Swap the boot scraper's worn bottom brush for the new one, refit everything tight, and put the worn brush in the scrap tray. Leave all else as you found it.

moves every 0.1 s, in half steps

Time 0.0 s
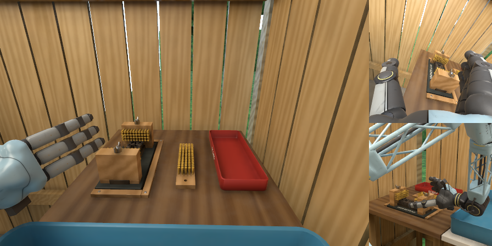C521 R427551350504507600594466499152t500408676i530590678m500590678r470590678e366448266

hold
Ri500503499r500503499
Ri500513494r500513494
Ri500520490r500520490
Ri500528482r500528482
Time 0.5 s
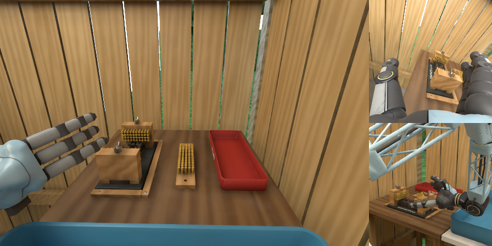C521 R427551350504507600594466499152t500408676i530605671m500590678r470605671e366448266

Ri500522485r500522485
Ri500515489r500515489
Ri500507494r500507494
hold
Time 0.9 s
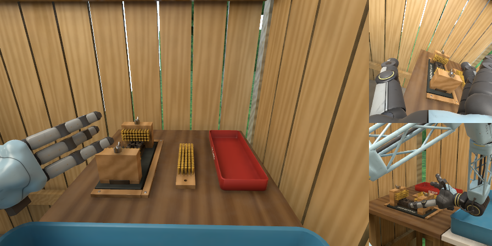C521 R427551350504507600594466499152t500407676i530623659m500590678r470623659e366448266

Ri500501499r500501499
R506490503492500500500t500504500m500497500
R516472510476500501500t500507500m500493500
R526452517460500500500t500510500m500490500e461402568
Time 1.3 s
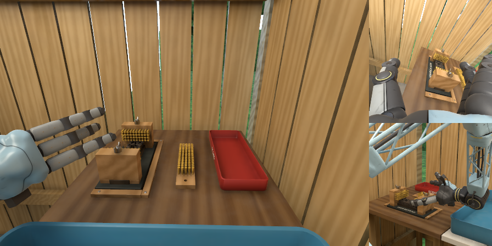C521 R428549350504514599594467501152t500411676i530622659m500587679r470622659e364442270

R531442520449500500500t500511500m500490500e442392569
R535438521443498500500t500510499m500490499e434396569
R540432523438498500500t500508499m500490499e434400581
R543428528435500500500t500506499m500489499e438408591
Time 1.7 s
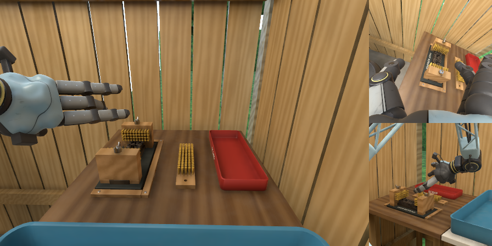C521 R435538354503549587595470514127t500423676i530623659m500573678r470623659e352422285

R544426530434500502500t500506500m500489500e447420596
R544426530434500502500t500507500m500489500e459438598
R544430530435500500500t500508500m500489500e473454592
R541432530436498499500t500508500m500489500e489468582
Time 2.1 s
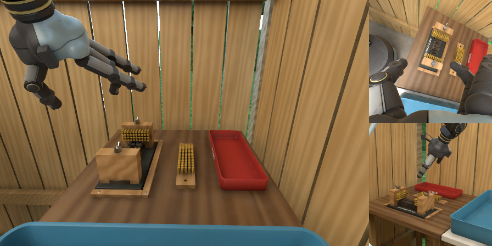C521 R445522360502585552595482526104t500431676i530623659m500558678r470623659e344409304

R541434527438498500500t500509500m500489500e506484571
R541438527439498502500t500509500m500488500e520498562
R538442527441500503500t500509500m500488500e536510555
R531452523448500502500t500509500m500488500e537512554
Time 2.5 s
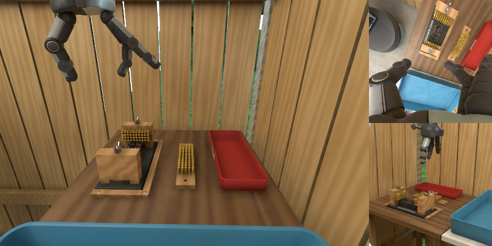C521 R453509365500599514595495532081t500440676i530623659m500545678r470623659e347407316

R526464517460500500500t500509500m500488500
R513482510477498500500t500509500m500488500
Rt500509500m500495500
Rt500510500m500495500
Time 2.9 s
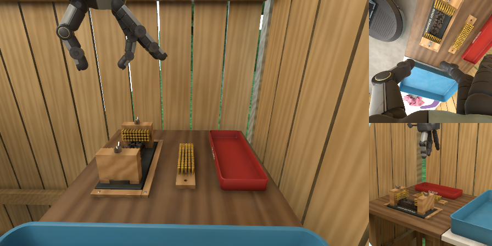C521 R455506366500600500595500533060t500450676i530623659m500534678r470623659e351409323

R499502499t500511500m500497500
Rt500512500
Rt500512500
Rt500503499m500494499
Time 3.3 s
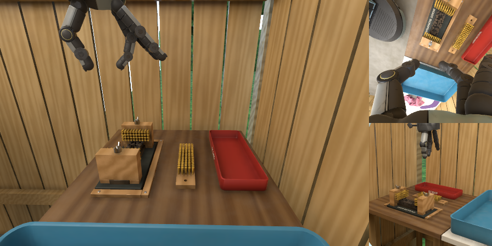C521 R455506367500600500594500533045t500462676i530623659m500531678r470623659e351409323

Rt500511497i500499501m500481495r500499501
Rt500502500i500502498m500501501r500502498
R500500497t500503500m500500501 B500500501
R499500496500502500500t500500501m500510502 B501500502
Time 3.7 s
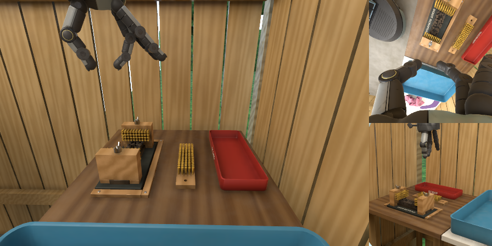C521 R455506366500600500594500533035t500466675i530622659m500525677r470622659e351409323

R499500496i500503497r500503497 B501500504
R497500494 B501500506
R496500493i500504496r500504496 B502500507
R496498490500502500500 B503500509
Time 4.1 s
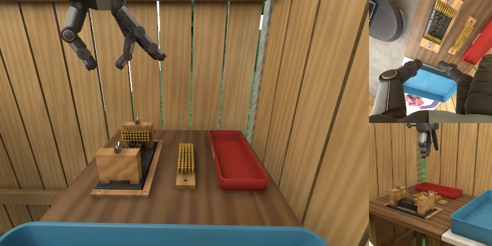C521 R454506368501600500594499534040t500467676i530622660m500530678r470622660e351408324

R499500484 B503500510
R499500482500504500500 B503500512
R496500479500504500500 B503500512
R496500473500504500500 B504500514
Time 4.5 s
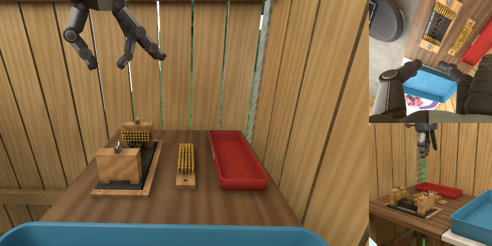C521 R454506370500600500594500534040t500467676i530622659m500530678r470622659e352408325

R496500470499504501500 B504500515
R497498469500506500500 B504500517
R497500466500506500500 B504500518
R496500462500506500500 B505500519
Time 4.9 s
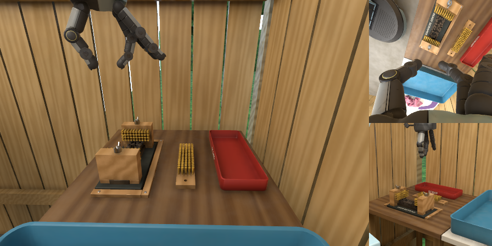C521 R454506371500600500594500535040t500467676i530622659m500530678r470622659e352406326

R496500459500506500500 B506500520
R497500458500508500500 B506500521
R496498453500508500500 B506500522
R496498453500508500500 B506500523
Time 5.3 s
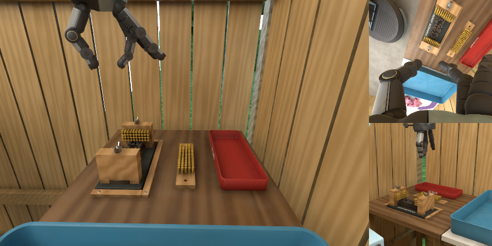C521 R454506372500600500593500536040t500467676i530622659m500530678r470622659e352405328

R496500451499508501500 B506500523
R496502448499510501500 B506500524
R496500445500510500500 B507500525
R497498443500510500500 B507500526
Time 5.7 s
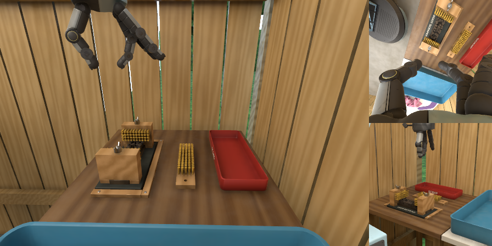C521 R454506373500600500593500536040t500467676i530622659m500530678r470622659e352403330

R497500443500510500500 B507500526
R496502442500510500500 B507500526
R496500439500510500500 B507500526
R497498438500510500500 B507500526
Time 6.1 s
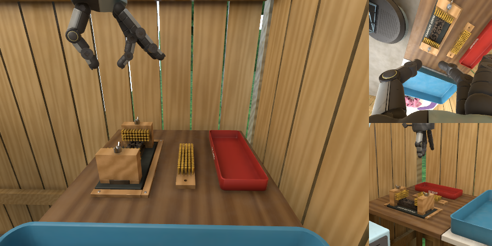C521 R453506374500600500593500536040t500467676i530622659m500530678r470622659e351402331

R496500439499510501500e486494480 B507500527
R496500439499510501500 B507500527
R498500439500510500500 B507500527
R497500438500510500500 B507500526
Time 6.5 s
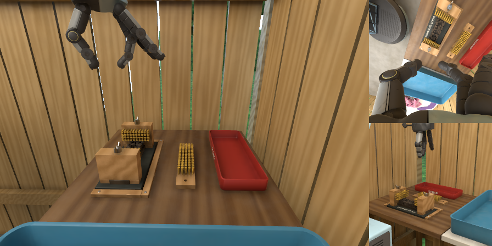C521 R453506374500600500593500537040t500467676i530622659m500530678r470622659e351400333

R497498438500510500500 B507500526
R497500438500510500500 B507500525
R498500439500510500500 B507500525
R497500441499510501500 B507500525
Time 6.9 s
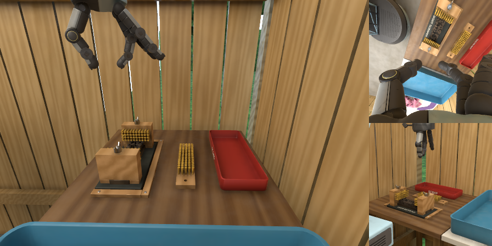C521 R453506373500600501593500537040t500467676i530622659m500530678r470622659e351399335

R498500442497510500500 B507500524
R497500443499510499500 B506500523
R498500442500510500500 B506500522
R498500445500510500500 B506500522
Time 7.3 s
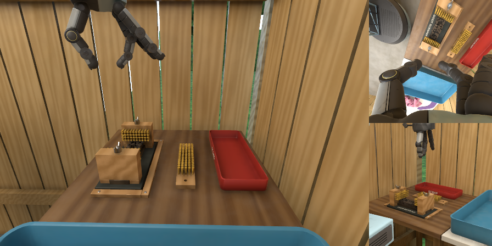C521 R453506373500600500593500536040t500467676i530622659m500530678r470622659e351398337

R498500448500510500500 B506500521
R498500451500508500500 B505500520
R497498452500508500500 B505500518
R500500452499508501500 B505500517
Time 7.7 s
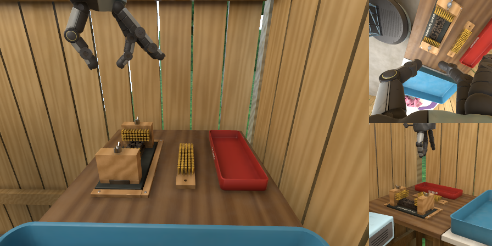C521 R454506372500600500593499536040t500467676i530622659m500530678r470622659e350397339

R500500455499508501500 B504500516
R498500459500506500500 B504500515
R497500463500506500500 B504500514
R500500466500506500500 B504500512
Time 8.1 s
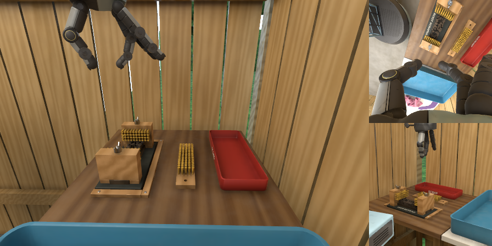C521 R454506371500600500594500535040t500467676i530622659m500530678r470622659e350396340

R503500469500506500500 B503500511
R500498469500506500500 B502500509
R500500472 B502500508
R500500477500504500500 B502500506
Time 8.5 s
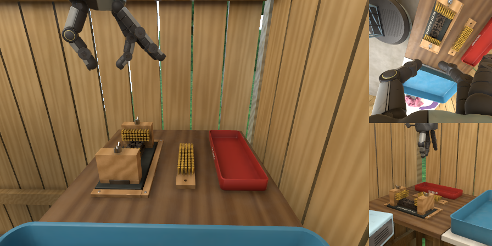C521 R454506369500600500594500534040t500467676i530622659m500530678r470622659e350396341

R501500482 B501500505
R500500486499502499500 B501500504
R500500489499502499500
R501500490500502500500
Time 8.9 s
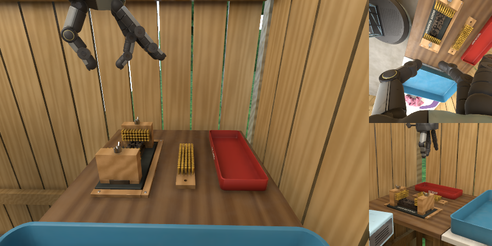C521 R455506368501600500594499533040t500467676i530622659m500530678r470622659e349396341

R503500492
R501500493500502500500
hold
hold
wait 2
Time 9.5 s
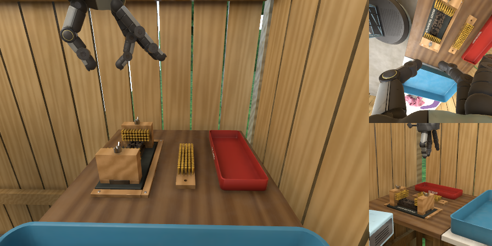C521 R455506367500600500595500532040t500467676i530622659m500530678r470622659e350396341

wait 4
R500502500
R500510500e500510500
R500522500e500522500
R500534500e500536500
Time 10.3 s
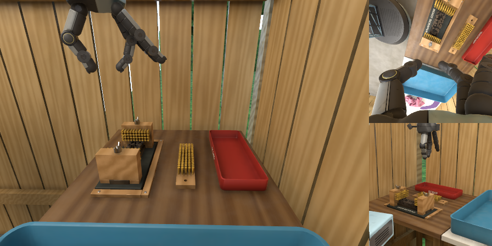C521 R455508367500600500595500532040t500467676i530622659m500530678r470622659e350398341

R500542500e500542500
R500552500e503546500
R500554500e503546500
R500552500e503546500
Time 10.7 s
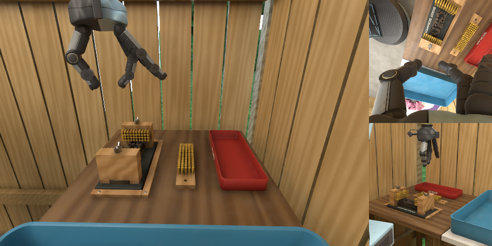C521 R455518367500600500595500532040t500467676i530622659m500530678r470622659e350407341

R499546499e500544500
R499542499e499544499
R500542500e499544499
R500544500e500544500
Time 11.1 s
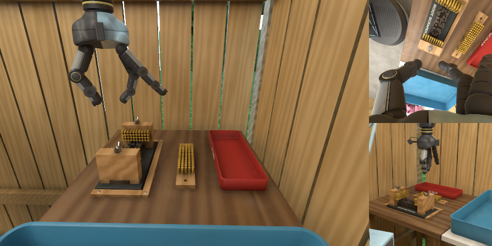C521 R455528367500600500595499532040t500467676i530622659m500530678r470622659e350416341

R500542500e499544501
R500542500e499544501
R500544500e500544500
R500546500e500544500
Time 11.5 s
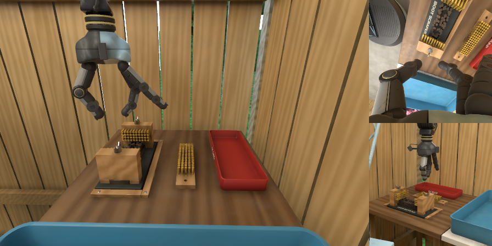C521 R455535367501600500595499532040t500467676i530622659m500530678r470622659e350425341

R500544500e500544500
R500542500e500544500
R500542500e500544500
R500544500e500544500
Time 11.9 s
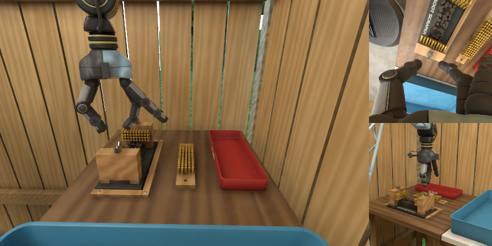C521 R455546367500600500595500532040t500467676i530622659m500530678r470622659e350434341

R500544500e500544500
R500542500e500544500
R500538500e497544500
R500528500e494540500
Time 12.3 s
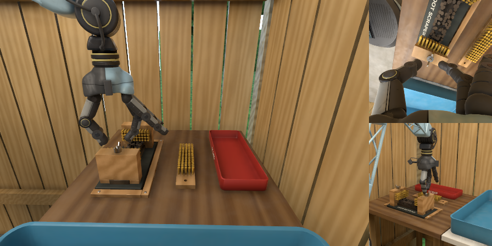C521 R455554367500600500595500532040t500467676i530622659m500530678r470622659e350443341

R500516500e496524501
hold
hold
hold
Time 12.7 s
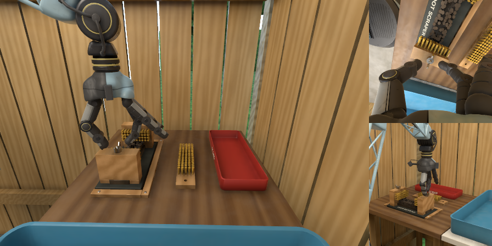C521 R455556367500600500595499532040t500467676i530622659m500530678r470622659e350446341

hold
hold
R501510501t500502500i500503497m500498500r500503497
R501518501t500506500m500494500
R501516501t500509500m500491500
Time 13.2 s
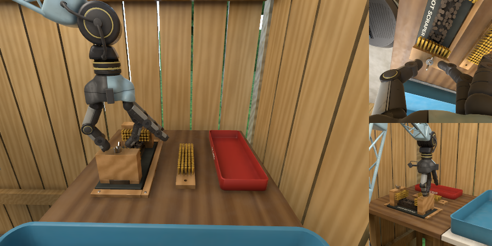C521 R455558367500600500595500532036t500468676i530621660m500528678r470621660e351446341

R500506500500494500500t500501500i500503497m500500501r500503497
R499500501500470500500t500507498i500502498m500490497r500502498
R499500501500440500500t500501500i500504497m500499500r500504497
R499500501500424500500t500504500m500496500e497500503
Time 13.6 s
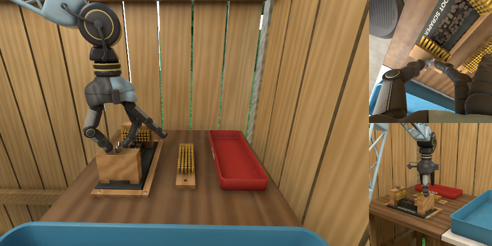C521 R455559367501600500582499557023t500475675i530622660m500521677r470622660e351446341

R499500501500422500500
R499500501500422500500t500503501m500498501
R499500499500420500500t500504499i500499500m500492498r500499500e500500503
R500500500500416500500t500513495i500494505m500478491r500494505
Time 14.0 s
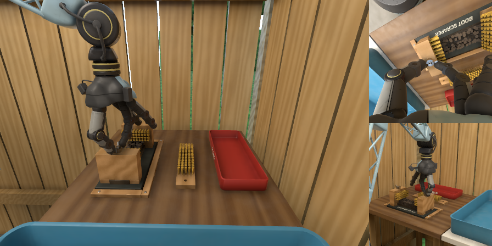C521 R455559367501600500546499589019t500477676i530624657m500519678r470624657e350446341

R500500503500412500500t500515494i500493506m500476489r500493506
R499500499499414501500t500508497i500492506m500491496r500492506e501500499
R499502499499416501500t500501501i500492506m500500501r500492506
R499502499500420500500t500495503i500492506m500506503r500492506e500500503
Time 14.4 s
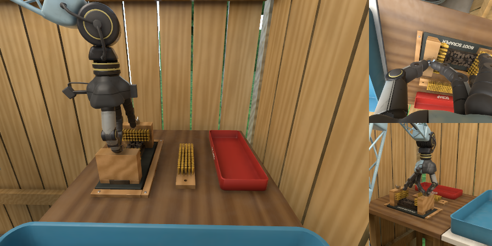C521 R454558368500600500479500598004t500483674i530614665m500511675r470614665e350446341

R499502499500422500500i500493505m500507503r500493505
R499502499500422500500i500499501r500499501e499500507
R499504499500422500500t500497501i500505496r500505496
R499502501500434500500i500508494r500508494
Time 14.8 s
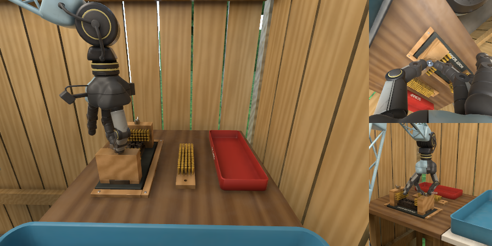C521 R454558367501600501431500573015t500478676i530613666m500517677r470613666e350446341

R500502500500464500500i500508494r500508494
Ri500506495r500506495
Ri500504497r500504497
Ri500503498r500503498
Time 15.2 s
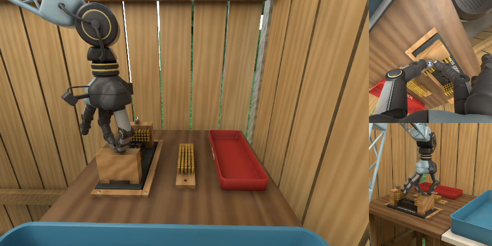C521 R454559367500600501425500566016t500478676i530620660m500517677r470620660e350446341

R500500500500508500500i500501500r500501500
R500500500500522500500i500498502r500498502
R501500501500532500500i500498501m500501500r500498501
R501500501500532500500t500499500i500498502r500498502
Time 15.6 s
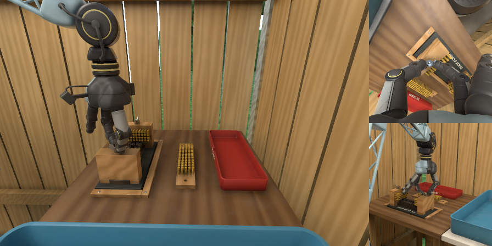C521 R454559367501600501436500577017t500478676i530618663m500518677r470618663e350446341

R500500500500526500500t500498500m500502500
Rt500497500i500499500m500502500r500500499
Rt500495500i500502498m500506500r500502498
Rt500492500i500506494m500509501r500506495
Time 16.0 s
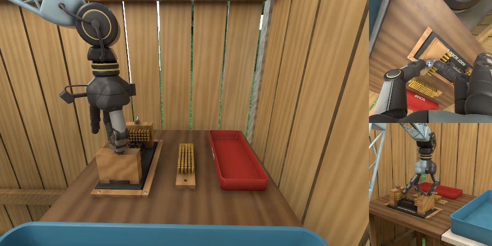C521 R454559367501600500443500582024t500474676i530614666m500521677r470614666e350446342

Rt500492500i500512490m500510501r500509492
Rr500510491
Ri500508493m500504500r500505496
Ri500503497r500503497
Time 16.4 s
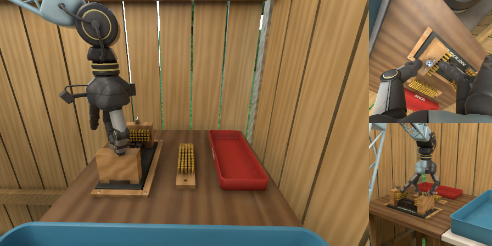C521 R454559367501600501443500582038t500468676i530624657m500529678r470620661e350446342

R500500506r500505496
R499498510
R499498513
R500498514
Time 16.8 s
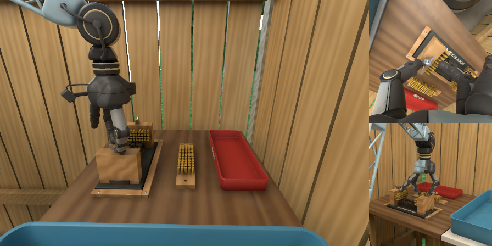C521 R454558369501600500443500582040t500467676i530625657m500530678r470625657e350446342

R507500530
R510500547
R494498557
R472496551
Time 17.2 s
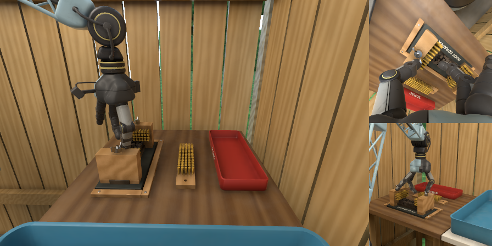C521 R454558378500600500443500582042t500465676i530625657m500530678r470625657e352447344

R449494526t500503499
R442496499500500500500
R453498468
R473498451t500503499
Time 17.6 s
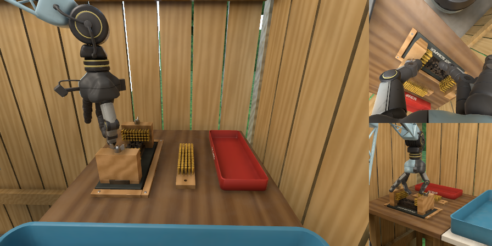C521 R445557378501600500443500582039t500468676i530625657m500530678r470625657e343444345

R504500442
R528500449
R551502474t500498501
R559502500
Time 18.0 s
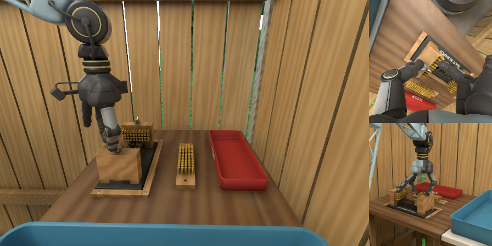C521 R450557369500600501443500582035t500472674i530625657m500530678r470625657e345444343

R550500530t500495502
R531500551t500495502
R499498561t500497501
R472500554t500499500
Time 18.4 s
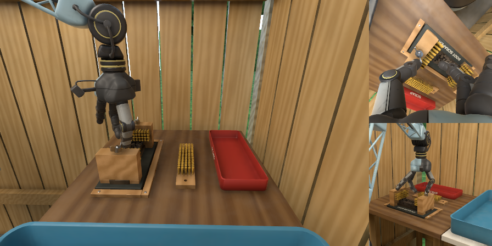C521 R454557378500600500443500582042t500465677i530625657m500530678r470625657e352447344

R448498530
R443498503t500502499
R452498472t500503499
R470500451t500503499
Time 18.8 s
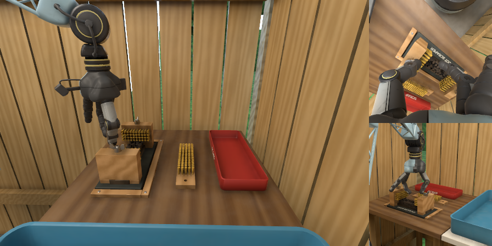C521 R444557377501600500443500582041t500466676i530625657m500530678r470625657e343444345

R501500442t500502500
R528500449t500501500
R549500473
R558500498
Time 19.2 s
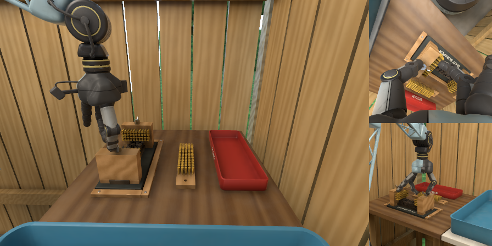C521 R448557369500600501443500582037t500470675i530625657m500530678r470625657e344444343

R550502527t500497501
R533502549t500496501
R502500561
R476498555
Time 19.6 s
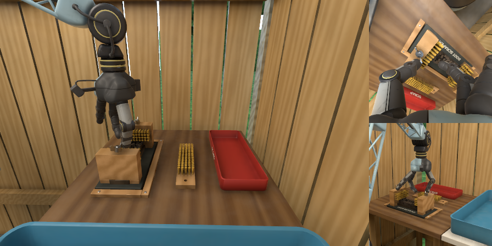C521 R454557377500600500443500582042t500465676i530625657m500530678r470625657e352446344

R451498533
R442498504t500503500
R448500473t500503499
R466498452t500503499
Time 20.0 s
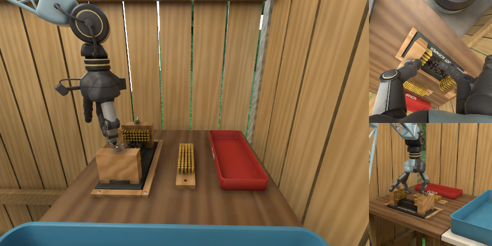C521 R444557377501600500443500582040t500467676i530625657m500530678r470625657e343444345

R500500443t500502499
R527500448
R549502470
R558500496t500497501
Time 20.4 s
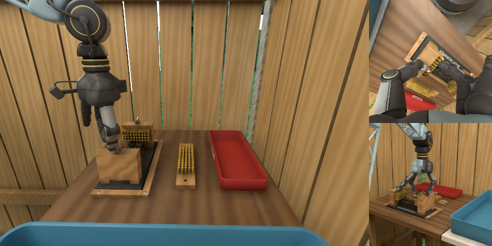C521 R450557369500600501443500582036t500471675i530625657m500530678r470625657e344444343

R552500527
R534500548t500496501
R503500559t500497501
R475500557
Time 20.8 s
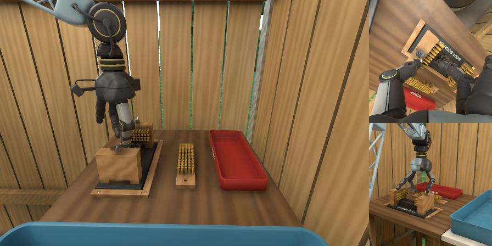C521 R455557376500600500443500582042t500465676i530625657m500530678r470625657e352446344

R452498534t500501500
R443498509t500503500
R450500476
R465498453t500504499
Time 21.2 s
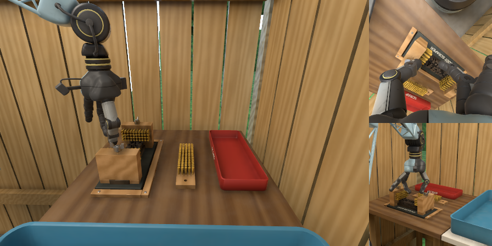C521 R445557379501600500443500582041t500466677i530625657m500530678r470625657e343444346

R496500442
R522500446
R548502469
R558502493
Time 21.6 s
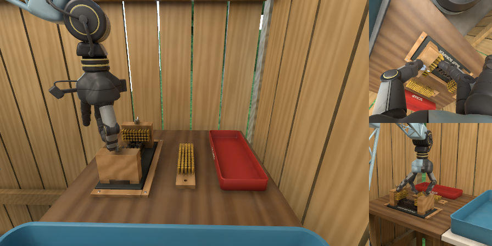C521 R450556369501600501443500582037t500469675i530625657m500530678r470625657e344444344

R550504521t500497501
R531504537
R514502531
hold
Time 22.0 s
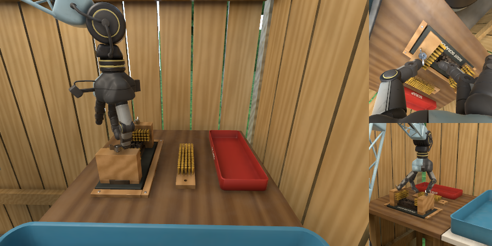C521 R456557374500600500443500582039t500468676i530625657m500530678r470625657e352446344

hold
R499498499
hold
hold
R504502493503486503500t500504500m500496500
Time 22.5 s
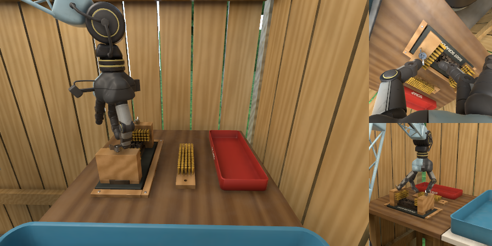C521 R456557374500600500443500582039t500467676i530625657m500530678r470625657e352446344

R508502483506474506500t500508500m500493500
R511504480507468507500t500511500m500490500
R508502483507472507500t500506500m500495500
R507502490504482504500t500505500m500495500
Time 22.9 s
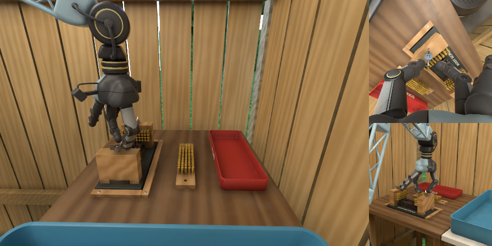C521 R457557371496600504428494569023t500476676i530625657m500522678r470625657e355448341

Rt500506498i500498502m500492497r500498502
Rt500502500i500500501m500499500r500499500
Rt500503499m500497499
Rt500500501m500502501r500500499
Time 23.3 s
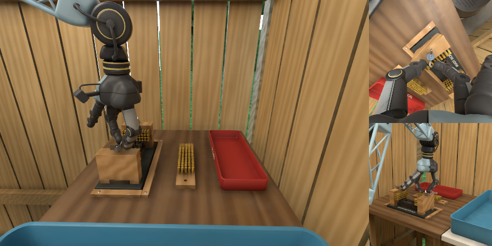C521 R458558370495600505426493567015t500479675i530625657m500518677r470623659e356448341

Rt500504500m500497501
Ri500501499
Rt500505500m500496500
Rt500505500m500495500
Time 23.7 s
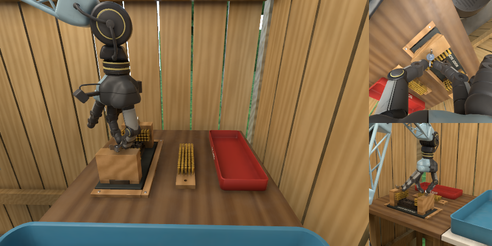C521 R458558370495600505426493567009t500483676i530623659m500515678r470619662e356448341

Rm500495500
Rt500505500m500495500
Rt500505500m500495500
Rt500499500m500499500
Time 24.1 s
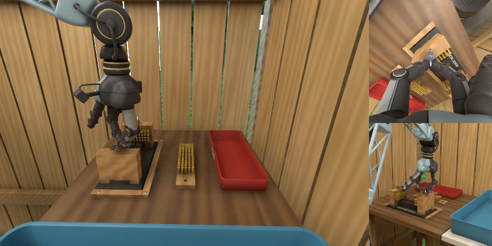C521 R458558370495600505426493567001t500487676i530623659m500511679r470619662e356448341

Rt500503498i500501499m500494497r500504496
R499500501500496500500t500506497i500497502m500488495r500501499
R497500500500486500500t500509496i500493506m500485493r500497503
R496498501500474500500i500491507m500487494r500494504
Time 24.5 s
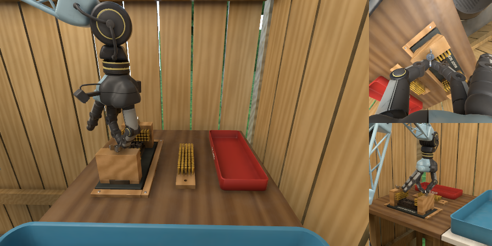C521 R457558370495600504422493563000t500487675i530616664m500509678r470616664e356448341

R496498501500468500500t500510496i500493505m500487494r500494504
R497496503500466500500i500494504r500494504
R497490503500472500500t500509496i500494504r500492505
R497484503500482500500i500493504r500492505
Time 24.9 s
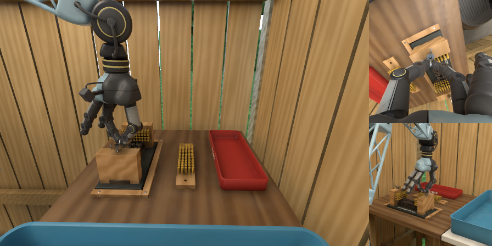C521 R457557371494600503411493546000t500488675i530610669m500510678r470609669e356448340

R497480500500490500500i500494504r500492505e492496509
R499480499500494500500i500495503r500494503e492496511
R500482500i500495502r500495502e494496509
R500486500i500498501e497498503
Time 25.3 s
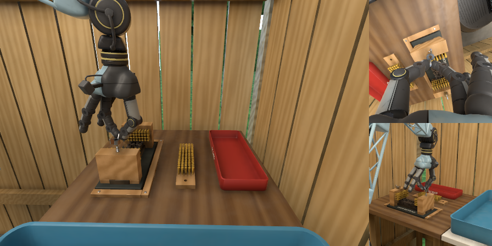C521 R456552371494600503409493541000t500488675i530601674m500510678r470600674e354447342

R500490500i500497501r500496502
Ri500496502r500495502
R500498500
hold
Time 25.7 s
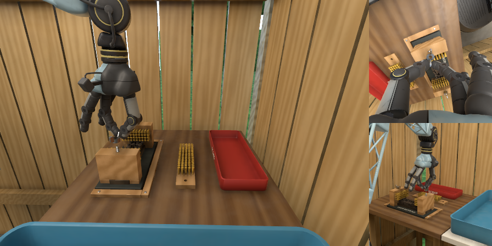C521 R456551371494600503409493541000t500488675i530598675m500510678r470594676e354447342

Ri500497501
hold
R503500497500502500500
R521498484500516500500
R542498469501532501500
R565498449501552501500
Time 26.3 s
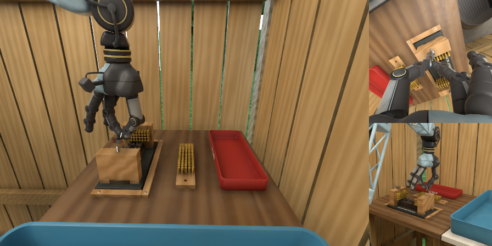C521 R459551369494600503412493547000t500488675i530595676m500510678r470594676e357448341

R580498436501566501500
R589498430501572501500
R589504430503574503500
R580520436503572503500
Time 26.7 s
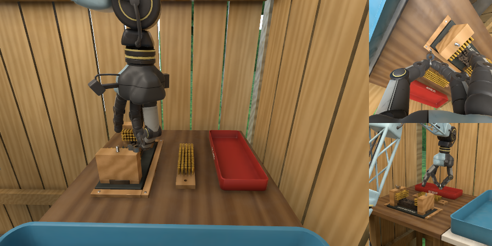C521 R475551357495600507442491581000t500488675i530595676m500510678r470594676e369454338

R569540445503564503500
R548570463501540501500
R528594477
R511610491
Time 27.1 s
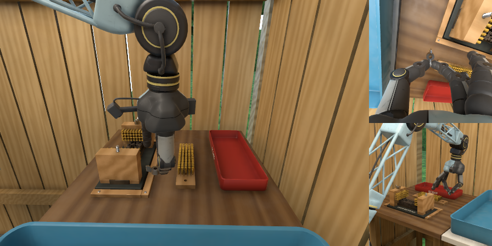C521 R488563346495599511477488597000t500488675i530595676m500510678r470594676e381461335

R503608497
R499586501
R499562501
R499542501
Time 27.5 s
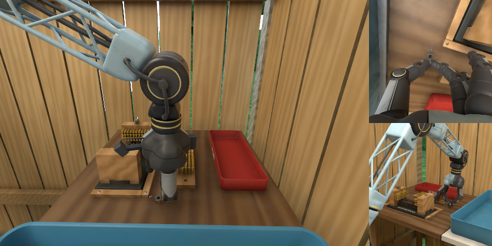C521 R489582346496599511476488596000t500490674i530595676m500506676r470594676e387465334

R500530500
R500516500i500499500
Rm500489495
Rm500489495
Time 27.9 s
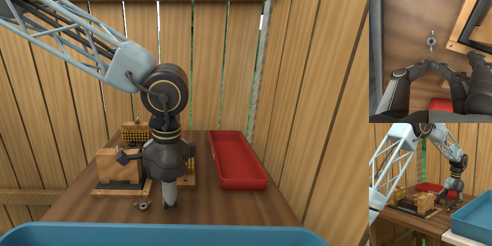C521 R489586346496599511476488596000t500489674i530594676m500507677r470594676e388466334

hold
Ri500501500r500501500
R500498500t500503499i500508496m500494497r500508496
Rt500494500i500520489m500505500r500517491
R500498500t500489501i500527483m500512501r500522487
Rt500489501i500520487m500512502r500521486
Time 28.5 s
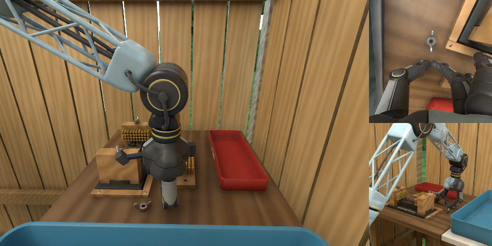C521 R489585346496599511476488596003t500485675i530612667m500511677r470609669e388466334

Ri500513490r500515488
Rt500497501
R500496500500502500500t500497500m500502500r500505496
R499474501500504500500t500494501m500505500
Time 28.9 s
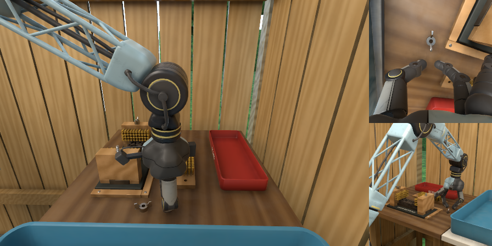C521 R489585346496599511477488597018t500478676i530624658m500520678r470624657e387466334

R497448506499512501500t500491500m500507499
R489424523496534501500t500490500m500510500
R480416545493554504500t500493500m500507500
R468420572493560504500
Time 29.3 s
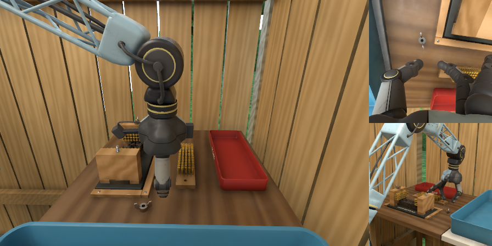C521 R487572351497600510498490600037t500469676i530624657m500529678r470625657e381461338

R462434586494554503500
R458450596494544503500
R456458598494540503500
R456464601497540503500
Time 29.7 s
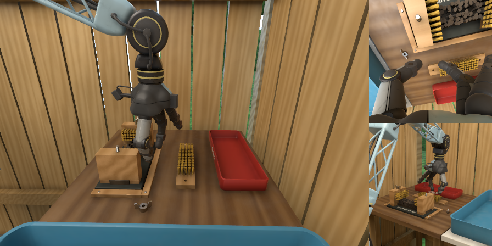C521 R479561369498600506532495595039t500468676i530624657m500530678r470625657e371455348

R454464601496544501500
R455466602496546501500
R456466603496546501500
R455468602497542500500
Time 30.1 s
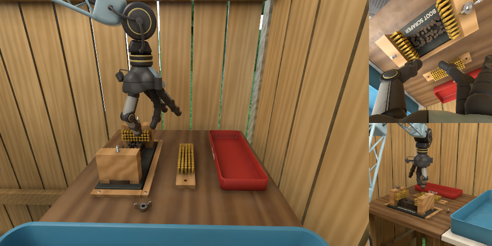C521 R469553390499600504560498580039t500468676i530624657m500530678r470625657e363452357

R454470601497538500500
R454474603497540500500
R456482601497546500500
R461500588497554500500
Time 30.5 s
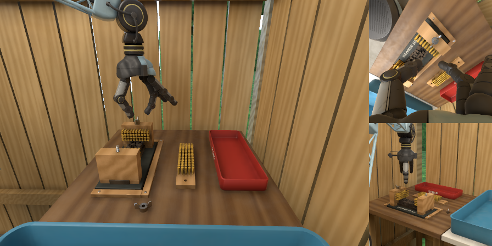C521 R460548410500600502581499559039t500468676i530624657m500530678r470625657e358450363

R470518567497556500500
R483536537499542499500
R494542514500520500500
R500532500500506500500
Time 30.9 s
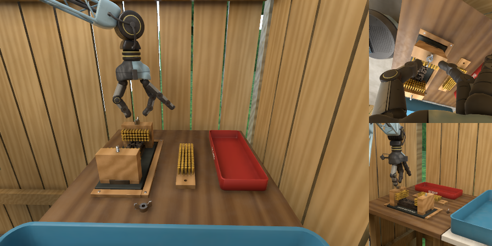C521 R456553420501600500594499533039t500468676i530624657m500530678r470625657e358451368

R501516499
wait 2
R500500500
hold
Rt500502500m500498500
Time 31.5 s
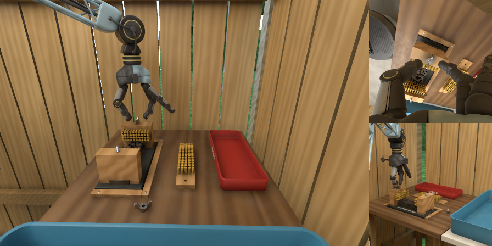C521 R456556420500600500595500533039t500468676i530624657m500530678r470625657e358451369

R500508500t500506500m500494500
R500514500t500509500m500491500
R500512500t500505500m500495500
R500504500500494500500t500505500m500495500
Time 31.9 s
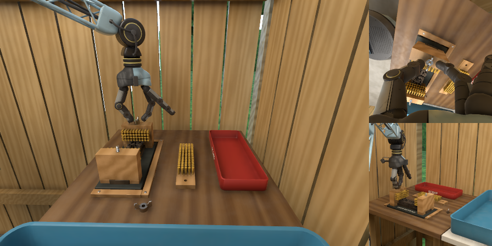C521 R456558420500600500594500533025t500474676i530624657m500523678r470625657e359451369

R500500500500464500500t500503499m500495499r500499500
R500500500500432500500t500510497i500497503m500485495r500497503
R500500500500412500500t500503500i500500499m500498500r500500499
R499500501501408501500t500505499i500499501m500494498r500499501
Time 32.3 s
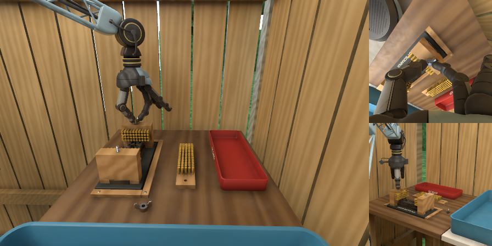C521 R456558420501600500574500567011t500480675i530623659m500514676r470624658e360451367

R499500501500408500500t500499501i500502498m500506502r500501499
R500500500500408500500t500499501m500505502r500505496
R499500501500408500500r500505496
R500502500499410501500t500499501i500502498m500502501r500502498
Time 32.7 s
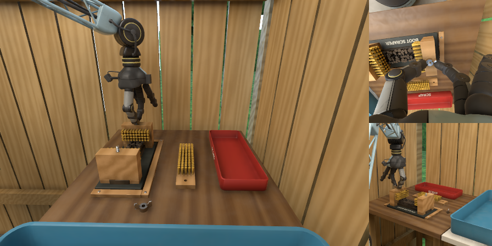C521 R455558420501600500518499598018t500478676i530622659m500519678r470625657e361451364

R500502500499410501500
R499500501500408500500
R500500500500408500500r500502498
R500500500500408500500
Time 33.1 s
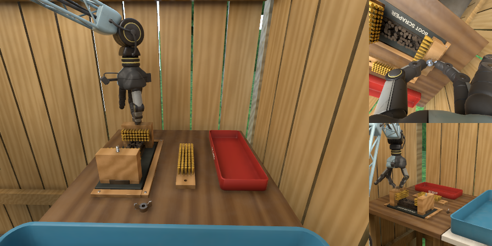C521 R455558420501600500455500589019t500477677i530622659m500520678r470622659e362452360

R500502500500416503500
R500500500501446501500t500501499
R500500500500478500500t500502499
R499500501
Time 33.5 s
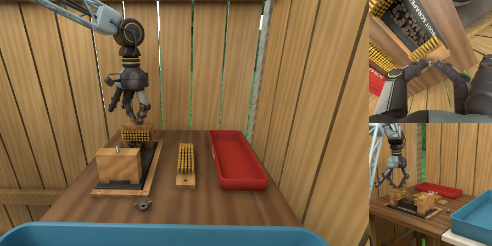C521 R455558420500600500424500564019t500477676i530622659m500520678r470622659e364452358

hold
R501500501500504500500t500500499m500501500
R501500501500516500500t500496499m500505500
R501500501500528500500t500492499m500508500
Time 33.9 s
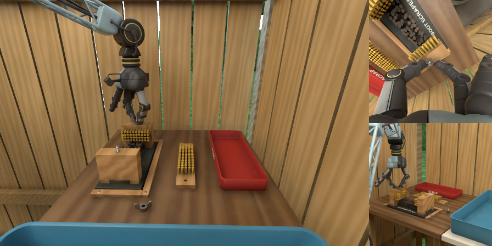C521 R455558420501600500426500568021t500477676i530622659m500521678r470622659e364452359

R500500500500534500500t500488500m500510500
R500500500500530500500t500492500
R500500500500518500500
hold
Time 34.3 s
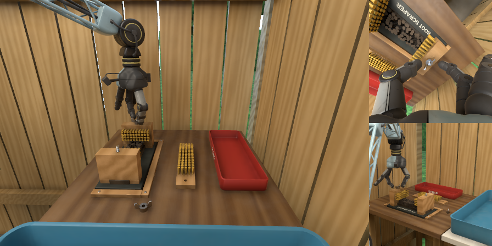C521 R455558420500600500441500581040t500467675i530623659m500530678r470622659e363452360

hold
hold
R499498507
R497498517
R503498537
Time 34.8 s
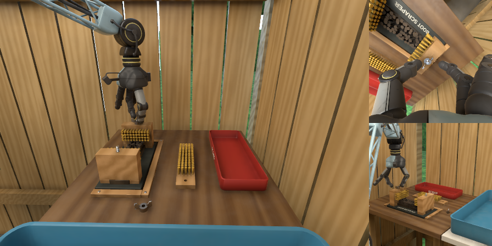C521 R455558421500600500441500581040t500467675i530623659m500531678r470622659e363452360

R509500551
R497498557
R475498551t500502501
R451494530t500503500
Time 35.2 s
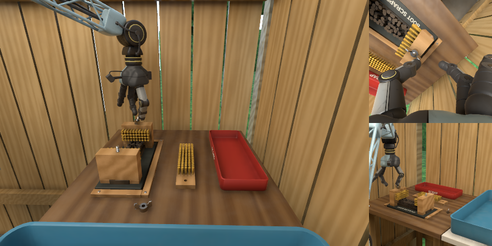C521 R454558431500600500441500581043t500464676i530623659m500531678r470622659e366454364

R442496502t500504500
R450496470
R470498451t500504500
R501500442t500502500i500503497
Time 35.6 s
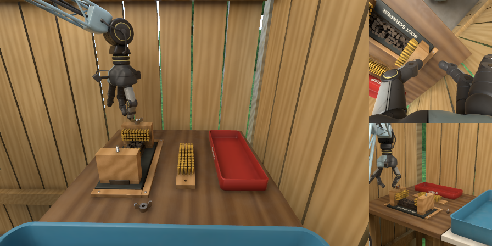C521 R444557428501600500441501581038t500469676i530623659m500531678r470622659e357449361

R530500448
R551500472t500498500
R558500498
R550502530t500495501
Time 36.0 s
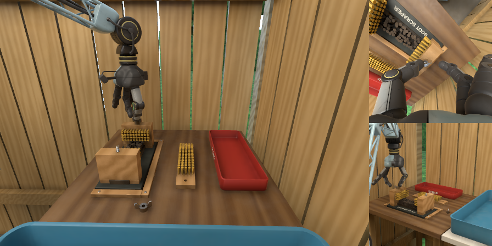C521 R452557422500600500441500581035t500472675i530622659m500531678r470622659e361451360

R533502549t500494501
R502500558t500495501
R473500555t500498500
R451498533501500499500
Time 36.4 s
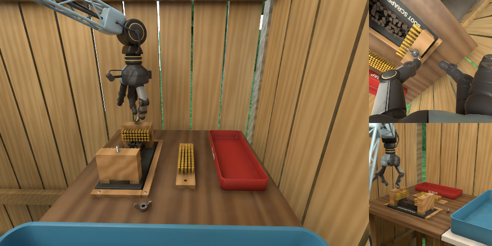C521 R454557431500600500441500581043t500464677i530622659m500531678r470622659e366454364

R441500506t500502499
R449498472t500503499
R469498452t500503499
R501500442t500502500
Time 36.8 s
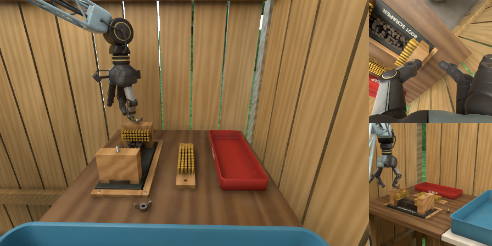C521 R444557426501600500441500581040t500467675i530622659m500531678r470623659e357449361

R527500448t500501500
R549500470
R559500497
R551500528t500497501
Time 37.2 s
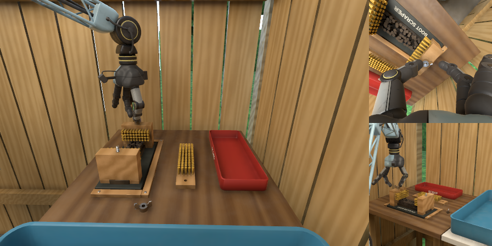C521 R452556421500600500442500581038t500470675i530622659m500531678r470623659e361451360

R534500551
R502500561t500498501
R476502555
R451500533
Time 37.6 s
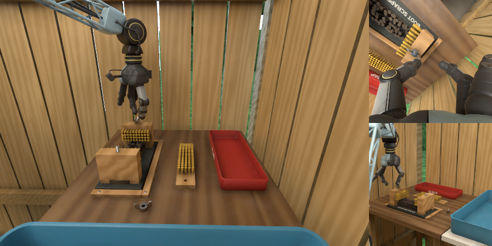C521 R453557432500600500442500581043t500465677i530622659m500531678r470623659e366454364

R441498506
R449498475t500503499
R467498453t500503499
R500500441t500502499
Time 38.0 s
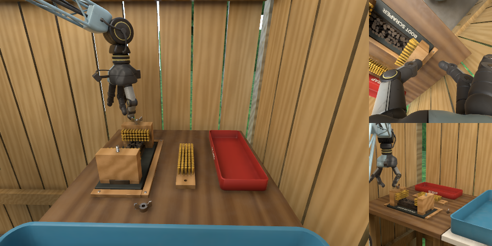C521 R444556428501600500441500581040t500468676i530622659m500531678r470623659e357449361

R525500446
R549500470
R558500496
R552500527t500497501
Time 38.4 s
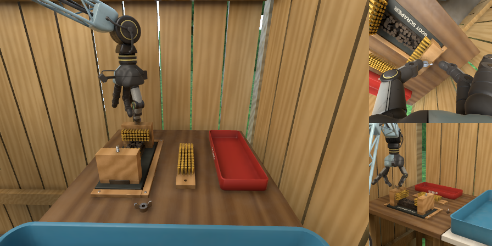C521 R452556421500600500441500581037t500470675i530622659m500531678r470623659e361451360

R534502548t500496501
R504502561
R475500557
R452498534
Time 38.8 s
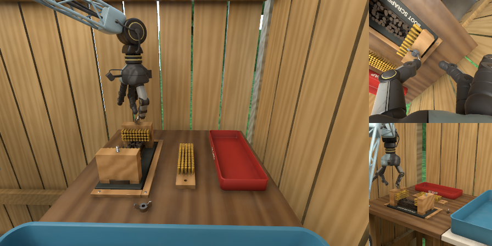C521 R453556432500600500442500581043t500464676i530622659m500531678r470623659e366454364

R442498507t500502500
R449500475t500503500
R466498455
R497498443t500502500
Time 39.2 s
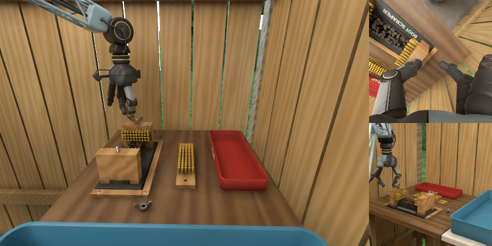C521 R444556427501600500441500581039t500468676i530622659m500531678r470623659e357449361

R525500446t500501500
R548502469
R558502493t500498500
R550504524t500497500e542522523
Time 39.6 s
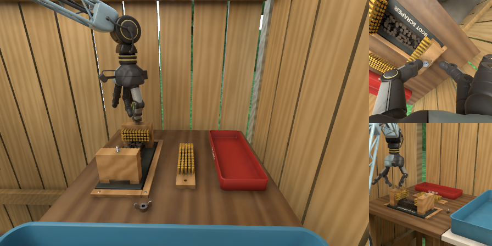C521 R453556422500600500441500581039t500469676i530622659m500531678r470623659e361451360

R531504537t500498500
R513502530
R504500513
R501500501
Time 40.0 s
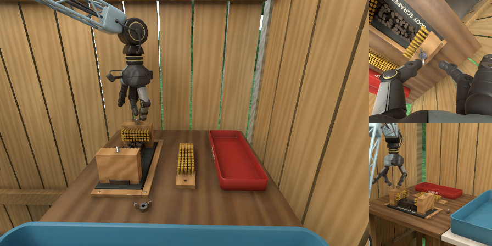C521 R456556427500600500441500581040t500467676i530622659m500531678r470623659e365453363

hold
hold
R504502490503488503500t500502500i500502498m500498500r500502498
R508502483506476506500t500505500m500494500
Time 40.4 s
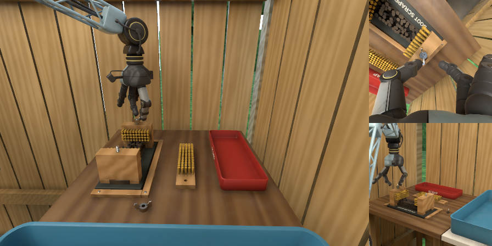C521 R456557426500600501439499579040t500468676i530622659m500531678r470623659e366453363

R511504480507472507500t500508500m500491500
R510502484507474507500t500510500i500503497m500494500
R506502491504484504500t500505500m500494500
Rt500505500m500495500
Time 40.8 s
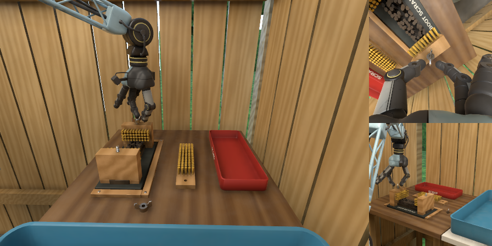C521 R458557423495600505427493568022t500476676i530621660m500522678r470622660e369455360

Rt500504498i500503497m500491497r500502498
Rt500501500i500504496m500498500r500503497
Rt500502500i500504497m500497499r500502498
Rt500499501m500501501r500503497
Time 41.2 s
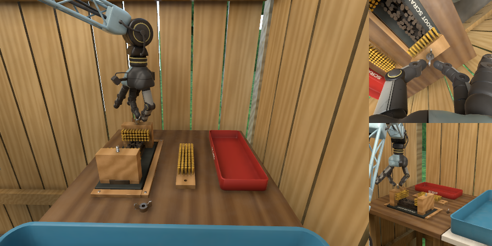C521 R458557423495600505427493568016t500479675i530621661m500517678r470621660e369455360

Rt500503501i500504496m500497501
Rt500504501m500496501
Rt500505500r500504496
Rt500506500m500494500
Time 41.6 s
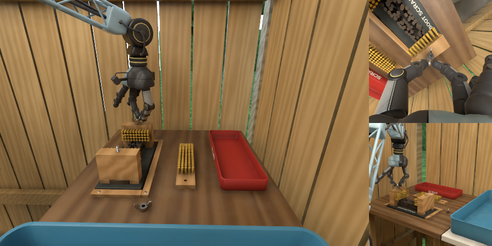C521 R458557423495600505427493568008t500482676i530624657m500514678r470620661e369455360

Rt500506500m500494500
Rt500505500m500494500
Rt500506500
Rt500503498i500499501m500494497r500504496
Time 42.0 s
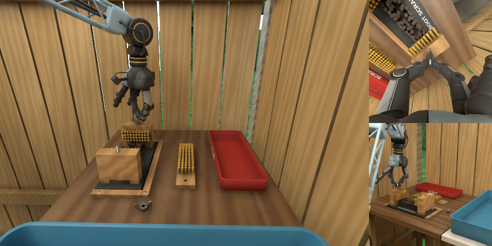C521 R458557423495600505427493568000t500487677i530625657m500510679r470620661e369455360

R500500500500498500500t500506497i500494505m500489494r500501499
R497500500500486500500t500509495i500493506m500484491r500496503
R496500501500474500500i500492506m500485493r500494505
R496498501500466500500t500510496i500492506r500494505
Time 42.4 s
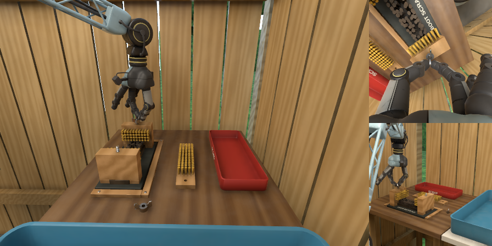C521 R458557423495600504419493558000t500487676i530617663m500509678r470613667e369455359

R497494503500466500500t500509496i500492506r500496503
R499488501500474500500i500492505r500496502
R499484501500482500500i500492505m500485493r500497502
R499482501500488500500i500492505r500498501
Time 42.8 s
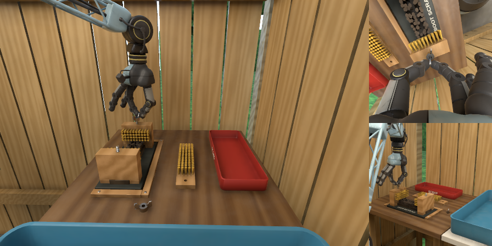C521 R457555423494600503411494544000t500487676i530609669m500509678r470608670e369455358

R499480501i500492505r500495503
R500482500500498500500i500492505r500496503
R500486500i500491504r500495503
R500492500
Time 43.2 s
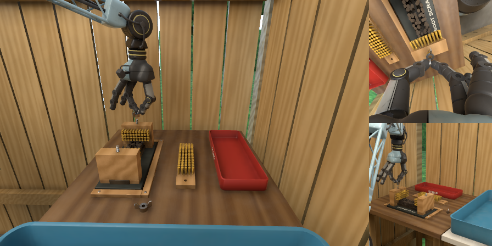C521 R457552424494600503409494542000t500487676i530597675m500509678r470604673e368454358

R500494500i500495502r500501499
Rr500500499
Rr500499500
Rr500497502
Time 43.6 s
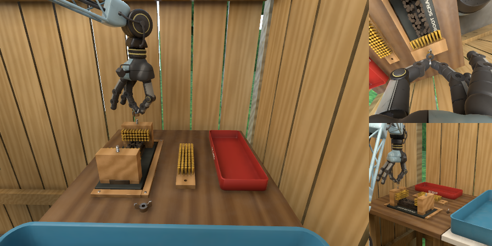C521 R457551424494600503409494542000t500487676i530594676m500509678r470602673e368454358

Rr500495503
R503498500500502500500
R521494507501512501500r500499500
R544490515501524501500r500500499
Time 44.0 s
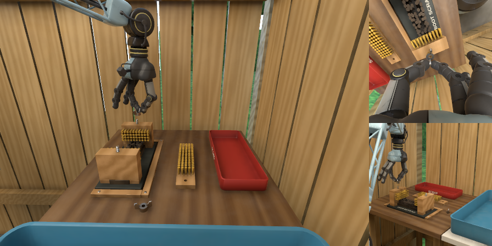C521 R460550425494600504412493547000t500487676i530594676m500509678r470599675e369455358

R575502527500528503500r500499500
R595514535500528503500r500497501
R609532538500530503500r500496502
R605542536500532500500
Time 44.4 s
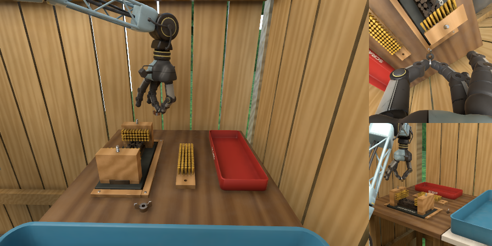C521 R479553431492600505424491564000t500487676i530594676m500509678r470596676e385466365

R592562532500536500500
R576582528501538501500
R557600520501538501500
R537606514501534501500
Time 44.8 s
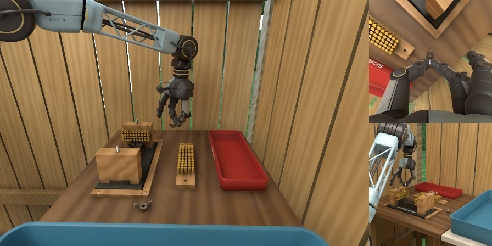C521 R492568436492599507441490580000t500487676i530594676m500509678r470595676e400481373

R517590506501526499500
R507570501501518499500
R500544500
R500532500
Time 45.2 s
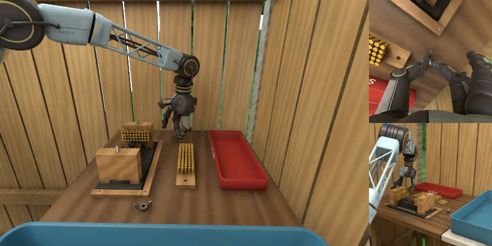C521 R495583437493599509452489587000t500487676i530594676m500509678r470595677e403485374

R500518500
hold
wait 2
R500498500t500505498m500492497
R500496500t500499500m500499500
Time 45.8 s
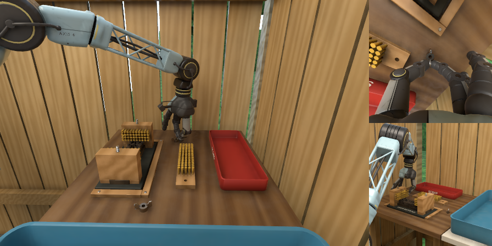C521 R495585437493599509452489587000t500487676i530594676m500509678r470595677e404486374

Rm500501500
Rt500499500
Rm500501500
Rt500499500
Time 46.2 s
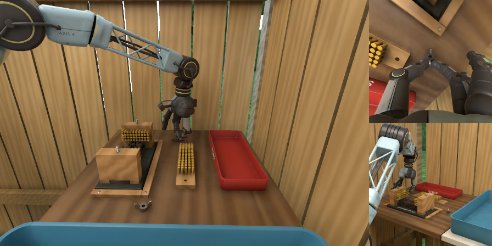C521 R495584437493599509452489587002t500485676i530594676m500511678r470595677e403486374

Rt500495499i500502499m500505499r500502499
Rt500491500i500515492m500509499r500516492
Rt500493500i500520489m500508500r500520488
Rt500497500i500517490m500505500r500521486
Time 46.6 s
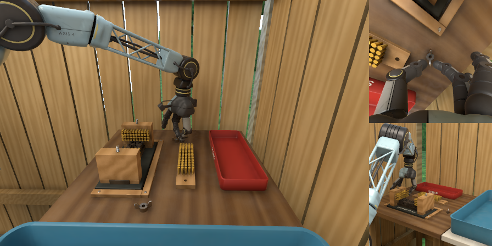C521 R495584437493599509452489587013t500480676i530602673m500516678r470604673e403486374

Rt500499500i500515490m500502500r500514489
Rt500496500i500512491m500505500r500511491
Rt500494500i500509493m500506500
Ri500505496r500504497
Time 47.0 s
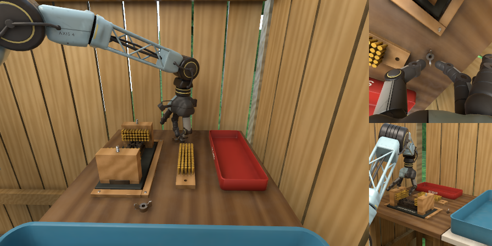C521 R495584437493599509452489587023t500476676i530622659m500522678r470622659e403486374

hold
Ri500501499r500501499
hold
Ri500501499
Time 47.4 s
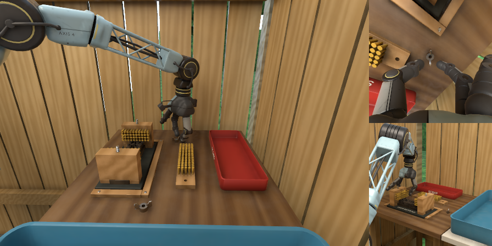C521 R495584437493599509452489587029t500472676i530623659m500525678r470624658e403486374

Ri500502498
hold
hold
R500474497i500503497
R500448497
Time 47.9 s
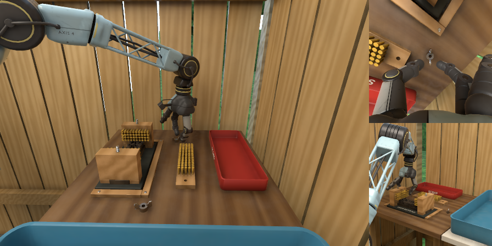C521 R495583437493599509452489587029t500472676i530622659m500525678r470624657e403485374

R501434499
R501446499
R501466499
hold
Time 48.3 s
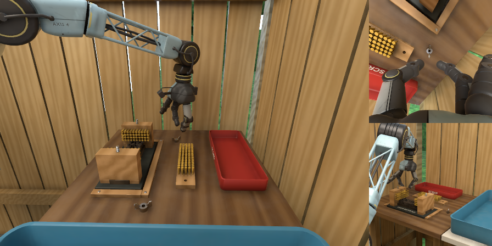C521 R495572437493599509452489587029t500472676i530622659m500525678r470624657e401483373

hold
hold
Rm500501500
Rt500490504i500499501m500510503r500496504
Rt500469507i500488509m500531506r500485512
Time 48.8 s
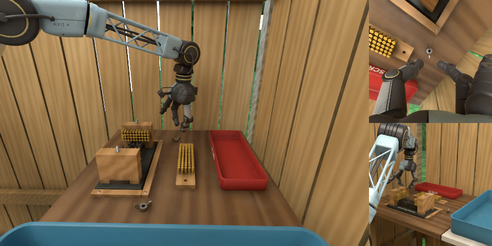C521 R495572437493599509452489587033t500471676i530622659m500527678r470624657e401483374

Rt500449504i500476516m500545504r500474518
Rt500444497i500476515m500553497r500474516
Rt500462495i500480511m500538495r500479511
Rt500479494i500488505m500522494
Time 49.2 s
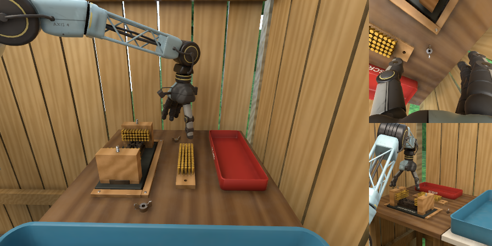C521 R495572437493599509452489587148t500414679i530595677m500586680r470594677e401483374

Rt500489495m500508497
Rt500493497m500503499
R499498499500502497500t500498498i500498500m500499500r500497500
R492492497499512484500t500503500i500495500m500494500r500494500
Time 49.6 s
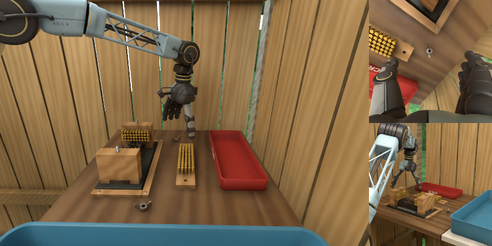C521 R495572437495599509453490588152t500408676i530590678m500589678r470589678e401483373

R480482494497522472500t500508500i500492500m500491500r500491500
R462474490496526465500t500510500i500490500m500490500r500490500
R448474485498524465500t500511500i500489500m500490500r500490500e398410475
R441474480500524463500t500509500i500489500m500489500r500490500e399418465
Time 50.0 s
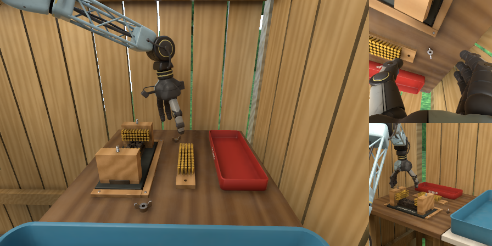C521 R487568434519598506468501595132t500420676i530577678m500576678r470577678e384467371

R433472476501524465500t500507500i500489500m500489500r500490500e398424461
R422474476503522469500t500506500i500489500m500489500r500489500e395430464
R416474471504520470500t500506500i500489500m500489500r500489500e394438462
R416476471504518470500t500507500i500490500m500490500r500489500e391446468
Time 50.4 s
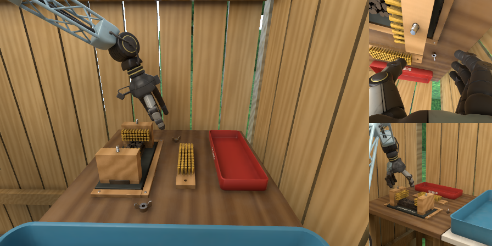C521 R475563429539592504482504598115t500426677i530565678m500564678r470565678e363452364

R419478473503520469500t500508500i500496500m500496500r500496500e391454482
R419478473506520469500t500509499i500496500m500497500r500496500
R415478472507518470500t500509499
R409476469507516473500t500499500m500498500
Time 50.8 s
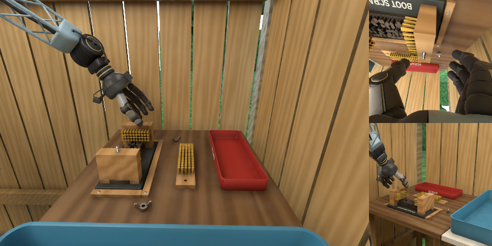C521 R456558423561580501497501600099t500437676i530559678m500559678r470559678e340444360

R414478471506512480500t500499500m500499500
R424480472501508490500t500501500
R448486479
R472492489t500507500i500497500m500497500r500498500
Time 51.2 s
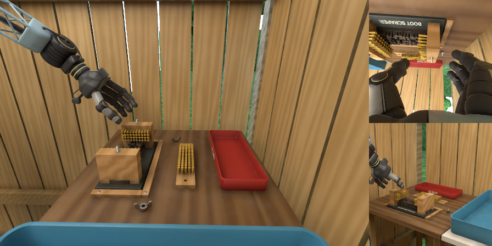C521 R443554418566575499502500600099t500436676i530558678m500558678r470559678e324440354

R492498497t500503500i500499500m500500499r500499500
Rt500503500m500499500
R500500500500500500500t500501500i500501500m500501500
hold
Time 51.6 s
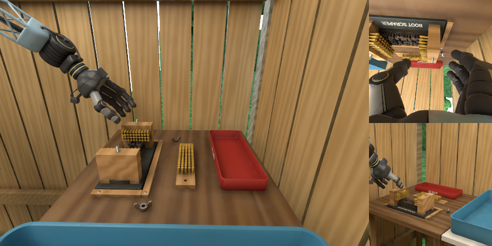C521 R442554418566575499502500600095t500439676i530557678m500557678r470558678e323440354

hold
R503504500
R513522501t500504500i500496500m500496500r500497500
R524546499t500507500i500493500m500493500r500493500
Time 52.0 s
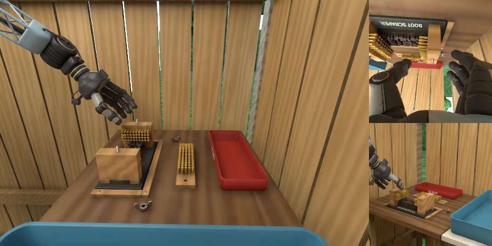C521 R443556418566575499502500600092t500441676i530556678m500556678r470557678e324440354

R533566499t500510500i500490500m500490500r500490500
R533572499t500509500i500495500m500495500r500495500
R525560500t500504500i500495500m500495500r500495500
R517542500t500499500i500499500m500499500r500499500
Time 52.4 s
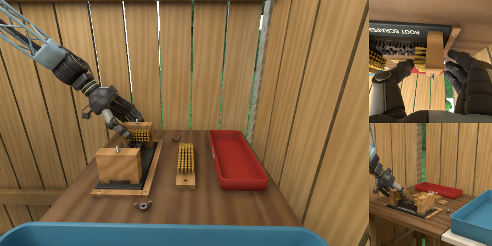C521 R449570417566575498502500600076t500449676i530549678m500549678r470549678e336443360

R507520499t500502500i500497500m500497500r500497500
Rt500501500i500499500m500499500r500499500
Rt500502500
Rt500506499i500497499m500497499r500497499
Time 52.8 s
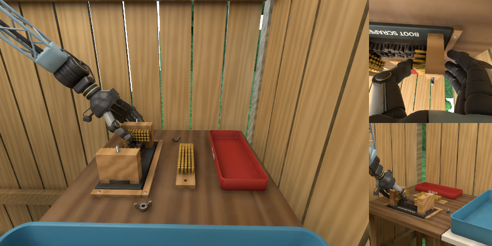C521 R450571417566575499502500600075t500449676i530547678m500547678r470548678e338443361

Rt500503500i500498500m500498500r500497500
Rt500505500i500495500m500495500r500495500
Rt500505500i500495500m500495500r500495500
Rt500505500i500495500m500495500r500495500
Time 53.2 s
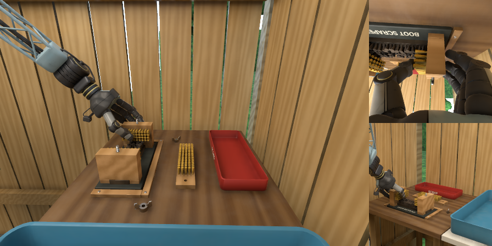C521 R450571417566575499502500600066t500454676i530543678m500543678r470543678e338443361

Rt500499500i500495500m500495500r500495500
Rt500499500i500495500m500495500r500495500
Ri500495500m500495500r500495500
Ri500495500m500495500r500495500
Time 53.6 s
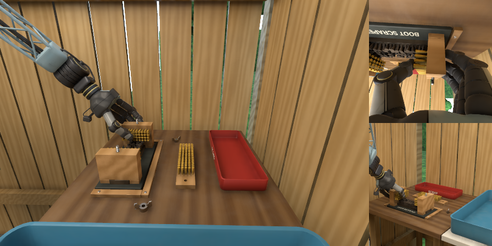C521 R450571417566575499502500600060t500454676i530537678m500537678r470537678e338443361

Ri500495500m500495500r500495500
Ri500501500m500495500r500495500
Rt500504500i500499500m500499500r500499500
Rt500512498i500495499m500497499r500496499
Rt500520496i500491498m500493498r500493498
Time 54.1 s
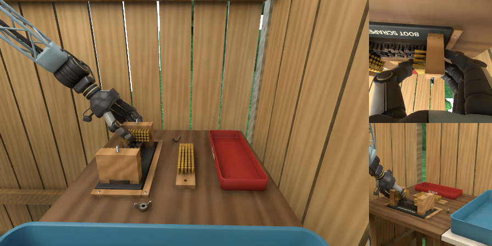C521 R450571417566575499502500600058t500454676i530536678m500535678r470535678e338443361

Rt500521496i500490498m500490498r500490498
R500498500t500521496i500488498m500489498r500489498
R500488500
R500474500
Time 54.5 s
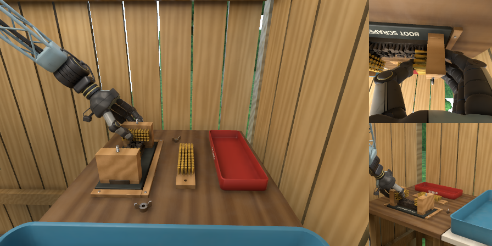C521 R450571417566575499502500600055t500456676i530535678m500535678r470534678e337443361

R500456500r500489497
R500444500
R500432500
R499424501
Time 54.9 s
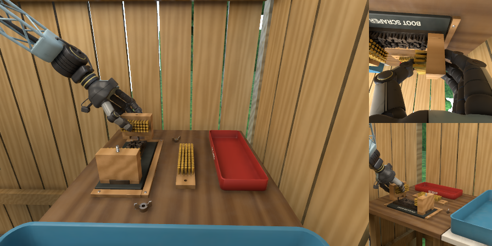C521 R450562417566575499502500600055t500456676i530535678m500535678r470534678e331442358

R499420499
R500422500
R500430500
R500440500
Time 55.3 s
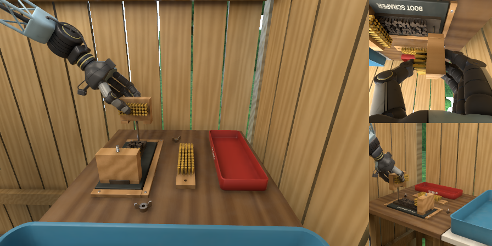C521 R450547417566575499502500600055t500456676i530535678m500535678r470534678e324440353

R500460500
R500480500
R500494500
hold
hold
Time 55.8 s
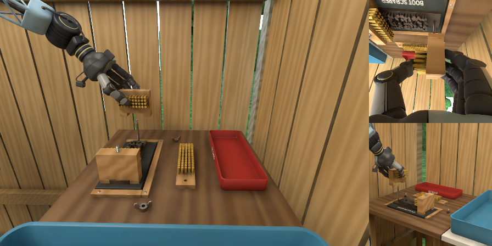C521 R450540417566575499502500600055t500456676i530535678m500535678r470534678e322440352

hold
R496506524
R490516550
R487534578
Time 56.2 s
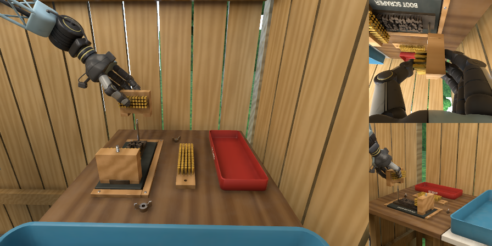C521 R448542424566575499502500600055t500456676i530535678m500535678r470534678e324440354

R487548586
R486566585501498499500
R487580575
R489592554
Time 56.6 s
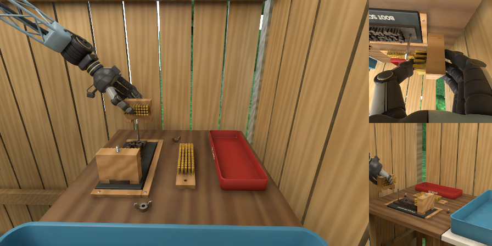C521 R446556440566575499502500600055t500456676i530535678m500535678r470534678e335443363

R494596537500498500500
R496580518
R497558506503498500500
R499540501503498500500
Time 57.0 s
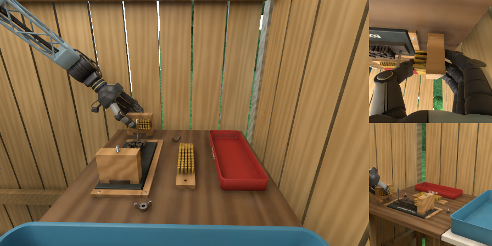C521 R445571444566575500501499600055t500456676i530535678m500535678r470534678e344447372

R499528499
R500514500
R499502499
hold
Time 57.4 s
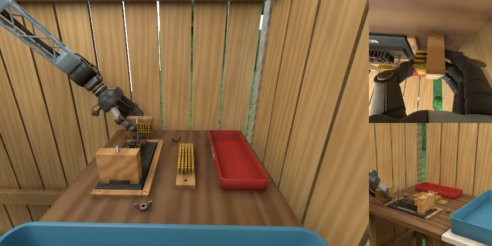C521 R445574444566575501500499600055t500456676i530535678m500535678r470534678e346448373

hold
R500498500t500515497i500491498m500492498r500492498
Rt500505499i500497499m500497499r500497499
Rt500499500i500501500m500501500r500501500
hold
Ri500501500m500501500r500501500
R500498500t500499500i500501500m500501500r500501500
Rt500497500i500503500m500503500r500503500
Rt500495500i500507500m500507500r500507500
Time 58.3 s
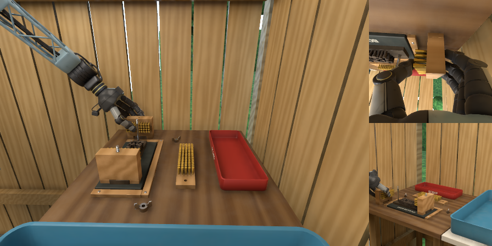C521 R445574444566575501500499600061t500453676i530537678m500537678r470537678e346448373

Ri500508500m500508500r500508500
Rt500498500i500506500m500506500
R500486500t500498500i500504500m500504500r500505500
R500464500t500496500i500506500m500506500r500506500
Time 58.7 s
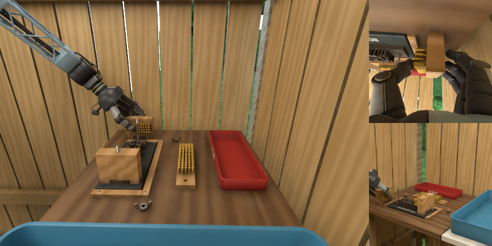C521 R445572444566575501500499600072t500449676i530545678m500545678r470545678e345448373

R500436497t500492500i500509500m500509500r500509500
R500414492500500503500t500489500i500511500m500511500r500511500
R499408470500500506500t500490500i500509500m500510500r500510500
R496422439500502508500t500494500
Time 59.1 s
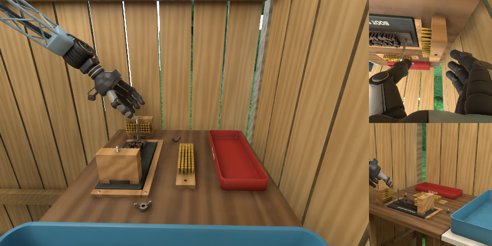C521 R445556440564577501500499600094t500439676i530556678m500556678r470556678e338444365

R497450409499502510500t500498500
R495472397499502510500t500501500
R495488391
R494496390500502506500
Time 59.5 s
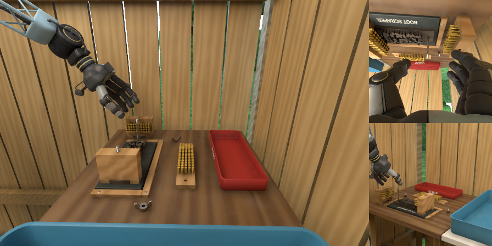C521 R444551422560580500501499600096t500439676i530557678m500558678r470558678e326441355

R494502390499500507500
R494504390499502507500
R494506390499502507500
R494506390499502507500
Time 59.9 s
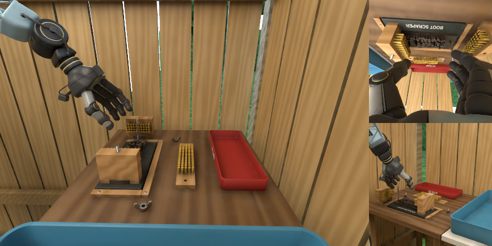C521 R443551396557582500502499600096t500439676i530557678m500558678r470558678e315440348

R495504388499502507500
R494504390499502507500
R493504400499502507500
R496504417
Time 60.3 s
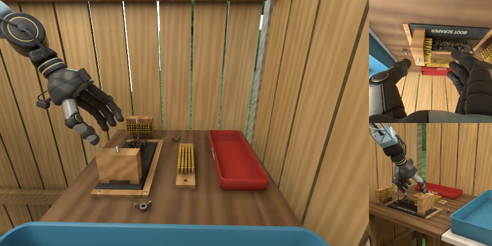C521 R442552377553585499502500600096t500439676i530557678m500558678r470558678e308439344

R497504443500500503500
R499502470500500503500
R500500489
hold
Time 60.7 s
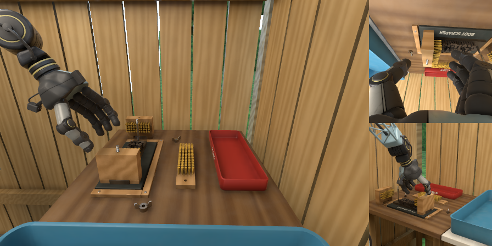C521 R441553369552585500502499600096t500439676i530557678m500558678r470558678e307439343

hold
hold
R511524500t500502500i500499500m500498500r500499500
R523550500t500506500i500495500m500495500r500495500
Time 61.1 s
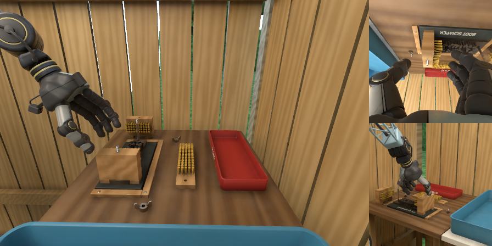C521 R442555369552585499502499600094t500440676i530557678m500557678r470558678e308439343

R533572499t500509500i500492500m500491500r500492500
R533574499t500500501i500501500m500499500r500501500
R527562499t500504500i500499500m500498500r500499500
R517544500t500501500i500499500m500499500r500499500
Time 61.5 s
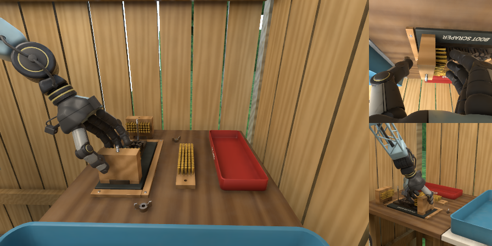C521 R449569369552586499502500600085t500444676i530554678m500553678r470555678e322440347

R507520499t500504500i500495500m500495500r500495500
Rt500504500m500495500r500495500
Rt500505500i500495500m500496500r500495500
Rt500503500i500499500m500499500r500499500
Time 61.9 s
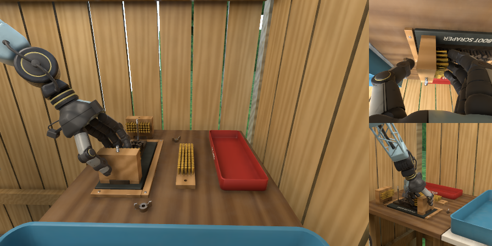C521 R449571369552585499502500600076t500449676i530549678m500548678r470549678e325440348

Rt500511499i500494499m500494499r500495499
Rt500502500i500497500m500497500r500497500
Rt500504500i500495500m500495500r500495500
Rt500505500i500495500m500495500r500495500
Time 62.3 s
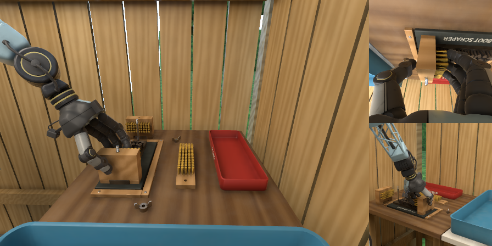C521 R449571369552585499502500600067t500453676i530544678m500544678r470545678e325440348

Rt500505500i500495500m500495500r500495500
Rt500505500i500495500m500500501r500495500
Rt500505500i500499500m500501500r500501500
Rt500505500i500501500r500501500
Rt500505500
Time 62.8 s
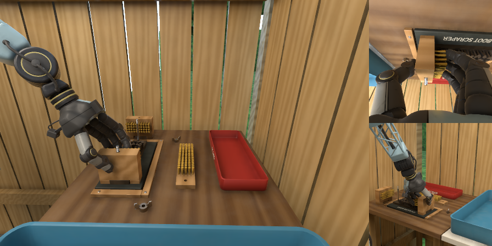C521 R449571369552585499502500600060t500460676i530542678m500543678r470544678e325440348

Rt500505500
Rt500506498i500495499m500496499r500496499
Rt500513497i500490499m500492499r500491499
Rt500519495i500487498m500488499r500488499
R500498500t500518495r500489499
R500488500t500520495i500487498m500489499r500488499
R500474500
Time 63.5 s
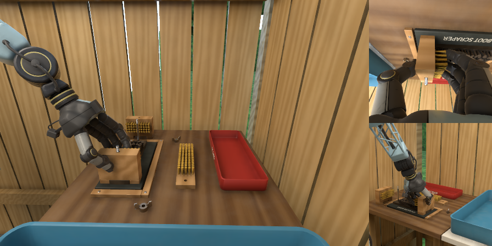C521 R449570369552586499502499600056t500463676i530541678m500541678r470542678e325440348

R500456500r500489498
R500444500i500488498
R499430499
R499422499
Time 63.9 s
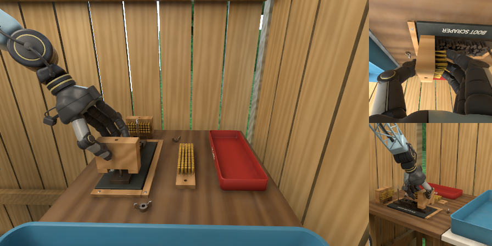C521 R449560369552586499502499600055t500463676i530541678m500541678r470542678e318440346

R500420500
R500424500
R501430499
R501440499
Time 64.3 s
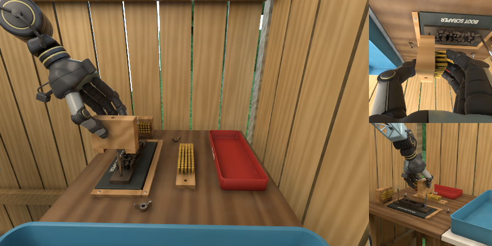C521 R449544369552586499502499600055t500463676i530541678m500541678r470542678e310439344

R500460500
R500480500500502500500
R500494500
hold
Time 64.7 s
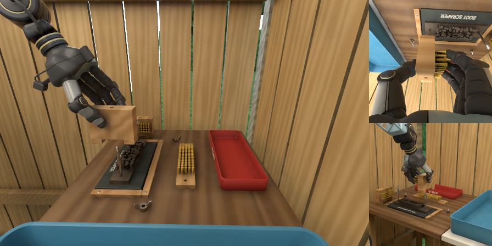C521 R449539369551586499503499600055t500463676i530541678m500541678r470542678e308439343

hold
hold
R494510477
R490524453
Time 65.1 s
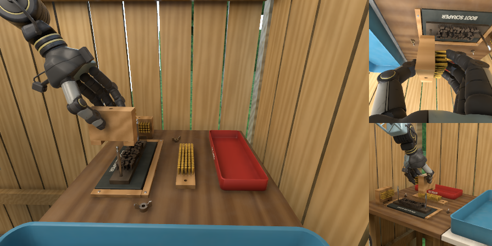C521 R449540368551586499503500600055t500463676i530541678m500541678r470542678e308439343

R484540428500500497500
R481552417
R480566412
R483576418
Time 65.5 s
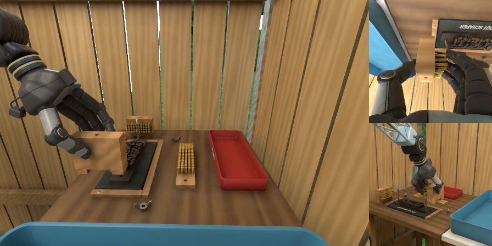C521 R445552350553585499503499600055t500463676i530541678m500541678r470542678e307439342

R487588436
R489590452
R493578473499502499500
R496558487
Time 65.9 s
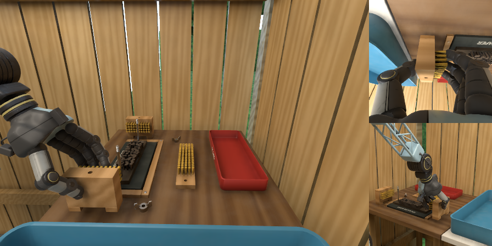C521 R444569341553585499504500600055t500463676i530541678m500541678r470542678e315439343

R497540497
R499528499500500500500
R499514499
hold
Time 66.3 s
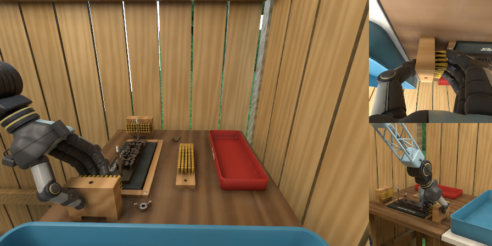C521 R443574341553585498504500600055t500463676i530541678m500541678r470542678e319440344

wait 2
Rt500510498i500494499m500495499r500494499
R500498500t500501500i500499500m500499500r500499500
Rt500499500i500501500m500501500r500501500
hold
Rt500500499i500501500m500501500r500501500
Rt500499500i500501500m500501500r500501500
Rt500495500i500505500m500505500r500505500
Rt500492500
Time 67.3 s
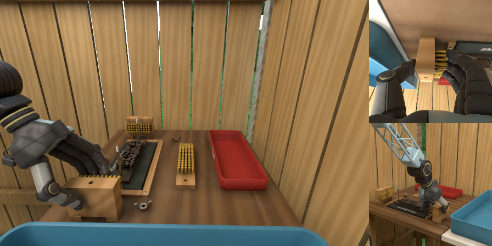C521 R443574341553585498504500600061t500459676i530543678m500544678r470544678e319440344

Ri500503500m500503500r500503500
Rt500497500i500499500m500499500r500499500
R500482500t500496500i500502500m500502500r500502500
R500458500t500493500i500506500m500506500r500506500
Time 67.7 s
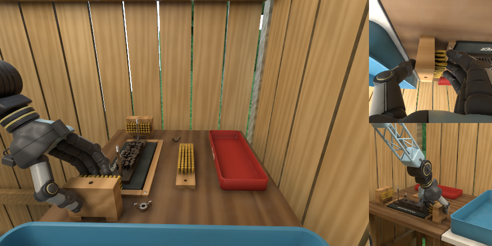C521 R443574341553585498504500600070t500453676i530546678m500546678r470547678e318440344

R500432500506508503500t500492500i500508500m500508500r500508500
R501416501513520507500t500493500i500505500m500505500r500505500
R506418508523538511500r500501500
R506432517530556515500
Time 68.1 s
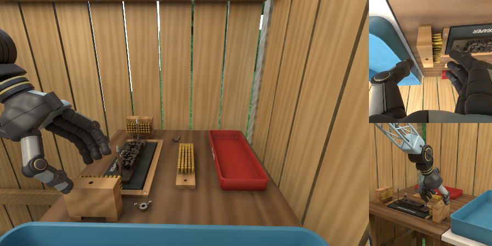C521 R443558341550587499517492598084t500446676i530552678m500553678r470553678e309439342

R510454530533564518500
R511470537530564518500
R514484548528564517500
R516496558526564517500
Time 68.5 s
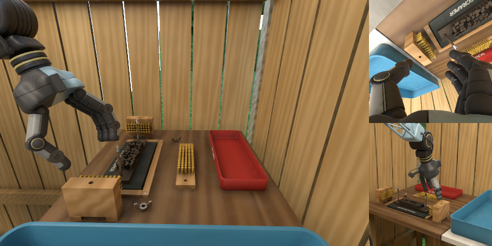C521 R445550349538593499560477577085t500445676i530552678m500553678r470553678e314439344

R517508568523562517500
R519520575520562517500
R520528582520562517500
R523536588518562516500
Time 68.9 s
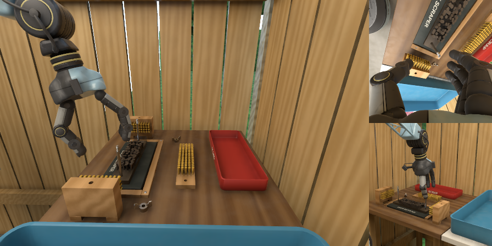C521 R449554364526597499589477540085t500445676i530552678m500553678r470553678e327440348

R523542590516562516500
R524546595511554514500
R523548596509542511500
R519544589506524506500
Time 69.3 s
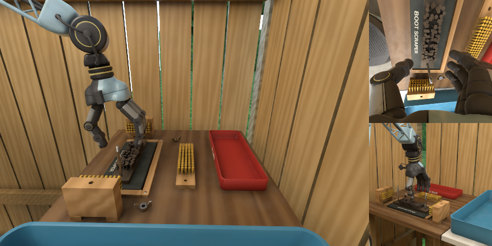C521 R453563383515599499599485502085t500445676i530552678m500553678r470553678e343444355

R516534572
R509520545
R504510521501500499500
hold
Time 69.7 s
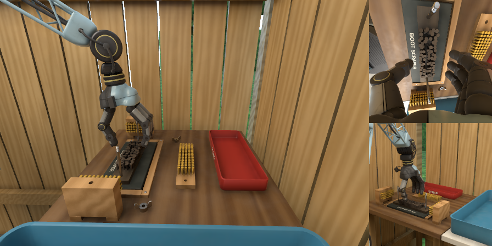C521 R455568393514599499599486497085t500445676i530552678m500553678r470553678e349446359

R500500500
hold
hold
R497526500t500503500i500497500m500497500r500498500
R496550501t500505500i500495500m500495500r500495500
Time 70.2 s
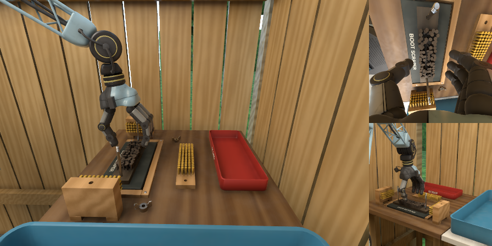C521 R455569393514599500599486497084t500445676i530552678m500553678r470553678e349446359

R497562500
R497550500t500505500i500495500m500495500r500495500
R499528499t500505500i500496500m500495500r500495500
Rt500505500m500498500r500498500
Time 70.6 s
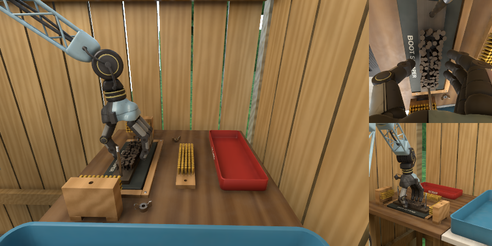C521 R455580393514599500599486497073t500450676i530546678m500547678r470547678e354448361

R500500500t500501500i500499500m500499500
R500500500t500502500i500498500m500498500r500498500
hold
Rt500505500i500495500m500495500r500495500
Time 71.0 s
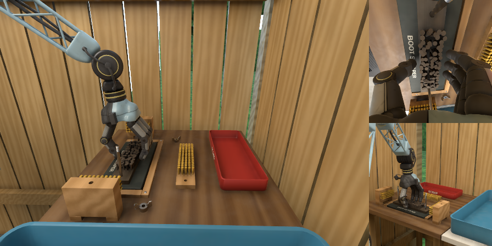C521 R455580393514599500599486497069t500453676i530545678m500545678r470546679e354448361

Rt500505500i500495500m500495500r500495500
Rt500505500i500495500m500495500r500495500
Rt500505500i500495500m500495500r500494500
Rt500505500i500495500m500494500r500494500
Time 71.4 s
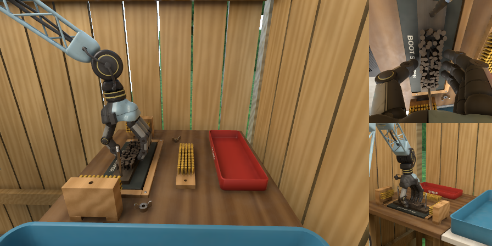C521 R455580393514599500599486497058t500458676i530539678m500540678r470540679e353448361

Rt500505500i500495500m500494500r500494500
Rt500505500i500494500m500494500r500494500
Rt500505500i500494500m500494500r500494500
Rt500505500i500494500m500494500r500498500
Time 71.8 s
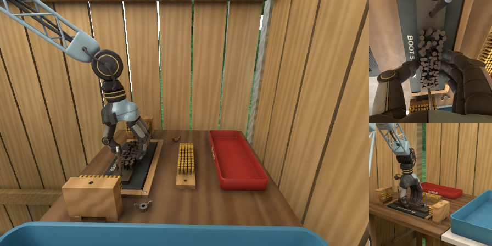C521 R455580393514599500599486497048t500462676i530534678m500534679r470534679e354448361

Rt500504499i500498499m500498499r500497499
Rt500511497i500495498m500494498r500494498
Rt500518494i500491497m500491497r500490497
Rt500520494i500490497m500489497r500489497
R500498500t500520494i500489497r500488497
R500488500
R500474500i500490498
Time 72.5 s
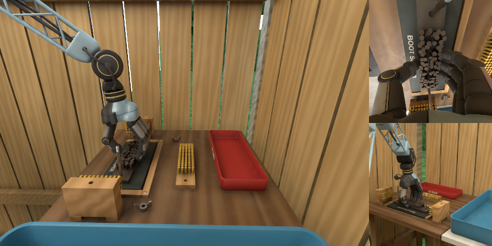C521 R455579393514599500599486497045t500464676i530532678m500532678r470532678e353448361

R500456500
R500444500
R500432500
R500426500
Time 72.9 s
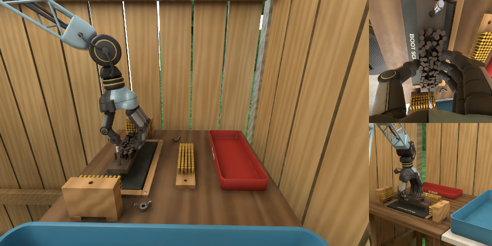C521 R455569393514599500599486497045t500464676i530532678m500532678r470532678e348446359

R499422499
R500424500
R500428500
R500440500
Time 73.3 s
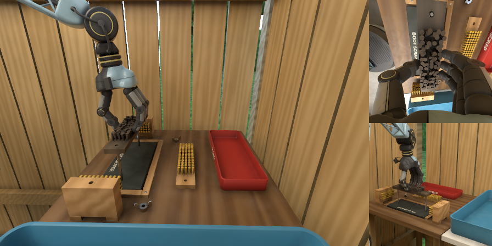C521 R454555393515599500599485497045t500464676i530532678m500532678r470532678e343444357

R500462500
R500482500
R500494500
R500498500
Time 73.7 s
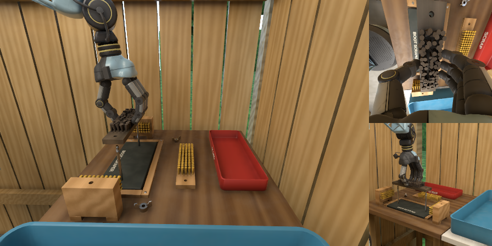C521 R454548393514599500599486497045t500464676i530532678m500532678r470532678e341444356

hold
hold
R521494501500500497500
R547492504
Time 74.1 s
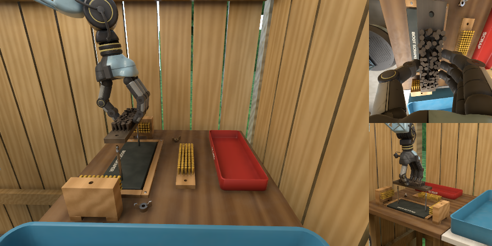C521 R457547394516599500599484497045t500464676i530532678m500532678r470532678e342444356

R576500505499500496500
R595512507499500496500
R605520508
R609524510501500496500
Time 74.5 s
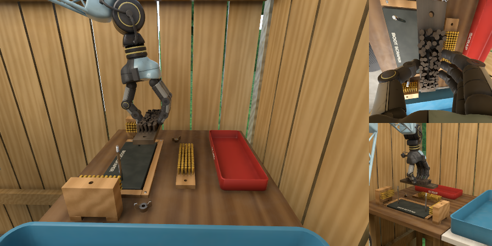C521 R476550395517599499599483497045t500464676i530532678m500532678r470532678e356449361

R609526510
R608526508500500494500
R608528508500500494500
R606526510500500494500
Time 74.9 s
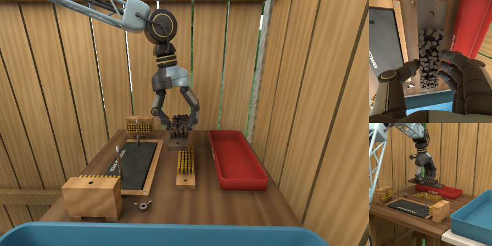C521 R498556397519598499598481497045t500464676i530532678m500532678r470532678e375459366

R606526510501500493500
R606526510500500492500
R608526508
R609526510500498494500
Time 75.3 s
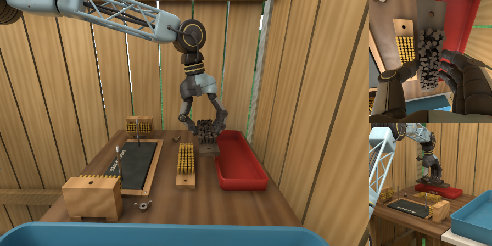C521 R520561399522598499598478497045t500464676i530532678m500532678r470532678e392473370

R608528508500498494500
R603526510501500493500
R588522508500500494500
R569518507500500494500
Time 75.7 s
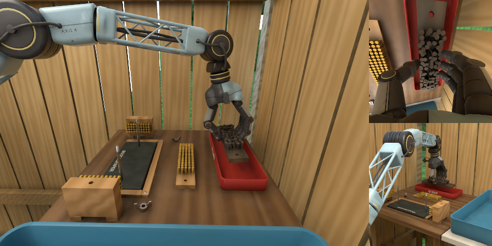C521 R539566400524597499597476498045t500464676i530532678m500532678r470532678e409492372

R541508504
R520502503
hold
hold
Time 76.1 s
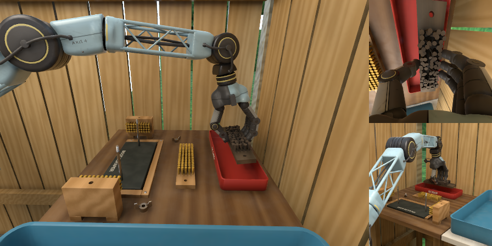C521 R543567401526597499597474498045t500464676i530532678m500532678r470532678e414499373

hold
hold
R500524500500500497500
R500548500
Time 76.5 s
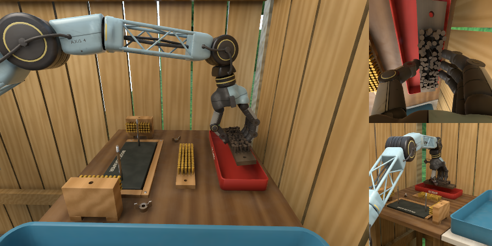C521 R543570401527596499596473498045t500464676i530532678m500532678r470532678e413498373

R500560500500500497500
R500552500
R499540501
R499528501
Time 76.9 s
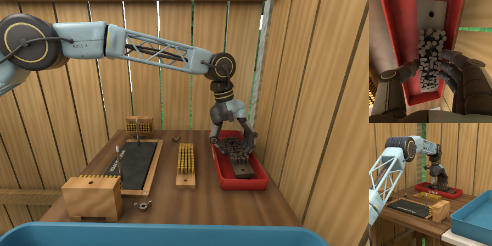C521 R544580401528596499596472498045t500464676i530532678m500532678r470532678e413499373

R500514500
hold
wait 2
Rt500515496i500492498m500492498r500492498
Rt500505499i500497500m500497500r500497500
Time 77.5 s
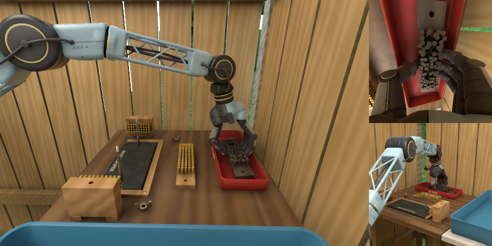C521 R544581401528596499596472498045t500464675i530532678m500532678r470533678e413499373

Rt500499500i500501500m500501500r500501500
hold
Rt500499500i500501500
R500500500t500499500m500501500r500501500
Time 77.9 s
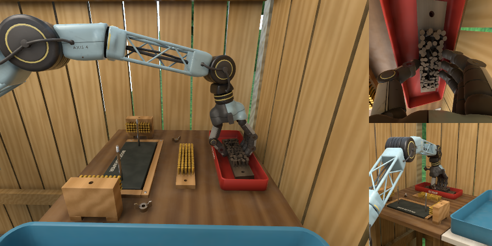C521 R544581401527596499596473498048t500463676i530534678m500535678r470535678e414499373

Rt500497500i500503500m500503500r500502500
Rt500495500i500504500m500504500r500504500
Rt500495500i500504500
hold
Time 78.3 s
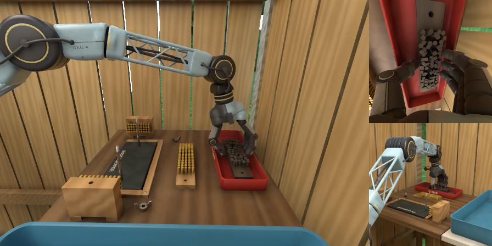C521 R544581401528596499596472498054t500460675i530537678m500537678r470537678e413499373

R500486500t500499500r500502500
R500464500m500501500
R493436499500500506500
R482416496501500516500
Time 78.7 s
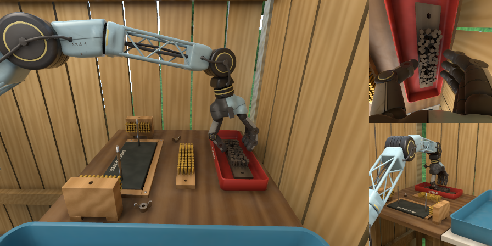C521 R543574401527596499596473498058t500458675i530539678m500539678r470539678e413498373

R459424490500500523500
R428454485501500527500
R404486480500500525500
R394506476500500523500
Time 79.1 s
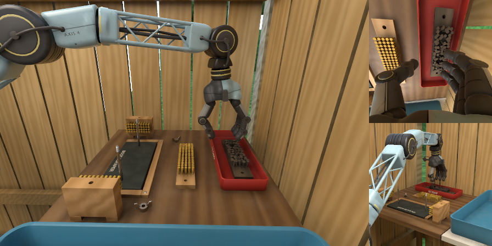C521 R530564398511599500599489498058t500458675i530539678m500539678r470540678e410493370

R392518478500500520500
R394526479500500514500
R402528482501500510500
R415524486500500506500
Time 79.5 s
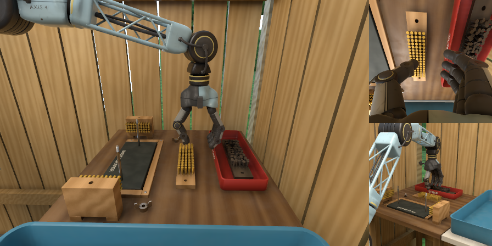C521 R509569394502600500600498498058t500458675i530539678m500539678r470540678e398477367

R442516487
R467508493
R489502497
R497502500
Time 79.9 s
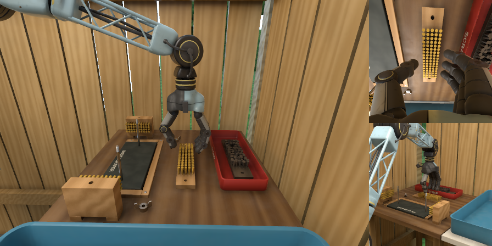C521 R501571393501600500600499498058t500458675i530539678m500539678r470540678e392471366

hold
hold
hold
R501528501t500498501i500503500m500503500r500502500
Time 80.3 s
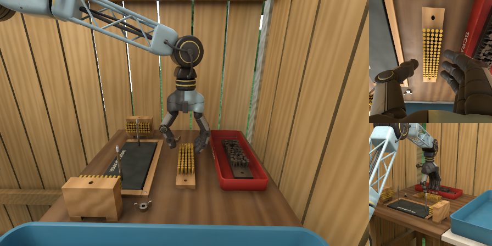C521 R501571393501600500600499498058t500458675i530539678m500539678r470540678e392472366

R501554501
R501566501
R503550500t500499500
R500528500r500501500
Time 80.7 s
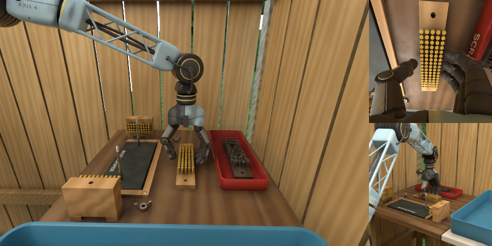C521 R501583393501600500600499498062t500456676i530541678m500542678r470541678e395475367

hold
hold
hold
Rt500502500i500498500m500498500r500498500
Rt500505500i500495500m500495500r500495500
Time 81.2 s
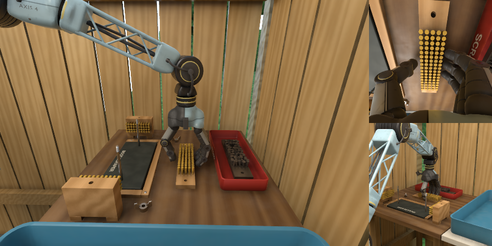C521 R501583393501600500600499498062t500456676i530541678m500541678r470541678e395475367

hold
Rt500505500i500495500m500495500r500494500
Rt500506500i500495500m500495500r500494500
Rt500506500i500495500m500495500r500494500
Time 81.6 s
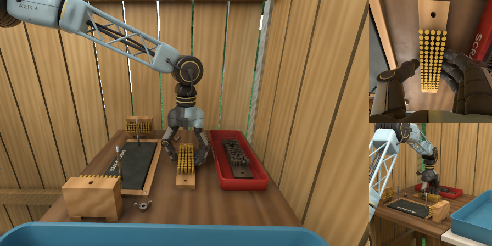C521 R501583393501600500600499498051t500461676i530536678m500536678r470535678e395475367

Rt500506500i500495500m500494500r500499500
Rt500501500i500494500m500494500
Rt500505498i500498499m500498499r500497499
Rt500513496i500495498m500495498r500492498
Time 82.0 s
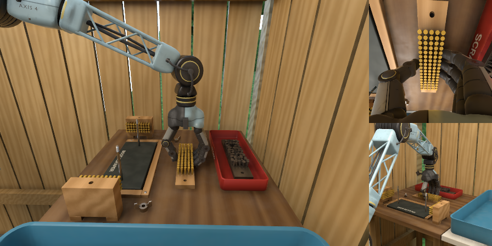C521 R501583393501600500600499498047t500463676i530533678m500533678r470533678e395475367

Rt500521494i500492497m500492497r500489497
Rt500521494i500490498m500490498r500489498
R500494500i500490498m500490498
R497472500
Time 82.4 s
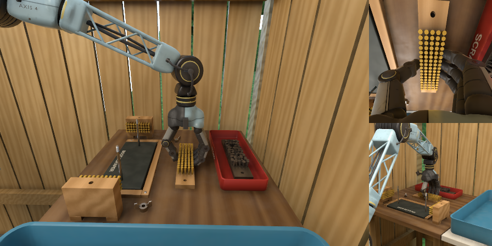C521 R501583393501600500600499498045t500465676i530533678m500533678r470533678e395475367

R489446500r500489497
R463422500
R435414500
R415414500
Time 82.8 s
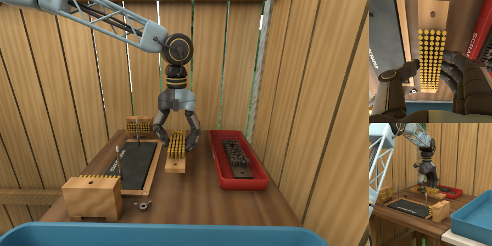C521 R492568393501600500600499498044t500465676i530533678m500533678r470533678e386467365

R407420500
R401428500
R397432502
R394438502
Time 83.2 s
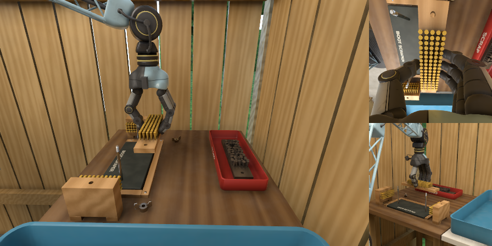C521 R472553393502600500600498498044t500465676i530533678m500533678r470533678e367454362

R397446502
R411470502
R434496502
R463512500
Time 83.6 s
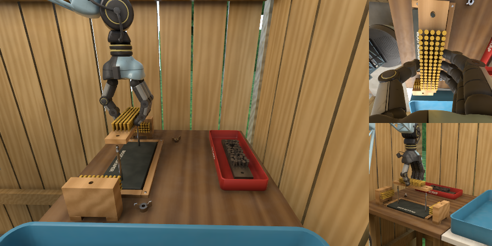C521 R455549393501600500600499498044t500465676i530533678m500533678r470533678e350447358

R487510499
hold
hold
R500500500
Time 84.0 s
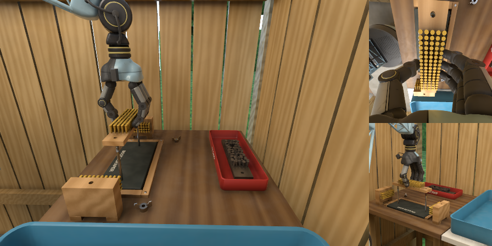C521 R455550393501600500600499498044t500465676i530533678m500533678r470533678e350446358

hold
hold
hold
R500504500
R501508499
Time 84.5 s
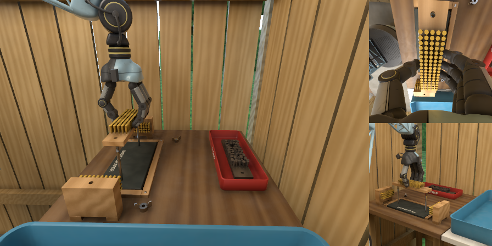C521 R455550393501600500600499498044t500465676i530533678m500533678r470533678e350446358

R500510497
R499508499501500499500
R500510500
R500512500
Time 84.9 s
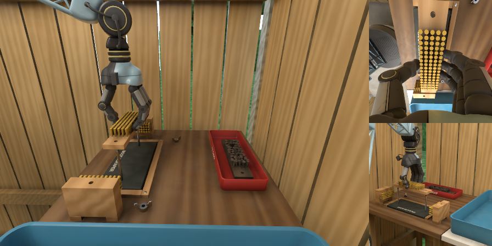C521 R455553393501600501600499498044t500465676i530533678m500533678r470533678e350446358

R500510500
hold
hold
hold
R506506500500500506500
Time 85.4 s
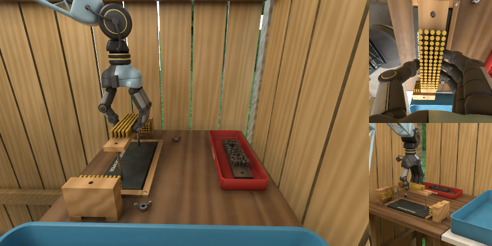C521 R455554393501600501600499498044t500465676i530533678m500533678r470533678e351447358

R510512499499500510500
R511518500499500510500
R507514501500500506500
R507510499
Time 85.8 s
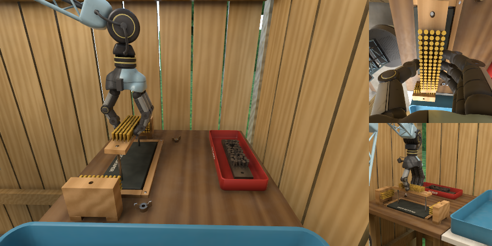C521 R456556393495600500600505498044t500464676i530532678m500532678r470532678e356449359

R506510494
R503508497500500497500
R501510499499500496500
R501508499
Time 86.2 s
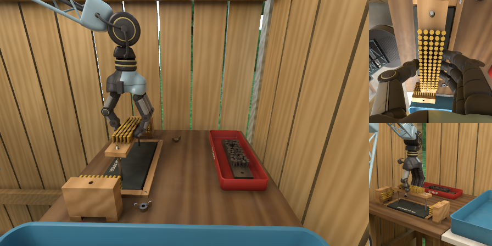C521 R456558393496600500600504498044t500464676i530532678m500532678r470532678e356449359

hold
hold
R501514499499500493500
R501528501499500487500
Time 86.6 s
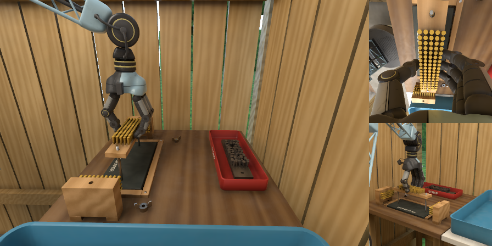C521 R456559393497600500600503498044t500464676i530532678m500532678r470532678e355448360

R501546501500500489500
R503558500
R504566499
R503568500
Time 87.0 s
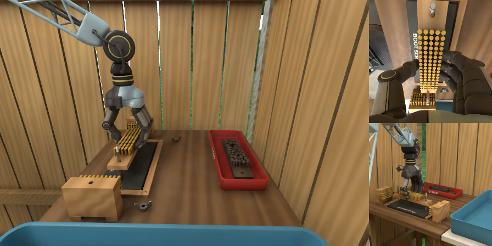C521 R456570393501600500600499498044t500464676i530532678m500532678r470532678e357449360

R503558500
R504548499
R504532499
R503520500
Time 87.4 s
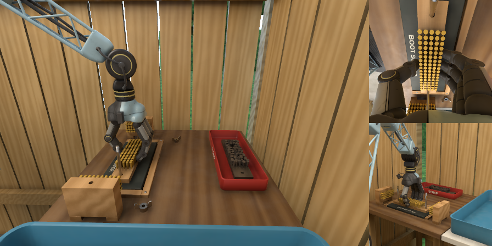C521 R456580393501600500600499498044t500464676i530532678m500532678r470532678e361451362

R503510500
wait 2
Rt500510498i500496499m500495499r500495499
R503504500t500499500i500499500m500499500r500499500
Ri500501500m500501500r500501500
R503502500
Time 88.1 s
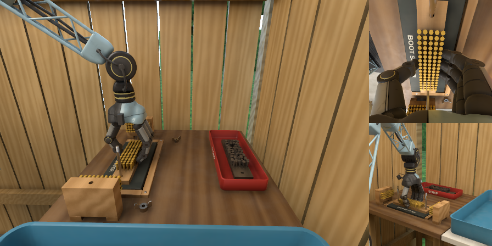C521 R456581393502600500600498498047t500462676i530532678m500532678r470532678e361451362

Rt500501500i500502500m500502500r500502500
Rt500500499i500502500m500502500r500502500
Rt500497500i500506500m500506500r500506500
Rt500494500i500508500m500508500r500508500
Rt500493500
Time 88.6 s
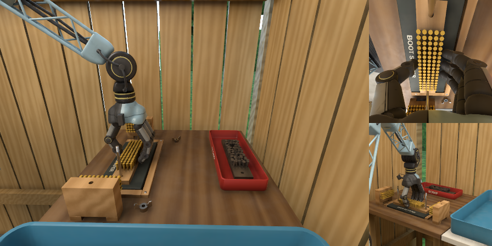C521 R456581393502600500600498498056t500458676i530537678m500537678r470537678e361451362

Rt500496500
Rt500500501r500501500
R500486500t500498500i500504500m500504500r500504500
R500462500t500495500i500507500m500507500r500507500
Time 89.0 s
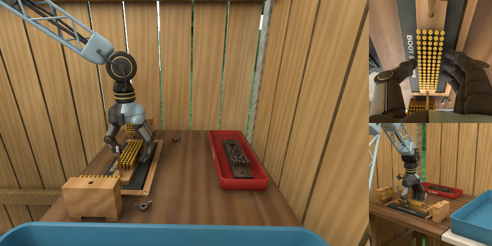C521 R456580393502600500600498498063t500455676i530541678m500541678r470541678e361451362

R497448497500484494500t500491500i500510500m500510500r500510500
R493454490497458486500t500489500i500511500m500511500r500511500
R487464473494438480500t500489500i500511500m500511500r500511500
R480466458491428477500t500492500i500508500m500508500r500508500
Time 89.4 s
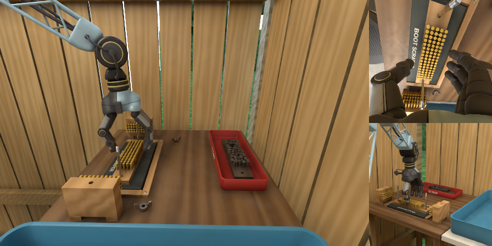C521 R455571391511599500597490522085t500445676i530553678m500553678r470553678e352447358

R473462439489428477500
R466460421484430476500
R462458408483434477500
R459458403483440480500
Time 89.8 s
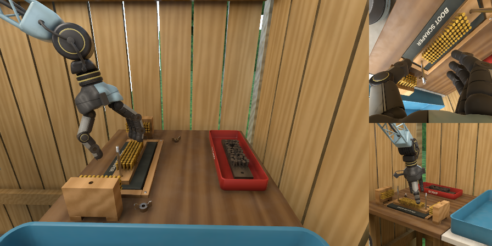C521 R450564379526597500575480563094t500441676i530557678m500558678r470557678e332441350

R460460404480444483500
R460466404476444482500
R462472408474442480500
R464478414472442480500
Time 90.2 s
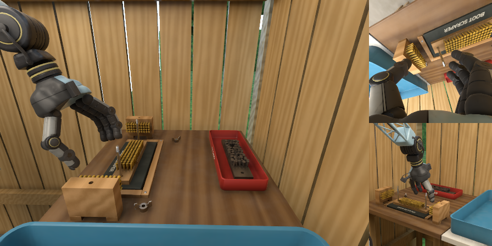C521 R441556357541591500536484592094t500441676i530558678m500558678r470557678e311439344

R469486421472446483500
R472502432476456485500
R479514448483470489500
R489516472489486494500
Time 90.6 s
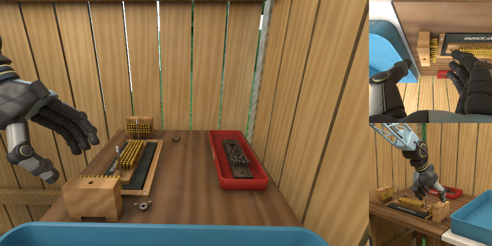C521 R436555342551586500504498600094t500440676i530558678m500558678r470557678e299440341

R497510489496496499500
hold
hold
hold
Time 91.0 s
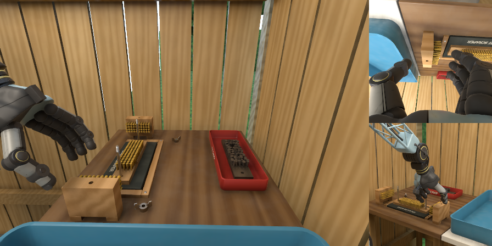C521 R435557341552585499502499600094t500440676i530558678m500558678r470557678e299440341

R513524499t500501500i500499500m500499500r500499500
R525548497t500504500i500496500m500496500r500495500
R535570498t500508500i500492500m500493500r500492500
R534572497t500510500i500495500m500495500r500495500
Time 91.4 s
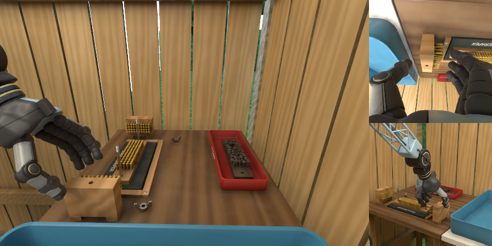C521 R439563341552586499502500600090t500442676i530556678m500556678r470555678e309439342

R527560499i500495500m500495500r500495500
R518544499t500504500i500495500m500495500r500495500
R507520499t500500499i500499500m500499500r500499500
R503508500t500505499i500497500m500497500r500497500
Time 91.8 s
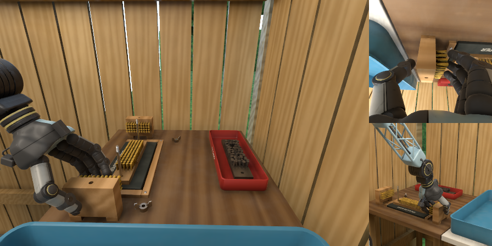C521 R444574340552586499502500600076t500450676i530549678m500549678r470548678e320440344

Rt500501500m500499500r500499500
Rt500503500m500498500r500498500
hold
Rt500505500i500496500m500495500r500495500
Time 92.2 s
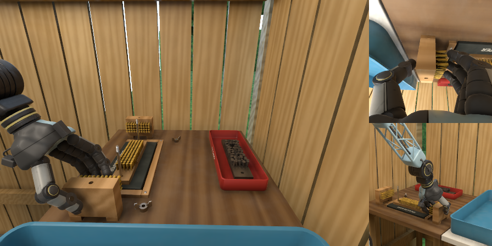C521 R444574340552585499502500600072t500453676i530547678m500548678r470547678e320440344

Rt500505500i500495500m500495500r500495500
Rt500505500i500495500m500495500r500495500
Rt500505500i500495500m500495500r500495500
Rt500505500i500495500m500495500r500500501
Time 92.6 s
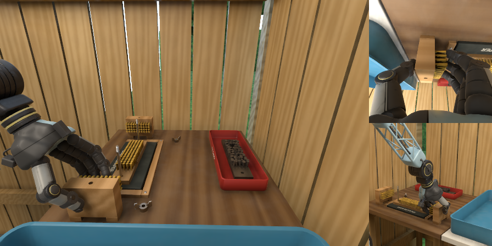C521 R444574340552585499502500600061t500458676i530542678m500542678r470542678e320440344

Rt500505500i500495500m500495500r500501500
Rt500501500i500495500m500495500
Rt500504499i500498499m500498499r500497499
Rt500512498i500495499m500495499r500492499
Rt500520495i500492498m500491498r500489498
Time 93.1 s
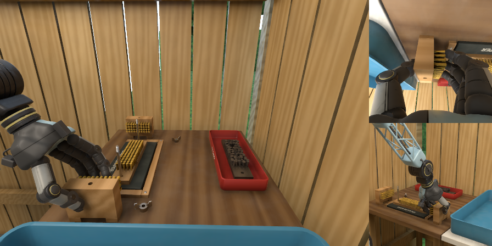C521 R444574340552585499502500600057t500459676i530540678m500540678r470541678e320440344

Rt500520495i500491498m500490498r500490499
R500496500t500520495i500489498m500488498r500489499
R500474503
R501448507r500489498
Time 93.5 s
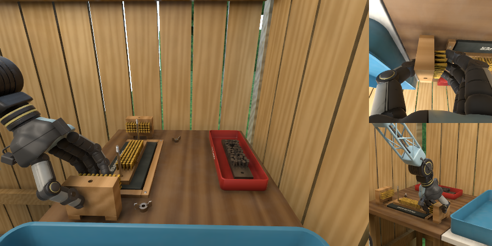C521 R444571341552586499502500600055t500461676i530539678m500540678r470540678e319440344

R504422524
R510410544
R514408565
R517414576
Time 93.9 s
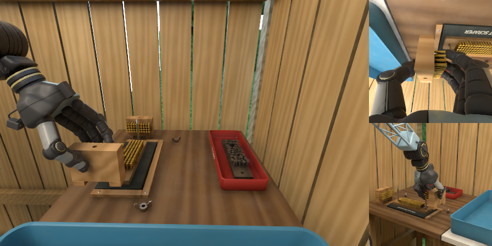C521 R446554351552586499502500600055t500461676i530539678m500540678r470540678e309439343

R519422583
R517430582
R514450571500500500500
R511472557
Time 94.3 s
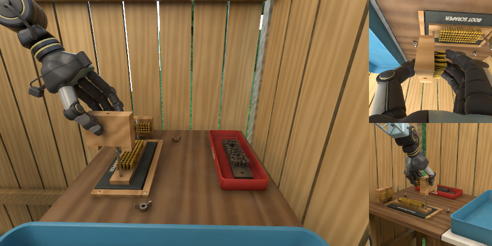C521 R449542366551586499503500600055t500461676i530539678m500540678r470540678e308439344

R507492533
R503502511
hold
R499502499
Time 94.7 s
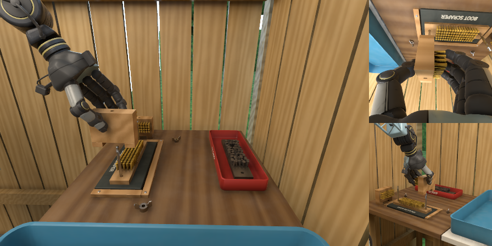C521 R450542369551586499503500600055t500461676i530539678m500540678r470540678e310439344

hold
R500500500
hold
hold
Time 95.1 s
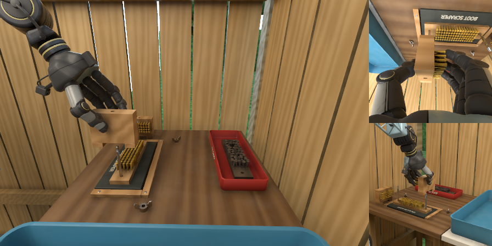C521 R450542369551586499502500600055t500461676i530539678m500540678r470540678e310439344

R497512503500500497500
R497526506501502496500
R497526506
R499514501
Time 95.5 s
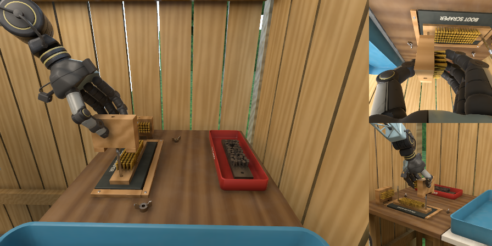C521 R449546370553585499503499600055t500461676i530539678m500540678r470540678e311439345

R500510500
R500512500
R500510500
hold
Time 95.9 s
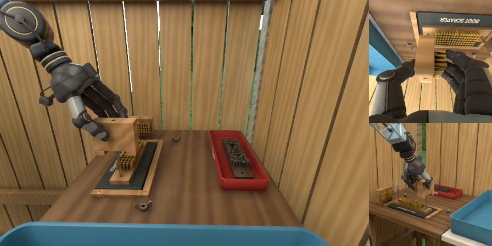C521 R449548370553585499503499600055t500461676i530539678m500540678r470540678e312439345

hold
R503506500500498503500
R506512500500498506500
R507514501
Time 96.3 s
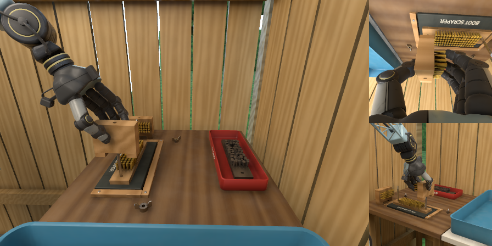C521 R450550370551586500503499600055t500461676i530539678m500540678r470540678e314439345

R504508501499500504500
R501506499
R501508496
R497510497500500497500
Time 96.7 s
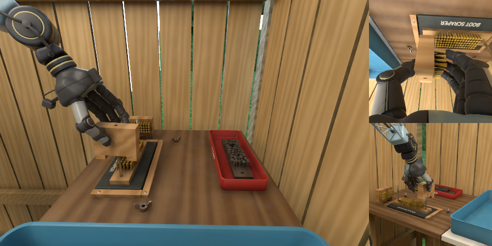C521 R450552369549587499503500600055t500461676i530539678m500540678r470540678e316439346

R496510501500500494500
R496506501
hold
hold
hold
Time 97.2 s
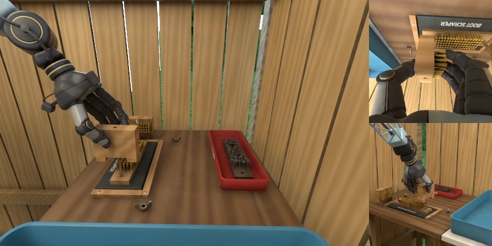C521 R450553370551586499503500600055t500461676i530539678m500540678r470540678e315439346

R501510501500500497500
R503522500500500494500
R501540501
R500548500
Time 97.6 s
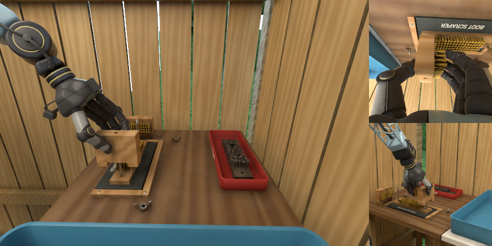C521 R450559370553585499503500600055t500461676i530539678m500540678r470540678e317440346

R501552501
R501542499
R501534499
R500526500
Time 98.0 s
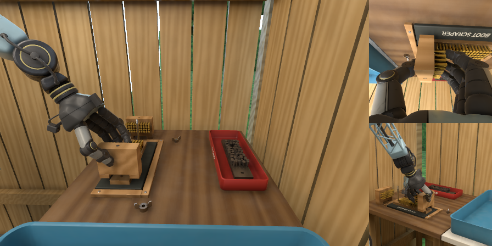C521 R450567370553585499503500600055t500461676i530539678m500540678r470540678e322440348

R501520501
R501518501
R500516500
R500512500
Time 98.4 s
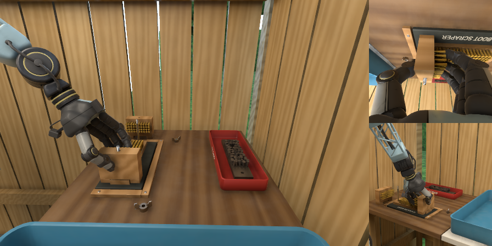C521 R450571370553585499503500600055t500461676i530539678m500540678r470540678e325440348

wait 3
Rt500510498i500495499m500494499r500494499
Rt500499500i500499500m500499500r500499500
Ri500501500m500501500r500501500
R501498499
Rt500501500i500502500m500502500r500502500
Rt500499500
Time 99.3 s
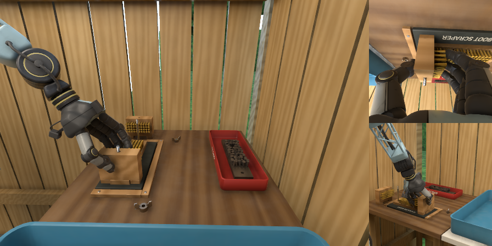C521 R450571370553585499503500600059t500459676i530541678m500541678r470541678e326440348

Rt500496500i500505500m500505500r500505500
Rt500494500m500504500r500504500
Ri500503500m500503500r500502500
Rt500498500i500499500m500499500r500499500
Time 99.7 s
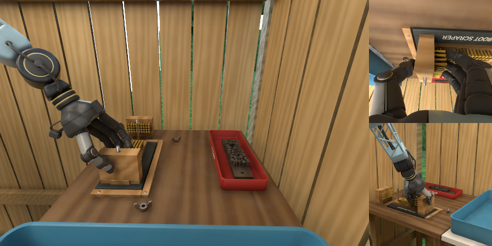C521 R450571370553585499503500600066t500455676i530545678m500545678r470545678e326440348

R500484500t500496500i500502500m500502500r500502500
R500460500t500493500i500506500m500506500r500506500
R499428504501500499500t500490500i500510500m500510500r500510500
R499410510500500497500t500489500i500511500m500511500r500511500
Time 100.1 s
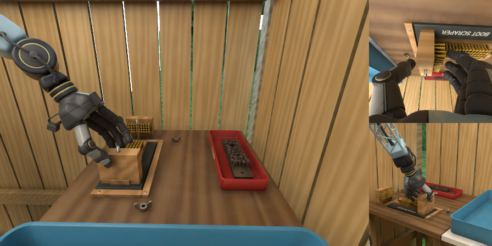C521 R450564370554584499503499600078t500449676i530550678m500550678r470550678e320440347

R494414537500500494500t500491500i500508500m500508500r500508500
R490436569500500494500i500505500m500505500r500505500
R486464596499500493500
R485484606499500493500
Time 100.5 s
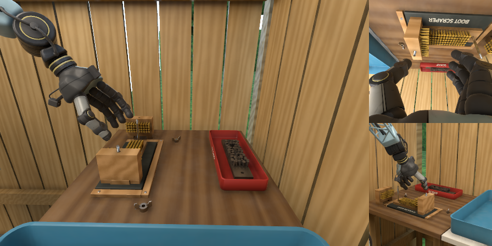C521 R448550382557582499502499600094t500440676i530557678m500557678r470557678e313439346

R482500609500500494500
R483510610500500494500
R483514610500500494500
R485516612500500494500
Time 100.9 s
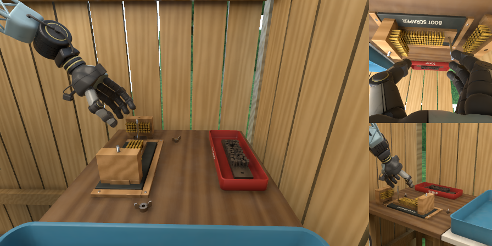C521 R445551404560580498503500600094t500440676i530558678m500558678r470558678e318440350

R485514609500498494500
R482516609500498494500
R483514608501498493500
R483516608501500493500
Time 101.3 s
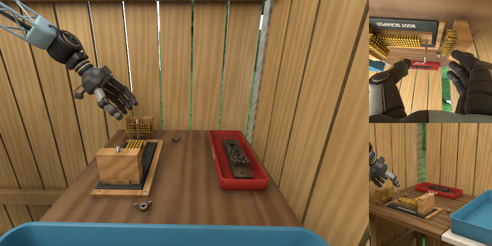C521 R441554426563577498503500600094t500440676i530558678m500558678r470558678e328441357

R486514596
R487512581500500497500
R492506551500498497500
R496502527
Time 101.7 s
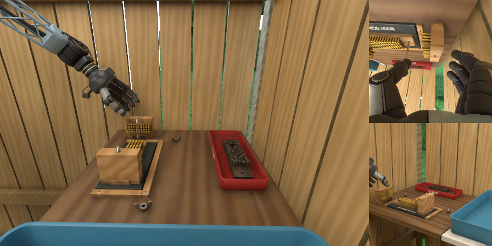C521 R439556443565576498503500600094t500440676i530558678m500558678r470558678e336443364

R499500507
hold
hold
hold
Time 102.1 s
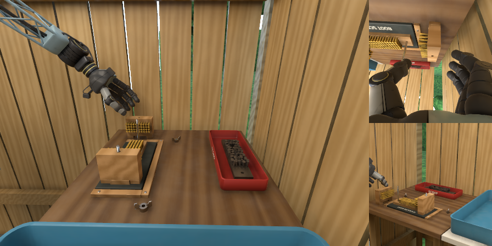C521 R439556444566575498502500600094t500440676i530558678m500558678r470558678e336444365

R507526499t500502500i500499500m500499500r500499500
R516552496t500505500i500495500m500496500r500496500
R525576497t500506500i500492500m500493500r500493500
R527576499t500508500i500495500m500490500r500490500
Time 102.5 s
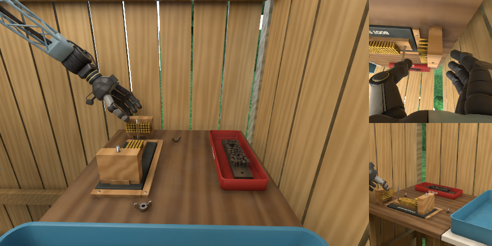C521 R441565443566575498503500600088t500443676i530554678m500555678r470555678e341445368

R523564500t500504500i500495500m500495500r500495500
R517544500t500504500i500495500m500495500r500495500
R507520499t500501500i500499500m500499500r500499500
Rt500508500i500496500m500495500r500495500
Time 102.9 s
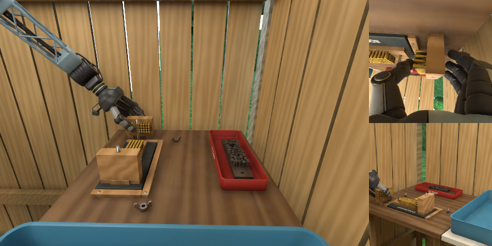C521 R445575444566575498502500600077t500448676i530549678m500548678r470548678e348448373

Rt500502500i500498500m500499500r500499500
Rt500505500i500497500m500497500r500497500
Rt500501500i500499500
Rt500504500i500496500m500495500r500495500
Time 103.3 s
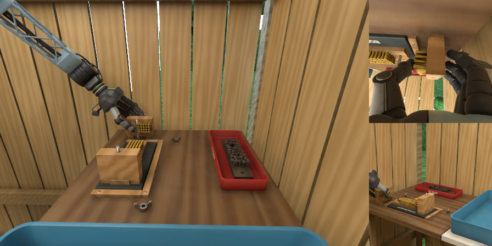C521 R445575443566575498502500600070t500452676i530547678m500545678r470545678e348448373

Rt500505500i500495500m500495500r500495500
Ri500495500m500495500r500495500
Rt500505500i500495500m500495500r500495500
Rt500499500i500495500m500495500r500495500
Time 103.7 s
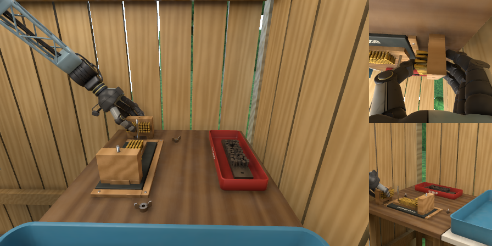C521 R445575443566575498502500600061t500456676i530542678m500540678r470540678e348448373

Rt500499500i500495500m500495500r500495500
Ri500495500m500499500r500494500
Ri500495500r500494500
Ri500495500r500500499
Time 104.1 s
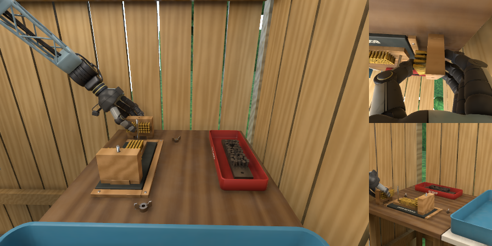C521 R445575443566575498502500600060t500454676i530536678m500538678r470535679e348448373

Rt500505499i500499499m500497499r500498499
Rt500514498i500496499m500493499r500495499
Rt500521496i500493498m500489498r500490498
Rt500521496i500490498r500489498
R500496500i500489498m500489498r500488498
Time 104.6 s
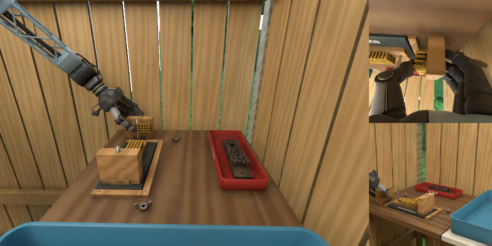C521 R445575443566575498502500600056t500457676i530536678m500536678r470535678e348448373

R501476499
R503450494
R503422477r500488497
R506408458
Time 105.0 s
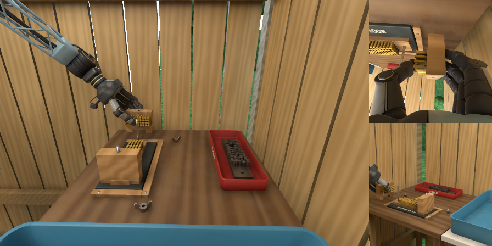C521 R446564440566575498502500600055t500457676i530536678m500536678r470535678e343446368

R508406438
R510414428
R511422424
R513428422
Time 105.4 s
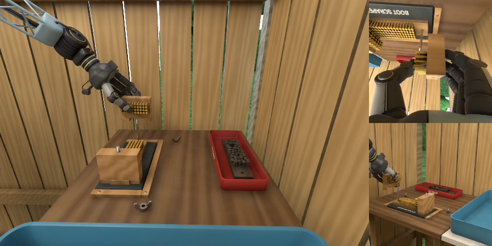C521 R447549428566575499502500600055t500457676i530536678m500536678r470535678e330441357

R511448432
R508472446
R506492472500500500500
R501502490
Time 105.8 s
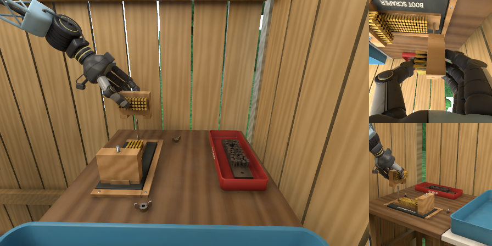C521 R449542417566575499502500600055t500457676i530536678m500536678r470535678e322440352

R500504500
hold
hold
hold
R500514500500498497500
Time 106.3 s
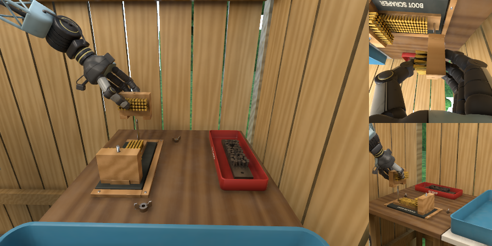C521 R449542417566575499502500600055t500457676i530536678m500536678r470535678e322440353

R500526500
R500526500500498497500
R500514500
R499510499
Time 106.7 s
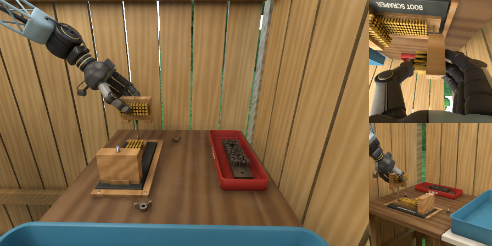C521 R450546417567574500501500600055t500457676i530536678m500536678r470535678e324440353

R500512500
hold
hold
R499500499
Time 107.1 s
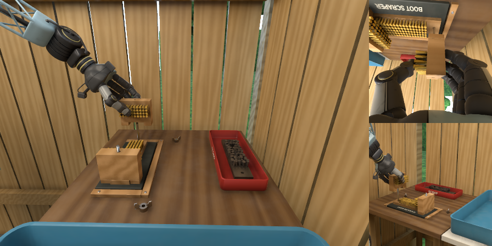C521 R450548417567574500501500600055t500457676i530536678m500536678r470535678e325441354

hold
hold
R503504500500500503500
R506510500500500506500
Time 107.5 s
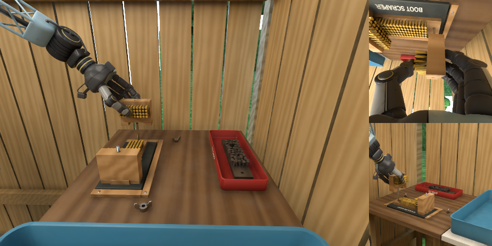C521 R450549417566575500501500600055t500457676i530536678m500536678r470535678e325441354

R506512500500500506500
R504508501500500506500
R501506499
R501508496500500500500
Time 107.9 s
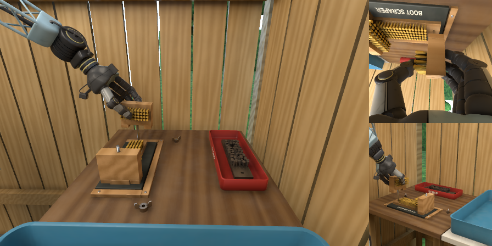C521 R450551417563578500501500600055t500457676i530536678m500535678r470535678e328441355

R497510497500500494500
R496512501
hold
R499502501500500497500
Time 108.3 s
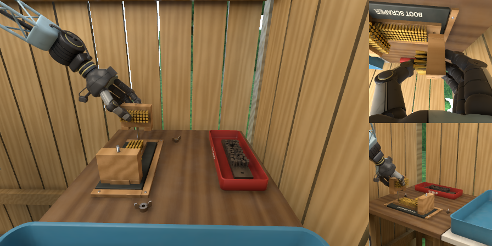C521 R450553417565576500501500600055t500457676i530536678m500535678r470535678e328441355

hold
hold
R501510501
R501524501500498497500
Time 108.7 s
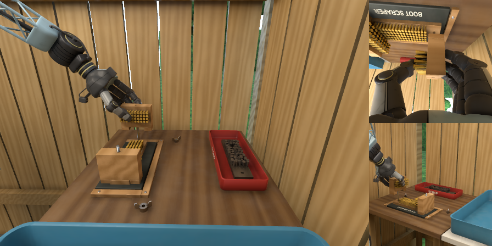C521 R450554417566575500501500600055t500457676i530536678m500535678r470535678e328441355

R501540501
R501550501500500497500
R501550501
R501546501
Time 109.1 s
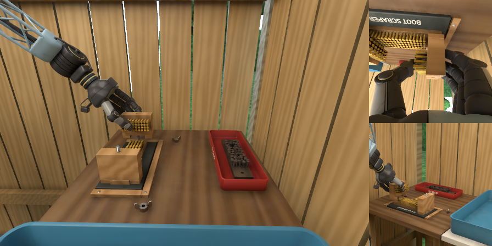C521 R450563417567575500500500600055t500457676i530536678m500535678r470535678e333442358

R501534501
R501526501
R501522501
R501520501
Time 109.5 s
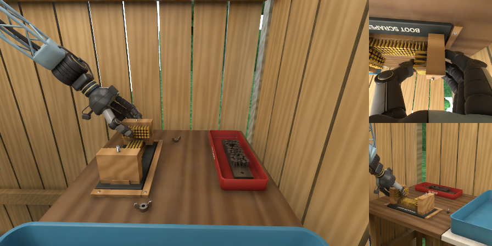C521 R450569417567574500501500600055t500457676i530536678m500535678r470535678e337443360

R501516501
R501510501
hold
hold
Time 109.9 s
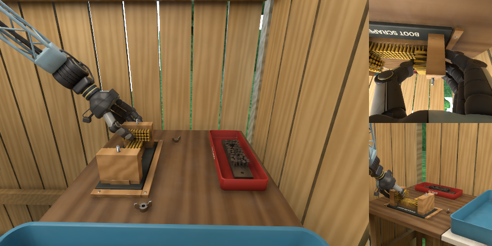C521 R450571417567574500501500600055t500457676i530536678m500535678r470535678e338443361

R501500501
hold
Rt500515497i500492499m500492498r500491498
Rt500505500i500497500m500497500r500497500
R503498503t500499500i500501500m500501500r500501500
hold
Ri500501500m500501500r500501500
Rt500500499i500502500m500501500r500501500
Rt500498500i500503500m500503500r500503500
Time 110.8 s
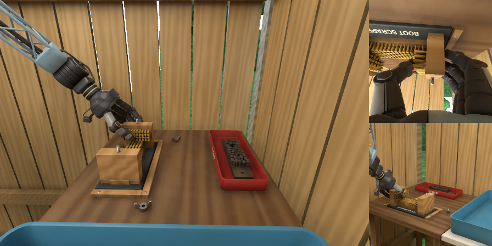C521 R450571417567574500501500600060t500453676i530537678m500537678r470536678e338443361

Rt500496500i500507500m500507500r500507500
Rt500496500m500507500r500508500
R499496499i500505500
R493476499t500499500m500503500
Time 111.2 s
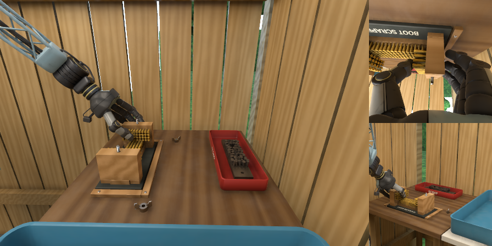C521 R450571417567574500500500600070t500450676i530543678m500543678r470544678e338443361

R487450499t500502500
R480422500t500503500
R479410499t500503500
R480420500
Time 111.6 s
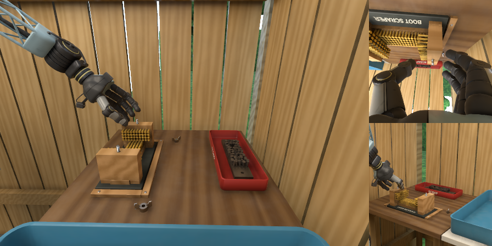C521 R446555417567574500500500600069t500452676i530544678m500544678r470544678e327441355

R486440500
R494468500
hold
hold
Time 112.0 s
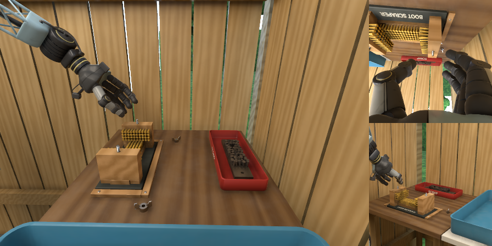C521 R445549417567574500500500600068t500452676i530544678m500544678r470544678e322440353

hold
Ri500501500
Rt500494503i500513502m500507502r500511501
Rt500479505i500538501m500522504r500534501
Rt500464502i500556494m500535502r500565488
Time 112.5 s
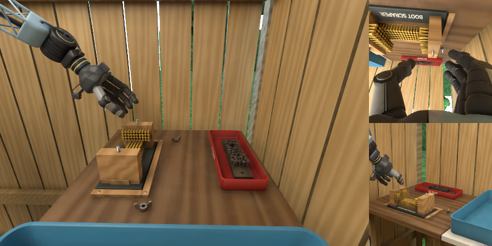C521 R445549417567574500500500600082t500446678i530558680m500552680r470556680e322440353

Rt500462498i500557484m500534499r500559485
Rt500475497i500539483m500526496r500540484
Rt500487497i500522487r500521486
Rt500492497i500513491m500507498r500512490
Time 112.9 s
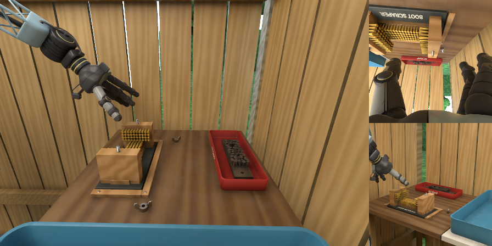C521 R445549417567574500500500600150t500413678i530613666m500586679r470615665e322440353

Rt500495498i500510492r500508493
R501500501t500498499m500499500
R511504506499496507500t500504500m500494500
R524510510496492513500t500508500i500501499m500491500
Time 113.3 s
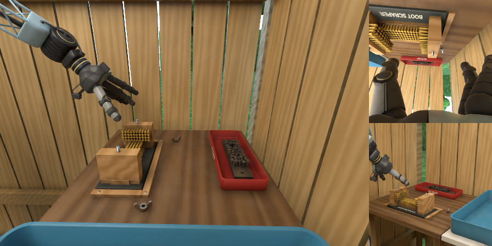C521 R445549418567575500500500600152t500408676i530624657m500589678r470624657e323440353

R542518514493488521500t500510500m500490500
R552524518493486527500t500510499m500490499
R562526522492482531500t500509499m500490499
R567526524493480533500t500507500m500489500e609528515
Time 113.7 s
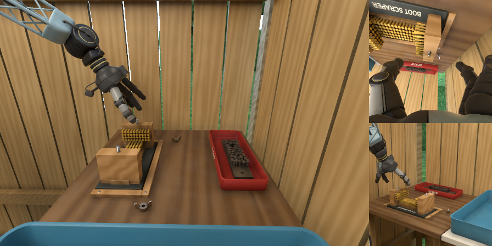C521 R455554421552586501489505599129t500421676i530624657m500574678r470625657e337443357

R568528525493480533500t500507500m500489500
R569528524496480533500t500507500m500489500
R568530525496480530500t500507500m500489500
R568530522497482525500t500508499m500489500
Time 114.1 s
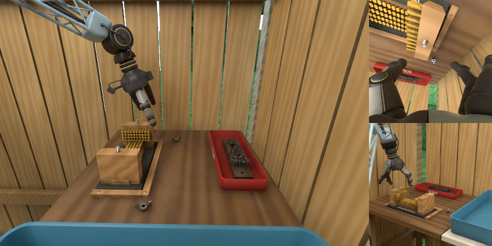C521 R468560427531595503474505596109t500429676i530624657m500561678r470625657e361451360

R567532524499484524500t500508499m500488500
R567530524500484523500t500508500m500488500
R568532525500484523500t500509500m500488500
R565534525500484523500t500509500m500488500
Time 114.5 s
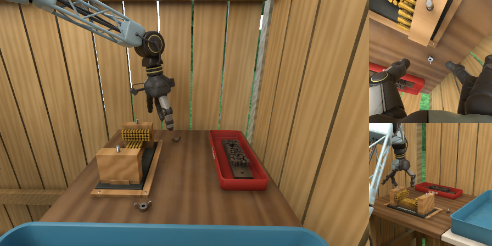C521 R481566432513599505462500592086t500438676i530624657m500547678r470625657e383464362

R562536522500484523500t500510500m500488500
R558536521501484521500t500510500m500488500
R545532517501490516500t500509500m500488500
R533528513501494507500t500510500m500495500
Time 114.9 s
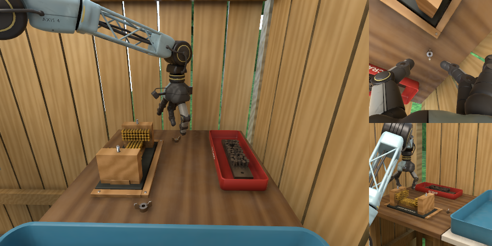C521 R493573436498600506453494588062t500448676i530624657m500533678r470625657e401481366

R516518507t500511500m500495500
R507512504t500512500
Rt500512500
R500500500500500500500t500512500
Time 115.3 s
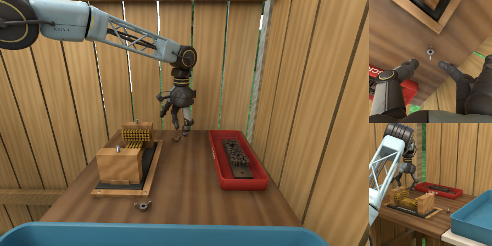C521 R495576437497600506452493587045t500460676i530624657m500529678r470625657e404484368

Rt500504499i500499501m500493498r500499501
Rt500501500i500501500m500500501r500500501
R499504501t500502500m500499500
R500520503t500506500m500498501
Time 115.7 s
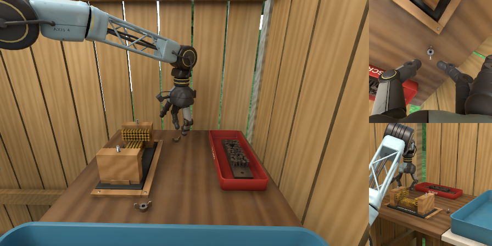C521 R495576437497600506452493587038t500465676i530625656m500527678r470625657e404484368

R499536504t500510500m500495500
R499544504t500511500m500495500
R499538501t500505500m500495500r500501499
R500522500t500505500
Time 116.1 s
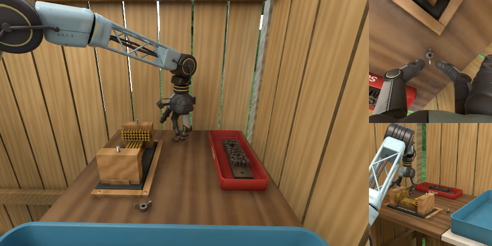C521 R495584438497600506452493587023t500475676i530624658m500522678r470623658e406486368

Rt500503499i500499500m500494498r500500499
Rt500509497i500497503m500486495r500498502
Rt500502500i500501499m500500501r500502498
Rt500502500i500503498m500498500r500503497
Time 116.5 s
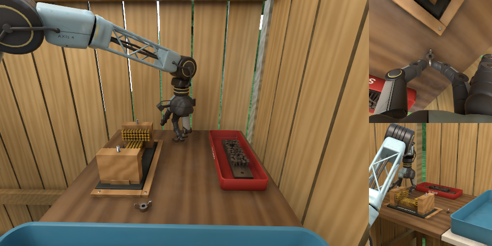C521 R495585438497600506452493587009t500480674i530621661m500513675r470620661e406486368

R500500500t500499502i500504497m500504503r500504496
Rt500503501m500497501
hold
Rt500505500m500495500
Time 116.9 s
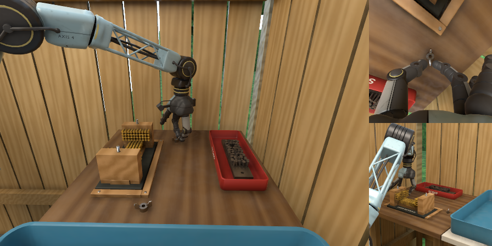C521 R495585438497600506452493587009t500482676i530624657m500514678r470620661e406486368

Rt500505500m500495500
Rt500505500m500495500
Rt500505500m500496500
Rt500502499m500497498
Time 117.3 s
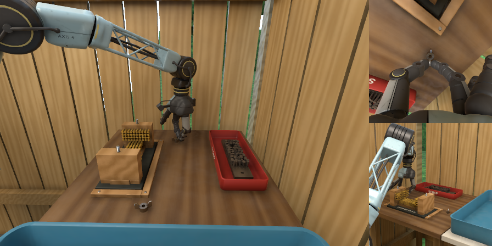C521 R495585438497600506452493587001t500486676i530624657m500510679r470620661e406486368

Rt500505497i500496504m500491495r500502498
Rt500508496i500493506m500486493r500498502
Ri500493506m500485493r500494505
Ri500492506r500493505
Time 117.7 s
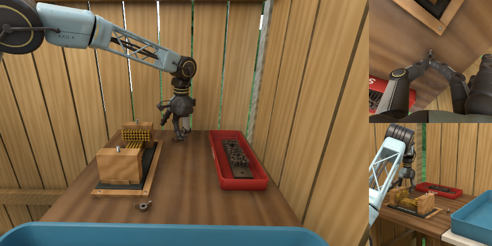C521 R495585438497600506452493587000t500486675i530619662m500509677r470617664e406486368

Rt500508497i500492506m500486494r500493505
R500498500i500492506r500494504
R500486500i500492505r500493504
R500470500i500492505r500493504
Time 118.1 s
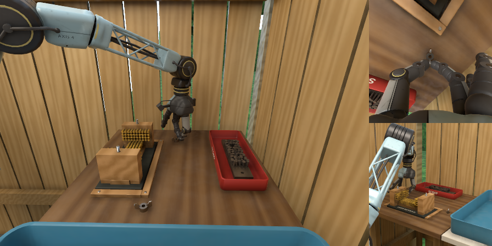C521 R495584438497600506452493587000t500486675i530610668m500508678r470609669e405486368

R499452499i500492505r500494504
R493440496500498500500i500492505r500493504
R482424490
R467410482500498500500i500497502r500498501
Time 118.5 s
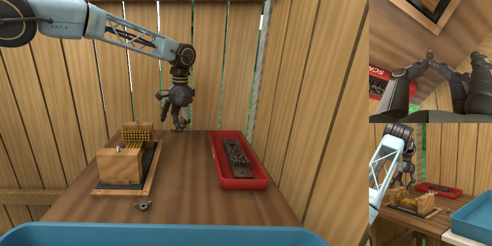C521 R494574437497600506451493587000t500486675i530602674m500508678r470602674e402482367

R448412473500496500500i500499500r500499500
R433424465
R424440458499498501500r500498501
R416450454499498501500i500498501r500497501
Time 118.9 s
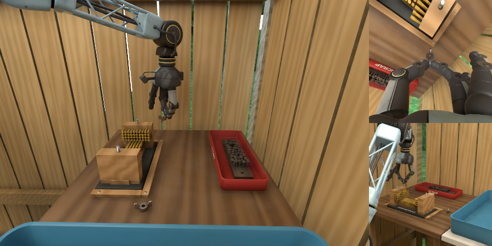C521 R481556430498600506449493586000t500486675i530599674m500508678r470599674e389468360

R412460452
R414468454500498503500i500497501r500497501
R431484462
R452498472500498503500
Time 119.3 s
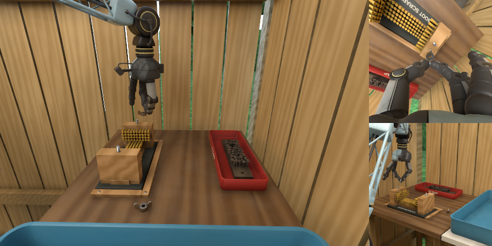C521 R464550421498600506448493585000t500486675i530596676m500508678r470596676e372456353

R475508486i500498501m500487494r500498501
R490508496
hold
hold
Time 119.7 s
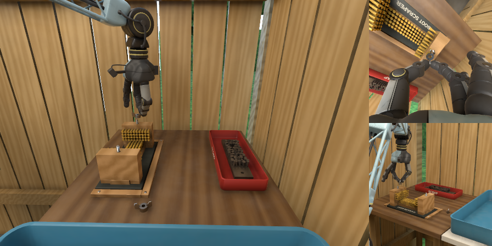C521 R461551419497600506448493585000t500486675i530595676m500509678r470595676e370455352

R500500500
hold
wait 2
R493504510501498501500
R489506517503498503500
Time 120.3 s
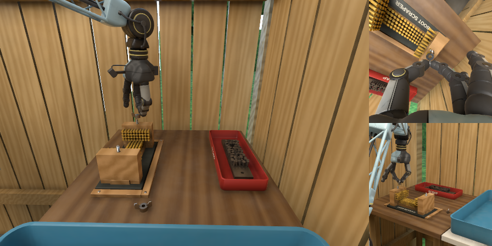C521 R460551420496600507448492585000t500486675i530594677m500509678r470594677e370455352

R490508516
R497508506
R500508500
R500508500
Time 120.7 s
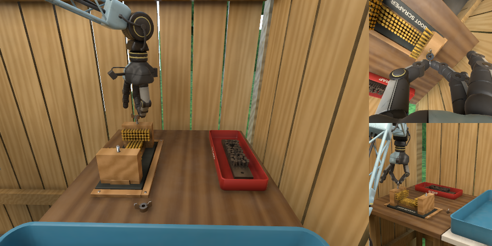C521 R459553422495600507447491584000t500486675i530594677m500509678r470594677e371455353

R499510499
R500512500
R500508500
R500504500
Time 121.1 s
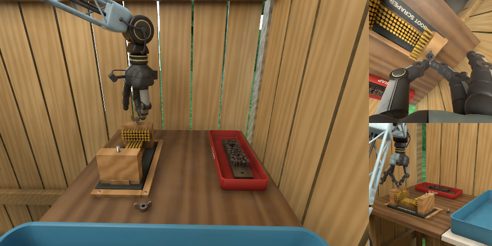C521 R459555422495600507447491584000t500486675i530594677m500509678r470594677e371455353

hold
hold
R500506500t500507497m500490496
R500510500t500502499m500497499
R500510500t500499500m500501500
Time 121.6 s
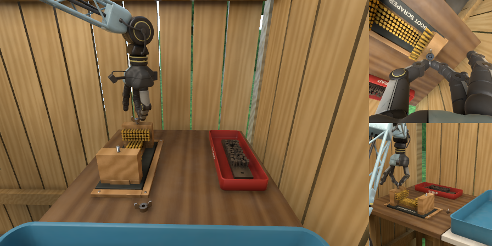C521 R459556422495600507447491584000t500486675i530594677m500509678r470594677e371455353

hold
Rt500499500
Rt500499500m500501500
Rt500497500m500503500
Rt500492500i500510495m500509500r500510495
Rt500490500i500517491m500511500r500519490
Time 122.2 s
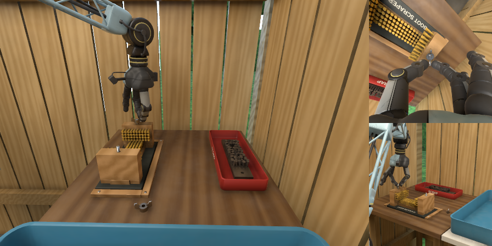C521 R459557422495600507447491584008t500482676i530596676m500513678r470596676e372456353

Rt500488500i500519489m500513500r500520489
Rt500488500i500516489m500512500r500516489
Rt500491500i500513490m500510500
Rt500495500i500511491m500506500r500505496
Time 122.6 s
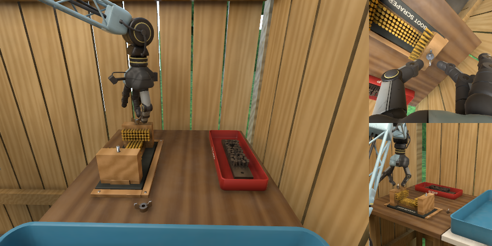C521 R459557422495600507447491584035t500470676i530617663m500528678r470615665e372456353

hold
R493500504497500497500r500506495
R480498511489500492500r500505496
R466498509484500490500i500501499r500505496
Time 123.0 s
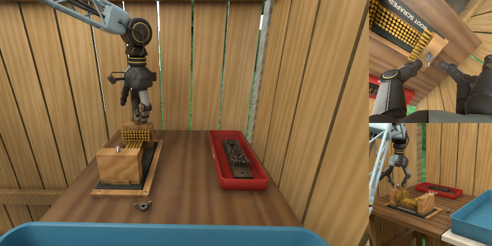C521 R457557423498600505447495585039t500468676i530624658m500530678r470619662e370455354

R456498493
R450500487r500504497
R446498503r500503497
R456498530
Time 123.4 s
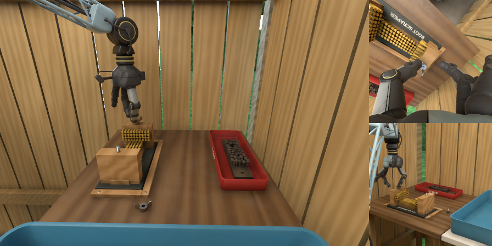C521 R448557422501600500447500585041t500466676i530624657m500530678r470623658e361451355

R475498551
R502498558500500500500
R530498549
R550500527t500503499
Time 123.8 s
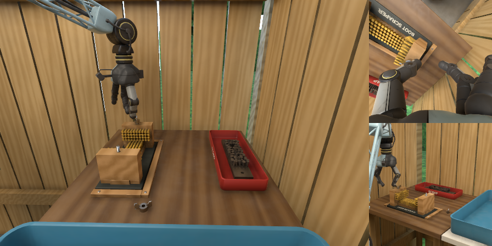C521 R447556432501600500447501585041t500466676i530625657m500530678r470625657e364452359

R558502498
R548502472t500501500
R530500450
R501500445t500498501
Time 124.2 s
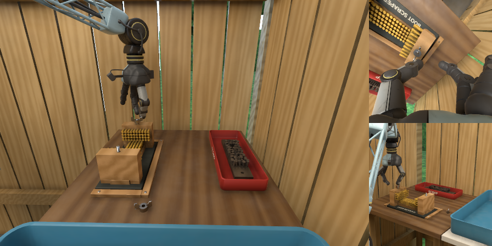C521 R456556428500600500447500585036t500471675i530625657m500530678r470625657e370455358

R474500449t500497501
R453500468t500496501
R442500493t500495501
R448502524
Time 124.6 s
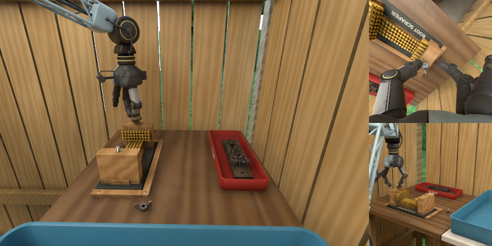C521 R449556422501600500447500585041t500466676i530625657m500530678r470625657e362451355

R465502550
R493502558
R521500552t500503500
R544500535
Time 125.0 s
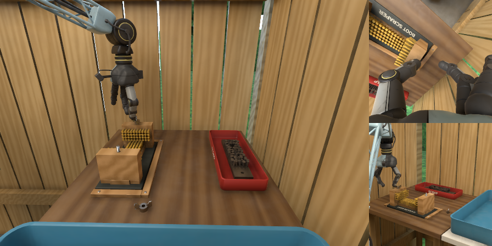C521 R446557430501600500447501585043t500464676i530625657m500530678r470625657e364452358

R557502508t500503500
R551502480t500502500
R535500453
R508500443
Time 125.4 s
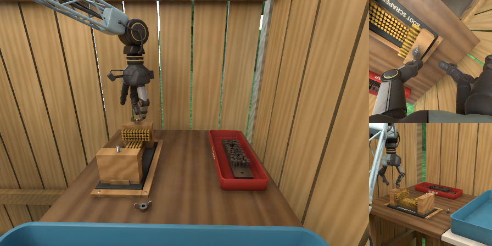C521 R455557431500600500447500585038t500469676i530625657m500530678r470625657e370455358

R481500445t500498500
R457500463
R443500489t500497500
R445500519t500498500
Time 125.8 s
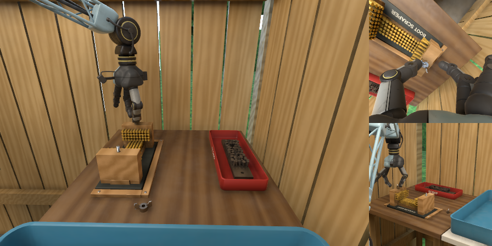C521 R450557421501600500447500585041t500467676i530625657m500530678r470625657e362451355

R459502544
R486500557e517510514
R514500557t500503499
R540500539
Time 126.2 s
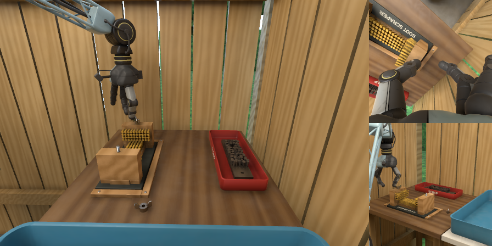C521 R446557431501600500447501585042t500465676i530625657m500530678r470625657e364452357

R554502517t500503499
R554502486t500502500
R541502459
R515500445
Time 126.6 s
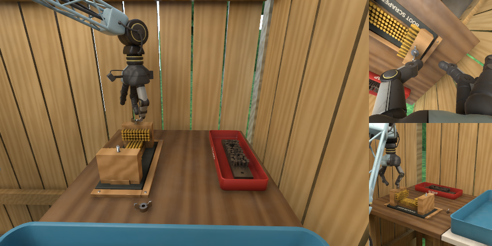C521 R456557430500600500447500585037t500470675i530625657m500530678r470625657e371456358

R487500445t500498501
R463500458t500496501
R446502480t500495501
R443502509
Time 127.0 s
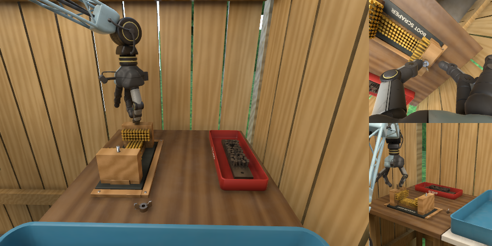C521 R452557422501600500447500585038t500469676i530625657m500530678r470625657e363452354

R452500537t500498500
R478500554
R507500558t500502500
R534502545t500504500
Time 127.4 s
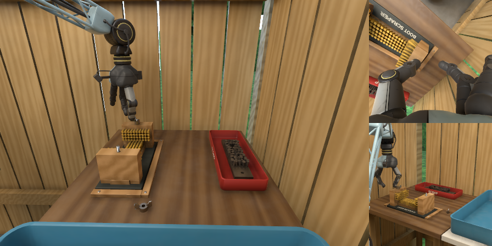C521 R446557430501600500447501585044t500463676i530625657m500530678r470625657e363452357

R552502524
R555502493t500503500
R547502465
R522504449
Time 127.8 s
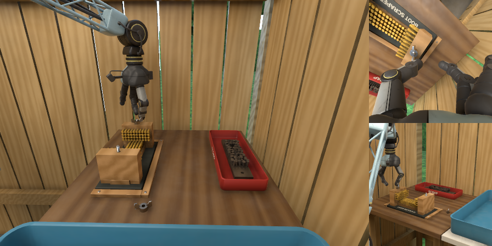C521 R455557430500600500447500585038t500469676i530625657m500530678r470625657e371456358

R496504445t500499500
R481502456t500498500
R486500475t500497500
hold
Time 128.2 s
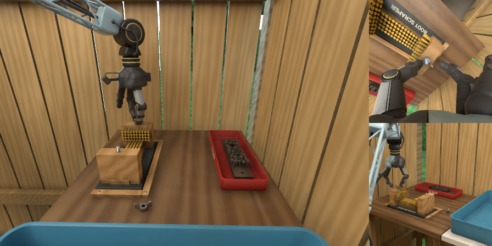C521 R454558422501600500447500585039t500468676i530625657m500530678r470625657e367453354

R497502500t500498500
hold
R500500497m500497500
R503500494m500493500
R504502490m500490500
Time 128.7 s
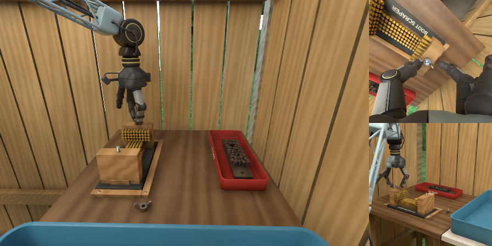C521 R454558421501600500447500585038t500467676i530625657m500528678r470625657e367453354

R507502490t500505499i500499501m500495499r500499501
R506502491t500515496i500495505m500484494r500494505
Rt500501500i500501500m500499500r500501500
R501500499500520500500t500501501i500501499m500502501r500501499
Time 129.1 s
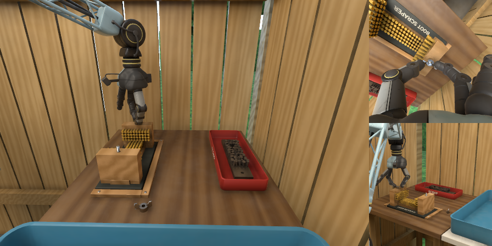C521 R455559420500600500447500585021t500475674i530623659m500519676r470622659e367453354

R501498499500556500500t500500502
R500500500500584500500t500503501
R500500500500592500500t500504500
R501500501500592500500t500505499m500492498r500500501
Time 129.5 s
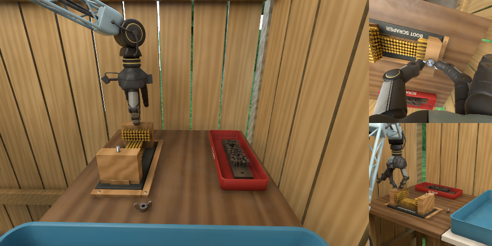C521 R455558419500600500486500599026t500473676i530621660m500523678r470624657e365453357

R500500503501592499500t500514495i500499500m500476491r500494505
R500500500501590499500t500523490i500496503m500463482r500493506
R499498499500590500500i500493506m500471485r500490508
R499500499500590500500t500510496i500494505m500483492r500493505
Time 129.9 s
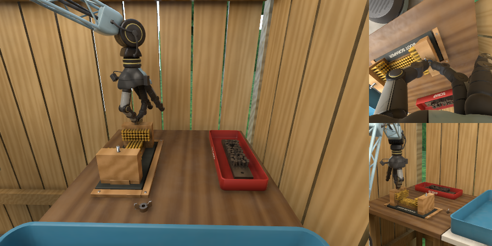C521 R456558420500600501555499583002t500485672i530614666m500511674r470614666e363452360

R496500499500592500500t500501500i500492505m500491496r500492505
R497500500500592500500t500495502i500490507m500499499r500492505
R497500500500590500500t500489504i500492505m500507502
R497500500500590500500t500489504i500505497m500509503r500507495
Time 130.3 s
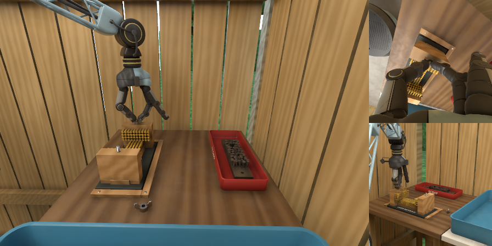C521 R456558419501600501594499534005t500484672i530603674m500512675r470600675e361452363

R497500503500590500500t500496503i500511493m500502502r500514491
R500502500500592500500t500504499i500510493m500494499
R500502500500586500500t500508498i500506495m500490497
R500502500500556500500m500489497
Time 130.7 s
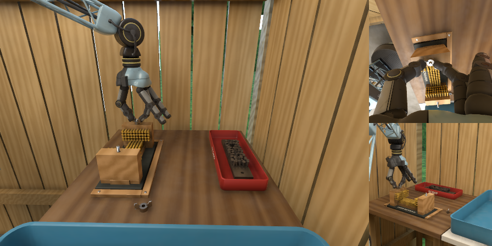C521 R455558419500600501598500478017t500477675i530610669m500518677r470611668e359451366

Rt500508498i500503498m500488496r500501499
R501502501500504500500t500509497i500502498m500487495r500498501
Rt500507498i500501499m500489496r500497502
Rt500506498i500499501m500491497r500494504
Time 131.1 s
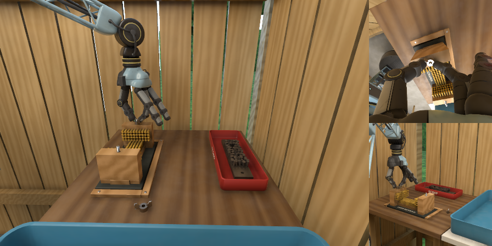C521 R455558420500600500593500463016t500478675i530610669m500517677r470611668e359451367

R500502500500504500500t500505499i500494503m500494498r500494504
R501502499500516500500t500504499i500496503r500496502
R503502497500532500500i500498501m500495499r500499500
R501502496500544500500t500504499i500499500
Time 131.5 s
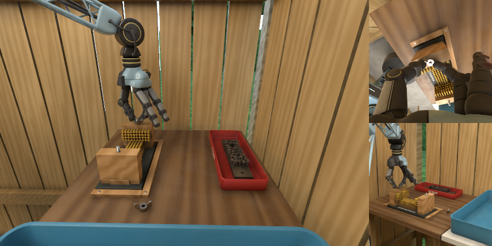C521 R455558419500600501589500454017t500477676i530607671m500517677r470606671e359451367

R501502496500552500500i500504497r500499500
R501504499500556500500t500504499i500502498m500496499
R501504499499556499500t500503499i500501499r500501499
R501504499499556499500i500501499m500497499r500504498
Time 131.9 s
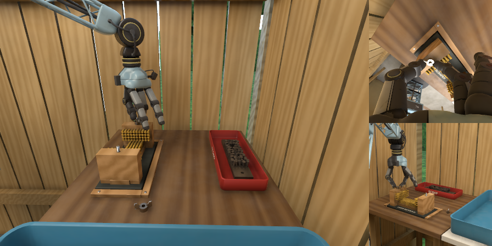C521 R455558419501600501567500425018t500476676i530608670m500518678r470605671e358451369

R501504499500556500500i500503498r500506497
R501504499500556500500i500504497r500505497
R501504499500558500500t500504499i500503498
R501504499500558500500t500505499i500499501m500494498r500499500e501500504
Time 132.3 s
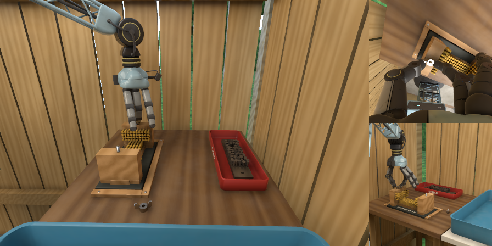C521 R455558419501600500540500408019t500476676i530610668m500518678r470611668e357451371

R503504497500556500500t500506498i500495504m500493497r500496503
R503504497500538500500t500507498i500492505m500492497r500492505
Ri500492504r500492505
Rt500508498i500495503m500490497
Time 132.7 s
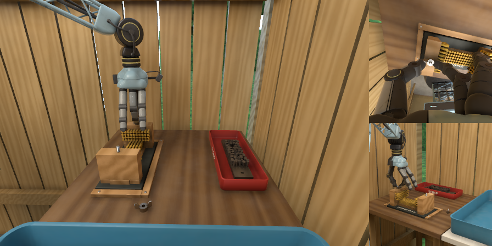C521 R455558419501600501513501401019t500476676i530605671m500519678r470606671e357451371

Rt500509497i500494503m500488496r500495502
R501502499499504501500i500494503
R501502499499480501500t500506498i500502499m500493497r500504498
R501502499499460501500t500499499i500516490m500502499r500515491
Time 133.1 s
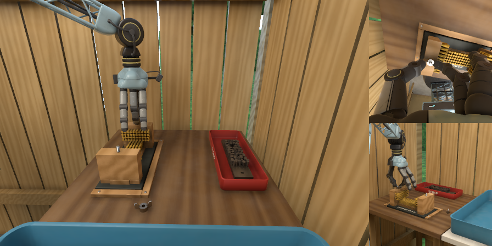C521 R455558419500600500520500402018t500477676i530598675m500518677r470600674e357451371

R501502499500466500500t500494500m500509500r500516490
Rt500493500i500516489m500511501r500516489
Rt500493501i500513490r500513489
R500500500t500497501i500510492m500504501
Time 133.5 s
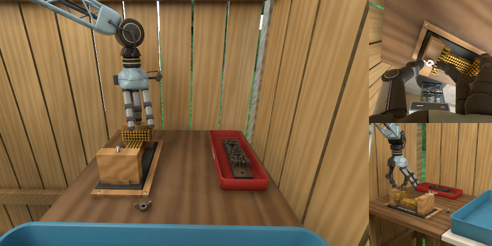C521 R456558419501600500534500406032t500471675i530618662m500527678r470621660e358451370

R500496500t500498500
R500476500500498500500t500499500r500505496
R500456497500492500500r500505496
R503456489500464500500i500501499
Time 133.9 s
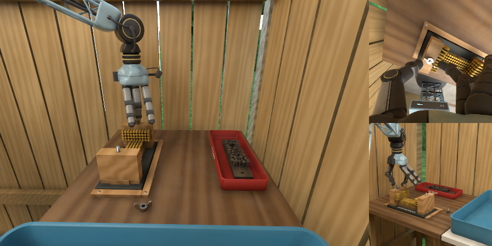C521 R456554419501600500536500407036t500469676i530624657m500528678r470622660e356451370

R507474479501436501500r500503497
R513490462503422500500
R515496445503422500500
R520498426501426499500
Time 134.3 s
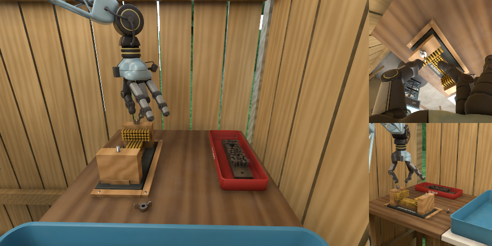C521 R457550414501600502571501430036t500469676i530624657m500528678r470624657e356450364

R525502418501430499500
R527506408501432499500
R528508404501432499500
R528510404501432499500
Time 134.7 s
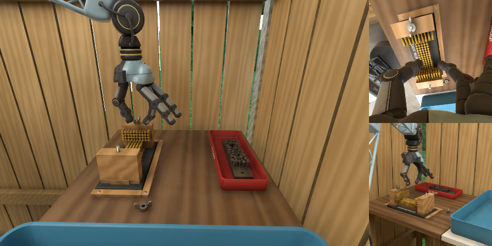C521 R463551394501600503598500479036t500469676i530625657m500528678r470625657e357449357

R527508411501430499500
R524508419500428497500
R524508422500426497500
R524510422500428497500
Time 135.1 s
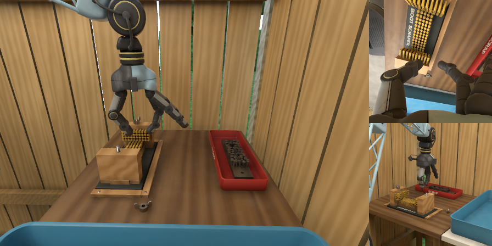C521 R468553379501600504597498523036t500469676i530625657m500528678r470625657e360450350

R524512419501428496500
R524514419501428496500
R524518419501426496500
R525524424500426497500
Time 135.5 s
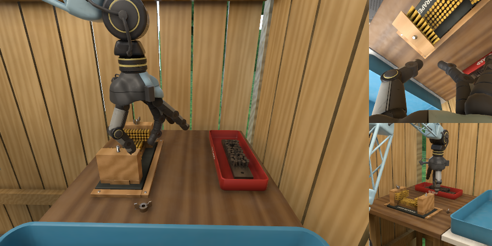C521 R473556361501600506569495573036t500469676i530625657m500528678r470625657e363451343

R521532428501426496500
R520548429501430496500
R518564433500436494500e531518474
R514572452499456496500e531518486
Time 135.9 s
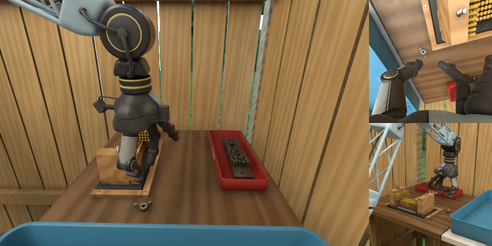C521 R478565346501600507526493596036t500469676i530625657m500528678r470625657e369454336

R507570473500478497500e530516499
R504550487500492500500e521510504
R501524496e510506504
R500506500499500499500
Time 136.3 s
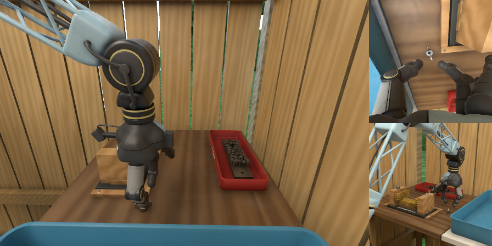C521 R479576342501600507515492599036t500469676i530625657m500528678r470625657e374457336

hold
hold
hold
R503518500500502500500t500503500m500497500
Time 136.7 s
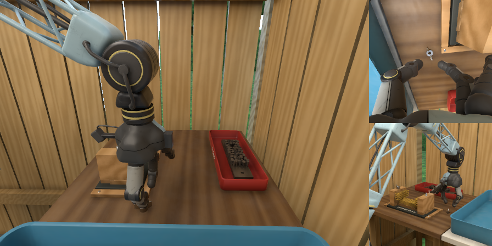C521 R479576342502600507515493599036t500469676i530625657m500528678r470625657e373457336

R503536500500504500500t500505500m500495500
R503546500m500495500
R501536499t500502500m500499500
R500520500t500506498i500498502m500491497r500498502
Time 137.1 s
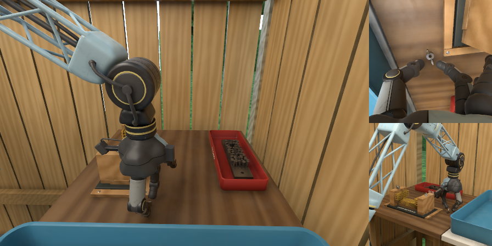C521 R479583342502600507517493598027t500473676i530625657m500524678r470625657e377459336

R500508500t500501500i500501500m500499500r500500501
Rt500503499i500500501m500495499r500499501
Rt500508498i500494505m500489497r500496503
Rt500501501i500499500m500500501r500500499
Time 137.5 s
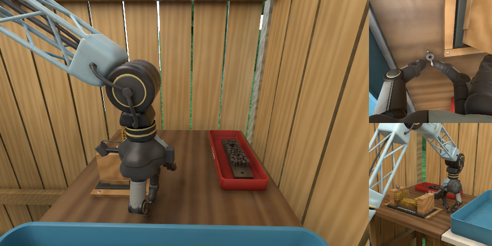C521 R479584342502600507517493598013t500479674i530620661m500515676r470620661e377459336

Rt500502501m500499501r500503497
Rt500501501m500500502
Rt500503501m500497501
Rt500504500m500496500
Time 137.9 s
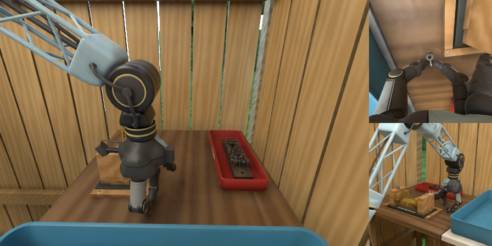C521 R479584342502600507517493598012t500480676i530619662m500515678r470621661e377459336

Rt500504500m500496500
Rt500505500m500495500
Rt500504500
Rt500504500m500495500
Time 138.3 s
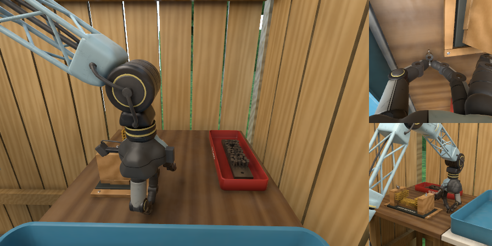C521 R479584342502600507517493598003t500484676i530619662m500511678r470621661e377459336

Rt500505500m500496500
Rt500502499m500496498
Rt500505498i500503497m500491496r500501499
Rt500508496i500499501m500486493r500497503
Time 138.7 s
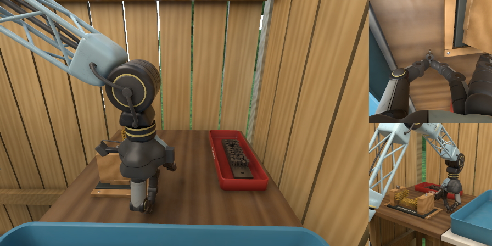C521 R479584342502600507517493598000t500486676i530618663m500509678r470620661e377459336

Ri500495504r500493506
Rt500509496i500494504m500486493r500492506
Ri500494505m500486494r500492505
Ri500494504r500494504
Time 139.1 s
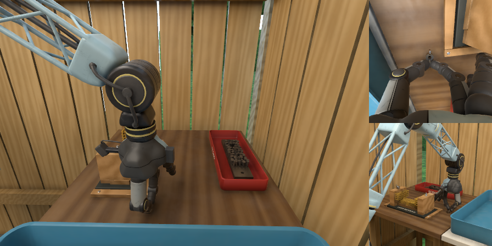C521 R479584342502600507517493598000t500487675i530611668m500509677r470612668e377459336

Ri500492505r500493504
R500498500r500492505
R500484500
R500468500i500496502r500494503
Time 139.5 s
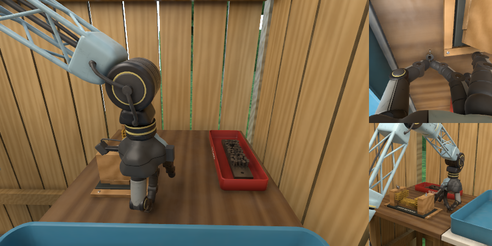C521 R479582342502600507517493598000t500487675i530604672m500509678r470603673e377459336

R500444500500496500500
R499426501500492500500i500496502r500497501
R497404503500490500500i500496502r500496502
R493390507500486500500
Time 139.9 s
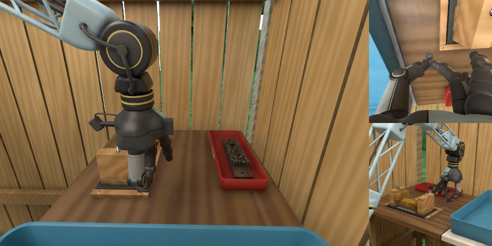C521 R479569342502600507513493599000t500487675i530600674m500509678r470599675e371455336

R489384514500482500500i500497501r500496502
R480388523500480503500
R465406538500474503500i500498501
R449430557499470501500i500497501
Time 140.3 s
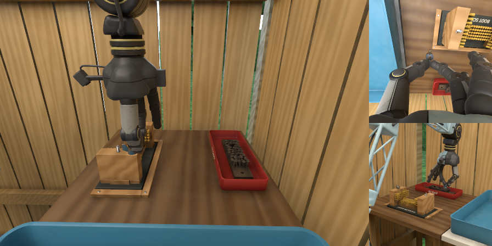C521 R473545348500600507495493600000t500487675i530597676m500509678r470595676e362451338

R435476574500472500500
R431516578501480501500
R444538565501484501500
R461538548501486501500
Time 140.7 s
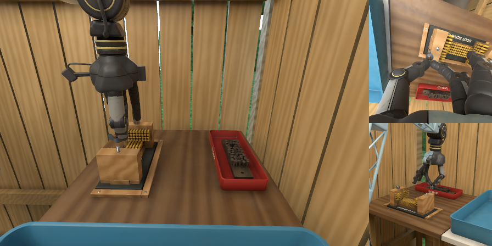C521 R462547361500600507482493598000t500487675i530594676m500509678r470595676e352447342

R479528524500490500500
R492516509
R499506501
R501504499501500501500
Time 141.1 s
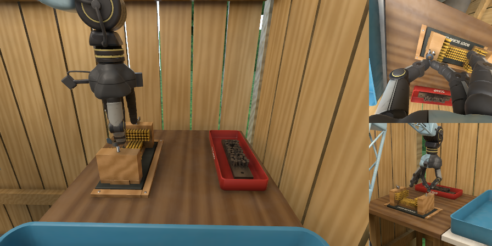C521 R459551365499600507477493597000t500487675i530594676m500509678r470595676e351446342

hold
hold
hold
R499502513503500503500
R496506524506500503500
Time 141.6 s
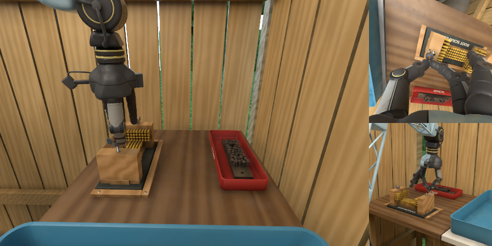C521 R459551365498600508477492597000t500487675i530594676m500509678r470595676e352446342

R497510520
R499508507
R500508500
R500508500
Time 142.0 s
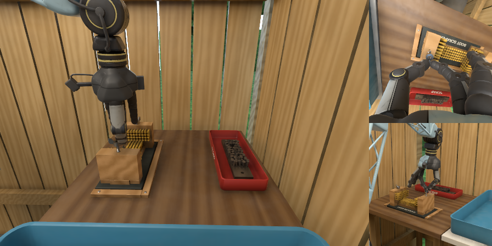C521 R459553368498600510477490597000t500487675i530594676m500509678r470595676e353447342

R499510499
R500512500
R500510500
hold
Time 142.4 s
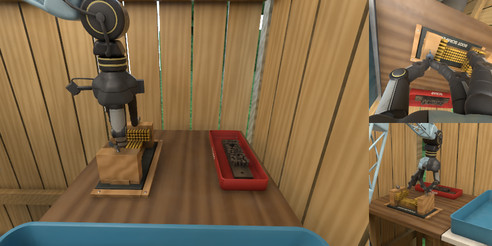C521 R459555368498600510477490597000t500487675i530594676m500509678r470595676e353447342

hold
hold
R500506500t500504498m500493497
R500512500t500499500m500499500
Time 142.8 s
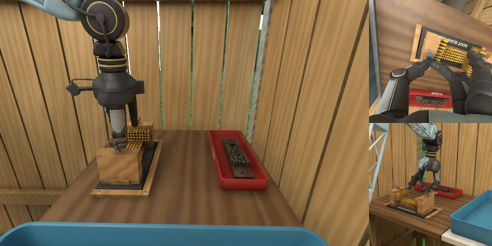C521 R459555368498600510477490597000t500487675i530594676m500509678r470595676e353447342

Rm500501500
hold
Rt500499500m500501500
Rt500499500
Rt500494500i500502499m500505500r500502499
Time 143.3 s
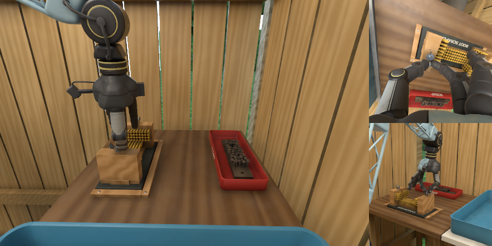C521 R459557368498600510477490597003t500484676i530594676m500511678r470595676e354447342

Rt500491500i500515492m500512499r500515492
Rt500488500i500517491m500514499r500517491
Rt500488500i500517490m500513500r500516490
Rt500488500i500515489m500511500r500513491
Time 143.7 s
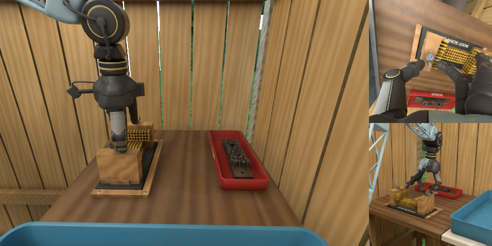C521 R459557368498600510477490597029t500472676i530611667m500525678r470612667e354447342

Rt500493500i500513490m500507501r500510492
Ri500510492r500510492
R499500501497500500500r500506495
R492502511489500497500i500503498
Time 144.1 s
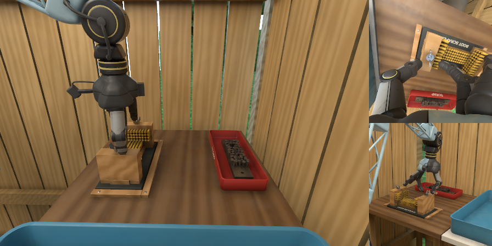C521 R459557368498600509477491597040t500467676i530623658m500530678r470621660e354447342

R482504521482500493500
R466502517486500494500i500501499r500502498
R453500504
R449498511r500502498
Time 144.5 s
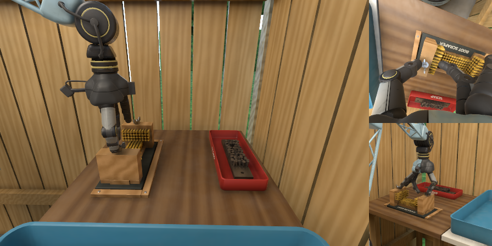C521 R453557370501600500477500597040t500467676i530624657m500530678r470623659e348445345

R456498533r500503497
R480498551
R506498557t500502500
R533498547t500503500
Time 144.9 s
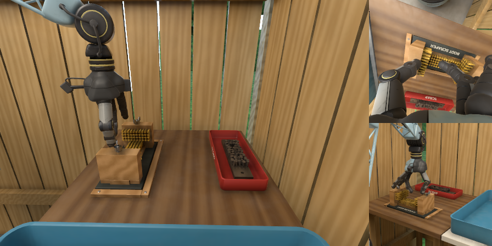C521 R448557380501600500477500597042t500465676i530625657m500530678r470622659e345444347

R551498525
R555500493t500503500
R548502469
R524502450
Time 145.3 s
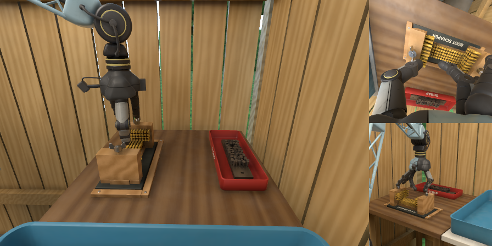C521 R458557378500600501477500597037t500470676i530625657m500530678r470622659e354447347

R498502442t500499500
R469502452t500498500
R452500469t500496500
R443500500
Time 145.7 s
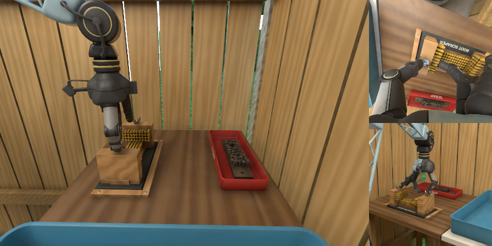C521 R453557370501600501477500597038t500469676i530625657m500530678r470622659e349445345

R448500527t500496501
R469502551499500501500t500498500
R496500558
R527500549t500502500
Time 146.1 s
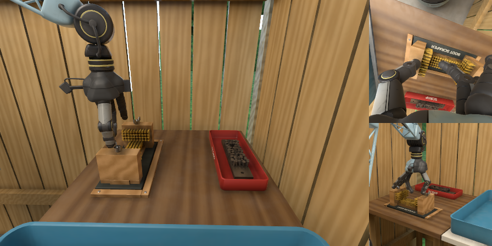C521 R448557377500600500477500597044t500463676i530625657m500530678r470622659e345444347

R548500534t500503500
R555502504t500504500
R551502477
R530500453t500502500
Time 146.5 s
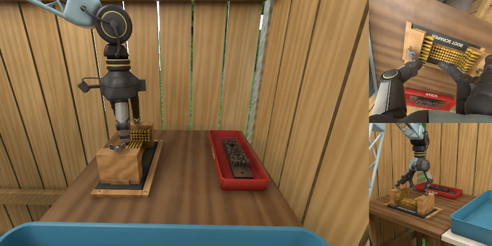C521 R458557379500600500477500597038t500469676i530625657m500530678r470622659e354447347

R506502443
R476502448t500499500
R455500463
R443500492t500497500
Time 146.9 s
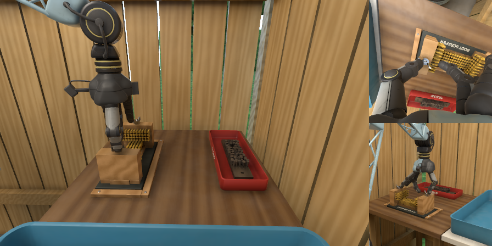C521 R453557370501600500477500597038t500469676i530625657m500530678r470622659e350446345

R443500520t500497500
R465500547t500498500
R490500558
R520500554t500502500
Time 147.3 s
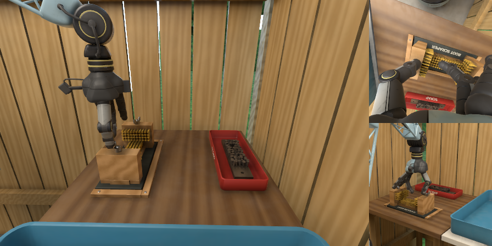C521 R448557378500600500477500597043t500464676i530625657m500530678r470622659e345444347

R540500539t500503499
R554502511
R555502481t500503499
R538502456
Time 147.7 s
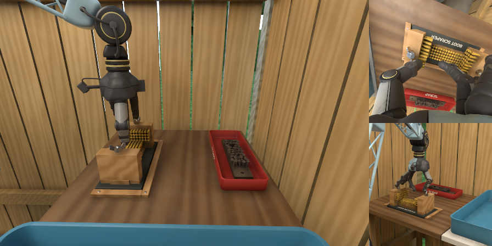C521 R457557380500600500477500597039t500468675i530625657m500530678r470622659e354447347

R513500445
R483500446
R460500461t500497501
R445502485
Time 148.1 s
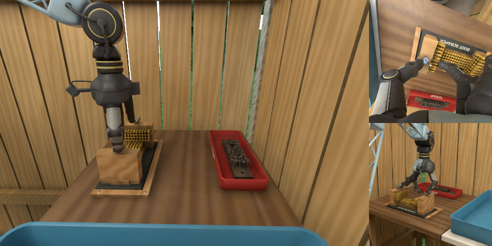C521 R455558371500600500477500597036t500470675i530625657m500530678r470622659e351446345

R443500511t500496502
R458500540t500497501
R480500557
R511502557t500501500
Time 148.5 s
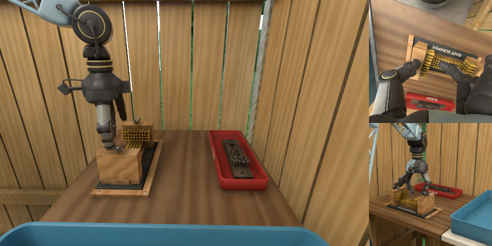C521 R447558376501600500477500597043t500464677i530625657m500530678r470622659e344444347

R537502545t500503500
R554502517
R555500490t500504500
R541502462t500502499
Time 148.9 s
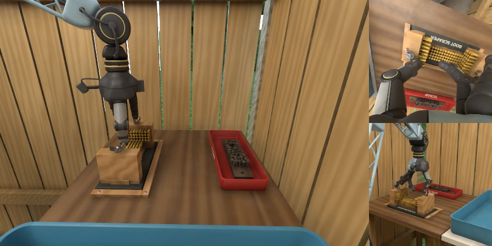C521 R457558380500600500477500597039t500468676i530625657m500530678r470622659e353447348

R521504448t500501499
R490504445
R470504453t500497500
R472502472
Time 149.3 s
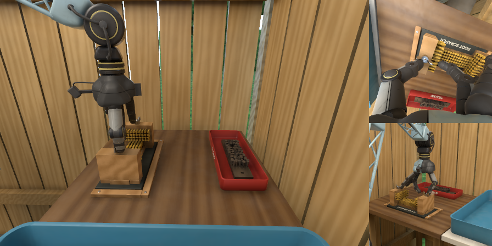C521 R456558371500600500477500597036t500471675i530625657m500530678r470622659e352446345

Rt500496501
Rt500497501
hold
R499500499m500498500r500502498
R500500494m500494500
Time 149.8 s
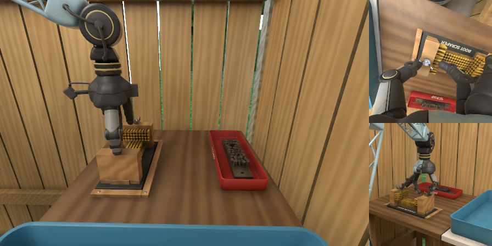C521 R454559369500600500477500597040t500467676i530625657m500530678r470622660e350446345

R501500490t500501500m500491500
R503502489m500495500r500503497
R503502489m500494500
Rt500504499i500499501m500495498r500503497
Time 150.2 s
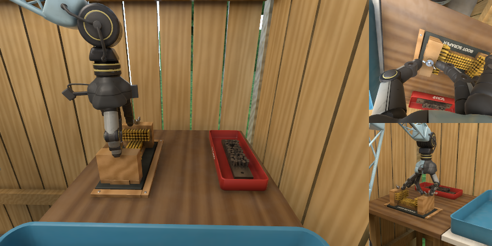C521 R455559367500600500477500597031t500467676i530625657m500522678r470621660e350446345

R501500496500506500500t500513496i500496504m500482493r500501499
R500500500500536500500t500503500i500501500m500499500r500504496
R501500499500568500500t500503501i500501499m500503502
R501500499500588500500t500501502m500505502
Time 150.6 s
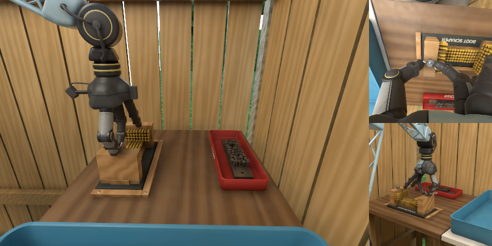C521 R455559367500600500500500600022t500473675i530624658m500519677r470620661e350446345

R501500501500592500500t500503501
R500500500499592499500t500505500
R500500500499590499500t500506498i500498502m500489496r500504497
R500500500500590500500t500514494i500494505m500475490r500500499
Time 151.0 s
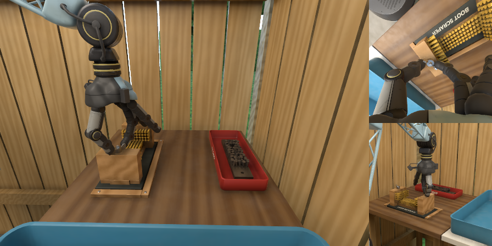C521 R455559367500600500561500580022t500476676i530624657m500520678r470621661e350446347

R500500500501590499500t500517493i500493506m500471487r500495504
R500500500500592500500t500512495i500492506m500480491r500492506
R497502500500592500500t500508498i500492506m500487495r500492506
R496502501500590500500t500500501i500492506m500495499r500492506
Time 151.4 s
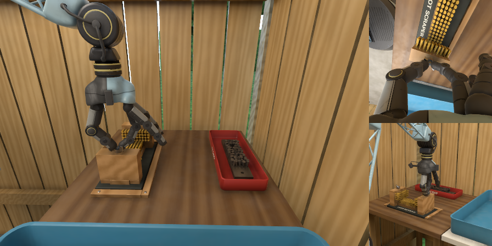C521 R456559367501600500598499519004t500484673i530614665m500511675r470613666e350446349

R496502501500590500500t500494502i500492505m500504502r500492505
R497502503500590500500t500493502i500492505m500504502r500492505
R497502503500592500500t500494502i500497502m500504502r500499501
R499504501500592500500t500496502i500505497m500504502r500506496
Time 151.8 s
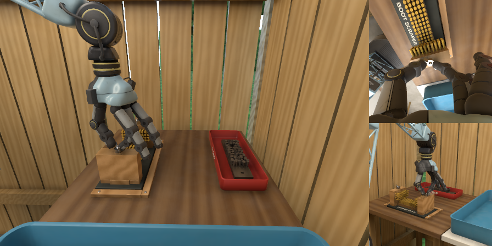C521 R455558367501600500590499457014t500478675i530607670m500516677r470608670e349446351

R500504500500576500500t500501500i500507495m500499500r500508495
R500504500500542500500t500503499i500502499m500496499r500502498
Rt500503499i500497502r500498501
Ri500494504
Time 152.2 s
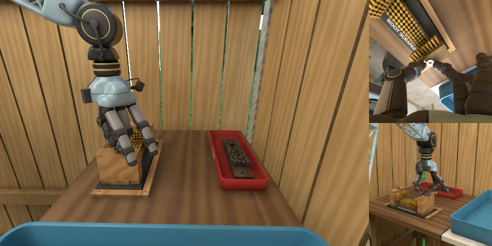C521 R455558367501600500575499434016t500477675i530611667m500517677r470611667e349446352

Ri500494504m500495498r500495503
R499504499500506500500i500495503r500494503
R497504497500522500500t500503499i500496502m500494498r500494504
R497502494500536500500t500504499i500496502r500495503
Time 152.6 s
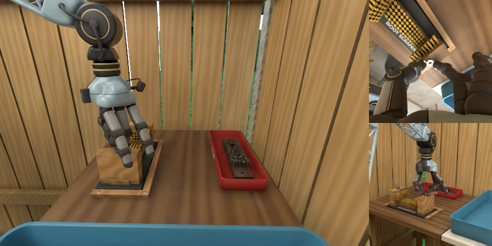C521 R455558367501600500572499430016t500478675i530605671m500517677r470605671e348446352

R497504494500548500500i500495503m500492498r500494503
R497504497500552500500t500505499i500494503r500494503
R497502497500556500500i500494503r500494503
R497504497500556503500i500495502r500495502
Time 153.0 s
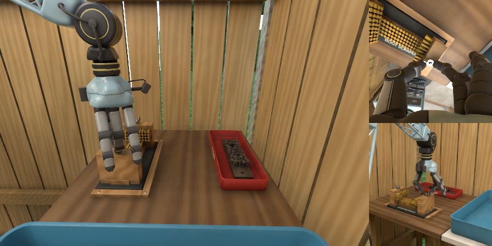C521 R455558367501600500544500410016t500477675i530599674m500516677r470599674e348446353

R497504497500556503500t500504499m500494498
R497504497500556500500i500501500m500495498r500501500
R497504497500556500500t500503499i500504498m500496499r500505498
R497504497500558500500i500506497r500507497
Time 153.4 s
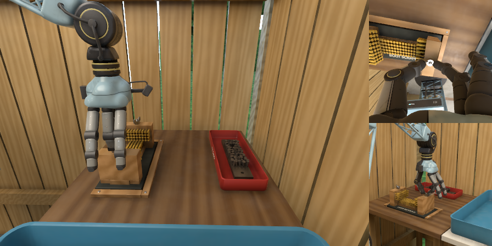C521 R455558367501600501505501400017t500476676i530599674m500517677r470599674e348446354

R497504497499558501500i500506497r500506497
R497504497499548501500t500504499m500494499
R499504499500530500500t500505499i500501499m500495498r500501499
R497504497500514500500i500498501r500498501
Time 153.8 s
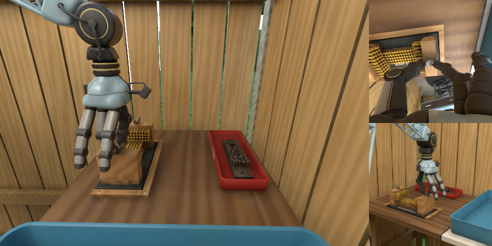C521 R455558367501600500480501402018t500475676i530603672m500517678r470603672e348446355

hold
R499504499m500496498
R499504499500494503500t500504499i500502499m500497499r500501499
R499504499500468503500t500501499i500510494m500502499r500510494
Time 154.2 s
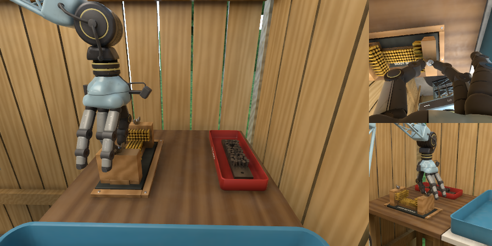C521 R455558367500600500486500401017t500476676i530602672m500517677r470602673e348446355

R497504497500460500500t500496500i500519488m500508501r500518488
R497504497500474500500t500494500i500519487m500511501r500519487
Ri500514489m500510501r500514490
Rm500505500r500508493
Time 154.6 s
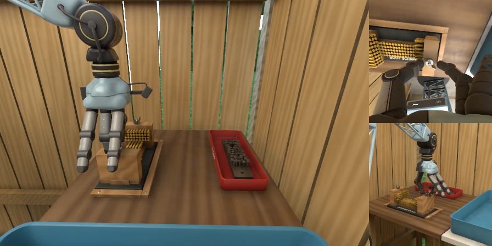C521 R455559366500600500502500400031t500472676i530622660m500526678r470621660e348446354

Rm500502500
R500486500t500497500i500504496m500503500r500502498
R500460500500500497500t500494500m500506500r500503497
R497434500501500487500t500491500m500509500r500503497
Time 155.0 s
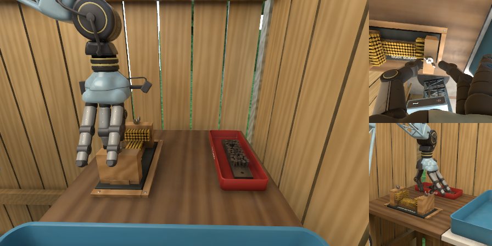C521 R455556366501600500502500400038t500469676i530621660m500530678r470621660e347445354

R494418500504500470500t500489500m500511500r500505496
R494410500506500458500t500488500m500511500
R493406499507500450500t500487500m500512500r500505496
R493406499508500449500t500487500m500512500
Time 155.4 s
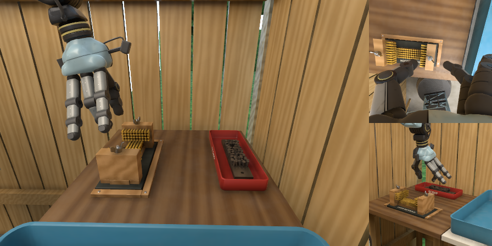C521 R454538366526596504503503400063t500456676i530621660m500542678r470623658e326440348

R493412499508500452500t500487500m500512500
R494424500507500459500t500487500m500512500
R497448500504500470500t500488500m500511500
hold
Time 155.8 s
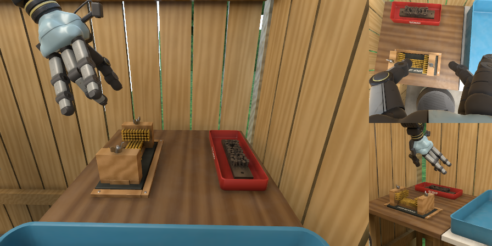C521 R454522366554584508504507400094t500440676i530622660m500558678r470625657e306440341

R500494500
hold
R500500500
hold
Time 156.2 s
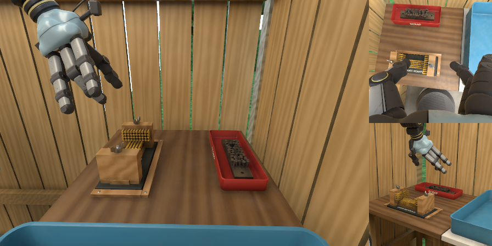C521 R454521366554584508504507400099t500438676i530622660m500560678r470625657e305440341

hold
hold
hold
hold
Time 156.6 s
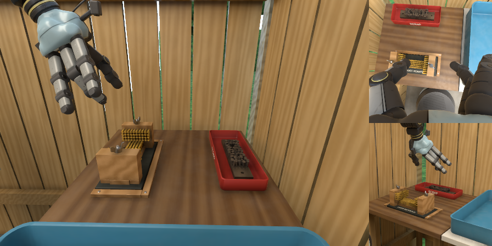C521 R454521366554584508504507400099t500437676i530622660m500560678r470625657e305440341

hold
hold
hold
hold
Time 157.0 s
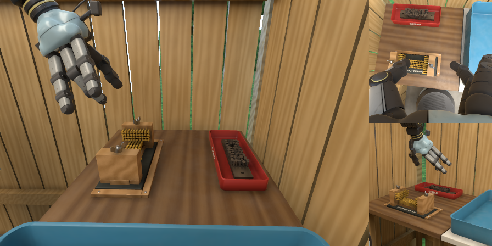C521 R454521366554584508504507400099t500437676i530622660m500560678r470625657e305440341

done
